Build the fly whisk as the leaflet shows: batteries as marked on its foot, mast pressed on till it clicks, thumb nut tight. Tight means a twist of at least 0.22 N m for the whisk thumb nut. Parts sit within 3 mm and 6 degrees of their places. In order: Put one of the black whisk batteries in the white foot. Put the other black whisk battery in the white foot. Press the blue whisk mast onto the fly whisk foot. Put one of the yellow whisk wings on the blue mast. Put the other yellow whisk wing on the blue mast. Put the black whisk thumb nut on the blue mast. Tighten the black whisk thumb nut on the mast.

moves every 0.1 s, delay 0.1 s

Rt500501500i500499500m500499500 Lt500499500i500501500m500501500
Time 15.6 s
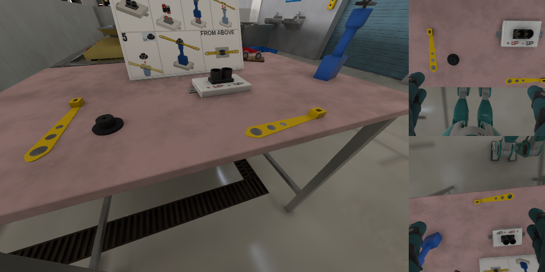C541 R563457300500600500404500473126t500425646i512574647m488574647e622414257 L475461319500600499596500528126t500575645i512426647m488426647e418416273 E485542

Rt500509500i500491500m500491500 Lt500491500i500509500m500509500
R500499500t500512500i500488500m500488500 L500499500t500488500i500512500m500512500
Rt500511499i500489499m500489499 Lt500489500i500511500m500511500
R500499500t500508499i500490499m500490499 L500499500t500492500i500511500m500511500
Rt500506500i500489500m500489500 Lt500493500i500511500m500511500
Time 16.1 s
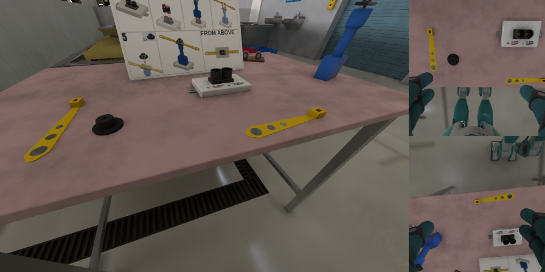C541 R563456300500600500404500473108t500437646i512562647m488562647e622414257 L475461319500600499596500528109t500564646i512438647m488438647e418416273 E485542

Rt500506500i500488500m500488500 Lt500494500i500511500m500511500
Rt500506500i500488500m500488500 Lt500494500i500511500m500511500
Rt500507500i500488500m500488500 Lt500494500i500511500m500511500
Rt500508500i500488500m500488500 Lt500493500i500511500m500511500 B500499502
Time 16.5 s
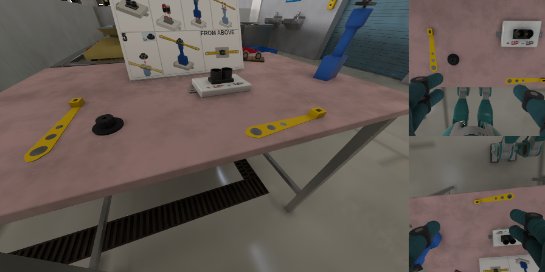C541 R563456300500600500404500473087t500445646i512548647m488548647e622414257 L475461319500600499596500528088t500556646i512451647m488451647e418416273 E485542

Rt500509500i500488500m500488500 Lt500492500i500511500m500511500 B502495510
Rt500509500i500488500m500488500 Lt500491500i500512500m500512500 B504489523
Rt500509500i500489500m500489500 Lt500491500i500505500m500505500 B507482535
Rt500509500i500495500m500495500 Lt500491500i500505500m500505500 B509476545
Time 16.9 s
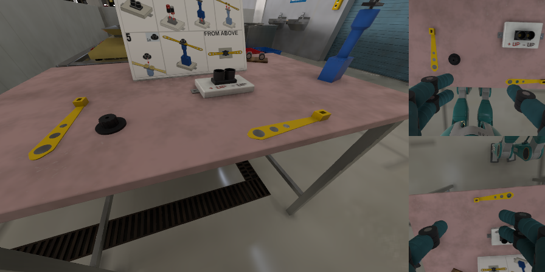C541 R563456300500600500404500473063t500454646i512534647m488534647e622414257 L475461319500600499596500528066t500547646i512464647m488464647e418416274 E485542

Rt500511500i500496500m500496500 Lt500490500i500504500m500504500 B511472555
Rt500512500 Lt500498499i500503499m500503499 B512469561
Rt500507499i500493499m500493499 Lt500487497i500512497m500512497 B513467566
Rt500502500i500499500m500499500 Lt500495500i500501500m500501500 B513466568
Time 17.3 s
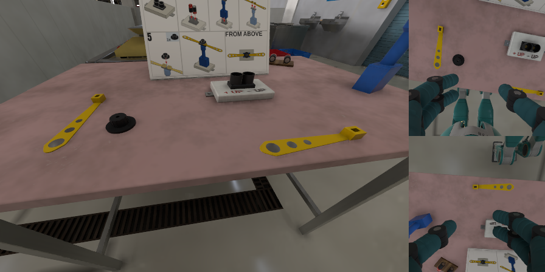C541 R563456300500600500404500473044t500467646i512528647m488528647e622414257 L475461319500600499596500528050t500536646i512469647m488469647e418416274 E485542

Rt500506499i500497499m500497499 Lt500489498i500507499m500507499 B514466568
Rt500502500i500502500m500502500 Lt500501501i500495501m500495501 B513468564
B512471559
Li500495501m500495501 B510474552
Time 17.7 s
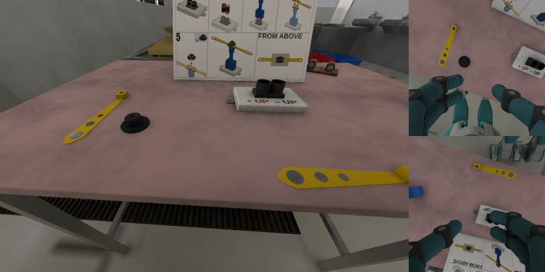C542 R563456300500600500404500473035t500473645i512525646m488525646e622414257 L475461319500600499596500528036t500528644i512475646m488475646e417416273 E485542

B508479543
B506484531
B503490519
hold
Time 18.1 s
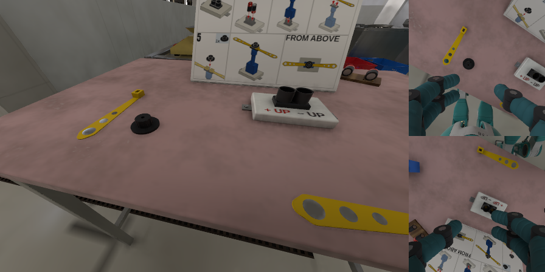C542 R563456300500600500404500473037t500472645i512526646m488526646e622414257 L475461319500600499596500528044t500531645i512470647m488470647e417416273 E485542

hold
hold
hold
hold
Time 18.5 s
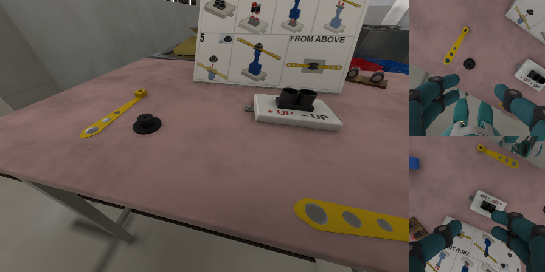C541 R563456300500600500404500473037t500472645i512526646m488526646e622414257 L475461319500600499596500528044t500531645i512470647m488470647e418416274 E485542

E498497
E485479
E463449
E439416
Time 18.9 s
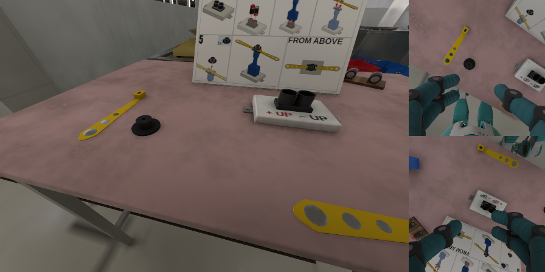C540 R562457300500600500404500472037t500472645i512526646m488526646e622414258 L474462318500600499596500529044t500531645i512470647m488470647e417416272 E484540

E420391
E413381
E419389
E438415
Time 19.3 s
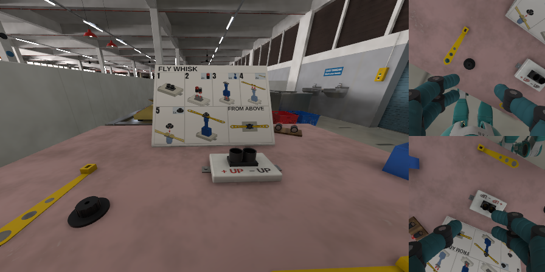C517 R538465314500600500417500444037t500472645i512526646m488526646e608423291 L449470305500600499583500556044t500531645i512470647m488470647e408425244 E467517

E464450
hold
hold
hold
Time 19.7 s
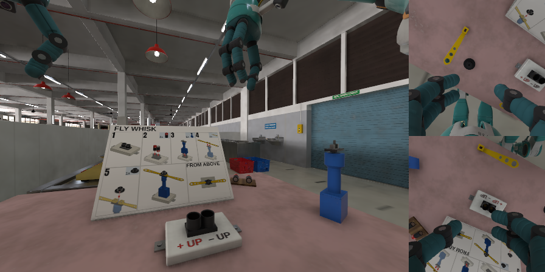C500 R520472321500600500430500428037t500472645i512526646m488526646e592429313 L434477293501600499569500572044t500531645i512470647m488470647e407431225 E455500

hold
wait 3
R500500502
R500500506499501502500
R499501512498503504500
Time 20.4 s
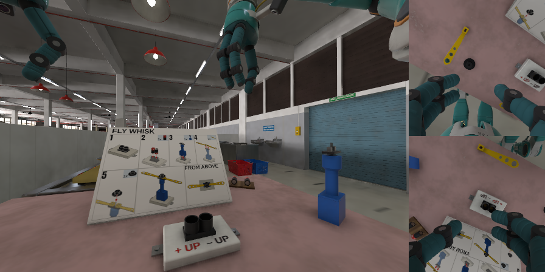C500 R519472321500600500431500428037t500472645i512526646m488526646e592430314 L434477293501600499569500572044t500531645i512470647m488470647e407432225 E454500

R498503518498504505500e504518514
R497504522498504506500e502523518
R495507525497505506500e499526521
R491510528496505506500e495529524
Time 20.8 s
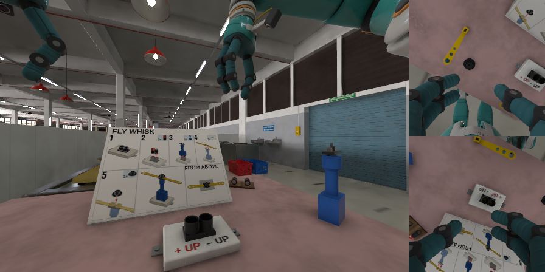C500 R518473328493600497427493432037t500472645i512526646m488526646e593437319 L434477293501600500569500572044t500531645i512470647m488470647e407432225 E454500

R486513529496504505500e489530527
R481516527496503503500e482530528
R476519525496502501500e476527528
R471519522e469524527
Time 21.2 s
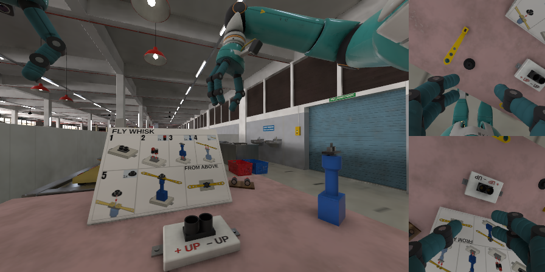C500 R512478340485598491424482437037t500472645i512526646m488526646e588450331 L434477293500600500569500572044t500531645i512470647m488470647e407432225 E454500

R467518518499500498500e464520525
R464517513500499497500e460515522
R462514510502498495500e459507517
R464512506504498494500e459502513
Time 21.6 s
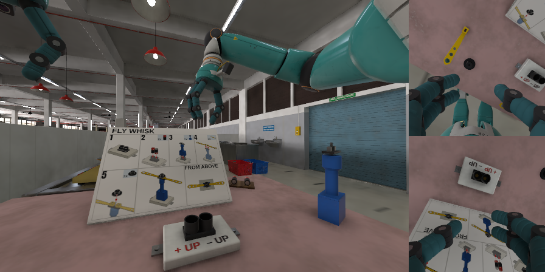C500 R498486348487598488424483438037t500472645i512526646m488526646e573459342 L434477293500600499569500572044t500531645i512470647m488470647e407431225 E454500

R467509504505498494500e462499509 Le500500500
R471506502506498495500e467497507
R476503501506498496500e472496504
R482501500505499497500e479495502
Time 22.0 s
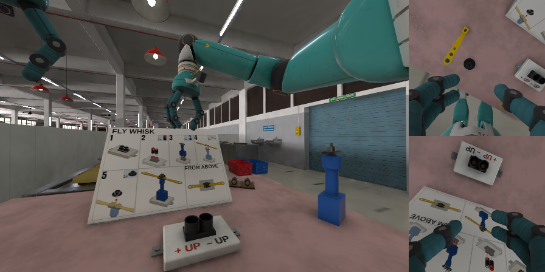C500 R484490350496600494425493434037t500472645i512526646m488526646e555459346 L434477293501600499569500572044t500531645i512470647m488470647e407432225 E454500

R488501500504499498500e486497501
Re493497500
R498500500
R500500500500500500500
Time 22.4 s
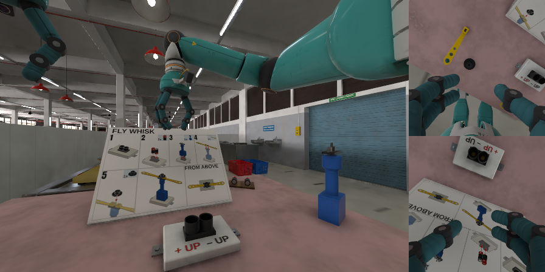C500 R478490350500600500426500433037t500472645i512526646m488526646e549457346 L434477293501600499569500572044t500531645i512470647m488470647e407431225 E454500

hold
hold
R504492503501502500500e504492498 Le500500500
R510482508501505501500e510483495
R521474517502510502500e521478492
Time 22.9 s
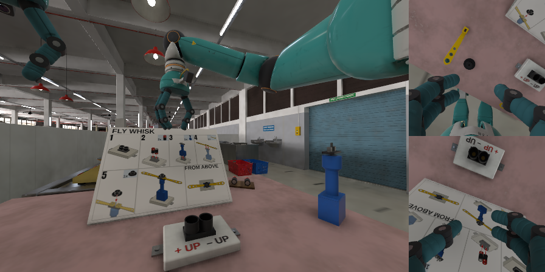C500 R479489351500600501425500434037t500472645i512526646m488526646e549456346 L434477293501600499569500572044t500531645i512470647m488470647e407431225 E454500

R532471526504515503500e527484492
R542477533505519503500e535491491
R548489538506520502500
R550501541506520502500
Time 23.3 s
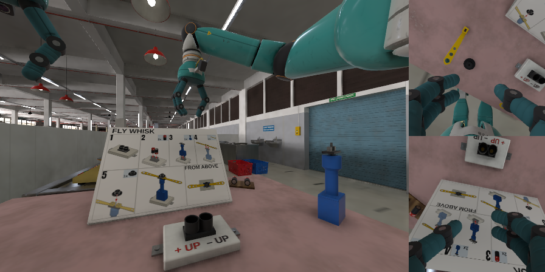C500 R491478361497600506413500451037t500472645i512526646m488526646e560449343 L434477293501600500569500572044t500531645i512470647m488470647e407431225 E454500

R550512541506520502500
R548520539506519501500
R547526537506519501500
R544532535506518501500
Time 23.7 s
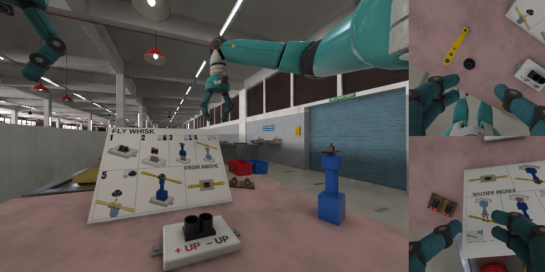C500 R513482379497599515402500479037t500472645i512526646m488526646e577451338 L434477293501600500569500572044t500531645i512470647m488470647e407431225 E454500

R542537534506516500500
R539543532506515499500
R536547529505514499500
R532552525505513500500
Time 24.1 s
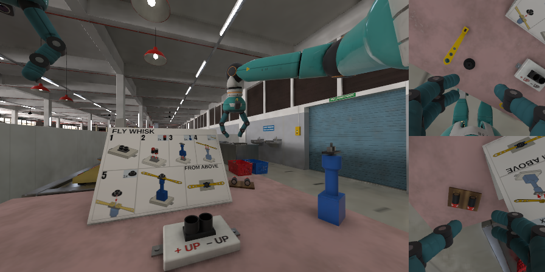C500 R531498395501597524400500504037t500472645i512526646m488526646e586452333 L434477293501600500569500572044t500531645i512470647m488470647e407431225 E454500

R528555522504512500500
R523556518503510499500
R517554515503507499500
R511542509503505500500
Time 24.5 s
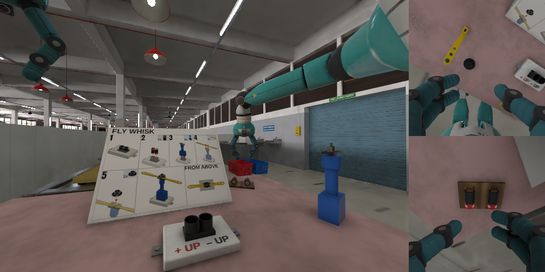C500 R543522405507596528402501522037t500472645i512526646m488526646e588455333 L434477293501600500569500572044t500531645i512470647m488470647e407431225 E454500

R507528505502503500500
R503513502
hold
hold
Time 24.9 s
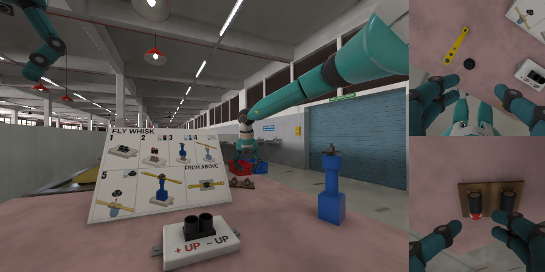C500 R547535408509595530404500527037t500472645i512526646m488526646e586458335 L434477293501600500569500572044t500531645i512470647m488470647e407431225 E454500

hold
hold
R500504500
R501510500
R502519501
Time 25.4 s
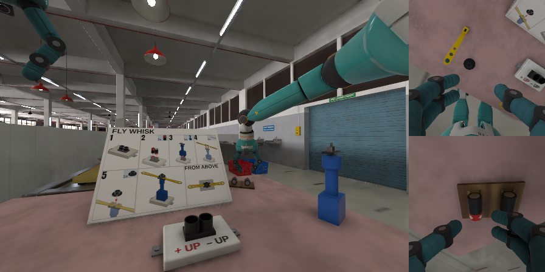C500 R547536408508595530404500527037t500472645i512526646m488526646e586458335 L434477293501600500569500572044t500531645i512470647m488470647e407431225 E454500

R502525501500501500500t500503500i500497500m500497500
R502526501t500504500i500496500m500496500
R501522501t500504500
R500515500t500504500i500496500m500496500
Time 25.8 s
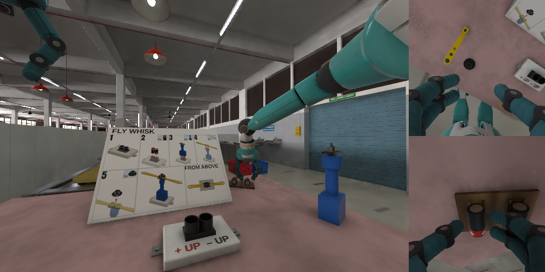C500 R548547408509595530404500528032t500475645i512524646m488524646e585461336 L434477293501600499569500572044t500531645i512470647m488470647e407431225 E454500

R500508500t500504500i500496500m500496500
Rt500504500i500496500m500496500
Rt500504500i500496500m500496500
Rt500499500i500499500m500496500
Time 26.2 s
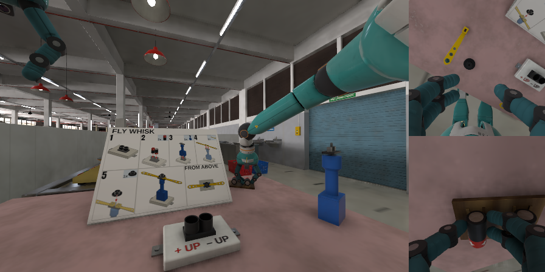C500 R548550408509595530404500528024t500479645i512520646m488519646e584462337 L434477293501600499569500572044t500531645i512470647m488470647e407431225 E454500

Rt500499500m500501500
R500499500t500508497i500495498m500496498
R500495500t500517493i500489496m500490496
R499487499t500522491i500484494m500484494
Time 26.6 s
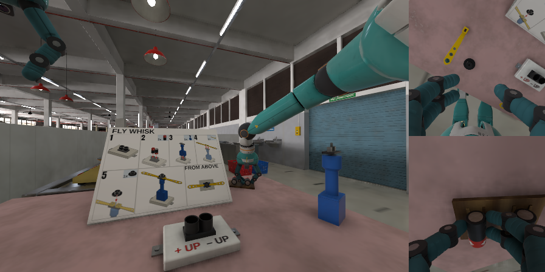C500 R548549408509595530404500528021t500480645i512519646m488518646e584462337 L434477293501600499569500572044t500531645i512470647m488470647e407431225 E454500

R498475497498500501500t500519492
R496463494495501502500i500484494
R491456486489502503500
R485454477484503505500m500487495
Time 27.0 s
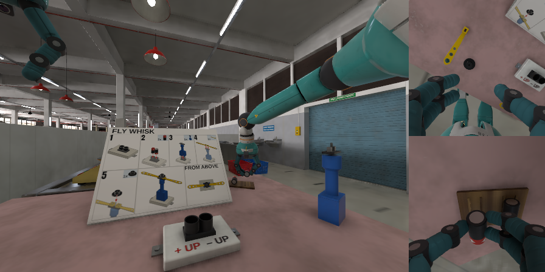C500 R546537406507597525404500529018t500482644i512518646m488516645e586459335 L434477293501600499569500572044t500531645i512470647m488470647e407431225 E454500

R479458467479503507500i500484494
R474465458474504508500
R470476452472505510500e490499506
R468485450472505510500e491499505
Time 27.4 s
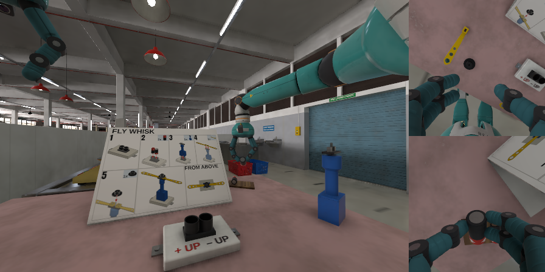C500 R537520390497600492406500533018t500482644i512518646m488516645e585456335 L434477293501600499569500572044t500531645i512470647m488470647e407431225 E454500

R467491447471505511500
R468498446471505512500
R468504446471505512500
R467508446471505512500
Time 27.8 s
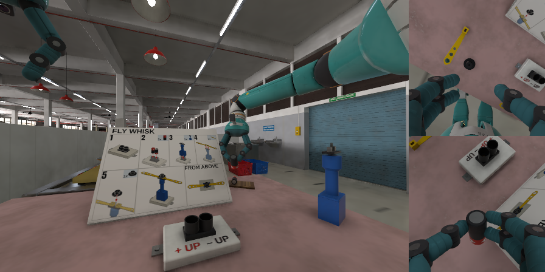C500 R523517366480586454408500540018t500482644i512518646m488516645e583457336 L434477293501600499569500572044t500531645i512470647m488470647e407431225 E454500

R467513446472505513500
R468518446472505514500
R470522449474505513500
R473525454476505512500
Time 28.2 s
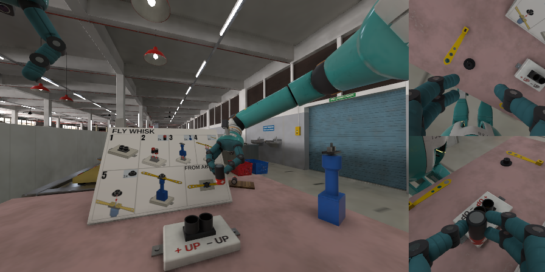C500 R509522342462555426411500545018t500482644i512518646m488516645e582461338 L434477293501600500569500572044t500531645i512470647m488470647e407431225 E454500

R481522466482504510500
R488516479488503506500
R494509489494501503500
hold
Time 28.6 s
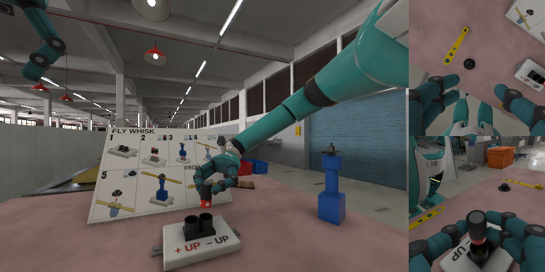C500 R501529329453532417413501549018t500482644i512518646m488516645e579469341 L434477293501600499569500572044t500531645i512470647m488470647e407431225 E454500

hold
hold
R500502501503500498500
R500503501507500496500
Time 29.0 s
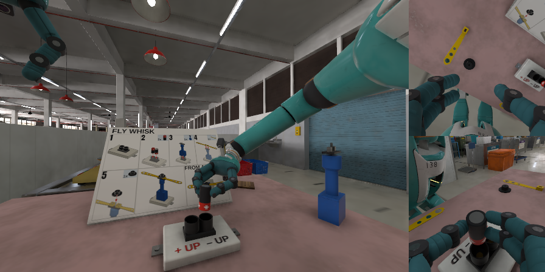C500 R501529329453532417413501549018t500482644i512518646m488516645e578469341 L434477293501600499569500572044t500531645i512470647m488470647e407431225 E454500

R500503501508500496500
R500503502507500496500
R500503501505500497500
hold
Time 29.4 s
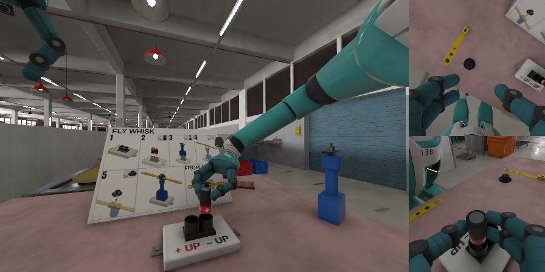C500 R501531330456543421413501549018t500482644i512518646m488516645e580467340 L434477293501600499569500572044t500531645i512470647m488470647e407431225 E454500

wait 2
R500501500
R500503500
R500506500
R501508500e496501502 Le500500500
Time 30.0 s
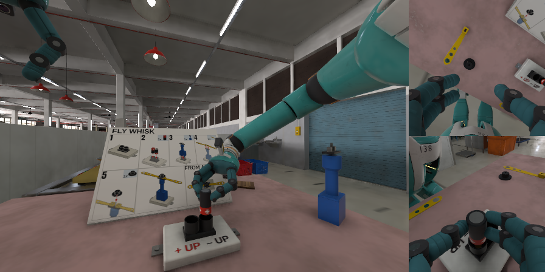C500 R501532330456544422413500549018t500482644i512518646m488516645e580467340 L434477293501600499569500572044t500531645i512470647m488470647e407431225 E454500

R501511500
R500512500
R500512500
R500508500
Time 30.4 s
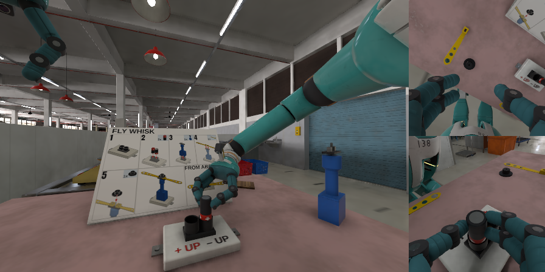C500 R501536329456544422413500549018t500482644i512518646m488516645e578468341 L434477293501600499569500572044t500531645i512470647m488470647e407431225 E454500

hold
R500501500
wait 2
R500501500t500509497i500491497m500494498
R500502500t500501500i500499500m500500501
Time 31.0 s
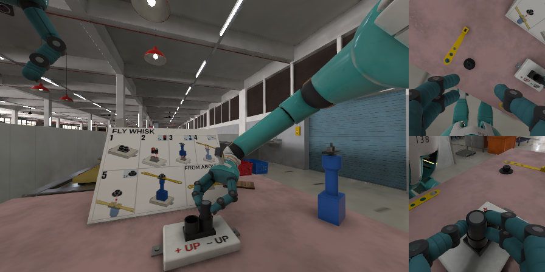C500 R501538329456544422413500549018t500482644i512518646m488516645e577469341 L434477293501600500569500572044t500531645i512470647m488470647e407431225 E454500

Rt500499500i500502500m500502500
Rt500498499i500503500m500503500
Rt500497499i500504500m500505500
Rt500494500i500506500m500509501
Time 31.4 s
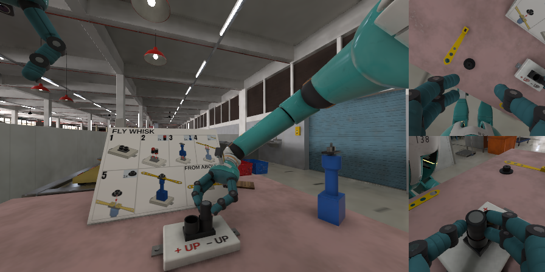C500 R501538329456544422413500549022t500479645i512520646m488517645e577470342 L434477293501600500569500572044t500531645i512470647m488470647e407431225 E454500

Rm500512502
Rt500496501m500514503
Ri500502500m500515503
R499496500m500505501
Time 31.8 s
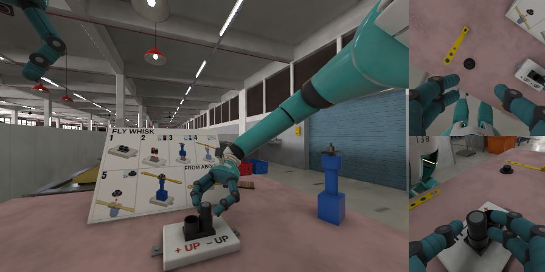C500 R501539330456544422413500549034t500474645i512526646m488524646e577470342 L434477293501600499569500572044t500531645i512470647m488470647e407431225 E454500

R500489500t500499500m500499500
R502479498501497500500m500497499
R504470495502493499500
R508463493504484499500m500498500
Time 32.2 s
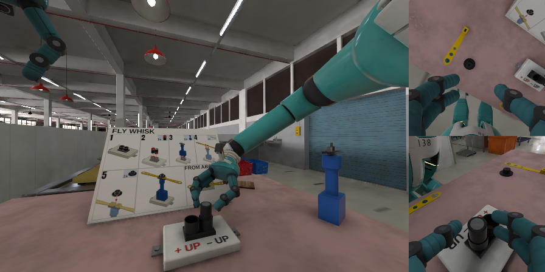C500 R501534329457545421412500548038t500472645i512527646m488529647e579467341 L434477293501600499569500572044t500531645i512470647m488470647e407431225 E454500

R513462491507474498500
R516467495510467497500
R517474501512463498500
R517481508512461500500
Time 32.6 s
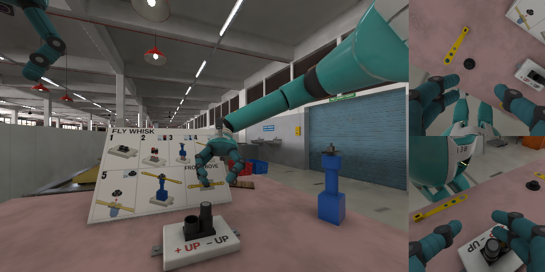C500 R507519326487554417401499515038t500472645i512527646m488527647e577463341 L434477293500600499569500572044t500531645i512470647m488470647e407431225 E454500

R517487512512461502500
R516491516512461504500e480495505
R516494520512460505500
R516497523510460506500
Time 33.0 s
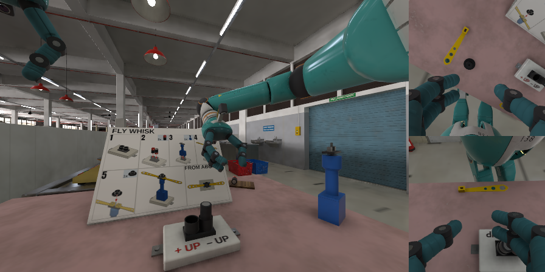C500 R516513331528570434409499459038t500472645i512527646m488527647e568462344 L434477293500600499569500572044t500531645i512470647m488470647e407431225 E454500

R516500525509460508500e497492499
R516502528508461510500e506489496
R516503530507461511500
R516505532505461512500
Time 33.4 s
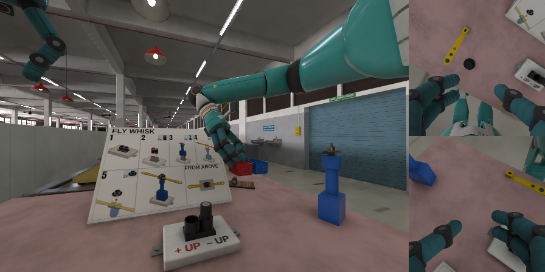C500 R523513343548582469447499415038t500472645i512527646m488527647e567458343 L434477293501600499569500572044t500531645i512470647m488470647e407431225 E454500

R515507535503461512500
R515508538501461512500
R514510540500461513500
R514511543498461513500
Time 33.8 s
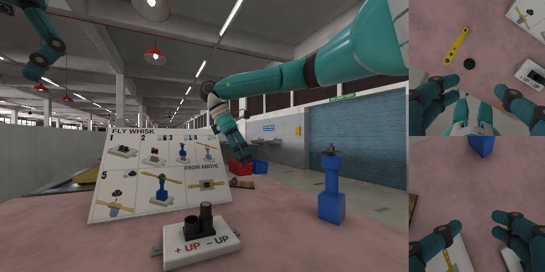C500 R530516359541591500502499400038t500472645i512527646m488527647e577456339 L434477293501600500569500572044t500531645i512470647m488470647e407431225 E454500

R514513547496461512500
R512515551494462512500
R510517555493462511500
R507518557493465509500
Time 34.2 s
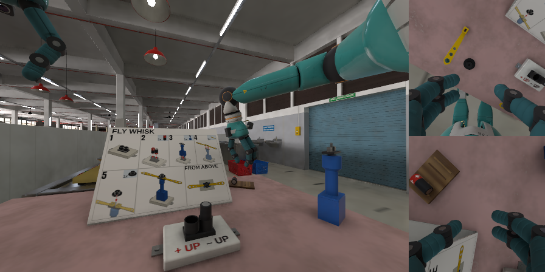C500 R534522380520597512557498418038t500472645i512527646m488527647e586455334 L434477293501600500569500572044t500531645i512470647m488470647e407431225 E454500

R504519557493468507500
R501517550493474505500e469517519
R499515542495480504500e465516519
R497512538496484503500e460519518
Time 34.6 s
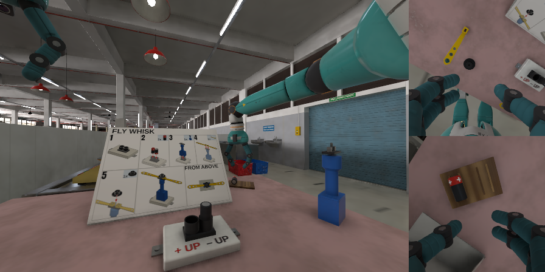C500 R536530403505600506588499453038t500472645i512527646m488527647e577461340 L434477293500600500569500572044t500531645i512470647m488470647e407431224 E454500

R497511532496487502500e458523515
R496509525497490501500
R498506515499494501500
hold
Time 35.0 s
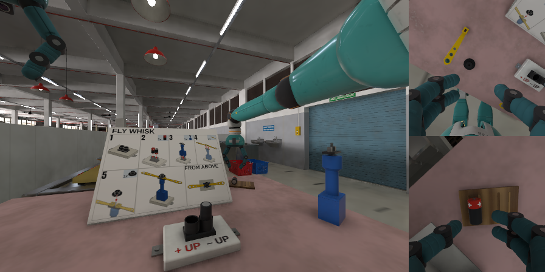C500 R535534417500600500596500471038t500472645i512527646m488527647e559470347 L434477293500600500569500572044t500531645i512470647m488470647e407431224 E454500

hold
R499500500
hold
hold
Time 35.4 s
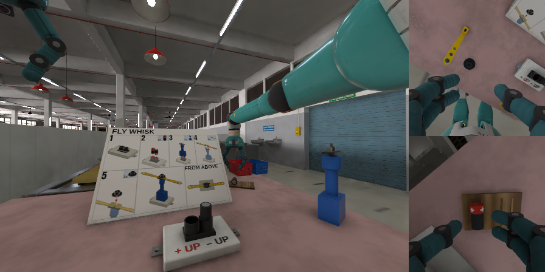C500 R535535419500600500596500474038t500472645i512527646m488527647e557471347 L434477293500600499569500572044t500531645i512470647m488470647e407432225 E454500

R500503500
R500508499
R501516499500501500500
R501523499m500499500
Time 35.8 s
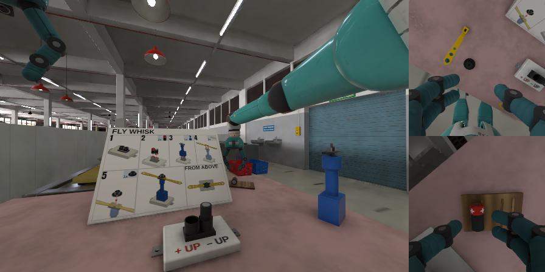C500 R535537419500600500596500473038t500472645i512527646m488527647e557472347 L434477293501600500569500572044t500531645i512470647m488470647e407431225 E454500

R501526499t500504500i500496500m500495500
R500524499
R500517500t500504500i500496500m500495500
R500510500t500504500i500496500m500495500
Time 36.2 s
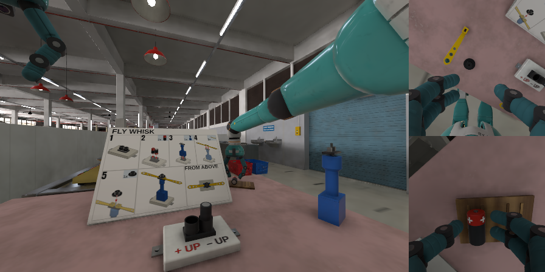C500 R535547418500600500596500473032t500475645i512524646m488524647e556477348 L434477293501600499569500572044t500531645i512470647m488470647e407431224 E454500

R500505500t500504500i500496500m500495500
Rt500504500i500496500m500495500
Rt500501500i500496500m500498500
Rt500499501i500496501m500501500
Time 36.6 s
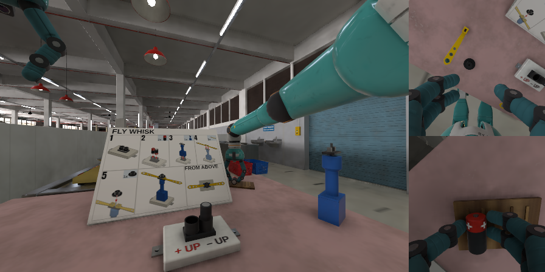C500 R535550418500600500596500473024t500479645i512520646m488519647e556478348 L434477293501600500569500572044t500531645i512470647m488470647e407431225 E454500

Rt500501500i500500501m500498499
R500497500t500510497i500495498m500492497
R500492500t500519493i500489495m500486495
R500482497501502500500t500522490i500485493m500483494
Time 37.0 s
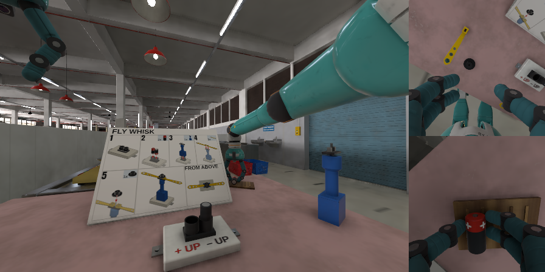C500 R535549418500600500596500473022t500479646i512519647m488518646e556478348 L434477293501600499569500572044t500531645i512470647m488470647e407431225 E454500

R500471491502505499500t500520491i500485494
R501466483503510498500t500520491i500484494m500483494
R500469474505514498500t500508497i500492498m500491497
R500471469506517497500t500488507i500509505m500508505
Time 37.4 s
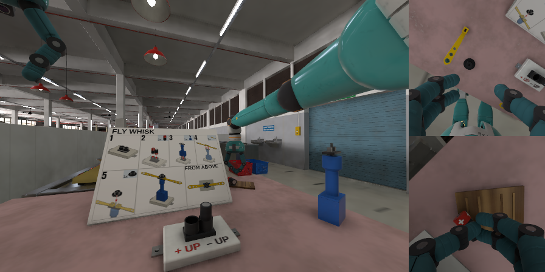C500 R536539414502600503594499465000t500497638i512506641m488505642e565469345 L434477293501600499569500572044t500531645i512470647m488470647e407431225 E454500

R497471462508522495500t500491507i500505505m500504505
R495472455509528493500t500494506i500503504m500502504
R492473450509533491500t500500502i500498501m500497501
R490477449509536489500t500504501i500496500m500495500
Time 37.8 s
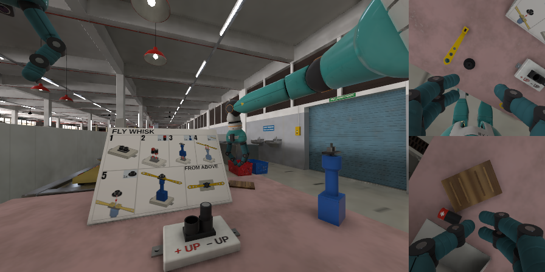C500 R535526398512598514577499436004t500489645i512511646m488509647e580458338 L434477293501600499569500572044t500531645i512470647m488470647e407432225 E454500

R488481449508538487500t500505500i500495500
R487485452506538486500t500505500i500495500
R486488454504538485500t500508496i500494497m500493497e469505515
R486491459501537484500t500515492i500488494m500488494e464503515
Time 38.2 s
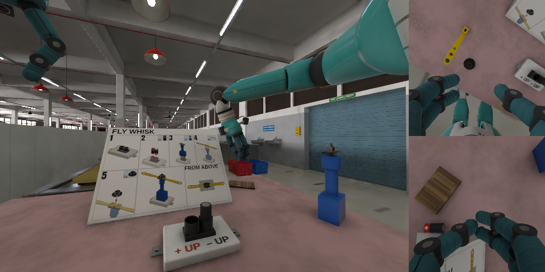C500 R532517377537592513532500405000t500493646i512506647m488505647e578457339 L434477293501600499569500572044t500531645i512470647m488470647e407431225 E454500

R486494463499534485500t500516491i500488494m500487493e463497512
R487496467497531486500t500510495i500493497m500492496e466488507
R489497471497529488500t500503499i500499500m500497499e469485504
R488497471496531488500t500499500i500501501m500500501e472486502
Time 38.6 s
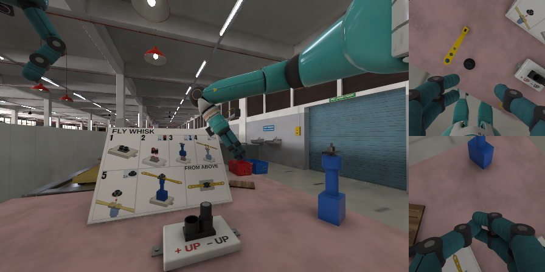C500 R527514360557582489482499402000t500497644i512503645m488502646e564455343 L434477293500600499569500572044t500531645i512470647m488470647e407431225 E454500

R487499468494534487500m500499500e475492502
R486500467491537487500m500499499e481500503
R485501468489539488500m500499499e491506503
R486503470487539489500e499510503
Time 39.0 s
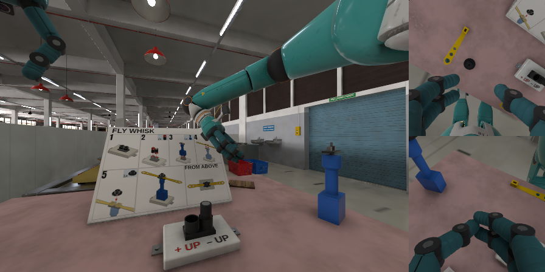C500 R522512345557568453437499422000t500495644i512504646m488503646e554451344 L434477293500600499569500572044t500531645i512470647m488470647e407431225 E454500

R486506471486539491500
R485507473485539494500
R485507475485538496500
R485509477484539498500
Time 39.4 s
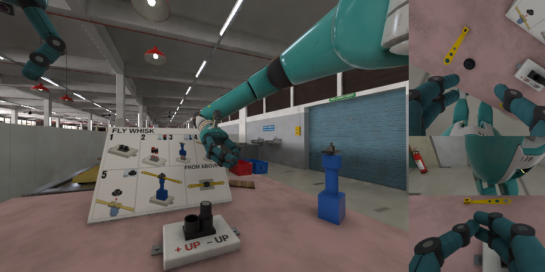C500 R514513332527548416405499469000t500495644i512504646m488503646e557455345 L434477293501600499569500572044t500531645i512470647m488470647e407431225 E454500

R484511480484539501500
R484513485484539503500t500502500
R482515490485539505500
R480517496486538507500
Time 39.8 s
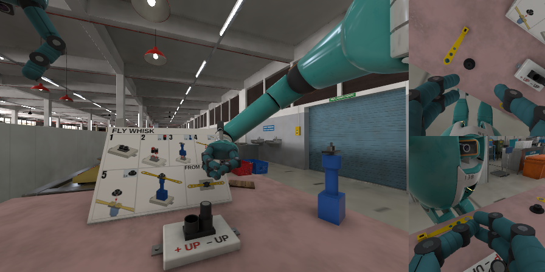C500 R506517323475525406403500526000t500495644i512504646m488503646e570459343 L434477293501600500569500572044t500531645i512470647m488470647e407431225 E454500

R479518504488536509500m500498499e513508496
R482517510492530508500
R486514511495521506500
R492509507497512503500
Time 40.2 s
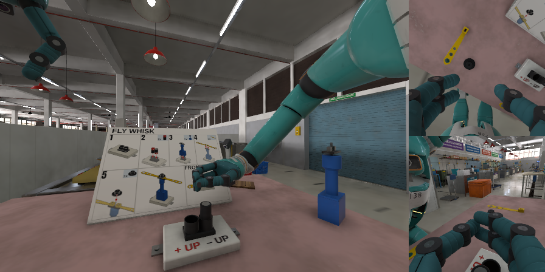C500 R496524325430504428428500570000t500495645i512504646m488503646e576464341 L434477293501600500569500572044t500531645i512470647m488470647e407431225 E454500

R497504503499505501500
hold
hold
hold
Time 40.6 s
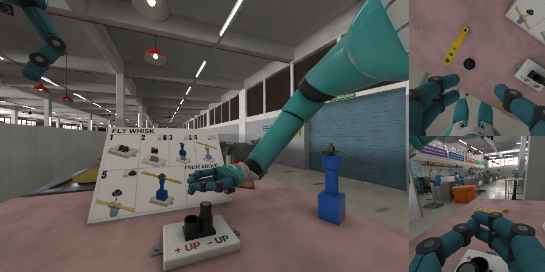C500 R494526327423500436436501577000t500495645i512504646m488503646e576466342 L434477293501600499569500572044t500531645i512470647m488470647e407431225 E454500

hold
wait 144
R502497495502495498500
R504493490505489495500t500496500i500504500m500503500
R507489488510480492500t500486501i500513501m500514501
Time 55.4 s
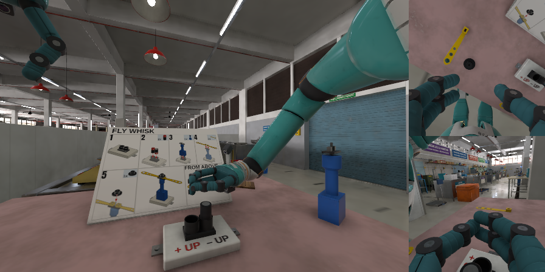C500 R494525325426503432432500574000t500495645i512504646m488504646e576465341 L434477293501600499569500572044t500531645i512470647m488470647e407431225 E454500

R511487489513472490500t500479501i500520501m500520501
R513489497516467489500t500482500i500518500m500519500
R514492505518465490500
R514494512519464493500e467489509
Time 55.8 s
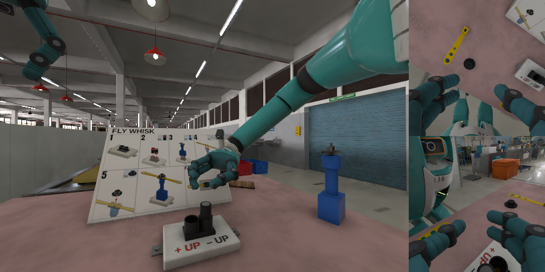C500 R500521322462528412408499540030t500475646i512523647m488522647e574460341 L434477293500600499569500572044t500531645i512470647m488470647e407431225 E454500

R515495517520463495500i500502500
R515497521521463498500
R516499524520463501500
R516499528519463503500
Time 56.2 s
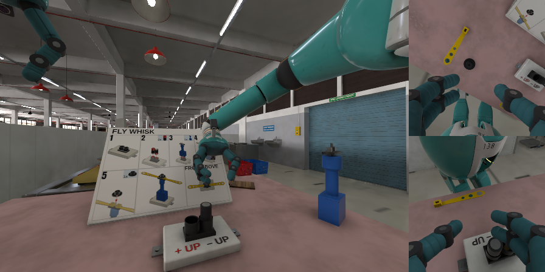C500 R508521330511556418401500487036t500473645i512526646m488526646e561456344 L434477293501600499569500572044t500531645i512470647m488470647e407431225 E454500

R517500530519463506500
R517501531518462508500
R518502532517462510500e505489496
R518503534515462512500
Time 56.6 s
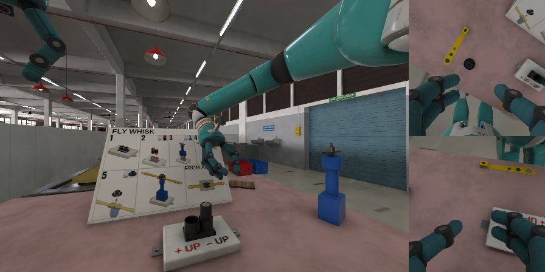C500 R516522344541578452422502437036t500473645i512526646m488526646e557452344 L434477293501600499569500572044t500531645i512470647m488470647e407431225 E454500

R518503535512463514500
R518504537510462515500
R519505538508462516500
R518505539506463516500
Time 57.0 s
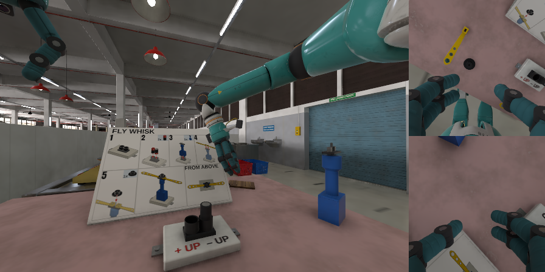C500 R524523361537592490467503406036t500473645i512526646m488526646e567450341 L434477293501600500569500572044t500531645i512470647m488470647e407431225 E454500

R517506539503463517500
R516507540501461517500
R516507541499461515500
R514506539497463513500
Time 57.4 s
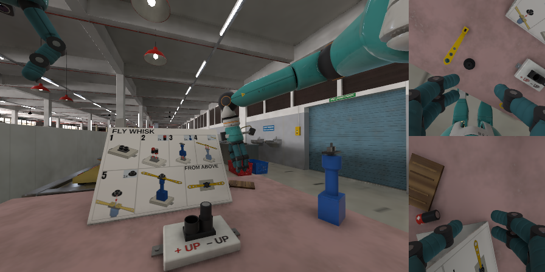C500 R530526378513599508522505403036t500473645i512526646m488526646e583452335 L434477293501600500569500572044t500531645i512470647m488470647e407431225 E454500

R512507538496464512500
R509508537496463510500
R507508535496463507500
R504508535497461505500e470503516
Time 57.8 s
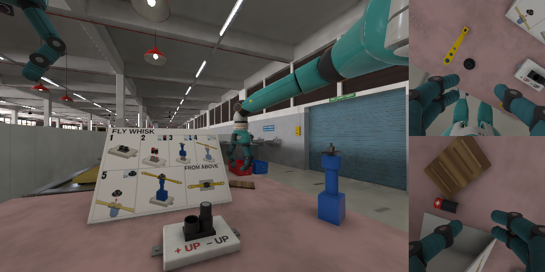C500 R534530395493600503568507427036t500473645i512526646m488526646e584454335 L434477293500600500569500572044t500531645i512470647m488470647e407431225 E454500

R501508534499459503500e463505518
R496507530501458501500
R492509524501458500500
R485508516501459501500
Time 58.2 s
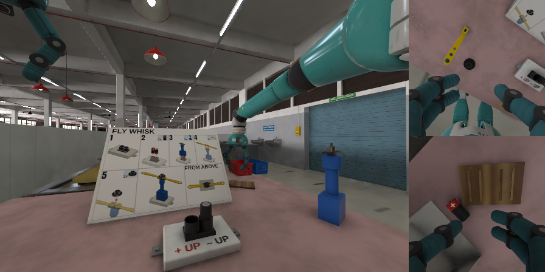C500 R534533408490599495597509479036t500473645i512526646m488526646e569457343 L434477293500600500569500572044t500531645i512470647m488470647e407431225 E454500

R478508507500461501500
R478506501500468501500
R482504497500478501500
R489502497500488500500
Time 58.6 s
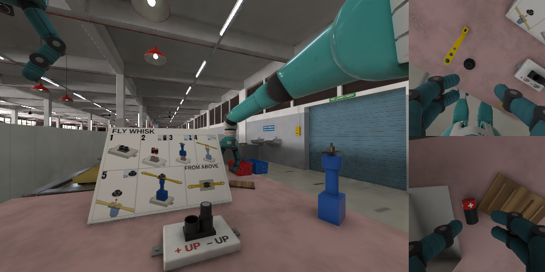C500 R525536411492599490595511530036t500473645i512526646m488526646e555464347 L434477293500600499569500572044t500531645i512470647m488470647e407431225 E454500

hold
R499500500
hold
hold
R499503500t500502500i500499500m500499500
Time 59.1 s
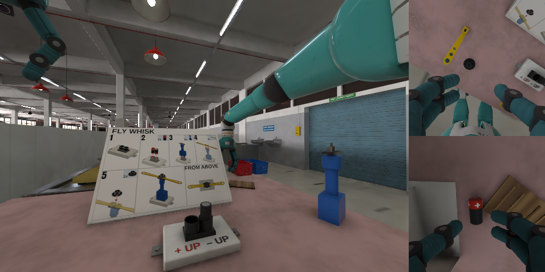C500 R523536410493599490593511536036t500473645i512526646m488526646e553465347 L434477293501600499569500572044t500531645i512470647m488470647e407431225 E454500

R498508499t500507498i500495499m500495499
R497516499501499499500t500503500i500498500m500498500
R496524499t500507498i500494499m500494499
R496527499500500499500t500502502i500496501m500497501
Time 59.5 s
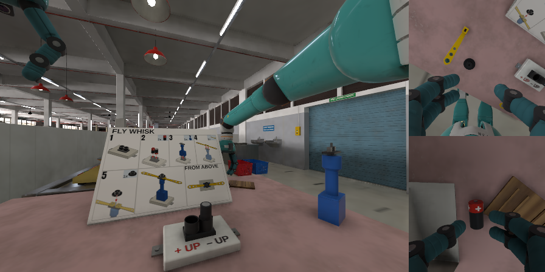C500 R522541410493599490592510537029t500477644i512523646m488523646e553466347 L434477293501600499569500572044t500531645i512470647m488470647e407431225 E454500

R498525500t500499501i500500501m500500501
R499518500t500495502i500504501m500504501
R500510500t500495500i500504500
R499505500t500497500
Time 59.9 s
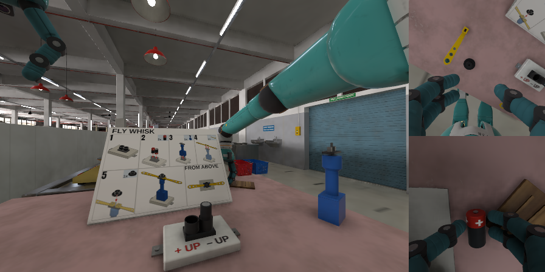C500 R521551409494599490593509537029t500477646i512522647m488523647e550472348 L434477293501600499569500572044t500531645i512470647m488470647e407431225 E454500

hold
R500503500i500503500
hold
Rt500501500i500501501
Rt500505500i500497501m500496501
hold
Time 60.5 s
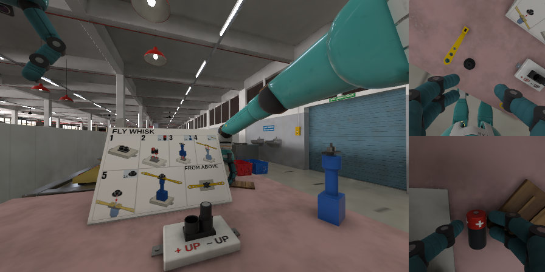C500 R521551410494599490593509537032t500475646i512523646m488523646e550472348 L434477293501600500569500572044t500531645i512470647m488470647e407431225 E454500

Rt500505500i500496500
Rt500501500i500495500m500495500
Ri500495500m500495500
Ri500498500
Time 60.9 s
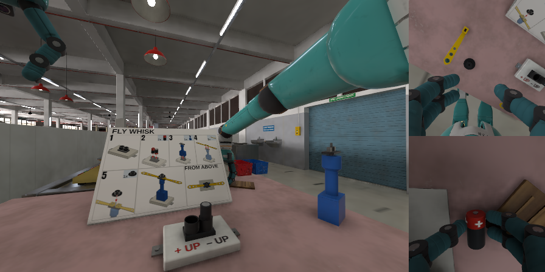C500 R521551410494599490593509537024t500479646i512519647m488520646e550472348 L434477293501600500569500572044t500531645i512470647m488470647e407431225 E454500

Ri500501500m500496501
Rt500506499i500496499m500499500
Rt500514495i500489496m500494498
Rt500521491i500483493m500488495
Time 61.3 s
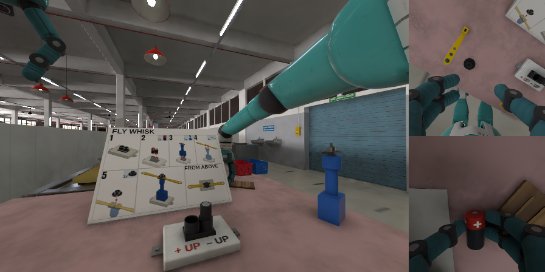C500 R521551410494599490593509537022t500478646i512518647m488516646e550472348 L434477293501600500569500572044t500531645i512470647m488470647e407431225 E454500

Rt500522490i500482493m500486494
Rt500521491m500485494
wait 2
R498500503500500501500
R496499507499500503500
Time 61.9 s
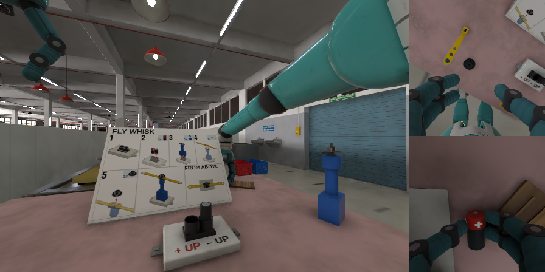C500 R521551410494599490592509537019t500481645i512517646m488516646e550472348 L434477293501600500569500572044t500531645i512470647m488470647e407431225 E454500

R494499509499500503500
R494500507499500503500t500515494i500487495m500489496
R497500504t500505499i500495499m500496499
Rt500499500i500501500m500501500
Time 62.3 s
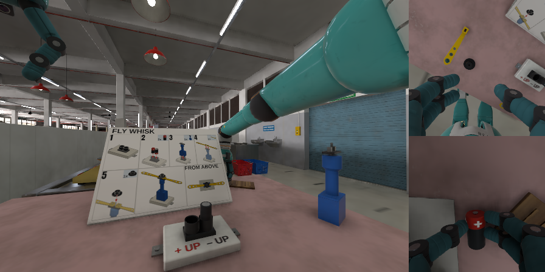C500 R519551413489599489592514537018t500481645i512517646m488516646e544477348 L434477293500600499569500572044t500531645i512470647m488470647e407431225 E454500

Rt500498500i500502500m500502500
Rt500497500i500503500m500503500
Ri500503500m500503500
hold
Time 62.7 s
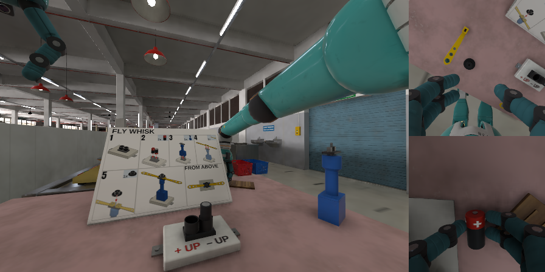C500 R519551413489599489592514537024t500478645i512519647m488518646e543478348 L434477293501600500569500572044t500531645i512470647m488470647e407431225 E454500

hold
hold
R499502501502501501500
R499503500504503502500t500504500i500495500m500497501
R500502499t500505500
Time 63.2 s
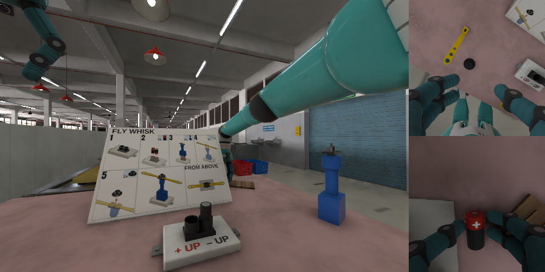C500 R519551413489599490592514536027t500477645i512521647m488520646e544478348 L434477293501600499569500572044t500531645i512470647m488470647e407431225 E454500

Rt500505500i500495500m500496501
Rt500501499i500498499m500499499
Rt500509496i500493497m500493497
Rt500517493i500487495m500488495
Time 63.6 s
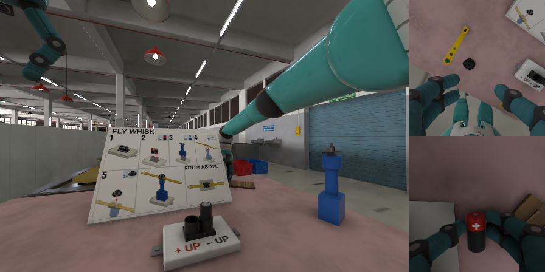C500 R518551413487599493593514535022t500479646i512518647m488518647e548475348 L434477293501600500569500572044t500531645i512470647m488470647e407431225 E454500

Rt500522491i500483494m500484494
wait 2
R501496500
R503490501500502500500
R511484502501509500500
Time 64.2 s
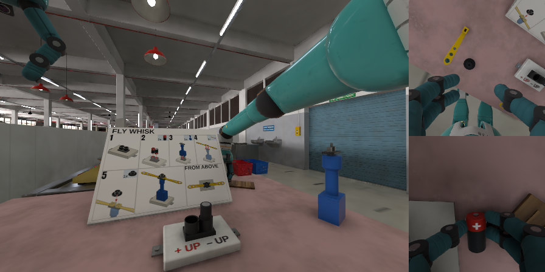C500 R519551413487599493593514535019t500481645i512517647m488517646e548475348 L434477293501600499569500572044t500531645i512470647m488470647e407431225 E454500

R518483502500515499500
R514488501500511499500
R504497500500504500500
hold
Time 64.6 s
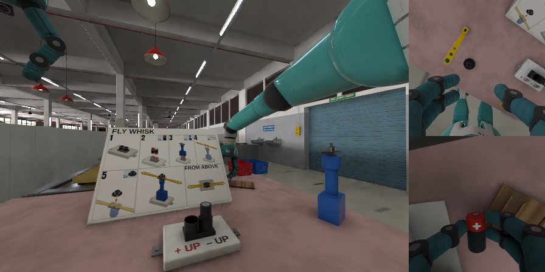C500 R524545414487599495597513520019t500481645i512517647m488517646e554470348 L434477293500600500569500572044t500531645i512470647m488470647e407431225 E454500

hold
R514495496500516499500e516485496
R528491491501533499500
R529490482501540499500
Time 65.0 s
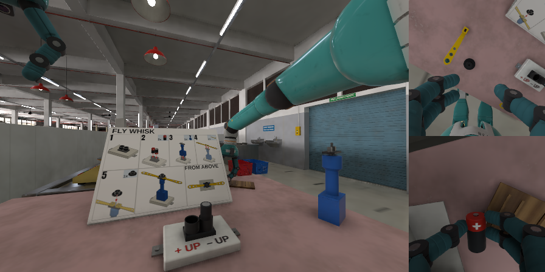C500 R526545413488599496599513511019t500481645i512517647m488517646e557467347 L434477293501600499569500572044t500531645i512470647m488470647e407431224 E454500

R520491475502540498500
R512491471504539497500
R506491468505537496500
R502492466505535494500
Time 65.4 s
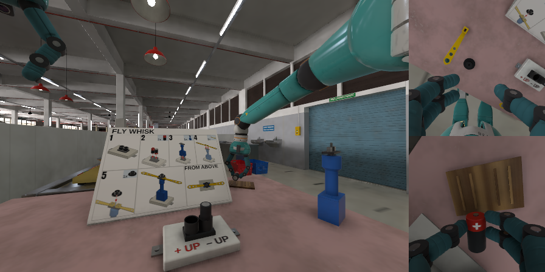C500 R536540404491599507588511454019t500481645i512517647m488517646e576456339 L434477293501600499569500572044t500531645i512470647m488470647e407431225 E454500

R499492466505534492500
R497492464506535490500
R495491461505536488500
R491490459504538487500
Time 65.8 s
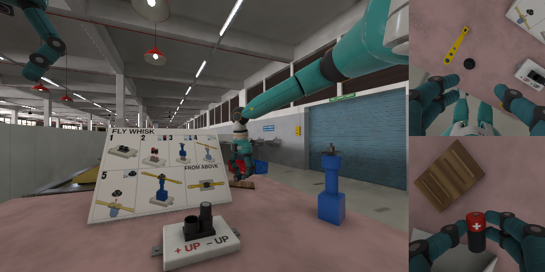C500 R537537389509598516555508417019t500481645i512517647m488517646e585454334 L434477293501600499569500572044t500531645i512470647m488470647e407431225 E454500

R489491458502539485500e472494513
R488492458500540484500e465493515
R487491459498540484500e461494515
R486492458495539484500
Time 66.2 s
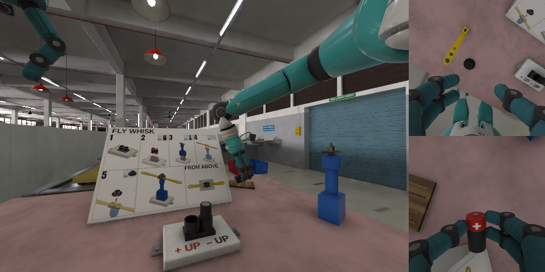C500 R533532371537593507503507400019t500481645i512517647m488517646e576452338 L434477293500600499569500572044t500531645i512470647m488470647e407431225 E454500

R485493459493539484500
R485494460491539485500
R484493462489539487500
R483493463487539488500
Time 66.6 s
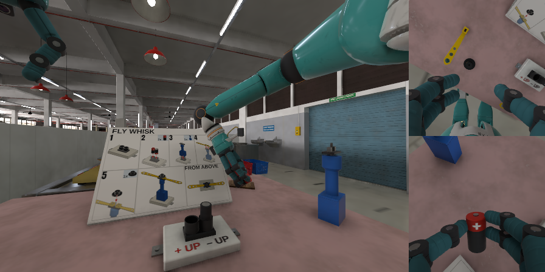C500 R528529353552581474450504414019t500481645i512517647m488517646e561452343 L434477293501600499569500572044t500531645i512470647m488470647e407431225 E454500

R482494464485539490500e492506503
R482495466484539492500e502506501
R482496469483539495500e511506499
R483497471482540497500
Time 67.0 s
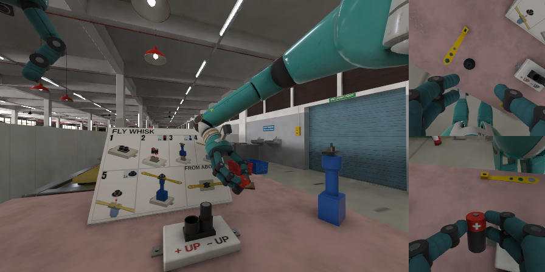C500 R521526336537564432411502454019t500481645i512517647m488517646e558455345 L434477293501600500569500572044t500531645i512470647m488470647e407431224 E454500

R482497473482540499500
R481497476482539502500
R481499481483538504500
R480501486484539506500
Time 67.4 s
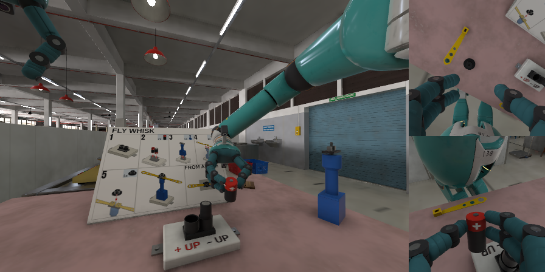C500 R512523323492541409400499509019t500481645i512517647m488517646e568457343 L434476293500600500569500572044t500531645i512470647m488470647e407431225 E454500

R479502492484540508500
R479504500486539510500
R479507510489537511500
R481508516492533510500
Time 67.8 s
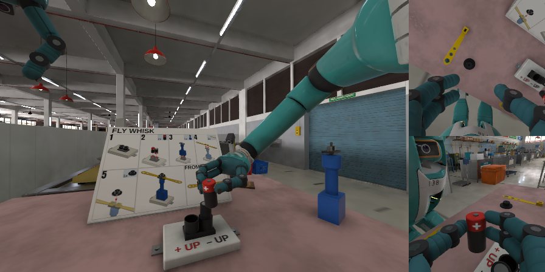C500 R501523319439516422421498561019t500481645i512517647m488517646e581460338 L434476293501600500569500572044t500531645i512470647m488470647e407431225 E454500

R486508516495525506500
R491506512497516504500
R496503507
R499501502
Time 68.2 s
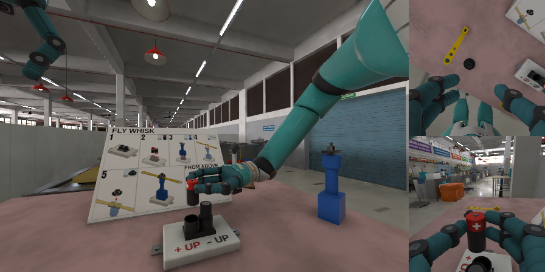C500 R494525326414502449449499586019t500481645i512517647m488517646e583463338 L434476293501600499569500572044t500531645i512470647m488470647e407431225 E454500

hold
hold
R500504500
R500508500
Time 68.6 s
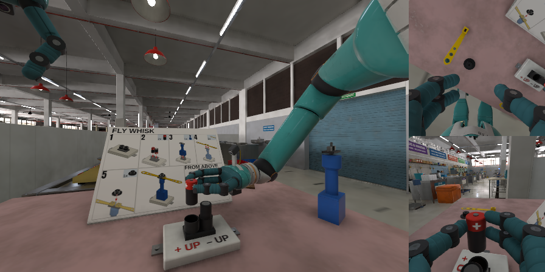C500 R494526327413501450450498587019t500481645i512517647m488517646e582463338 L434476293501600499569500572044t500531645i512470647m488470647e407431225 E454500

R500513500
R501516500
R501516500
R500514500
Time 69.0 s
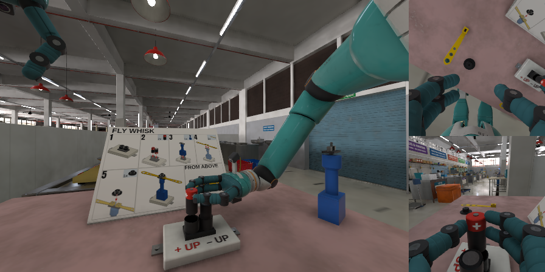C500 R494532326413501450450498587019t500481645i512517647m488517646e579466340 L434476293501600499569500572044t500531645i512470647m488470647e407431225 E454500

R500513500
R500513500
R500511500
R500508500
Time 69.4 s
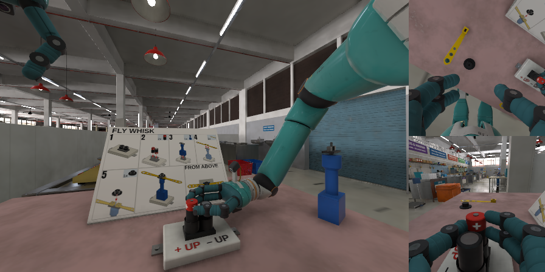C500 R494537327413501450450498587019t500481645i512517647m488517646e576470342 L434476293501600499569500572044t500531645i512470647m488470647e407431225 E454500

R500504500
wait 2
R500501500t500510496i500491497m500492497
R500502500t500499500i500499500m500499500
Rt500499500i500501500m500501500
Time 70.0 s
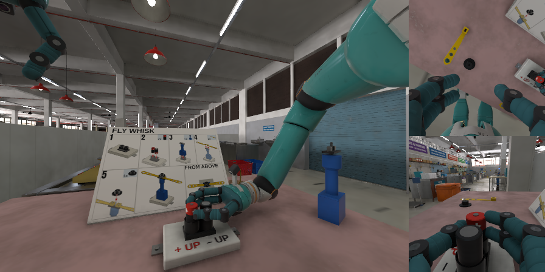C500 R494539327413501450450498587020t500481645i512518647m488517646e575471343 L434476293501600499569500572044t500531645i512470647m488470647e407431225 E454500

Rt500498500i500503500m500503500
Rt500497500i500504500m500504500
Rt500493500i500508500m500508500
Rt500494500m500508500
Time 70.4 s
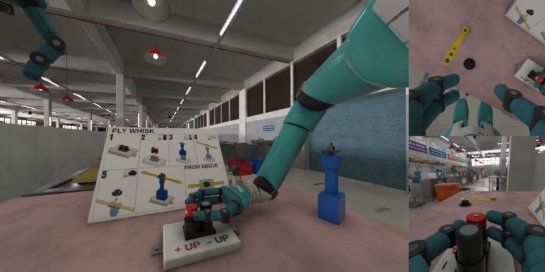C500 R494539327413501450450498587026t500478645i512520647m488521647e575472343 L434477293501600499569500572044t500531645i512470647m488470647e407431225 E454500

Rm500505500
R500499500
R500495500
R500488500
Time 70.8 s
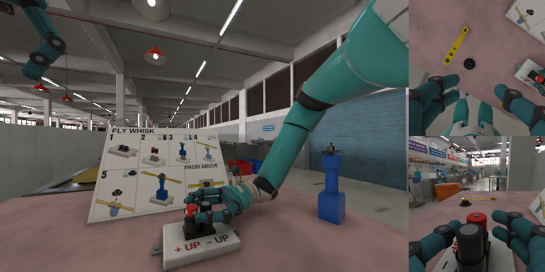C500 R494539327413501450450499587038t500472645i512527647m488527647e575471343 L434476293501600499569500572044t500531645i512470647m488470647e407431225 E454500

R500475500
R499460500
R499447501
R500439501
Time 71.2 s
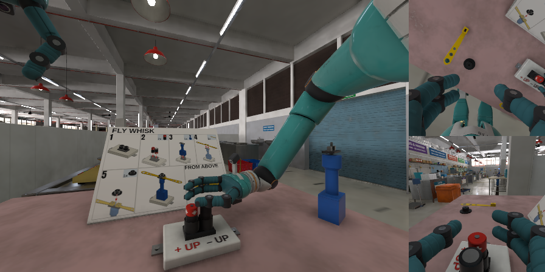C500 R494529327413502450450498587038t500472645i512527647m488527647e581465339 L434476293501600499569500572044t500531645i512470647m488470647e407431225 E454500

R500435501
R500436500
R500437501
R499441501499501501500e523493475
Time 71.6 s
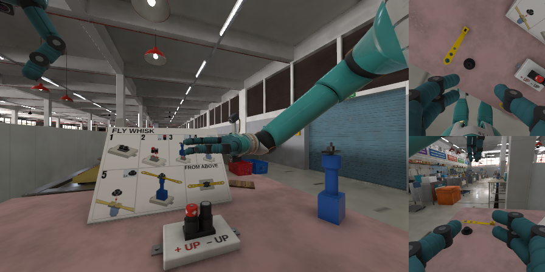C500 R494501327413502450450498587038t500472645i512527647m488527647e596454327 L434476293501600499569500572044t500531645i512470647m488470647e407431225 E454500

R499454500
R500469500
R500484501
hold
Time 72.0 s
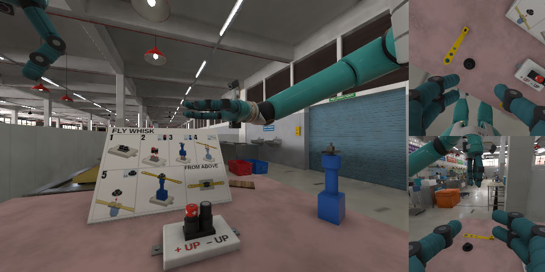C500 R494481327413502451451498587038t500472645i512527647m488527647e603452318 L434477293501600499569500572044t500531645i512470647m488470647e407431225 E454500

hold
hold
B499500497
B496497486
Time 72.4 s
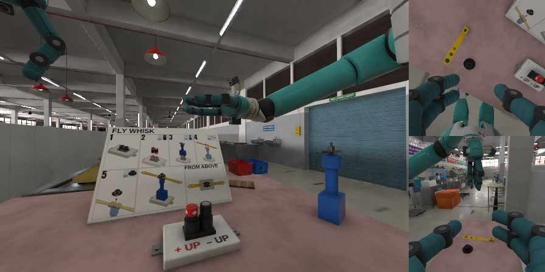C500 R494480327413501450450499587038t500472645i512527647m488527647e603452318 L434477293501600499569500572044t500531645i512470647m488470647e407431225 E454500

B492493469
B489490452
B486488441
B484487437
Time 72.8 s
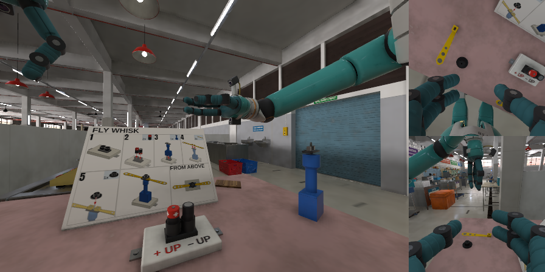C500 R494480327413501450450499587038t500472645i512527647m488527647e604452318 L434477293501600499569500572044t500531645i512470647m488470647e407431225 E454500

B485487439
B487489448
B491492462
B495496480
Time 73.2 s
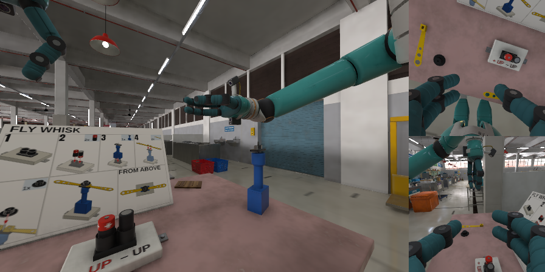C500 R494480327413501451451498587038t500472645i512527647m488527647e603452318 L434476293500600499569500572044t500531645i512470647m488470647e407431225 E454500

hold
hold
hold
hold
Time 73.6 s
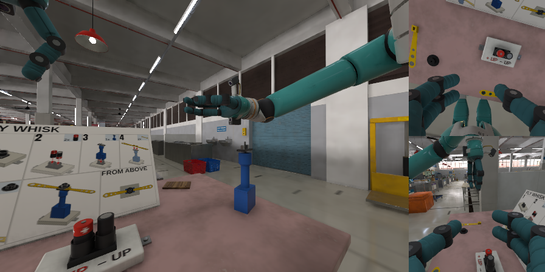C500 R494480327413501451450499587038t500472645i512527647m488527647e604452318 L434477293500600499569500572044t500531645i512470647m488470647e407431225 E454500

hold
hold
hold
E503500
E520505
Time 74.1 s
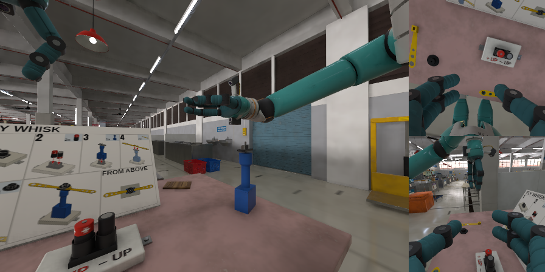C500 R494480327413501450450499587038t500472645i512527647m488527647e603452318 L434477293501600499569500572044t500531645i512470647m488470647e407431225 E454500

E550514
E583524
E606531
E612532
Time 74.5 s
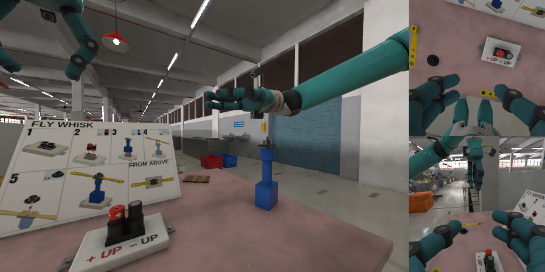C502 R511479326406501466466499594038t500472645i512527647m488527647e617451299 L446476303500600499580500560044t500531645i512470647m488470647e408430240 E464502

E598528
E567519
hold
hold
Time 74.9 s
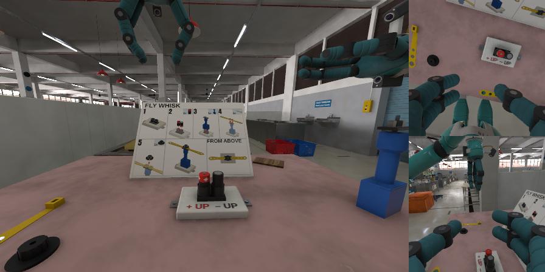C509 R550476312400501508508499600038t500472645i512527647m488527647e636448243 L482473318500600499598500521044t500531645i512470647m488470647e421428277 E489509

hold
hold
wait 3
R499500500
R497501499502497498500
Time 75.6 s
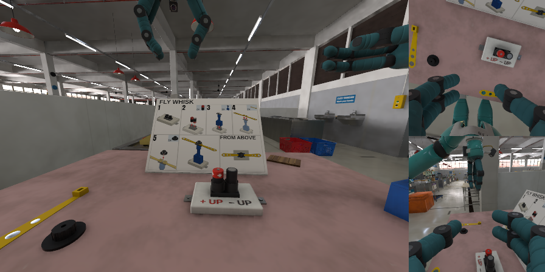C510 R554476309401501513513499599038t500472645i512527647m488527647e636448236 L486473319500600499599500516044t500531645i512470647m488470647e423427281 E492510

R494502497506493496500
R490504495509489494500
R487507493511485492500
R486509493514482489500
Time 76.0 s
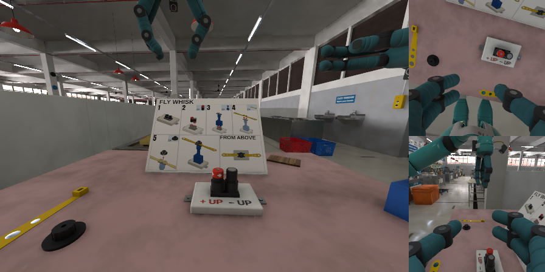C510 R552477308400506504503490599038t500472645i512527647m488527647e636448240 L486473319500600499599500516044t500531645i512470647m488470647e423427281 E492510

R487512493517479487500
R488515495520476485500
R490517498521474483500
R493518503522473482500
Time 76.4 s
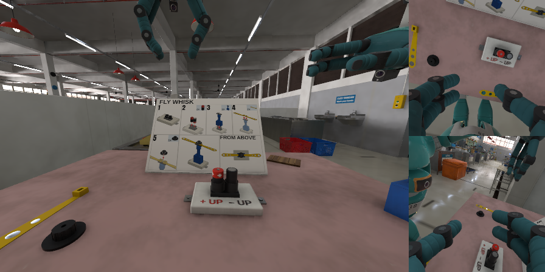C510 R546483304406527477469468590039t500472645i512527647m488527647e634449253 L486473319500600499599500516044t500531645i512470647m488470647e423427281 E492510

R496519509523472481500
R498517517524473480500e479496541
R499514524524474479500
R499508530524477478500
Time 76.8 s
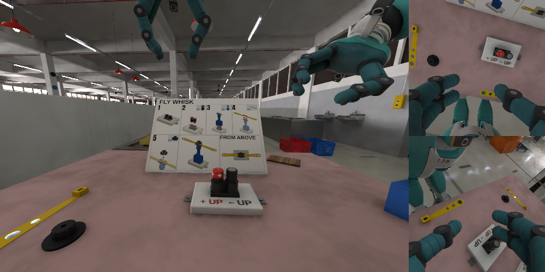C510 R545492307432561459428457555039t500472645i512527647m488527647e627449270 L486473319500600499599500516044t500531645i512470647m488470647e423427281 E492510

R499504533523480479500
R499498536523482480500e473493529
R498493537521484481500e473496527
R496488536519487483500e473495524
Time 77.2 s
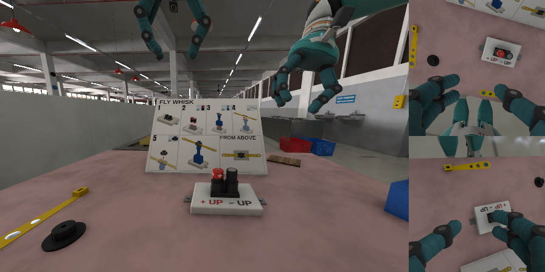C510 R546494322468590470406471515039t500472645i512527647m488527647e615446284 L486473319500600499599500516044t500531645i512470647m488470647e423427281 E492510

R494486531517490485500e476493518
R494486526515493487500e479493514
R495487521512495490500e483496511
R496489515508496493500
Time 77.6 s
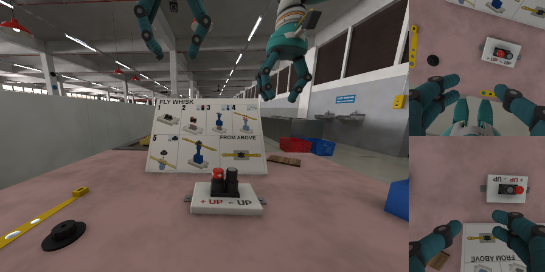C510 R544489336493599491400492494039t500472645i512527647m488527647e604443293 L486473319500600499599500516044t500531645i512470647m488470647e424427281 E492510

R497493509505498496500
R499497504503499498500
R500500501
hold
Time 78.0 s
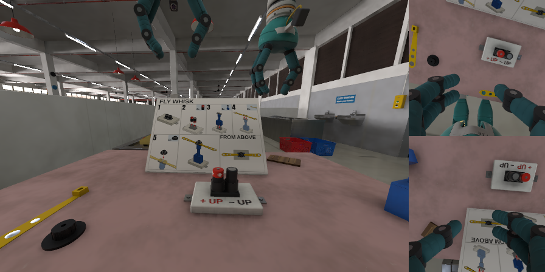C510 R543485341500600500400500490039t500472645i512527647m488527647e600442295 L486472319500600499599500516044t500531645i512470647m488470647e423427281 E492510

hold
R501500499t500499500i500501499m500501500 L499500500
R506497497500494500500t500491500i500509499m500509500 L492497497
R514493494500487500500t500489500i500511500m500511500 L482493493
R526490489500477500500 L467490488
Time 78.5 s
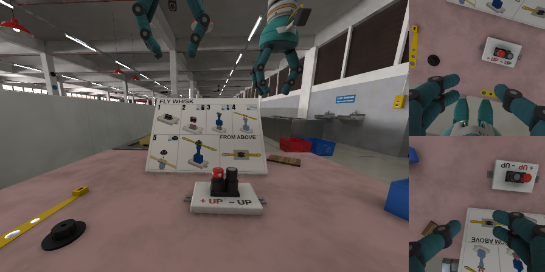C510 R544485341500600500401500487043t500470645i512529646m488529647e601442295 L485472319500600499599500516044t500531645i512470647m488470647e422427280 E492510

R539490483499467500500 L453489483
R548494479499461500500 L444493480e451499473
R552498477500459500500 L441498479
R555502477500458500500 L439501479
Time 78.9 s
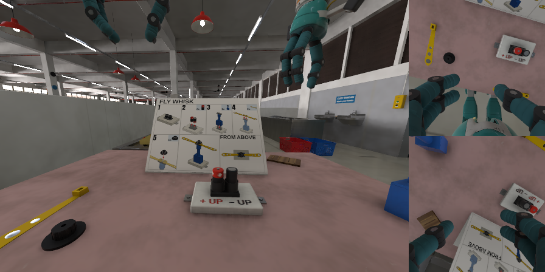C510 R560481334500600500417500445060t500461645i512538647m488538647e613443285 L466468312500600500599500516044t500531645i512470647m488470647e405427272 E492510

R557506477499457500500 L438504478
R556509476499458500500 L439505478500500501500
R556512476500458500500 L438507478e461512455
R552516477500459499500 L440509479
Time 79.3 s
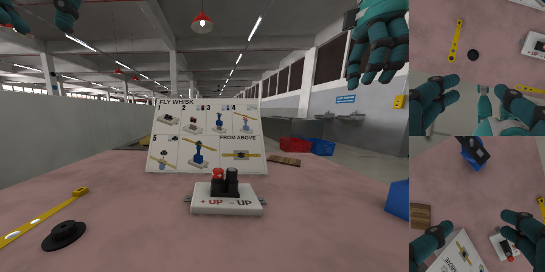C510 R584484324500600500465500406060t500461645i512538647m488538647e628445266 L439470302500600500599500516044t500531645i512470647m488470647e384432256 E492510

R548518479500462499500 L440512479
R536516485500471500500 L443515481
R523512491500481500500 L448516482
R510507496500491499500 L461514487
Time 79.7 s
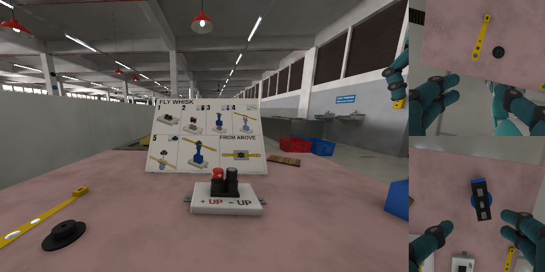C510 R604491316500600500518500402060t500461645i512538647m488538647e634446248 L414475293501600500599499516044t500531645i512470647m488470647e371439236 E492510

R503502499 L476511492
L489506497
R500500500499500500500 L497502499
hold
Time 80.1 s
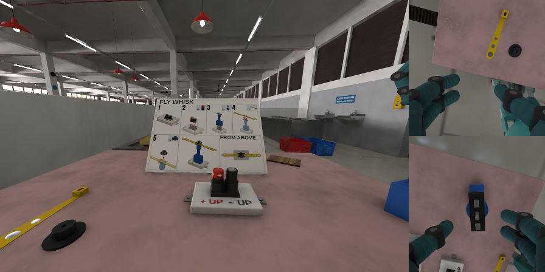C510 R607493315500600500526500403060t500461645i512538647m488538647e635446246 L402479289500600500599500516044t500531645i512470647m488470647e367442226 E492510

hold
hold
hold
R500506500
R500513500t500504500i500496500m500496500
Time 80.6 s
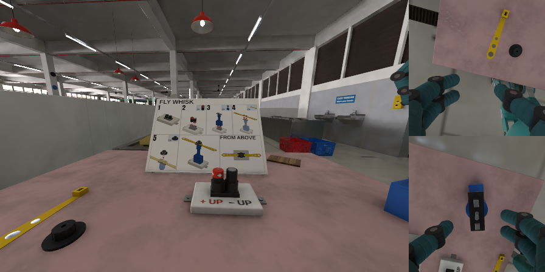C510 R607493314500600500526500403060t500461645i512538647m488538647e634446246 L402479289500600500599500516044t500531645i512470647m488470647e367442226 E492510

R500523499t500505500i500495500m500495500
R500530499t500505500i500495500m500495500
R500531498501500500500t500505500i500495500m500495500
R500526499t500505500i500495500m500495500
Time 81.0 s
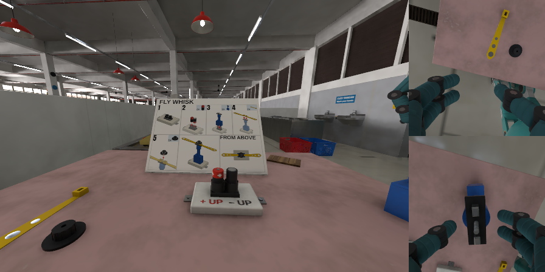C510 R607504314500600499526499403051t500466645i512534647m488534647e635446246 L402479289500600500599500516044t500531645i512470647m488470647e367442226 E492510

R500518500t500505500i500495500m500495500
R500510500t500505500i500495500m500495500
Rt500505500i500494500m500495500
Rt500505500i500494500m500495500
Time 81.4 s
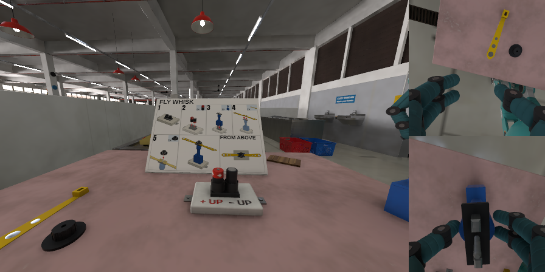C510 R606510314500600500526500403039t500471645i512528647m488528647e635446245 L402479289500600500599500516044t500531645i512470647m488470647e367442226 E492510

Rt500499500i500494500m500495500
Rt500499500i500500499m500495500
R500499500t500514496i500490497m500491497
R499494500t500529489i500481493m500483494
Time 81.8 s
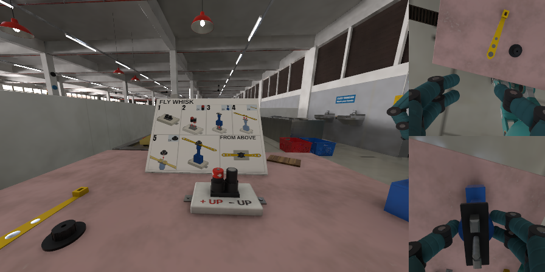C510 R607510314500600500526500403036t500471646i512525647m488524647e635446245 L402479289500600500599500516044t500531645i512470647m488470647e367442226 E492510

R497486501t500538482i500473490m500475490
R488474502500501500500t500535482i500473489m500474489
R476465504500503500500t500534483i500471489m500473489
R459464506500505500500
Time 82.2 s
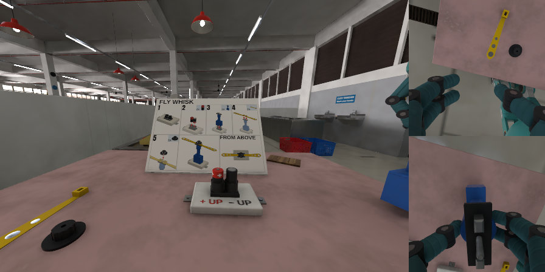C510 R603502314500600500525500403032t500475645i512524646m488524646e634446246 L402479289500600500599500516044t500531645i512470647m488470647e367442226 E492510

R446468507500505500500
R439475508499506500500e485500545
R435481508499506500500e479495548
R434485508500506500500
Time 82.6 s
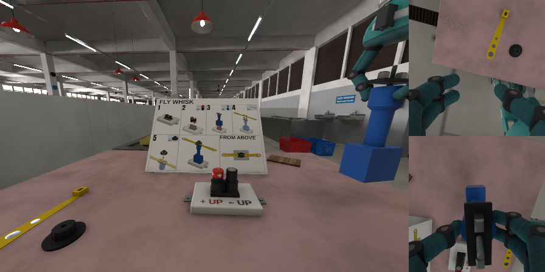C510 R580490317501600500517500401031t500476645i512524646m488524646e630446261 L402479289500600500599500516044t500531645i512470647m488470647e367442226 E492510

R432489508500507500500
R433492509500507501500
R432494509500506501500
R432496508500506501500e451491541
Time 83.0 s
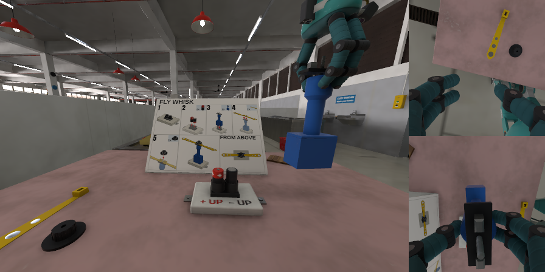C510 R550485321501600500507500400031t500476645i512524646m488524646e616444282 L402479289500600500599500516044t500531645i512470647m488470647e367442226 E492510

R433499508500506500500
R434502508500506500500
R440505507500506501500
R455505506501505501500
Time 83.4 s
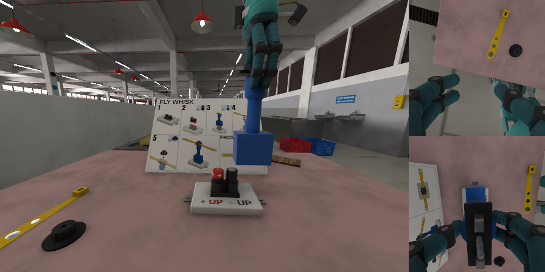C510 R522485324501600499498499400031t500476645i512524646m488524646e593441299 L402480289500600500599500516044t500531645i512470647m488470647e368442226 E492510

R471505504501503501500
R487503501
hold
R500499500500500500500
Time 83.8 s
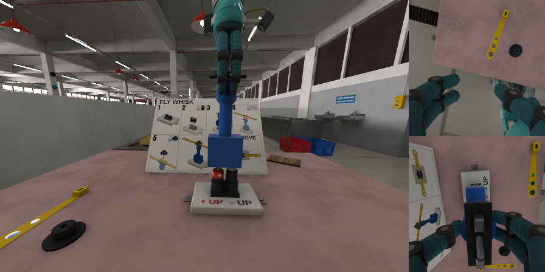C510 R511487325501600500494500400031t500476645i512524646m488524646e581441304 L402479289500600500599500516044t500531645i512470647m488470647e367442226 E492510

hold
hold
R501502500500499500500
R501506500499498500500
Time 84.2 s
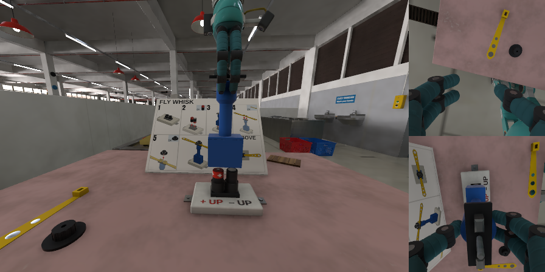C510 R511487325501600500494500400031t500476645i512524646m488524646e581441304 L402479289500600500599500516044t500531645i512470647m488470647e367442226 E492510

R501513500498498499500
R500519500498498499500
R500524500
R500525499
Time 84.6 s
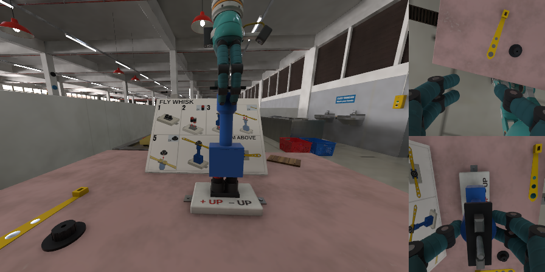C510 R511494325502600497497497400031t500476645i512524646m488524646e581444305 L402480289500600500599500516044t500531645i512470647m488470647e367442226 E492510

R500521499
R500516500e501504501
R500512500
R500509500
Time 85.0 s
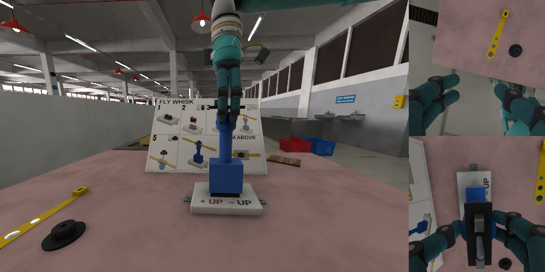C510 R511502325502600497497497400031t500476645i512524646m488524646e582448306 L402479289500600500599500516044t500531645i512470647m488470647e367442226 E492510

R500506500
R500504500
hold
hold
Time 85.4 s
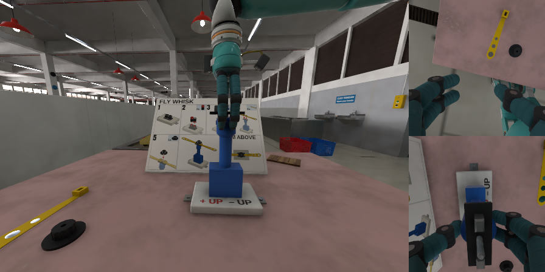C510 R511505325502600497497497400031t500476645i512524646m488524646e582449307 L402479289500600500599500516044t500531645i512470647m488470647e367442226 E492510

R500502500
R500503500
R500506499
R500510499
R501513500499499500500
R501516500
R501517499
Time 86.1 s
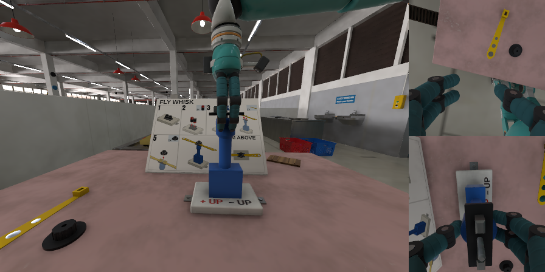C510 R511505326501600498498498400031t500476644i512524646m488523646e582449307 L402479289500600500599500516044t500531645i512470647m488470647e367442226 E492510

R501517499
R501517499
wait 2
R500512499
R500508499t500526489i500478493m500480493
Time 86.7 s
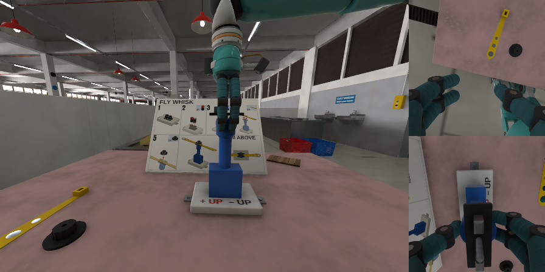C510 R511506326501600498498498400031t500475644i512524646m488523646e582450307 L402479289500600500599500516044t500531645i512470647m488470647e367442227 E492510

R500507499t500509497i500492498m500493498
Rt500499500i500501500m500501500
Rt500498500i500502500m500502500
Rt500498500i500503500m500503500
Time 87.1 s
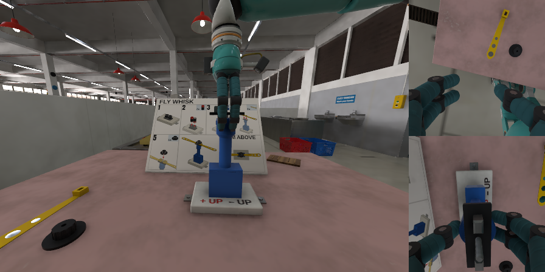C510 R511506325501600497498497400035t500473644i512525646m488524646e582450307 L402479289500600500599500516044t500531645i512470647m488470647e367442226 E492510

Rt500498500i500504500m500504500
Rt500494501i500506501m500507501
Rt500493501
Rt500495501i500504500m500505500
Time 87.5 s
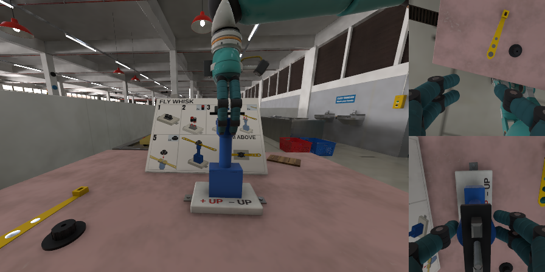C510 R511507325501600497498497400045t500468645i512530647m488529646e582450307 L402479289500600500599500516044t500531645i512470647m488470647e367442226 E492510

Rt500499501
Rm500501500
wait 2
R500494500 L503500507500501500500t500496500i500504500m500504500
R500487500 L506502516500503500500t500495499i500504499m500504499
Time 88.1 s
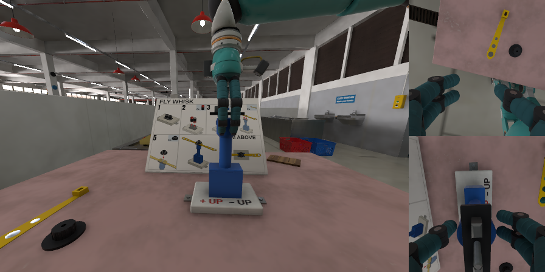C510 R511507325501600497498497400050t500466646i512533646m488533646e582450307 L402479289500600500599500516044t500531645i512470647m488470647e367442226 E492510

R500476501 L512510528500505500500t500485496i500512497m500512497e507495525
R502467500 L516521538500507500500t500497500i500503500m500503500
R510461499 L518532543500507500500t500489497i500509498m500509498
R521460498 L517542542500507500500t500505502i500497501m500497501
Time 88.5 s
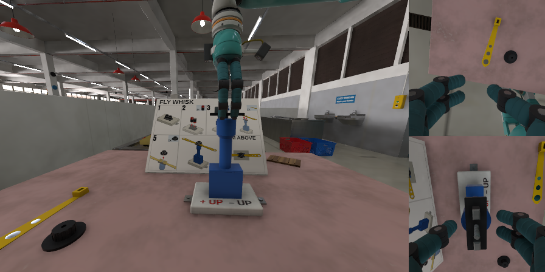C510 R511498325501600497498497400050t500466646i512533646m488533646e582446306 L406484300500600500600500509026t500521643i512478645m488478645e370441237 E492510

R536462495501500500500 L517547539501506500500m500497501
R550468492 L516550536501506500500i500495502e512514532
R559477491e548493470 L514554532501505500500e512516530
R564484490500500500500 L513556529501505500500e512520529
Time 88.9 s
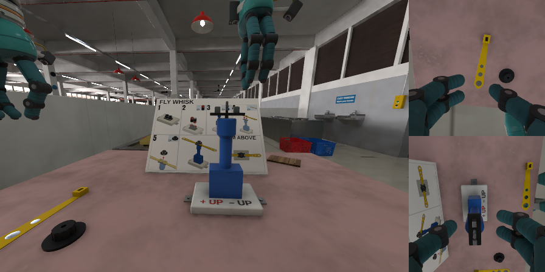C510 R526481323501600498498498400050t500466646i512533646m488533647e593440299 L413503317500600499600500499032t500525645i512476646m488476646e376446253 E492510

R567490490 L510555525501504500500t500501500e511521524
R567495490501500500500 L508552520501503500500
R564501490 L505540513501502500500
R558505491 L503525507
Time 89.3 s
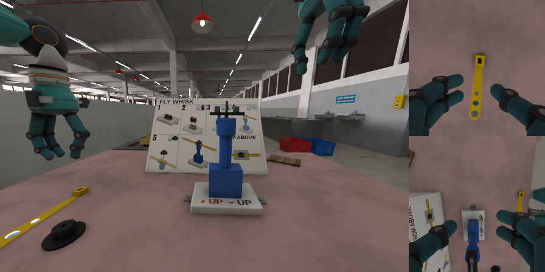C510 R554476319500600499498499400050t500466646i512533646m488533647e615440282 L418527328500600499600500493034t500526645i512475647m488476646e381455265 E492510

R544507493500500500500 L501512503
R528506496
R514504498 L500501500
hold
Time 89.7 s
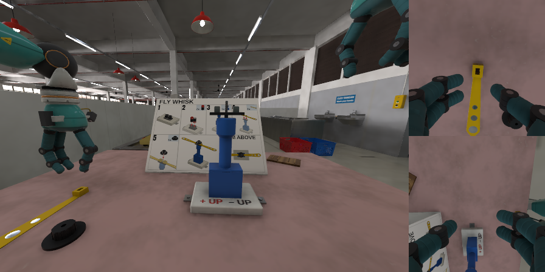C510 R574479316500600500498500400050t500466646i512533646m488533647e626444268 L419533330500600500600500493034t500526645i512475647m488476646e382458267 E492510

hold
hold
hold
L500505501500501500500
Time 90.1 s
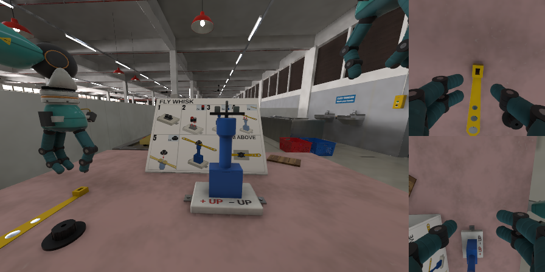C510 R575479316500600500498500400050t500466646i512533646m488533647e627444267 L419534330500600500600500493034t500526645i512475647m488476646e382458267 E492510

L500512502
L500521502500501500500
L500527502500502500500t500496500i500505500m500504500
L500527501t500495500i500506500
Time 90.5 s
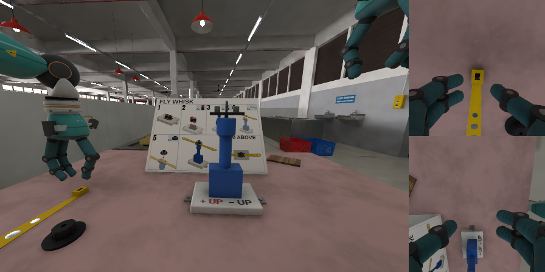C510 R575479316500600500498500400050t500466646i512533646m488533647e627444267 L419540330500600500600500491034t500526645i512475647m488476646e383461268 E492510

L500523500i500506500m500504500
L500516500t500495500i500506500m500504500
L500510500t500495500i500506500m500504500
Lt500495500i500506499m500504500
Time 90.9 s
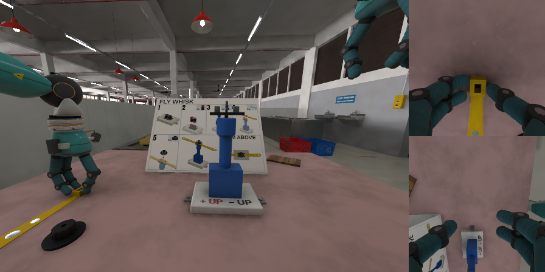C510 R575479316500600500498500400050t500466646i512533646m488533647e627444267 L419549331500600500600500490021t500520645i512482647m488481646e383466269 E492510

Lt500498500i500506499m500504500
Lt500501500i500501500m500505500
Lt500492497i500506498m500505498
L500499500t500483493i500512495m500509496
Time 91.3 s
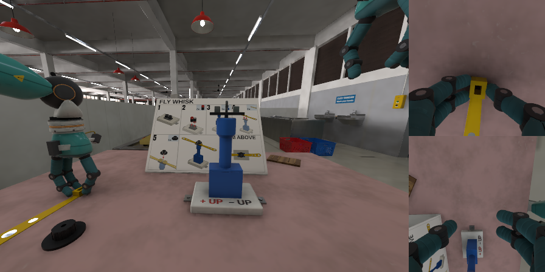C510 R575479316500600500498500400050t500466646i512533646m488533647e627444267 L419549331500600500600500490018t500519646i512485647m488484647e384466270 E492510

L500494500t500477490i500517493m500513494
L501486500500499500500m500514494
L504471500500497500500i500517493m500515494
L508457499500495500500e500479497
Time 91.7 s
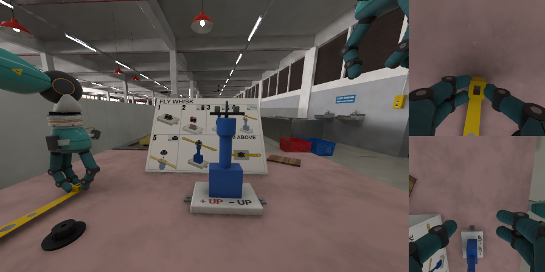C510 R575479316500600500498500400050t500466646i512533646m488533647e627444267 L419545331500600500600500491014t500516645i512485647m488484646e383465269 E492510

L514446499500492500500e503473498
L521441498500488500500e507472501
L528442498499485500500e511474504
L535445498499482500500e515475508
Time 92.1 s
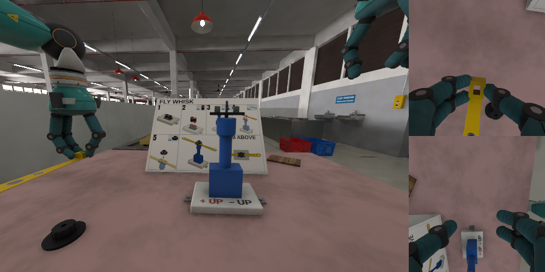C510 R575479316500600500498500400050t500466646i512533646m488533647e627444267 L426521330500600501600500506014t500516645i512485647m488484646e384454268 E492510

L542449497500479500500e521476511
L547453497500477500500e527475514
L551459497499476499500
L555464496499474499500
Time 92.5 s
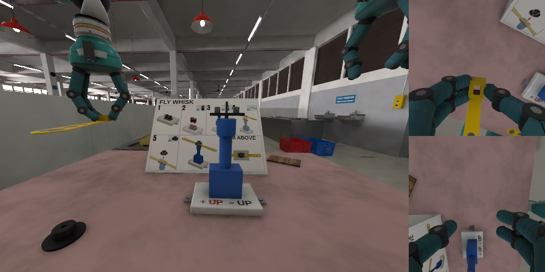C510 R575479316500600500498500400050t500466646i512533646m488533647e627444267 L445500329500600501593500537014t500516645i512485647m488484646e393444273 E492510

L559470496500473500500
L562474496500472500500
L564479496500471500500
L565484496500470499500e552483511
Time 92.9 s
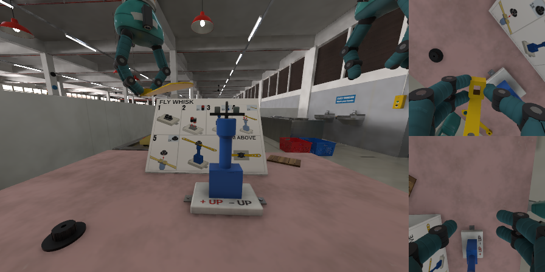C510 R575479316500600500498500400050t500466646i512533646m488533647e627444267 L471487328500600500570500571014t500516645i512485647m488484646e410435280 E492510

L566491495500469499500
L565496496500469500500
L563503496500470500500
L558509496501473499500
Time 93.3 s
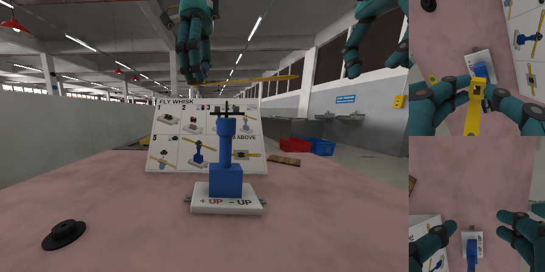C510 R575479316500600500498500400050t500466646i512533646m488533646e627444267 L500483326499600499532501595014t500516645i512485647m488484646e435430285 E492510

L542511497501479499500
L527509498500486499500
L512505499500493499500
L503502500
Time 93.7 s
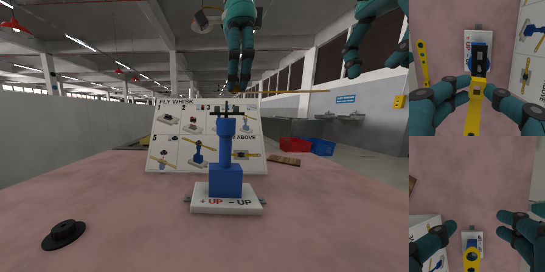C510 R575479316500600500498500400050t500466646i512533646m488533647e626444267 L516487325500600500504500600014t500516645i512485647m488484646e452431285 E492510

hold
hold
L500503501500499500500
L501506501499498501500
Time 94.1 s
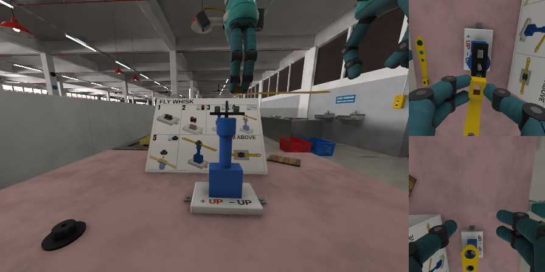C510 R575479316500600500498500400050t500466646i512533646m488533647e627444267 L516488325500600500504500600014t500516645i512485647m488484646e453431286 E492510

L501510501499497501500
L501512501499496501500
L500512501499497501500
L500511501
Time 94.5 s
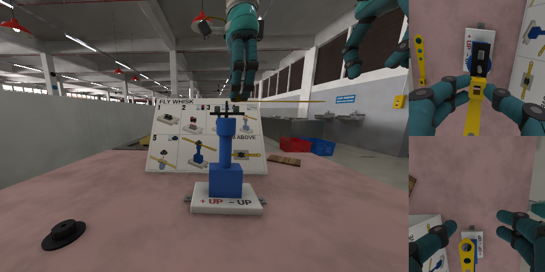C510 R575479316500600500498500400050t500466646i512533646m488533647e627444267 L516492325499600498499502600014t500516645i512485647m488484646e454433286 E492510

L500511500
L500510500
L500507500
L500505500
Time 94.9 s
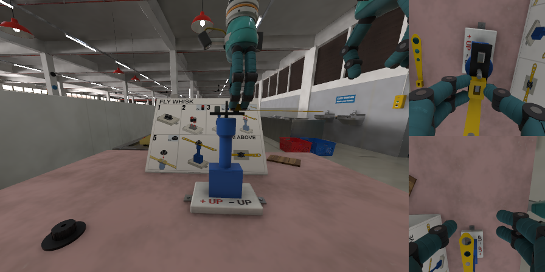C510 R575479316500600500498500400050t500466646i512533646m488533647e627444267 L516496325498600498498502600014t500516645i512485647m488484646e454436287 E492510

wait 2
L500501500t500490496i500509497m500508497
L500500500t500499500i500501500m500501500
Lt500501500i500499500m500499500
Lt500502500i500497500m500497500
Lt500503500i500496500m500496500
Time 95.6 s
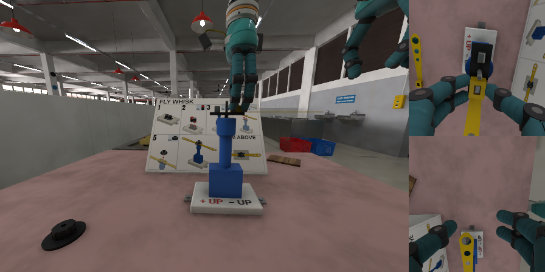C510 R575479316500600500498500400050t500466646i512533646m488533646e627444267 L516497325498600498498502600018t500518645i512484647m488483646e454436287 E492510

Lt500507500i500491500m500493500
Lt500507500i500493500
Lt500504500
hold
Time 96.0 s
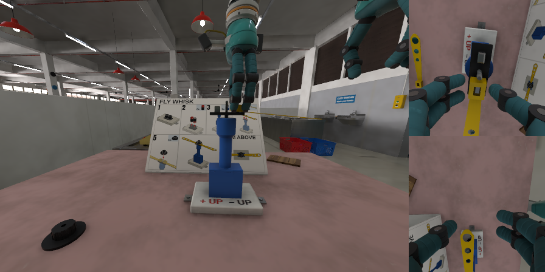C510 R575479316500600500498500400050t500466646i512533646m488533647e627444267 L516497325498600498498502600031t500525645i512476647m488476646e454436287 E492510

L500496499
L501490498t500501500
L505485491
L510484481
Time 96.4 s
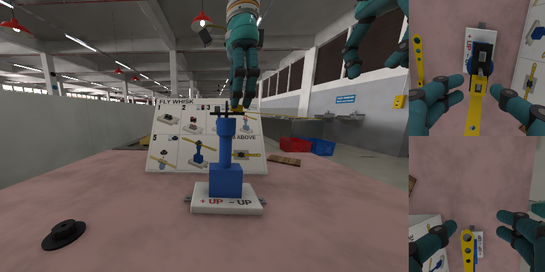C510 R575479316500600500498500400050t500466646i512533646m488533646e627444267 L517494325498600498498502600033t500526645i512476647m488476646e454435287 E492510

L516494467e503485492
L522506455
L525520451501500499500
L525529450
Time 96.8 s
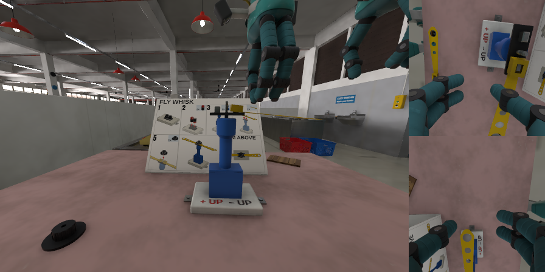C510 R575479316500600500498500400050t500466646i512533646m488533646e627444267 L525494309498600499498501600034t500526645i512476647m488476646e455430284 E492510

L524535452
L523539454
L521543457
L520546460500500499500
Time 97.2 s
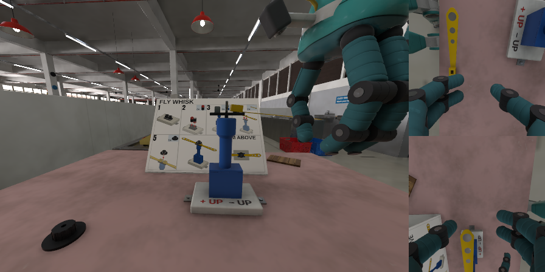C510 R575479316500600500498500400050t500466646i512533646m488533647e627444267 L535510289499600500498500600034t500526645i512476647m488475646e463431283 E492510

L517547466
L514547471
L511539479500501499500
L507527487
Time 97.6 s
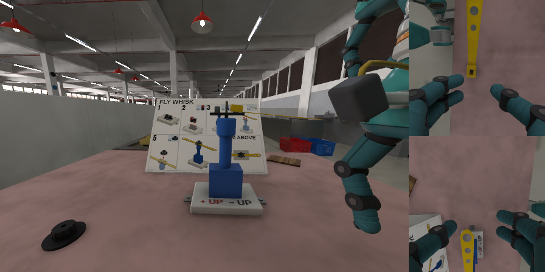C510 R575479316500600500498500400050t500466646i512533646m488533646e627444267 L542530274499600500498500600034t500526645i512476647m488475646e474438282 E492510

L503514494
hold
hold
hold
L500505500
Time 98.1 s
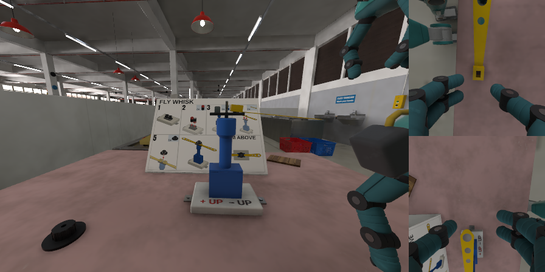C510 R575479316500600500498500400050t500466646i512533646m488533647e627444267 L543535272500600500499500600034t500526645i512476647m488475646e478441282 E492510

L500511501
L499519501
L499524501t500496500i500505499m500504500
L500524500t500495500i500506499
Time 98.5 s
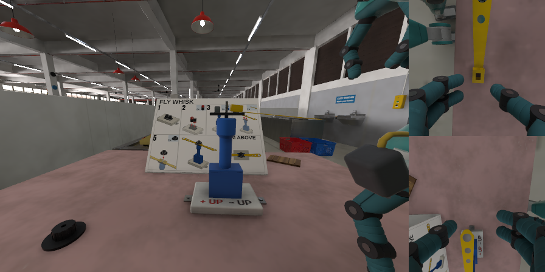C510 R575479316500600500498500400050t500466646i512533646m488533646e627444267 L543540272500600500499500600034t500526645i512476647m488475646e479444282 E492510

L500521500t500495500i500506500m500504500
L500514501t500495500i500505500m500504500
L500508500t500495500i500504500m500504500
L500503500t500495500i500505500m500504500
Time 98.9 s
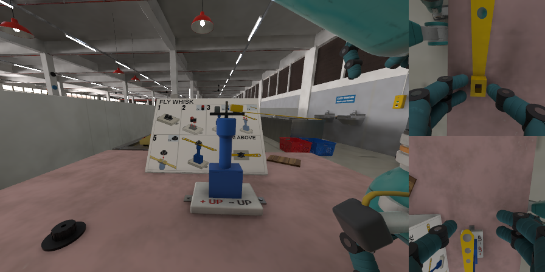C510 R575479316500600500498500400050t500466646i512533646m488533646e627444267 L543548273500600500499500600023t500520645i512482647m488480646e481449283 E492510

Lt500495500i500505500m500504500
Lt500501500i500499500m500505500
Lt500492497i500506498m500505498
L500499500t500484493i500512495m500510496
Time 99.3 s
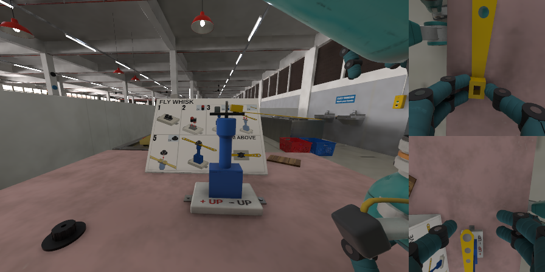C510 R575479316500600500498500400050t500466646i512533646m488533647e627444267 L543549272500600500499500600017t500518646i512484647m488483647e481450283 E492510

L500494500t500477489i500517493m500514494
L500485501t500479490
L498470502i500517493m500515494
L496456504e485472498
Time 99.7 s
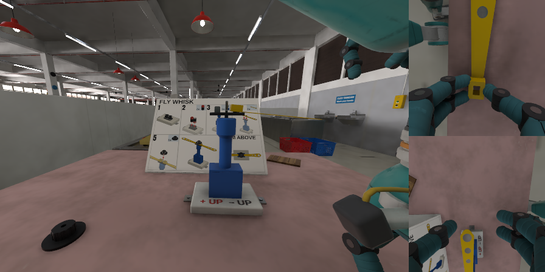C510 R575479316500600500498500400050t500466646i512533646m488533647e627444267 L543546273500600500499500600014t500515645i512484647m488484646e481448283 E492510

L494444509e479466497
L492438513
L488436519
L483440524
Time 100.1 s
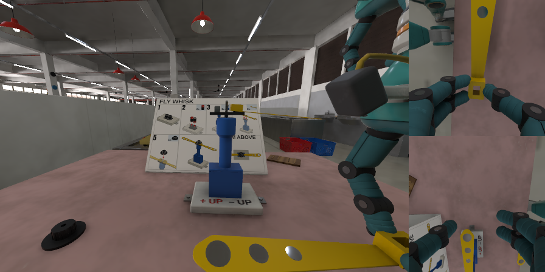C510 R575479316500600500498500400050t500466646i512533646m488533647e627444267 L541523276500600500499500600014t500515645i512484647m488484646e472434282 E492510

L479444530500501500500
L477449534500502501500
L473455539
L469461545500501501500
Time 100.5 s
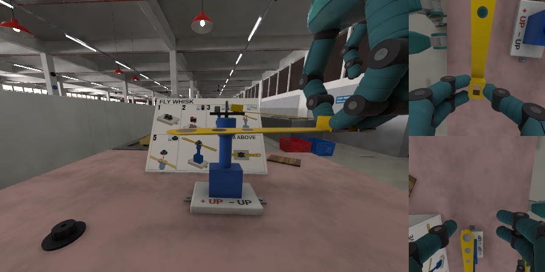C510 R575479316500600500498500400050t500466646i512533646m488533647e627444267 L532498289500600500500500600014t500515645i512484647m488484646e459426281 E492510

L466471549500502500500
L465481552
L465493552500501501500
L467504548500501501500
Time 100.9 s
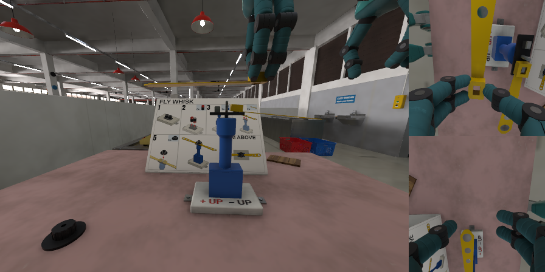C510 R575479316500600500498500400050t500466646i512533646m488533647e627444267 L518485309501600500503500600014t500515645i512484647m488484646e448426283 E492510

L476510535
L485510522501501500500
L493506510
hold
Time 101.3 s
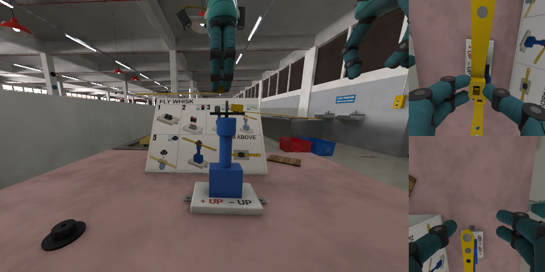C510 R575479316500600500498500400050t500466646i512533646m488533647e627444267 L507488325500600499504501600014t500515645i512484647m488484646e443431286 E492510

hold
hold
L501502500499499501500
L502505500
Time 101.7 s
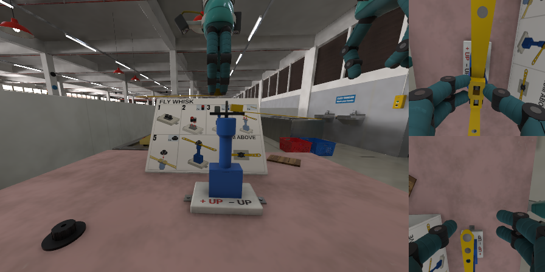C510 R575479316500600500498500400050t500466646i512533646m488533647e627444267 L506488326500600500504500600014t500515645i512484647m488484646e443431286 E492510

L502508501498498502500
L501509501
L501507500499499501500
L500504500
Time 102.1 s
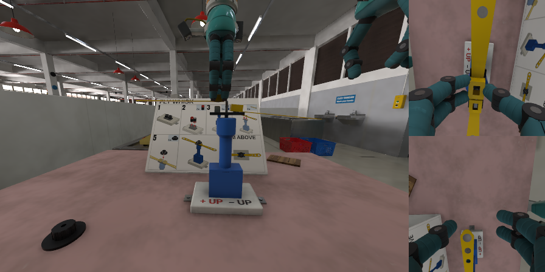C510 R575479316500600500498500400050t500466646i512533646m488533647e626444267 L507492326498600497502503600014t500515645i512484647m488484646e445433287 E492510

L500502500
hold
hold
L500501500
L500502500
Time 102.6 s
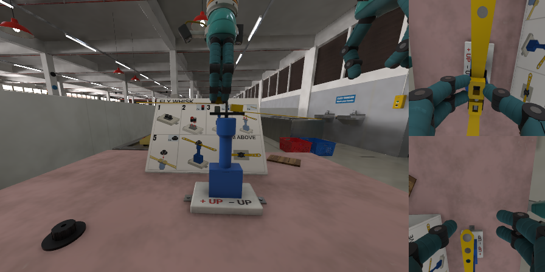C510 R575479316500600500498500400050t500466646i512533646m488533647e627444267 L507492326498600497502503600014t500515645i512484647m488484646e445434287 E492510

L500504500499500500500
L500506500
L500508500t500481491i500518492m500516493
L500509500
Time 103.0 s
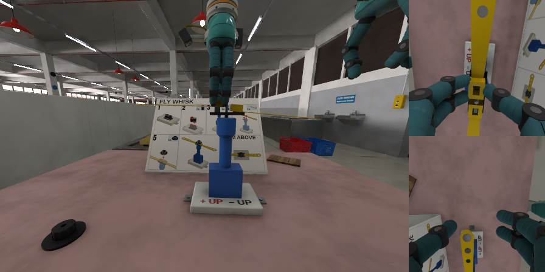C510 R575479316500600500498500400050t500466646i512533646m488533647e627444267 L507494326498600496502504600014t500515645i512484646m488484646e445435288 E492510

L500510500
L500511500
L500511501
Lt500480491i500516494m500515494
hold
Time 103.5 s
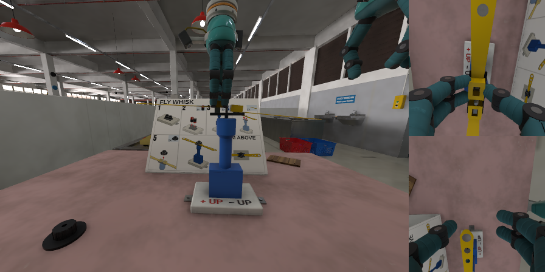C510 R575479316500600500498500400050t500466646i512533646m488533647e627444267 L507495326498600497502503600014t500515644i512485646m488484646e445435288 E492510

hold
L500509500
L500507500
L499503500
R500500501 L499500500
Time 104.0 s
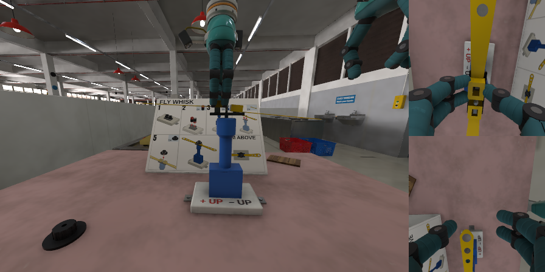C510 R575479316500600500498500400050t500466646i512533646m488533647e627444267 L507495326498600497502503600014t500515644i512484646m488484646e445435288 E492510

L499498500
L500497500
L500497500
hold
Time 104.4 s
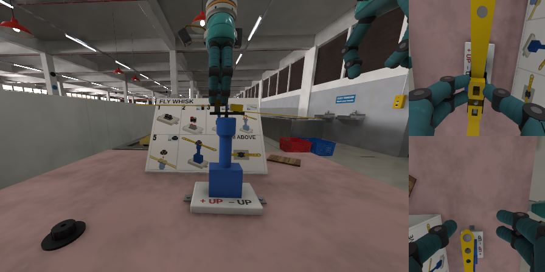C510 R575479316500600500498500400050t500466646i512533646m488533647e627444267 L506494326498600496502504600014t500515644i512484646m488484646e445435288 E492510

hold
L500500501
hold
hold
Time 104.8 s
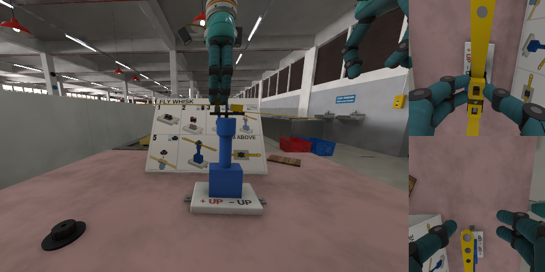C510 R575479316500600500498500400050t500466646i512533646m488533647e627444267 L506493326498600496502504600014t500515644i512484646m488484646e445434288 E492510

hold
L500501500
L500502501
L500503501
L500505500
L500507499e499500500
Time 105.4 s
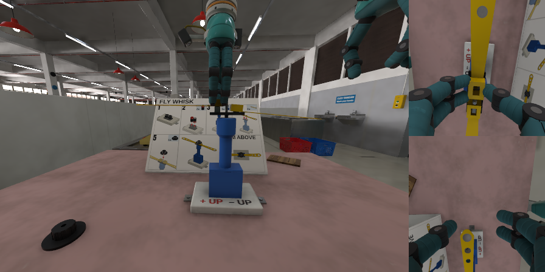C510 R575479316500600500498500400050t500466646i512533646m488533647e626444267 L506494326498600496502504600014t500515644i512484646m488484646e445435288 E492510

L500509500
L500507500
L500505500
hold
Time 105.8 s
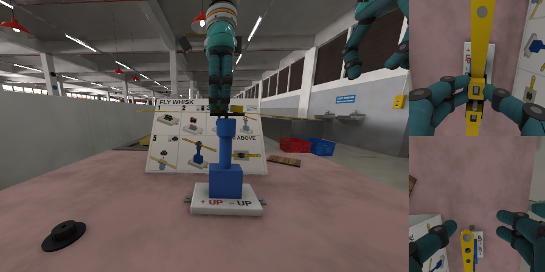C510 R575480316500600500498500400050t500466646i512533646m488533647e627444267 L506497326498600496502504600014t500515644i512484646m488484646e445436288 E492510

hold
Lt500490496i500509497m500508498
L500501500t500501500i500501500m500501500
Lt500501500i500499500m500499500
Lt500502500i500497500m500497500
Lt500503500i500496500m500496500
Lt500506500i500494500m500494500
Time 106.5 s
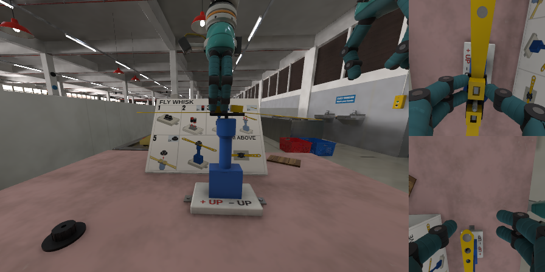C510 R575480316500600500498500400050t500466646i512533646m488533647e627444267 L506498326498600496502504600019t500518645i512482646m488481646e445436288 E492510

Lt500506500
Li500496500
L500499500t500503500
L500494500t500502501
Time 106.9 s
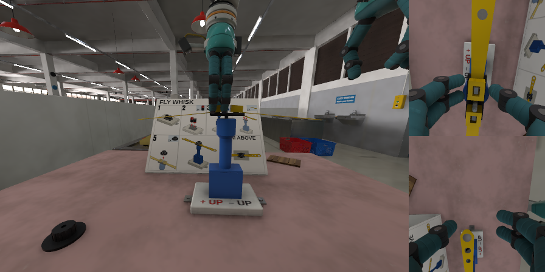C510 R575480316500600500498500400050t500466646i512533646m488533647e627444267 L506498326498600496502504600031t500524645i512476646m488476646e445436288 E492510

L499488500500499500500t500504501i500497500m500497501
L493476497500494500500t500505500i500495500m500495500
L484466494501488500500t500504500
L469468489501479500500m500497500
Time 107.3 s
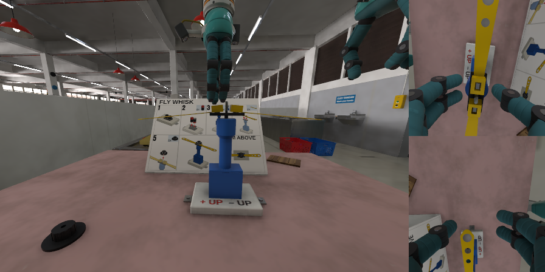C510 R575480316500600500498500400050t500466646i512533646m488533647e626444267 L504490325498600496495503600039t500529645i512473647m488473646e444433287 E492510

L455480483501470500500
L446498480501465499500e443483479
L442514478500463499500e441489476
L443527479500464500500
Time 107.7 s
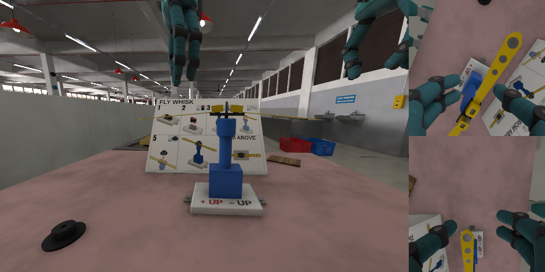C510 R575480316500600500498500400050t500466646i512533646m488533647e627444267 L484485318500600498452502588042t500530645i512471647m488471646e425424279 E492510

L447534480500467500500
L450541481500469500500
L452545482500471500500
L456548484500473500500
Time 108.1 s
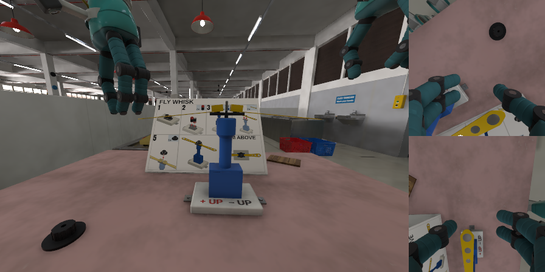C510 R575479316500600500498500400050t500466646i512533646m488533647e627444267 L462500309501600499416501555042t500530645i512471647m488471646e403425270 E492510

L459551485500474500500e473515486
L465553487500477501500
L470552489501481501500
L479543492501486500500
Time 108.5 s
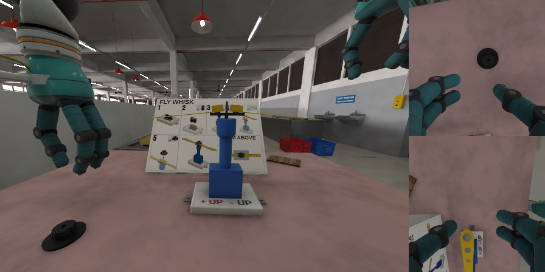C510 R575479316500600500498500400050t500466646i512533646m488533647e627444267 L445523303500600499402501521042t500530645i512471647m488471646e390432263 E492510

L487529495500491500500
L494515497
L498505499500499500500
hold
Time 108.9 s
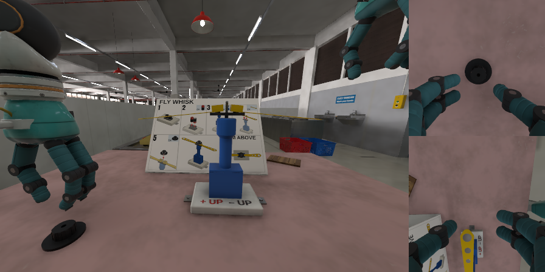C510 R575479316500600500498500400050t500466646i512533646m488533647e627444267 L440534300500600500400500509042t500530645i512471647m488471646e386438263 E492510

hold
L500505500
L499511501
L499519501
L500524501t500496500i500504500m500504500e505508510
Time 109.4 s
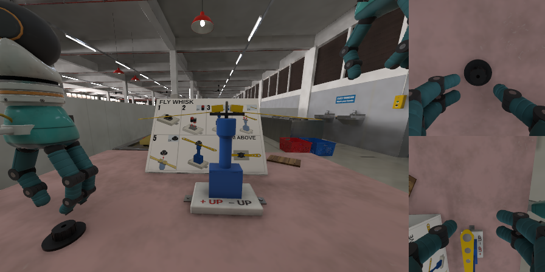C510 R575479316500600500498500400050t500466646i512533646m488533647e627444267 L439536301500600500400500509042t500530645i512471647m488471646e386439264 E492510

L500524500t500495500i500505500m500505500
L499521501i500505500
L500514500t500495500i500505500m500505500
L500508500t500495500i500505500m500505500
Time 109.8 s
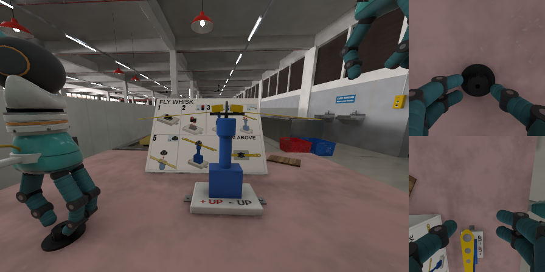C510 R575479316500600500498500400050t500466646i512533646m488533647e626444267 L439546301500600500400500509033t500526645i512475646m488475646e388444268 E492510

Li500505500m500505500
L500501500t500495500i500505500m500505500
Lt500501500i500501500m500505500
L500500500500499501500t500497499i500503499m500502499
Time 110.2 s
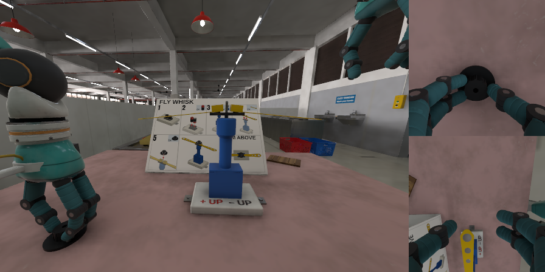C510 R575479316500600500498500400050t500466646i512533646m488533647e627444267 L439548301500600500400500509024t500521646i512480647m488480647e388445269 E492510

Lt500488496i500509497m500508497
L500500500500500500500t500483494i500511496m500510496
Lt500485494
L500499500t500485494i500512496m500511496
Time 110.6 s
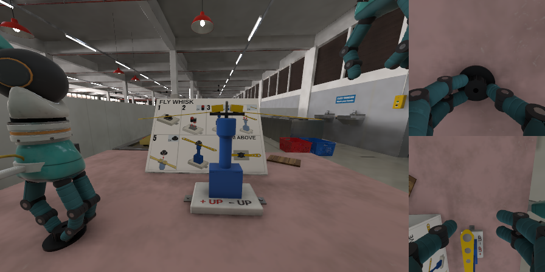C510 R575479316500600500498500400050t500466646i512533646m488533647e627444267 L439548301500600500400500508021t500519645i512481646m488482646e389445269 E492510

L500494500
L501485500t500486495
L503471501
L505457501
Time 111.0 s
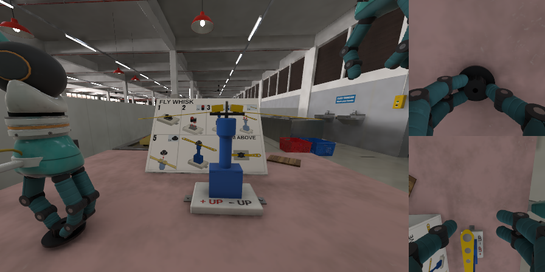C510 R575479316500600500498500400050t500466646i512533646m488533647e627444267 L439545301500600500400500509021t500519645i512481646m488482646e388443268 E492510

L510446503500499500500e502472486
L515440505500498500500t500485494i500513496m500512496
L521438507t500483493i500514495m500513495
L526441509499498501500t500481492i500516495m500515495
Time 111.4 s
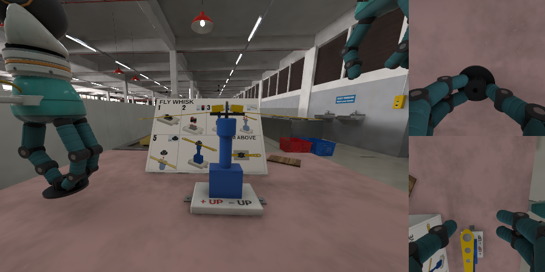C510 R575479316500600500498500400050t500466646i512533646m488533647e627444267 L444523302500600501400500507021t500519645i512481646m488482646e389433262 E492510

L532445511499497500500t500480491i500516494m500516494
L538448513500497500500
L543453514500497500500i500516494e538478513
L549458516500497500500e545479515
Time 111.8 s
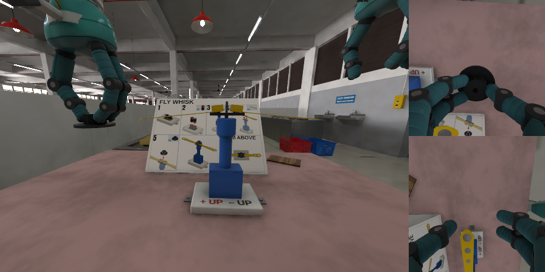C510 R575479316500600500498500400050t500466646i512533646m488533647e627444267 L457498307500600500400500504020t500519645i512481646m488482646e398423264 E492510

L552465518500497500500
L555471519500497500500
L559478520500496500500
L560486520500496500500
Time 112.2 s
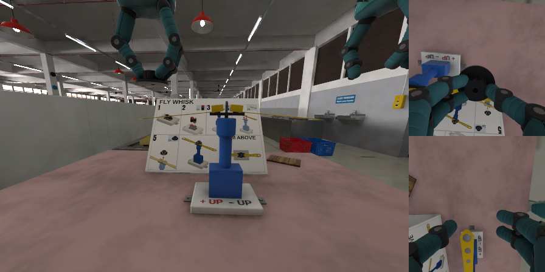C510 R575479316500600500498500400050t500466646i512533646m488533647e627444267 L480482315500600500400500499020t500519645i512481646m488482646e419416272 E492510

L559497519500496500500
L554506518500496500500
L540510514501497499500
L525509509501498499500
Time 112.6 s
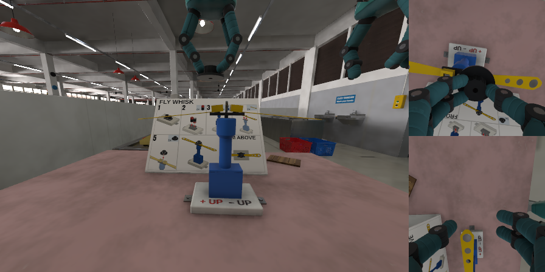C510 R575479316500600500498500400050t500466646i512533646m488533647e626444267 L505480323499600499400499493020t500519645i512481646m488482646e445420279 E492510

L511506505
hold
hold
hold
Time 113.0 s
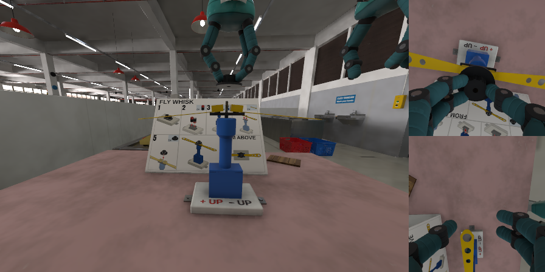C510 R575479316500600500498500400050t500466646i512533646m488533647e627444267 L512482326500600499400500491020t500519645i512481646m488482646e452423281 E492510

hold
hold
L500502500
L499506500
L499511500
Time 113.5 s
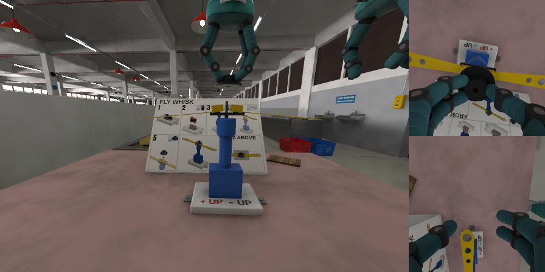C510 R575479316500600500498500400050t500466646i512533646m488533647e627444267 L511482326500600500400500491020t500519645i512481646m488482646e452423281 E492510

L499514501
L499514501501500500500
L499513500
L500511500
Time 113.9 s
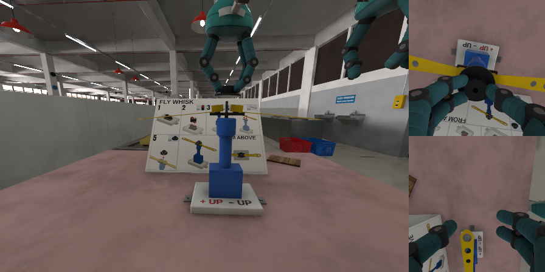C510 R575479316500600500498500400050t500466646i512533646m488533647e627444267 L511488326500600500400500492020t500519645i512481646m488482646e451424282 E492510

L500509500
L500506500
L501505500
hold
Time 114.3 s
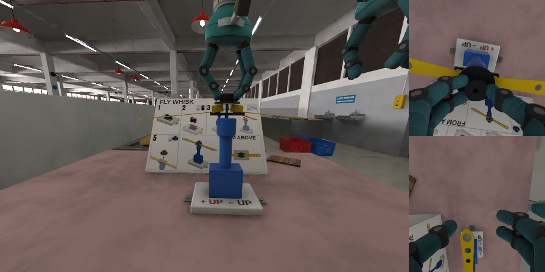C510 R575479316500600500498500400050t500466646i512533646m488533647e627444267 L511491326500600501400500491020t500519645i512482646m488482646e450425282 E492510

hold
L501505500499516500500
L501506500499534500500
L500506500500547501500
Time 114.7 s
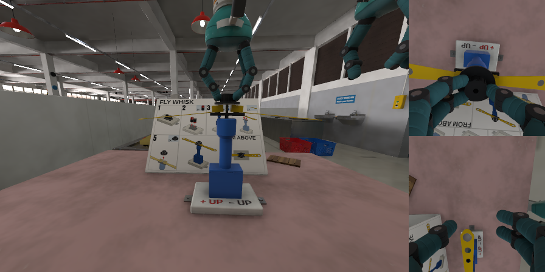C510 R575479316500600500498500400050t500466646i512533646m488533647e627444267 L511491326500600500400500508020t500519645i512482646m488483646e450426283 E492510

L501507500500555501500
L501507500500559501500
L501506500500559501500e499510506
L501507500499561501500m500514496
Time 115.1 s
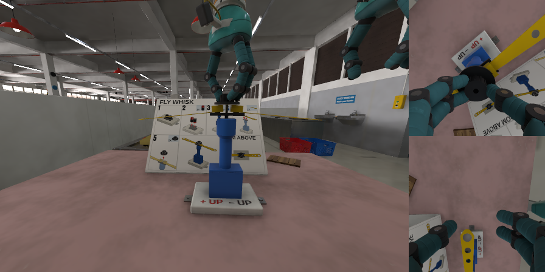C510 R575479316500600500498500400050t500466646i512533646m488533647e627444267 L511492326501600501436500577020t500519645i512482646m488483645e448431286 E492510

L501507500500560501500
L500506499500560501500
L500506499500560501500
L500507500500560501500
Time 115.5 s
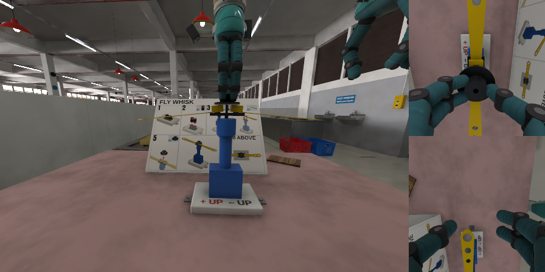C510 R575479316500600500498500400050t500466646i512533646m488533647e627444267 L511492326501600501520499598020t500519645i512482646m488483646e447434288 E492510

L500507500500561501500
L500506499500560501500
L500506500500561501500
L499507500500560501500
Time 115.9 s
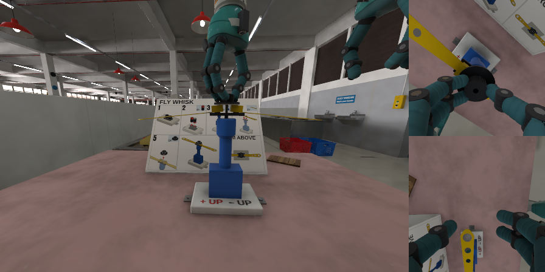C510 R575479316500600500498500400050t500466646i512533646m488533647e627444267 L512492326501600500589499546020t500519645i512482646m488483646e446439289 E492510

L499506500500560501500e499508503
L499506500500560501500e499507503
L499506500500560501500e499508504
L499506500499560501500e499509502
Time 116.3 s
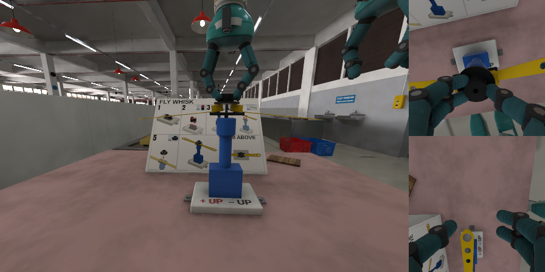C510 R575479316500600500498500400050t500466646i512533646m488533647e626444267 L511492326500600501592500460020t500519645i512482646m488483646e446442290 E492510

L499506501499560501500
L499507501500561500500
L499507501500561500500t500485494i500512496m500511496
L499506501499561501500t500495498i500504499m500504499
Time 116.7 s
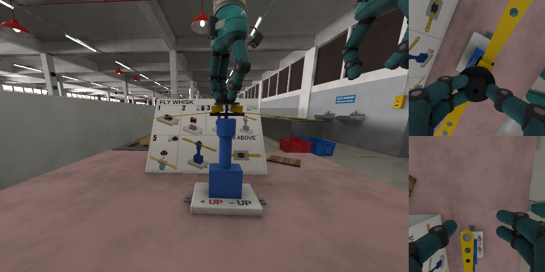C510 R575479316500600500498500400050t500466646i512533646m488533647e627444267 L511492326501600501527500404020t500519644i512482646m488483646e445445291 E492510

L500506501499558502500t500501500i500499500m500499500
L500506501500552501500t500502500i500498500m500498500
L500505501500542500500t500503500i500497500m500497500
L499502501500524500500t500504500i500495500m500496500
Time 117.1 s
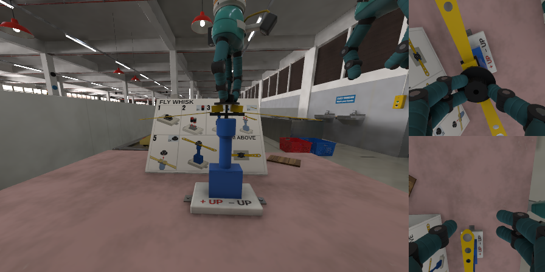C510 R575479316500600500498500400050t500466646i512533646m488533647e627444267 L511492326500600500450500414023t500521644i512481646m488481646e446447292 E492510

L500499501m500495501
L500498500t500504501i500496501
Lt500502501m500497501
Lm500498500
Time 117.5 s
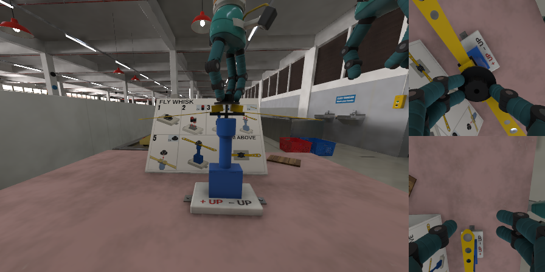C510 R575479316500600500498500400050t500466646i512533646m488533647e626444267 L511492326500600500438500421032t500525645i512476646m488477646e446448292 E492510

Li500499500
L500500501500498500500t500501500
L500496500500484500500m500499500
L501493499500469500500
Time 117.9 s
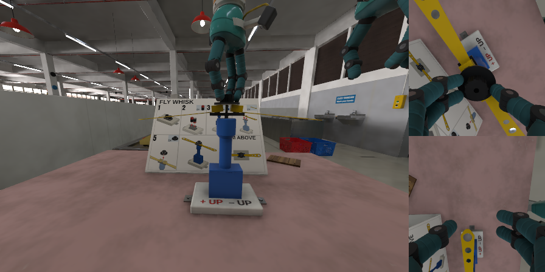C510 R575479316500600500498500400050t500466646i512533646m488533647e627444267 L511491326500600500442500419034t500526645i512475646m488475646e446448292 E492510

L501495499500455500500
L501499500499446500500
L500500500500443499500e499492498
L500501500500441499500
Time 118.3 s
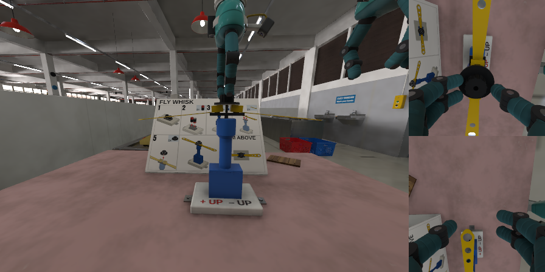C510 R575479316500600500498500400050t500466646i512533646m488533647e627444267 L511490325500600500507500400035t500526645i512475646m488475646e447445291 E492510

L500500500500441500500
L501500500500441500500
L501500500500442499500
L500500501500442499500
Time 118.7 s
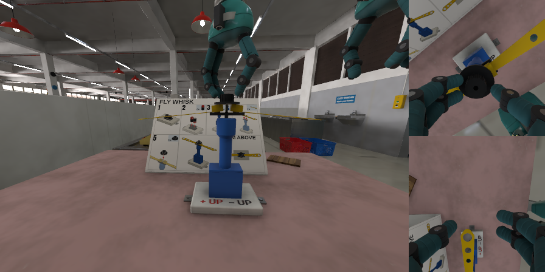C510 R575479316500600500498500400050t500466646i512533646m488533647e626444267 L511490325500600500582500442035t500526645i512475646m488475646e447442290 E492510

L500500501500441500500e502492497
L500500500500441500500
L500500500500442500500
L500500501500442499500
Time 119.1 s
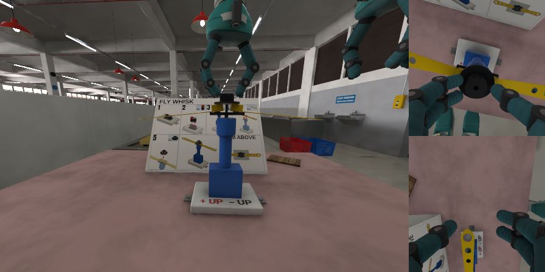C510 R575479316500600500498500400050t500466646i512533646m488533647e626444267 L511489326500600500597500526035t500526645i512475646m488475646e447439289 E492510

L500501501500441499500e501490496
L499500500500441500500
L499499500500442500500
L500500500500442499500
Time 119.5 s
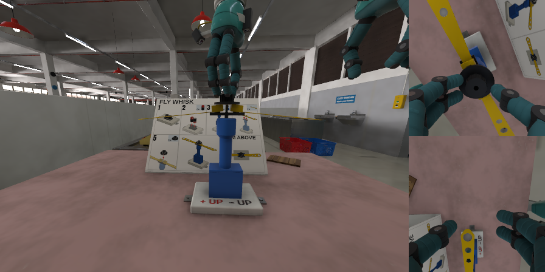C510 R575479316500600500498500400050t500466646i512533646m488533647e627444267 L511490326500600500542500591035t500526645i512475646m488475646e447435288 E492510

L500501500500442499500
L499501500500442500500
L499500500500442500500e503489494
L500500500500441500500
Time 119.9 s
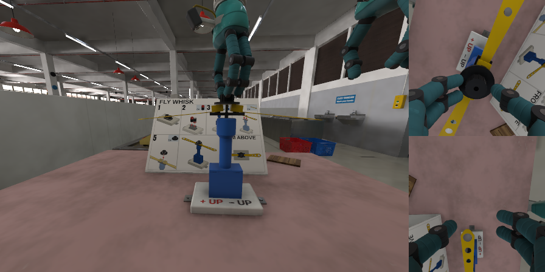C510 R575479316500600500498500400050t500466646i512533646m488533647e627444267 L511490326500600500458500591035t500526645i512475646m488475646e448432286 E492510

L500500499500441500500
L500500499500443499500t500497500i500503500m500504500
L499501500500450499500t500496500i500504500e504489493
L499503500500460500500i500504500m500505500
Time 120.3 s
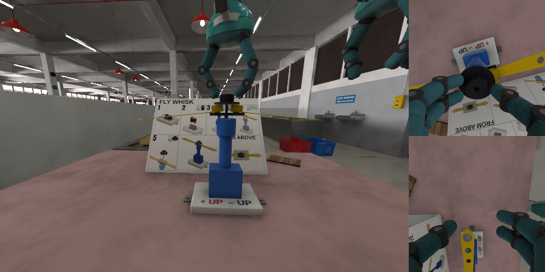C510 R575479316500600500498500400050t500466646i512533646m488533646e627444267 L511490326500600500404500527032t500525645i512476646m488476646e449427283 E492510

L500504500500477500500t500496500i500504500m500505500
L501504500t500496500i500504500m500505500
L500505500t500501500i500504500m500505500
L500506500i500504500m500499500
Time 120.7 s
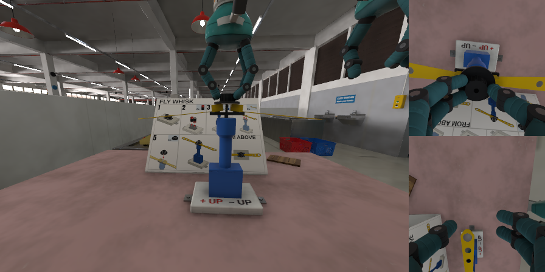C510 R575479316500600500498500400050t500466646i512533646m488533647e627444267 L511491326500600501400500499024t500522645i512481646m488481647e451425282 E492510

L500506500t500496499i500502499m500503499
L499506500500503500500t500486496i500506498m500508497
L499506500499515500500t500479492i500512496m500514495
L500506500499530501500t500478491i500514495m500516494
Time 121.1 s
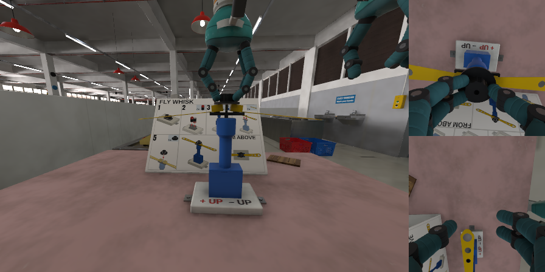C510 R575479316500600500498500400050t500466646i512533646m488533647e627444267 L511492326500600501400500503022t500521645i512482646m488482646e450425282 E492510

L500506500500544501500t500480492
L500506500500552501500
L500506501500556500500
L500506501500557501500
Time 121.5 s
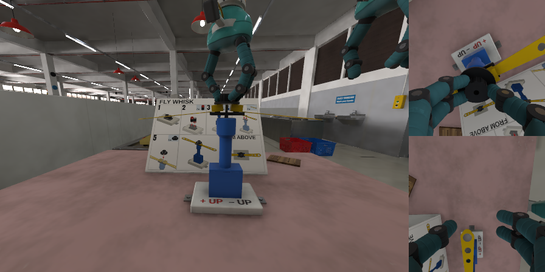C510 R575479316500600500498500400050t500466646i512533646m488533647e627444267 L511492326500600501423500564020t500520644i512483645m488483646e449428284 E492510

L501505500500556501500
L501505500500557501500
L501505500500557501500
L501505500500557501500
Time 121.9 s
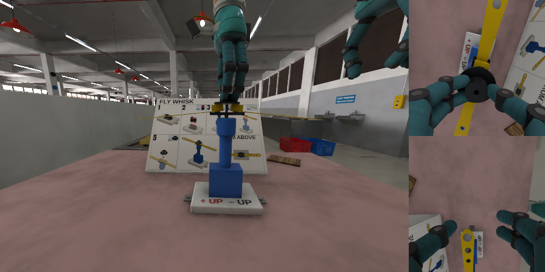C510 R575479316500600500498500400050t500466646i512533646m488533647e627444267 L511492326500600500495500600020t500520644i512483645m488483645e447433287 E492510

L501505500500557501500
L501505500500558500500e499510505
L501505500500558500500e498507503
L501505500500557501500
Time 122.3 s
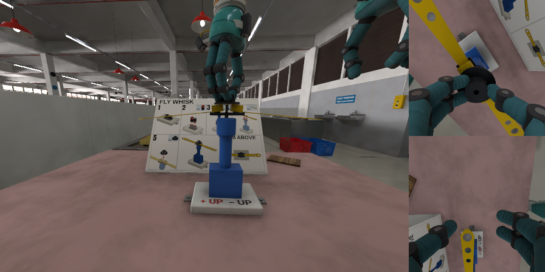C510 R575479316500600500498500400050t500466646i512533646m488533647e627444267 L511492326501600500571500570020t500520644i512483645m488483645e446437289 E492510

L501505500500557501500
L501505500500556500500
L500505499500557500500
L500505499500557501500
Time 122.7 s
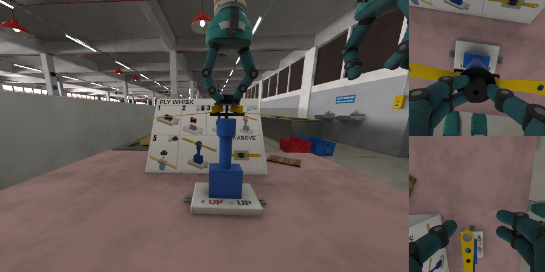C510 R575480316500600500498500400050t500466646i512533646m488533647e627444267 L511492326500600500600500494020t500520644i512483646m488482645e446441290 E492510

L500505500500557501500
L500505500500557500500
L500505500500557500500
L500505500500557501500
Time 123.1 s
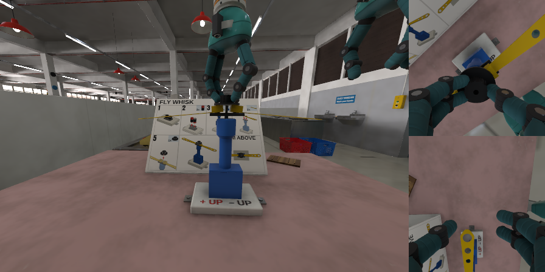C510 R575480316500600500498500400050t500466646i512533646m488533647e627444267 L511492326501600500563500422020t500520644i512483646m488482646e446444291 E492510

L500505500500557501500
L500505500500557501500t500485495i500511497m500511497
L500505500500557501500t500495498i500504499m500504499
L499505500500556500500t500501500i500499500m500499500
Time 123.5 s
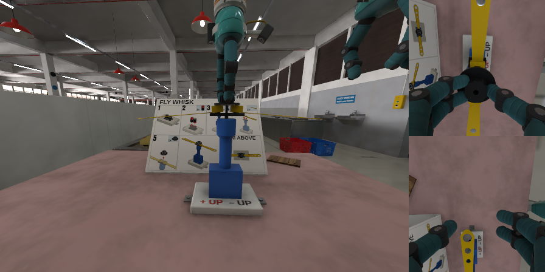C510 R575479316500600500498500400050t500466646i512533646m488533647e627444267 L511492325500600500484500401020t500520644i512483646m488482646e446447292 E492510

L499505500500549500500t500502500i500498500m500498500
L500505500500539501500t500503500i500497500m500497500
L500502500500523501500t500504500i500496500m500497500
L500499500t500504501
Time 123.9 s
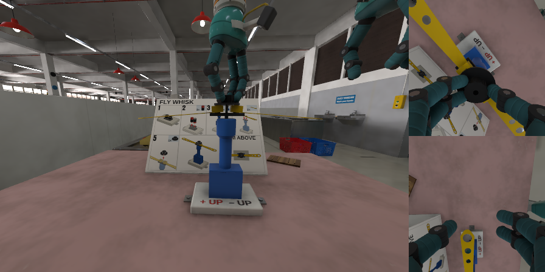C510 R575480316500600500498500400050t500466646i512533646m488533647e627444267 L511493325500600500428500431024t500521644i512481645m488480645e446449292 E492510

L500498500500502500500t500504501m500497501
Lt500502501i500497501m500497501
Li500497501
Lm500498500
L500499501500498500500t500501500m500498500
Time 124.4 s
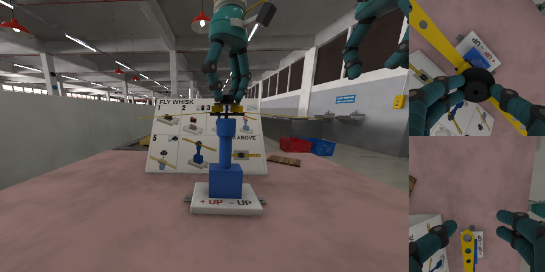C510 R575479316500600500498500400050t500466646i512533646m488533647e627444267 L511492325500600500426500433032t500525645i512477646m488477646e446448292 E492510

L500496500500485500500
L500494499500470500500i500499500e501492498
L500495500500457500500e500491497
L500498501500448499500e500492498
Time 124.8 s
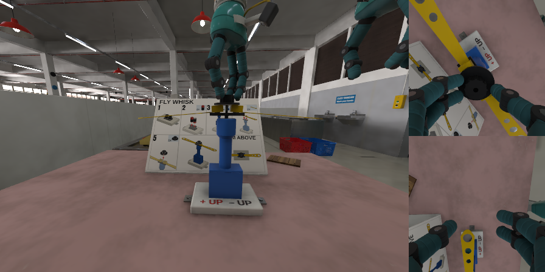C510 R575479316500600500498500400050t500466646i512533646m488533647e627444267 L511490325499600500442500418034t500526645i512475646m488475646e446446292 E492510

L501500500500444499500
L501501500500445499500
L501500500500445500500
L500500500500445500500
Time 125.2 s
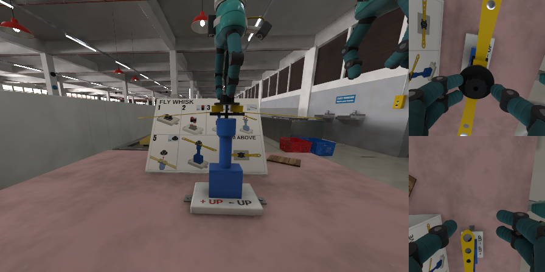C510 R575479316500600500498500400050t500466646i512533646m488533647e627444267 L511490325500600500519500402035t500526645i512475646m488475646e446444291 E492510

L501500500500444499500
L500500500500444499500
L500500501500445500500
L500501501500444500500e500491496
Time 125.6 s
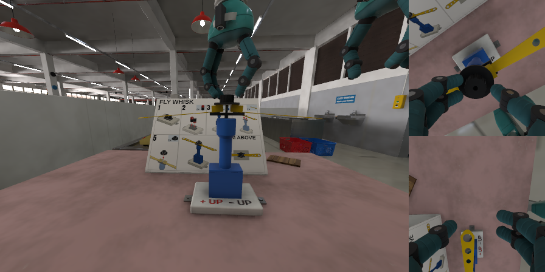C510 R575479316500600500498500400050t500466646i512533646m488533647e627444267 L511490325500600500585500448035t500526645i512475646m488475646e446442290 E492510

L501500500500444499500
L500500500500444499500
L499500501500445500500
L500500501500445500500
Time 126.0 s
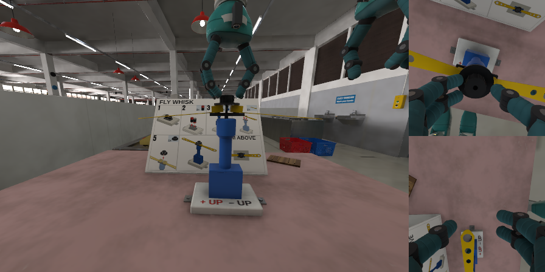C510 R575480316500600500498500400050t500466646i512533646m488533647e627444267 L512490326500600500596500528035t500526645i512475646m488475646e447438289 E492510

L500500500500444500500
L500500500500444499500
L499500500500444499500e501490496
L499500500500445500500
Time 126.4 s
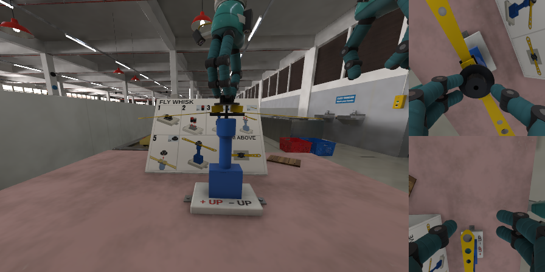C510 R575480316500600500498500400050t500466646i512533646m488533647e626444267 L511490326500600500543500590035t500526645i512475646m488475646e447435288 E492510

L499500500500444500500
L500500500500444499500
L500500500500444499500e503489494
L500500499500445500500
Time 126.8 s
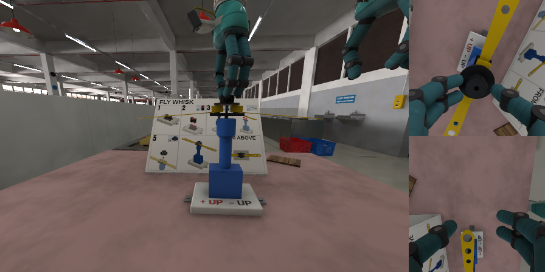C510 R575480316500600500498500400050t500466646i512533646m488533647e626444267 L511490326500600501462500593035t500526645i512475646m488475646e448431286 E492510

L500500499500444500500
L500500500500445499500t500497500i500504500m500504500
L499502500500452499500t500496500
L499503499499462500500i500504500m500504500
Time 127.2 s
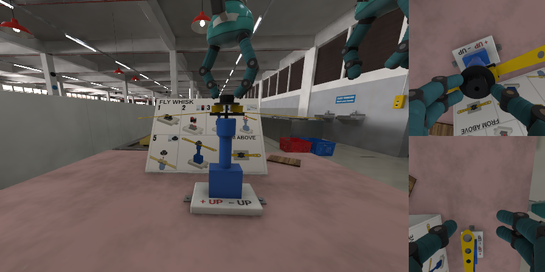C510 R575479316500600500498500400050t500466646i512533646m488533647e626444267 L511490326500600501406500535033t500526645i512475646m488475646e450426283 E492510

L500504500500478500500t500496500i500504500m500504500
L501504500t500496500i500504500m500504500
L500504500t500501500i500504500m500504500
L500505500i500504500m500501500
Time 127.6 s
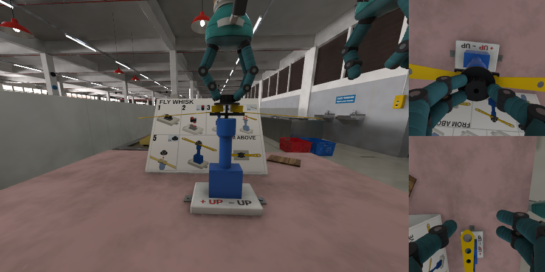C510 R575479316500600500498500400050t500466646i512533646m488533646e627444267 L511491326500600501400500499024t500522645i512480646m488480646e451425282 E492510

L500506500t500496499i500502499m500502499
L499506500499503500500t500487496i500507498m500507498
L499506500499515500500t500479493i500512496m500513496
L500506500500530501500t500479492i500515495m500515495
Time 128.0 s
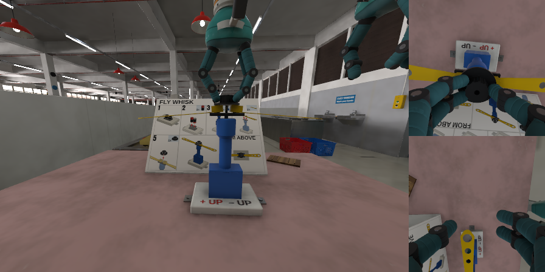C510 R575479316500600500498500400050t500466646i512533646m488533647e627444267 L511492326500600500400500501023t500521645i512482646m488482646e450426283 E492510

L500506500500544501500
L500506501500553501500t500480492e496510506
L500506501500556500500e498510507
L501506501500556501500
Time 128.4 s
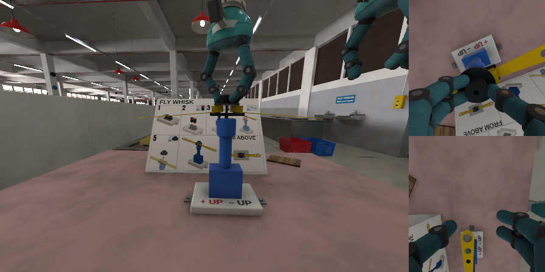C510 R575480316500600500498500400050t500466646i512533646m488533647e627444267 L511492326500600501417500556020t500520645i512483646m488483646e449429284 E492510

L501506501500556501500
L501506501500557501500
L501506500500558501500
L501506500500558501500
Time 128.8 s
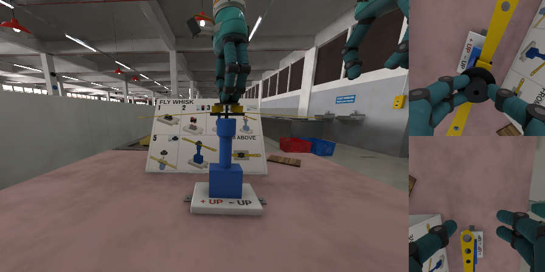C510 R575479316500600500498500400050t500466646i512533646m488533647e627444267 L511492326500600500485500599020t500520645i512483646m488483646e447433287 E492510

L502506500500557501500
L501506500500556500500
L501506500500556500500
L501506499500557501500
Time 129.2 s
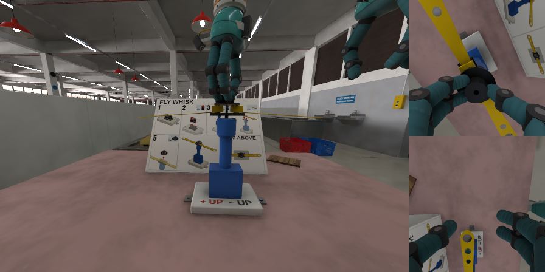C510 R575479316500600500498500400050t500466646i512533646m488533647e627444267 L511492326501600500564500577020t500520645i512483646m488483646e446437289 E492510

L501506499500557501500
L501506499500557500500e499507503
L501506499500557500500
L501506499500557501500
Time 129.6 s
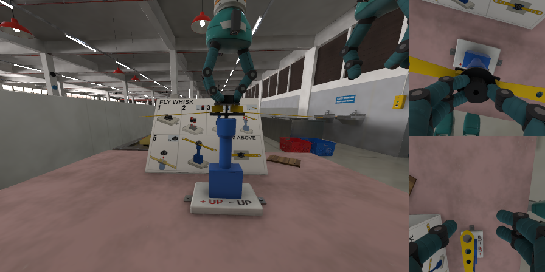C510 R575479316500600500498500400050t500466646i512533646m488533647e627444267 L511492326500600500600500504020t500520645i512483646m488483646e446440290 E492510

L500506499500558501500
L500506499500557500500
L500506499500557500500
L500506499500557501500
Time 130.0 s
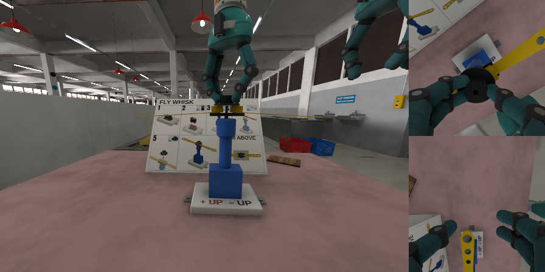C510 R575480316500600500498500400050t500466646i512533646m488533647e627444267 L511493326500600500570500429020t500519645i512482646m488482646e446443291 E492510

L500506500500557501500
L499506500500557501500t500485494i500512496m500512496
L499506500500557501500t500495499i500504499m500504499
L499506500500555501500t500501500i500499500m500499500
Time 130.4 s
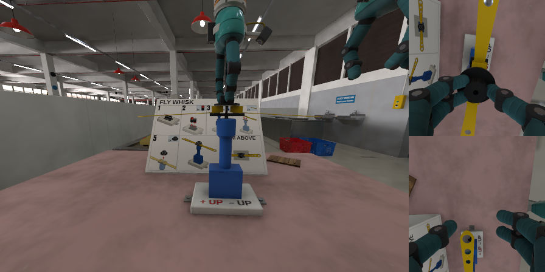C510 R575480316500600500498500400050t500466646i512533646m488533647e627444267 L511493325500600500494500400020t500519645i512482646m488482646e446446292 E492510

L499506500500549501500t500502500i500498500m500498500
L500505501500539501500t500504500i500497500m500497500
L500502501499523500500t500505500i500496500m500496500
L500499500499509500500i500495501
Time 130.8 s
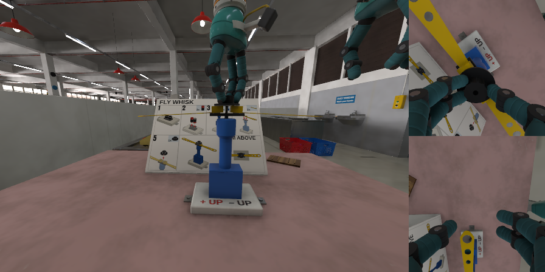C510 R575480316500600500498500400050t500466646i512533646m488533646e627444267 L511493325500600501431500428023t500521644i512481646m488481646e446448292 E492510

L500498500t500504501i500495501m500496501
Lt500501501m500496501
hold
Lt500500501
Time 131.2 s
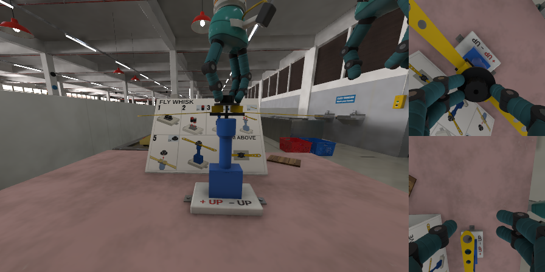C510 R575479316500600500498500400050t500466646i512533646m488533647e627444267 L511492325500600500425500434033t500526645i512476646m488476646e446448292 E492510

L499500500500497500500t500501500i500499500
L500497500500485500500t500501500
L500494500500470500500
L500495500500457500500e500490497
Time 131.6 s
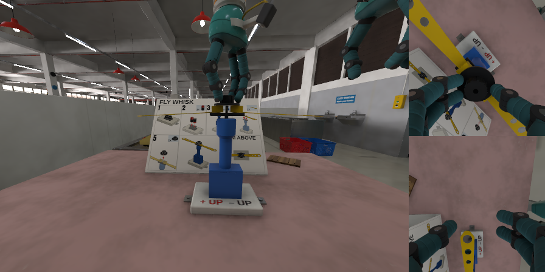C510 R575479316500600500498500400050t500466646i512533646m488533647e627444267 L511492325500600500432500427034t500526645i512475646m488475647e446448292 E492510

L500498500500448500500
L501499500500445499500
L501500500500445499500
L500501500500444500500
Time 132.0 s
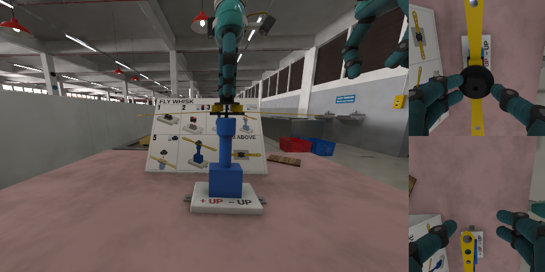C510 R575479316500600500498500400050t500466646i512533646m488533647e626444267 L511490325500600500497500400035t500526645i512475646m488475647e446444291 E492510

L501500500500444500500
L501500500500445500500
L500500501500444500500
L500500501500444499500
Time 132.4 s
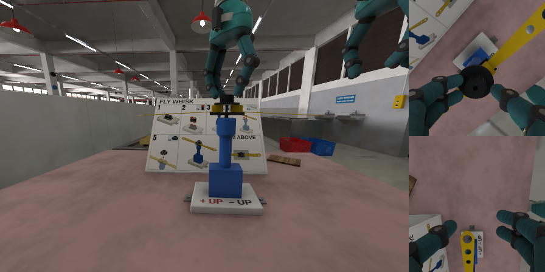C510 R575479316500600500498500400050t500466646i512533646m488533646e626444267 L511490325500600500572500431035t500526645i512475646m488475647e447442290 E492510

L500500500500444499500e500490497
L500501500500445500500
L500500500500444500500
L500502501500443500500
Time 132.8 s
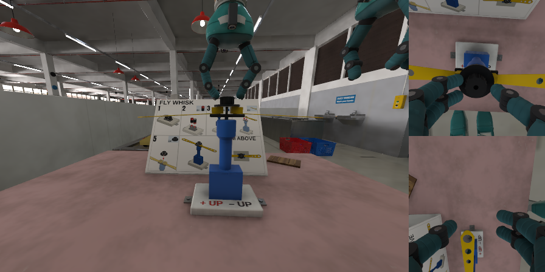C510 R575480316500600500498500400050t500466646i512533646m488533647e627444267 L512491325500600500600500507035t500526645i512475646m488475647e447439289 E492510

L500499501500445499500
L500500500500444499500
L499500500500444500500e503489495
L500500500500444500500
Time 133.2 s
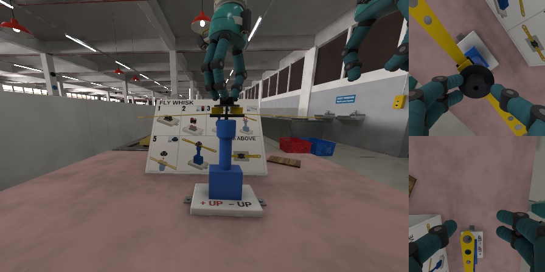C510 R575480316500600500498500400050t500466646i512533646m488533647e627444267 L511491326501600500561500579035t500526645i512475646m488475647e447437288 E492510

L499500500500444500500
L499498500500444500500
L499500500500444500500
L500500500500445499500
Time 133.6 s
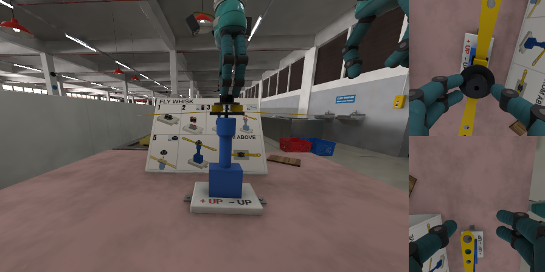C510 R575479316500600500498500400050t500466646i512533646m488533647e627444267 L511490326500600500482500598035t500526645i512475646m488475647e448431286 E492510

L500501499500444499500
L500500500500444500500
L500500500500446500500t500496500i500504500m500504500e507488493
L500502500500452500500t500495500i500505500m500505500
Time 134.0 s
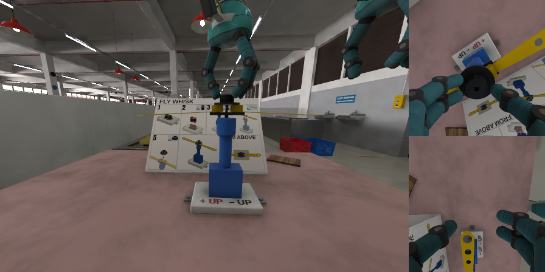C510 R575479316500600500498500400050t500466646i512533646m488533647e627444267 L511490326500600500415500553035t500526645i512475646m488475647e449427284 E492510

L499503499500462500500m500505500
L500505499500479500500t500495500i500505500m500505500
L500504500500493499500t500501500i500505500m500505500
L500505500t500501500i500505500m500501500
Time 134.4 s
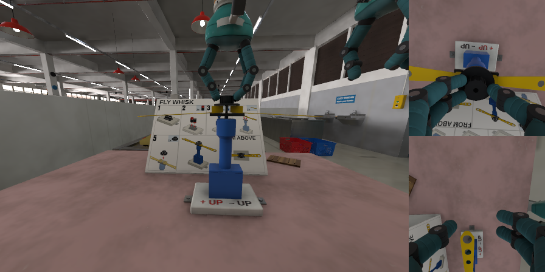C510 R575480316500600500498500400050t500466646i512533646m488533647e627444267 L511491326499600500400499500025t500522645i512480646m488480647e451424282 E492510

L500505500500500500500t500498500i500501500m500501500
L500506500t500489497i500504498m500506498
L500507500500503500500t500481493i500510496m500512495
L500507500499515500500t500477490i500515494m500517493
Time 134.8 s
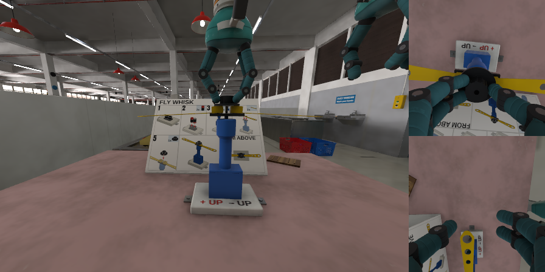C510 R575480316500600500498500400050t500466646i512533646m488533647e627444267 L511493326500600501400500499023t500522646i512482646m488481647e451425282 E492510

L500506500499530501500m500516494
L500506501500544501500t500479492
L500506501500553500500
L501506501500556500500
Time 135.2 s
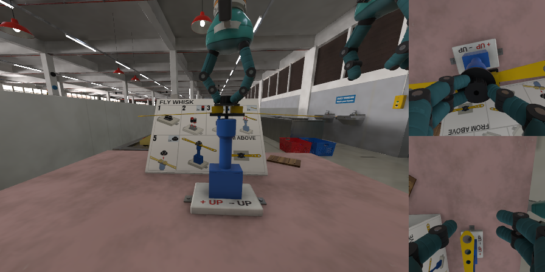C510 R575480316500600500498500400050t500466646i512533646m488533647e627444267 L511493326500600501407500537020t500520645i512483645m488482646e450427283 E492510

L501506501500557501500
L501506500500557501500
L501506500499557501500
L501506500499557501500
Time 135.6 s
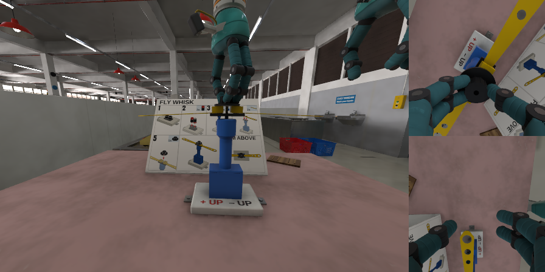C510 R575480316500600500498500400050t500466646i512533646m488533647e627444267 L511493326500600501465499594020t500520645i512483645m488482646e447432286 E492510

L502506500500557500500e499510505
L502506500500557500500e500508504
L502506499500558501500
L501506499500558501500
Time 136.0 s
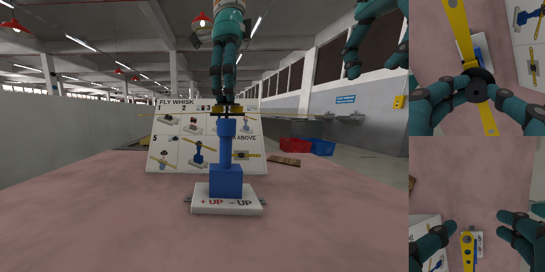C510 R575479316500600500498500400050t500466646i512533646m488533647e627444267 L511493326501600500546499589020t500520645i512483645m488482646e447435288 E492510

L501506499500557501500
L501506499500557501500
L501506499500557501500
L501506499499557501500
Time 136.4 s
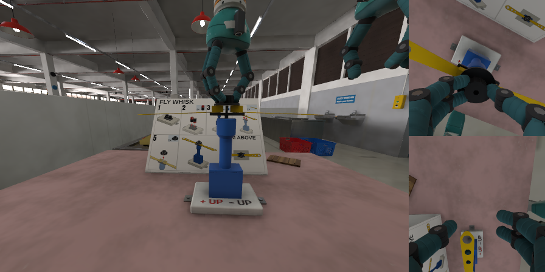C510 R575479316500600500498500400050t500466646i512533646m488533647e627444267 L511493326500600500597500525020t500520645i512483646m488482646e446439289 E492510

L500506499500557501500
L500506499500557501500
L500506499500557501500
L500506499500557501500
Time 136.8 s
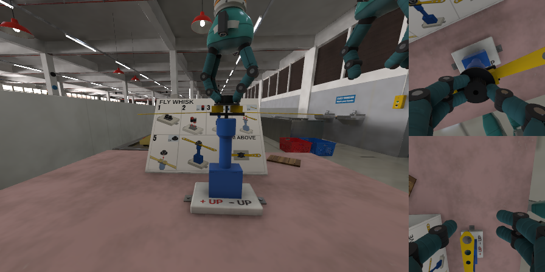C510 R575479316500600500498500400050t500466646i512533646m488533647e627444267 L511493326500600500584500445020t500519645i512483646m488482646e446443291 E492510

L499506499500557501500
L499506500500557501500
L499506500500557501500t500485494i500511496m500512496
L499506500500557501500t500495498i500504499m500504499e499504501
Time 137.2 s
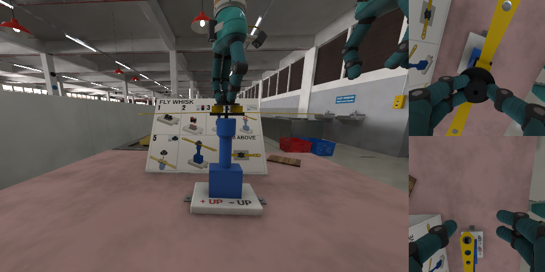C510 R575479316500600500498500400050t500466646i512533646m488533647e627444267 L511493325500600500516500401020t500519645i512483646m488482646e446446292 E492510

L499506500500555501500t500501500i500499500m500499500
L499506501500549501500t500502500i500498500m500498500
L499505501500540500500t500503500i500497500m500497500
L500502500500522500500t500505500i500495500m500496500
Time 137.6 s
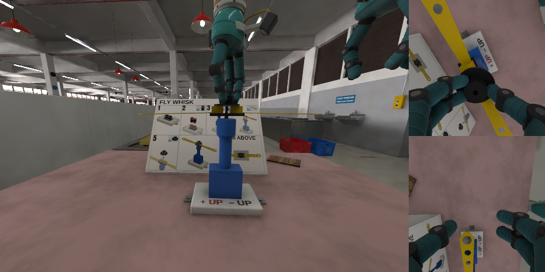C510 R575480316500600500498500400050t500466646i512533646m488533647e627444267 L511493325500600500441500420022t500520644i512482646m488481646e446447292 E492510

L500499500500508500500t500505501m500495501
L500498500i500496501
Li500497501
hold
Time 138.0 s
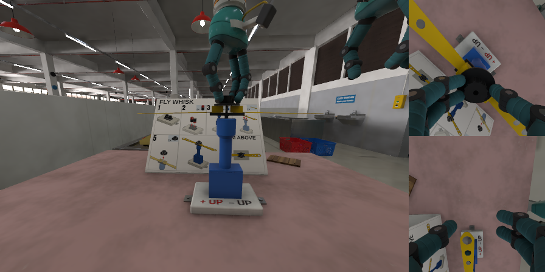C510 R575479316500600500498500400050t500466646i512533646m488533646e627444267 L511493325500600500426500433031t500525645i512477646m488476646e445447292 E492510

hold
L500497501500485500500t500501500i500499500m500499500
L500493500500467500500
L500495500500453500500
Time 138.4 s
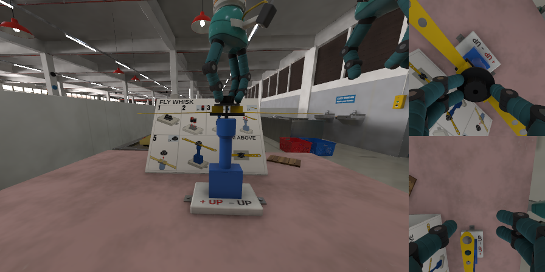C510 R575479316500600500498500400050t500466646i512533646m488533647e627444267 L511492325500600500432500427033t500526645i512475646m488475646e446447292 E492510

L501498500500445500500
L501500500500442500500
L501500500500441499500
L500501500500440499500
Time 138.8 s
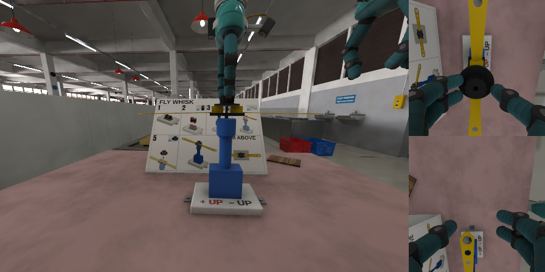C510 R575479316500600500498500400050t500466646i512533646m488533647e627444267 L511490325500600500502500400034t500526645i512475646m488475647e446444291 E492510

L500500500500441500500e500491497
L501500500500441500500
L501500501500440499500
L500501501500441499500
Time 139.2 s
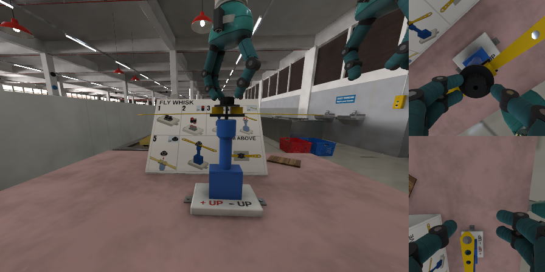C510 R575480316500600500498500400050t500466646i512533646m488533647e627444267 L511491325500600500579500439034t500526645i512475646m488475647e446442290 E492510

L500499501500440500500
L500500500500440500500e502490496
L500501500500441499500
L500500500500440499500
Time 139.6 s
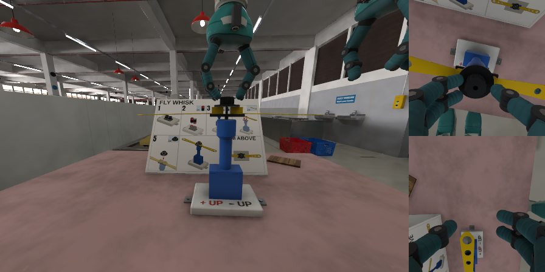C510 R575480316500600500498500400050t500466646i512533646m488533647e627444267 L512491326500600500597500523034t500526645i512475646m488475647e447438289 E492510

L499499500500440500500
L499500501500441500500
L500500501500440499500e502489495
L500500500500440499500
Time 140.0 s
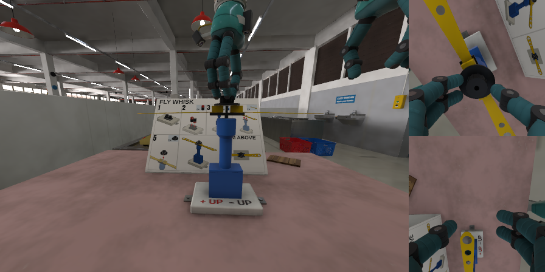C510 R575479316500600500498500400050t500466646i512533646m488533647e627444267 L511490326500600500544500590034t500526645i512475646m488475647e447435287 E492510

L499500499500441500500
L499501500500441500500
L500500500500440500500
L500500499500441499500e504488493
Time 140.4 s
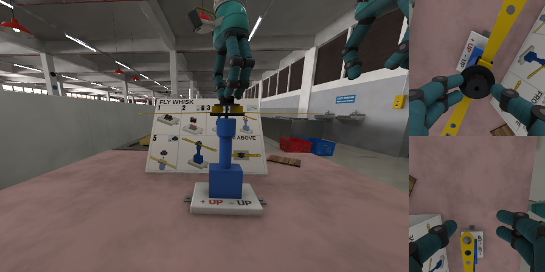C510 R575480316500600500498500400050t500466646i512533646m488533647e627444267 L511491326500600501457499590034t500526645i512475646m488475647e448430285 E492510

L500500499500442499500t500497500i500504500m500504500
L499501500500449499500t500496500i500505500m500505500
L500503500500460500500
L500504500499477500500t500496500i500505500m500505500
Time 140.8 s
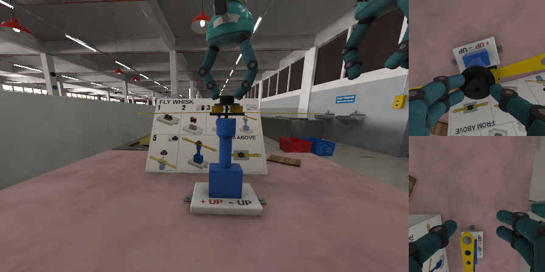C510 R575479316500600500498500400050t500466646i512533646m488533647e627444267 L511491326500600501404500529030t500524645i512478646m488477647e450425282 E492510

L500505500t500496500i500505500m500505500
L500505500500499500500t500501500i500505500m500505500
L500505500t500495499i500504499m500504499
L500506500t500481493i500513495m500514495
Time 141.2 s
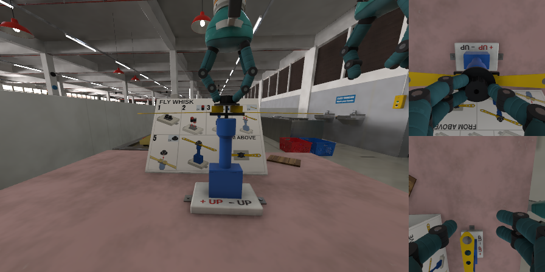C510 R575479316500600500498500400050t500466646i512533646m488533647e627444267 L511492326500600500400500509024t500522645i512482647m488481647e451425282 E492510

L499507500500503500500t500468484i500522490m500522490
L499509500500515500500t500466481i500524488m500525488
L500511500500529501500t500467482i500524489m500526488
L500513501499542501500
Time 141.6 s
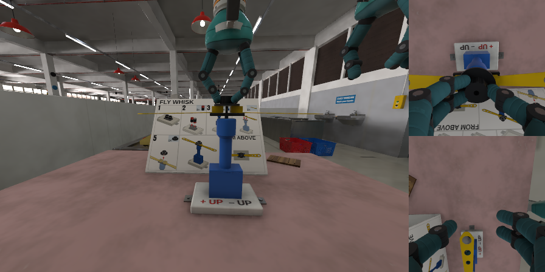C510 R575479316500600500498500400050t500466646i512533646m488533647e627444267 L511493326500600501401500517019t500520644i512484645m488483646e450426283 E492510

L500515501499552501500i500524489
L501515501499555501500
L501515501499555501500e497514507
L501515501499555501500
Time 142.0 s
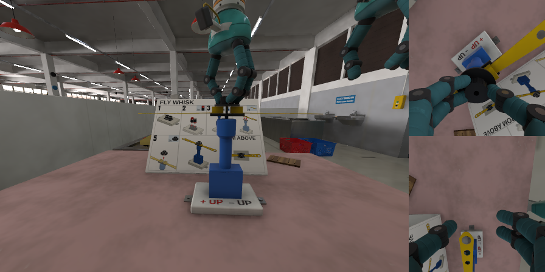C510 R575480316500600500498500400050t500466646i512533646m488533647e627444267 L511493326501600501436500576019t500520644i512484645m488483645e448430285 E492510

L501514500500556502500
L502512500500555501500
L502509500499556501500
L502507500500556501500
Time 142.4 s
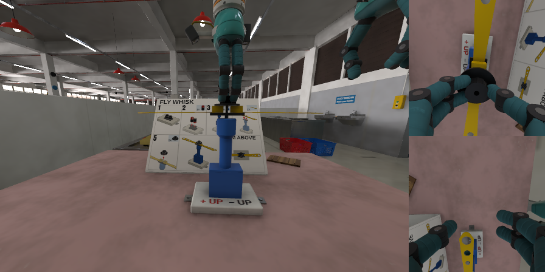C510 R575479316500600500498500400050t500466646i512533646m488533647e627444267 L511493326501600501510499599019t500520644i512484645m488483645e447434287 E492510

L502506499500556501500
L502505499500556501500
L502505499500556501500
L502505499500556500500e500507503
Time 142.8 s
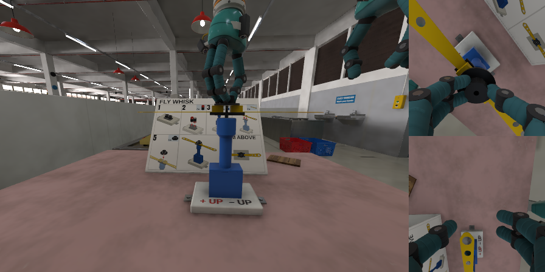C510 R575479316500600500498500400050t500466646i512533646m488533647e627444267 L511493326500600500579500561019t500520644i512484645m488483645e446438289 E492510

L501505498500555500500
L501505498500555500500
L501505498500555501500
L501505498500556501500
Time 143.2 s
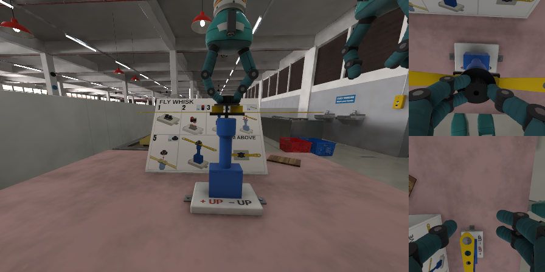C510 R575479316500600500498500400050t500466646i512533646m488533647e627444267 L511493326500600500599500485019t500519644i512484645m488483645e446440290 E492510

L500505498500555500500
L500505498500548500500
L500505499500538501500
L500505499500524501500
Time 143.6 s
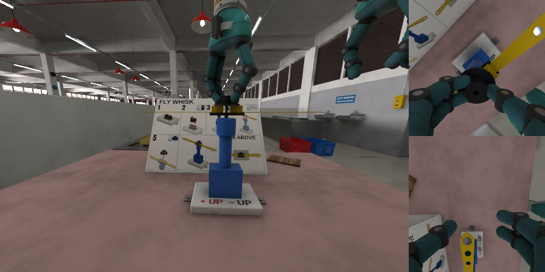C510 R575479316500600500498500400050t500466646i512533646m488533647e627444267 L511493326500600500562500421019t500519644i512484645m488483645e446443291 E492510

hold
hold
hold
L500505498
L500505496
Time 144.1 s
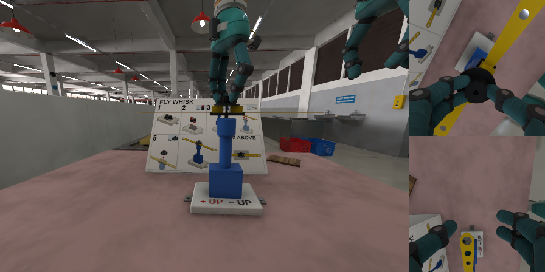C510 R575479316500600500498500400050t500466646i512533646m488533647e627444267 L511493326500600500545500411019t500519644i512484646m488483645e446444291 E492510

L500505496499502500500
Li500526488
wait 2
L500503498499501500500
L501502500t500476489i500521492m500520492
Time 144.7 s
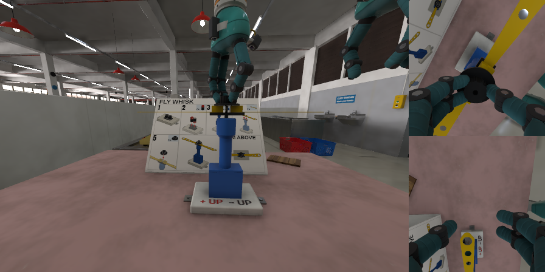C510 R575479316500600500498500400050t500466646i512533646m488533647e626444267 L511493325500600501545501411019t500519644i512483646m488482646e445444291 E492510

Lt500491497i500507498m500507498
Lt500501500i500499500m500499500
Lt500502500i500498500m500498500
Lt500503500i500497500m500497500
Lt500504500i500496500m500496500
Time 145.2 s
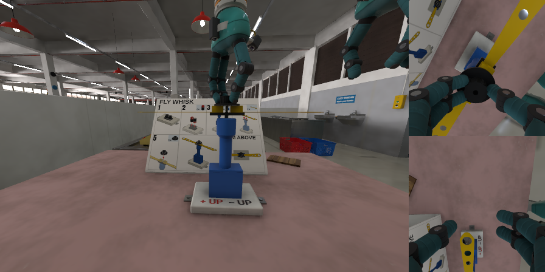C510 R575479316500600500498500400050t500466646i512533646m488533647e627444267 L511493325500600500545500411024t500521644i512481646m488480646e446444291 E492510

Lt500511501i500488501m500489501
L500502500500500500500t500513501i500486501m500487501
Lt500508501i500485501m500486501
Lt500502501i500487501m500488501
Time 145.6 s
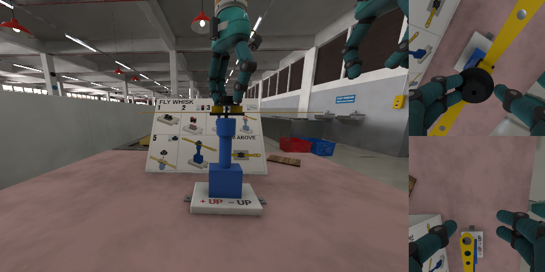C510 R575479316500600500498500400050t500466646i512533646m488533647e626444267 L512493325500600500545500411043t500532645i512472646m488472646e446444291 E492510

L500501501i500493501m500493501
L500494500t500499500i500502500m500502500
L500488499i500505500m500505500
L500480497i500505500
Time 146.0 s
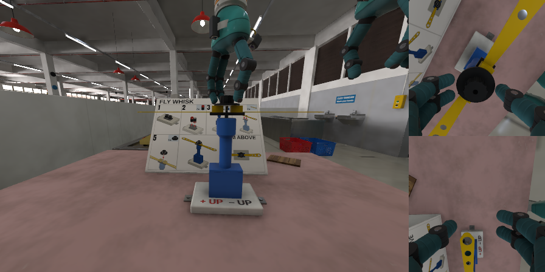C510 R575479316500600500498500400050t500466646i512533646m488533647e627444267 L511492325500600500545500411050t500532646i512465647m488465647e446444291 E492510

L500473494t500506500i500497500m500497500
L499469486t500512500i500490500m500489500
L498469477
L498472470m500493500
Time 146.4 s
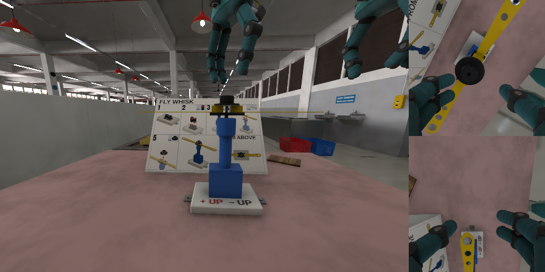C510 R575479316500600500498500400050t500466646i512533646m488533647e626444267 L511480321500600500545500411061t500540646i512462647m488461647e446438289 E492510

L498475468e491480491
L498482475
L498489483i500499500
L499495492
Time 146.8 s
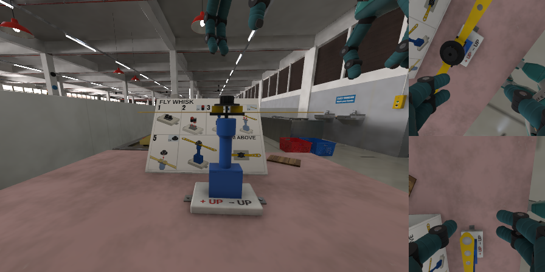C510 R575479316500600500498500400050t500466646i512533646m488533647e627444267 L510470309500600500545500411069t500544645i512458647m488457647e442431286 E492510

hold
hold
hold
hold
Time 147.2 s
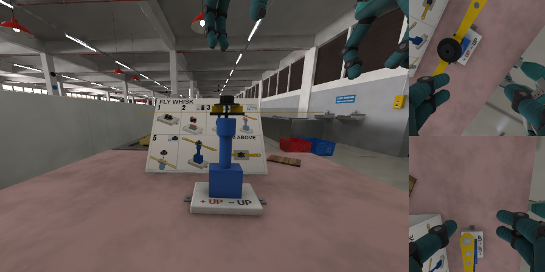C510 R575479316500600500498500400050t500466646i512533646m488533647e627444267 L510469308500600500545500411070t500544645i512457647m488457647e442430285 E492510

hold
hold
hold
hold
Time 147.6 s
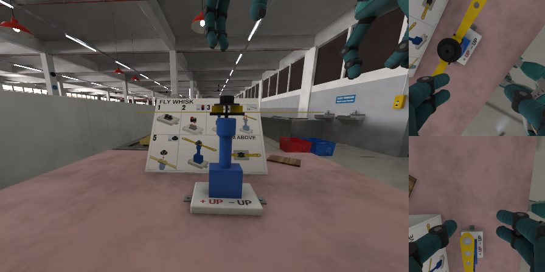C510 R575479316500600500498500400050t500466646i512533646m488533647e627444267 L510469308500600500545500411070t500544645i512457647m488457647e442430285 E492510

done
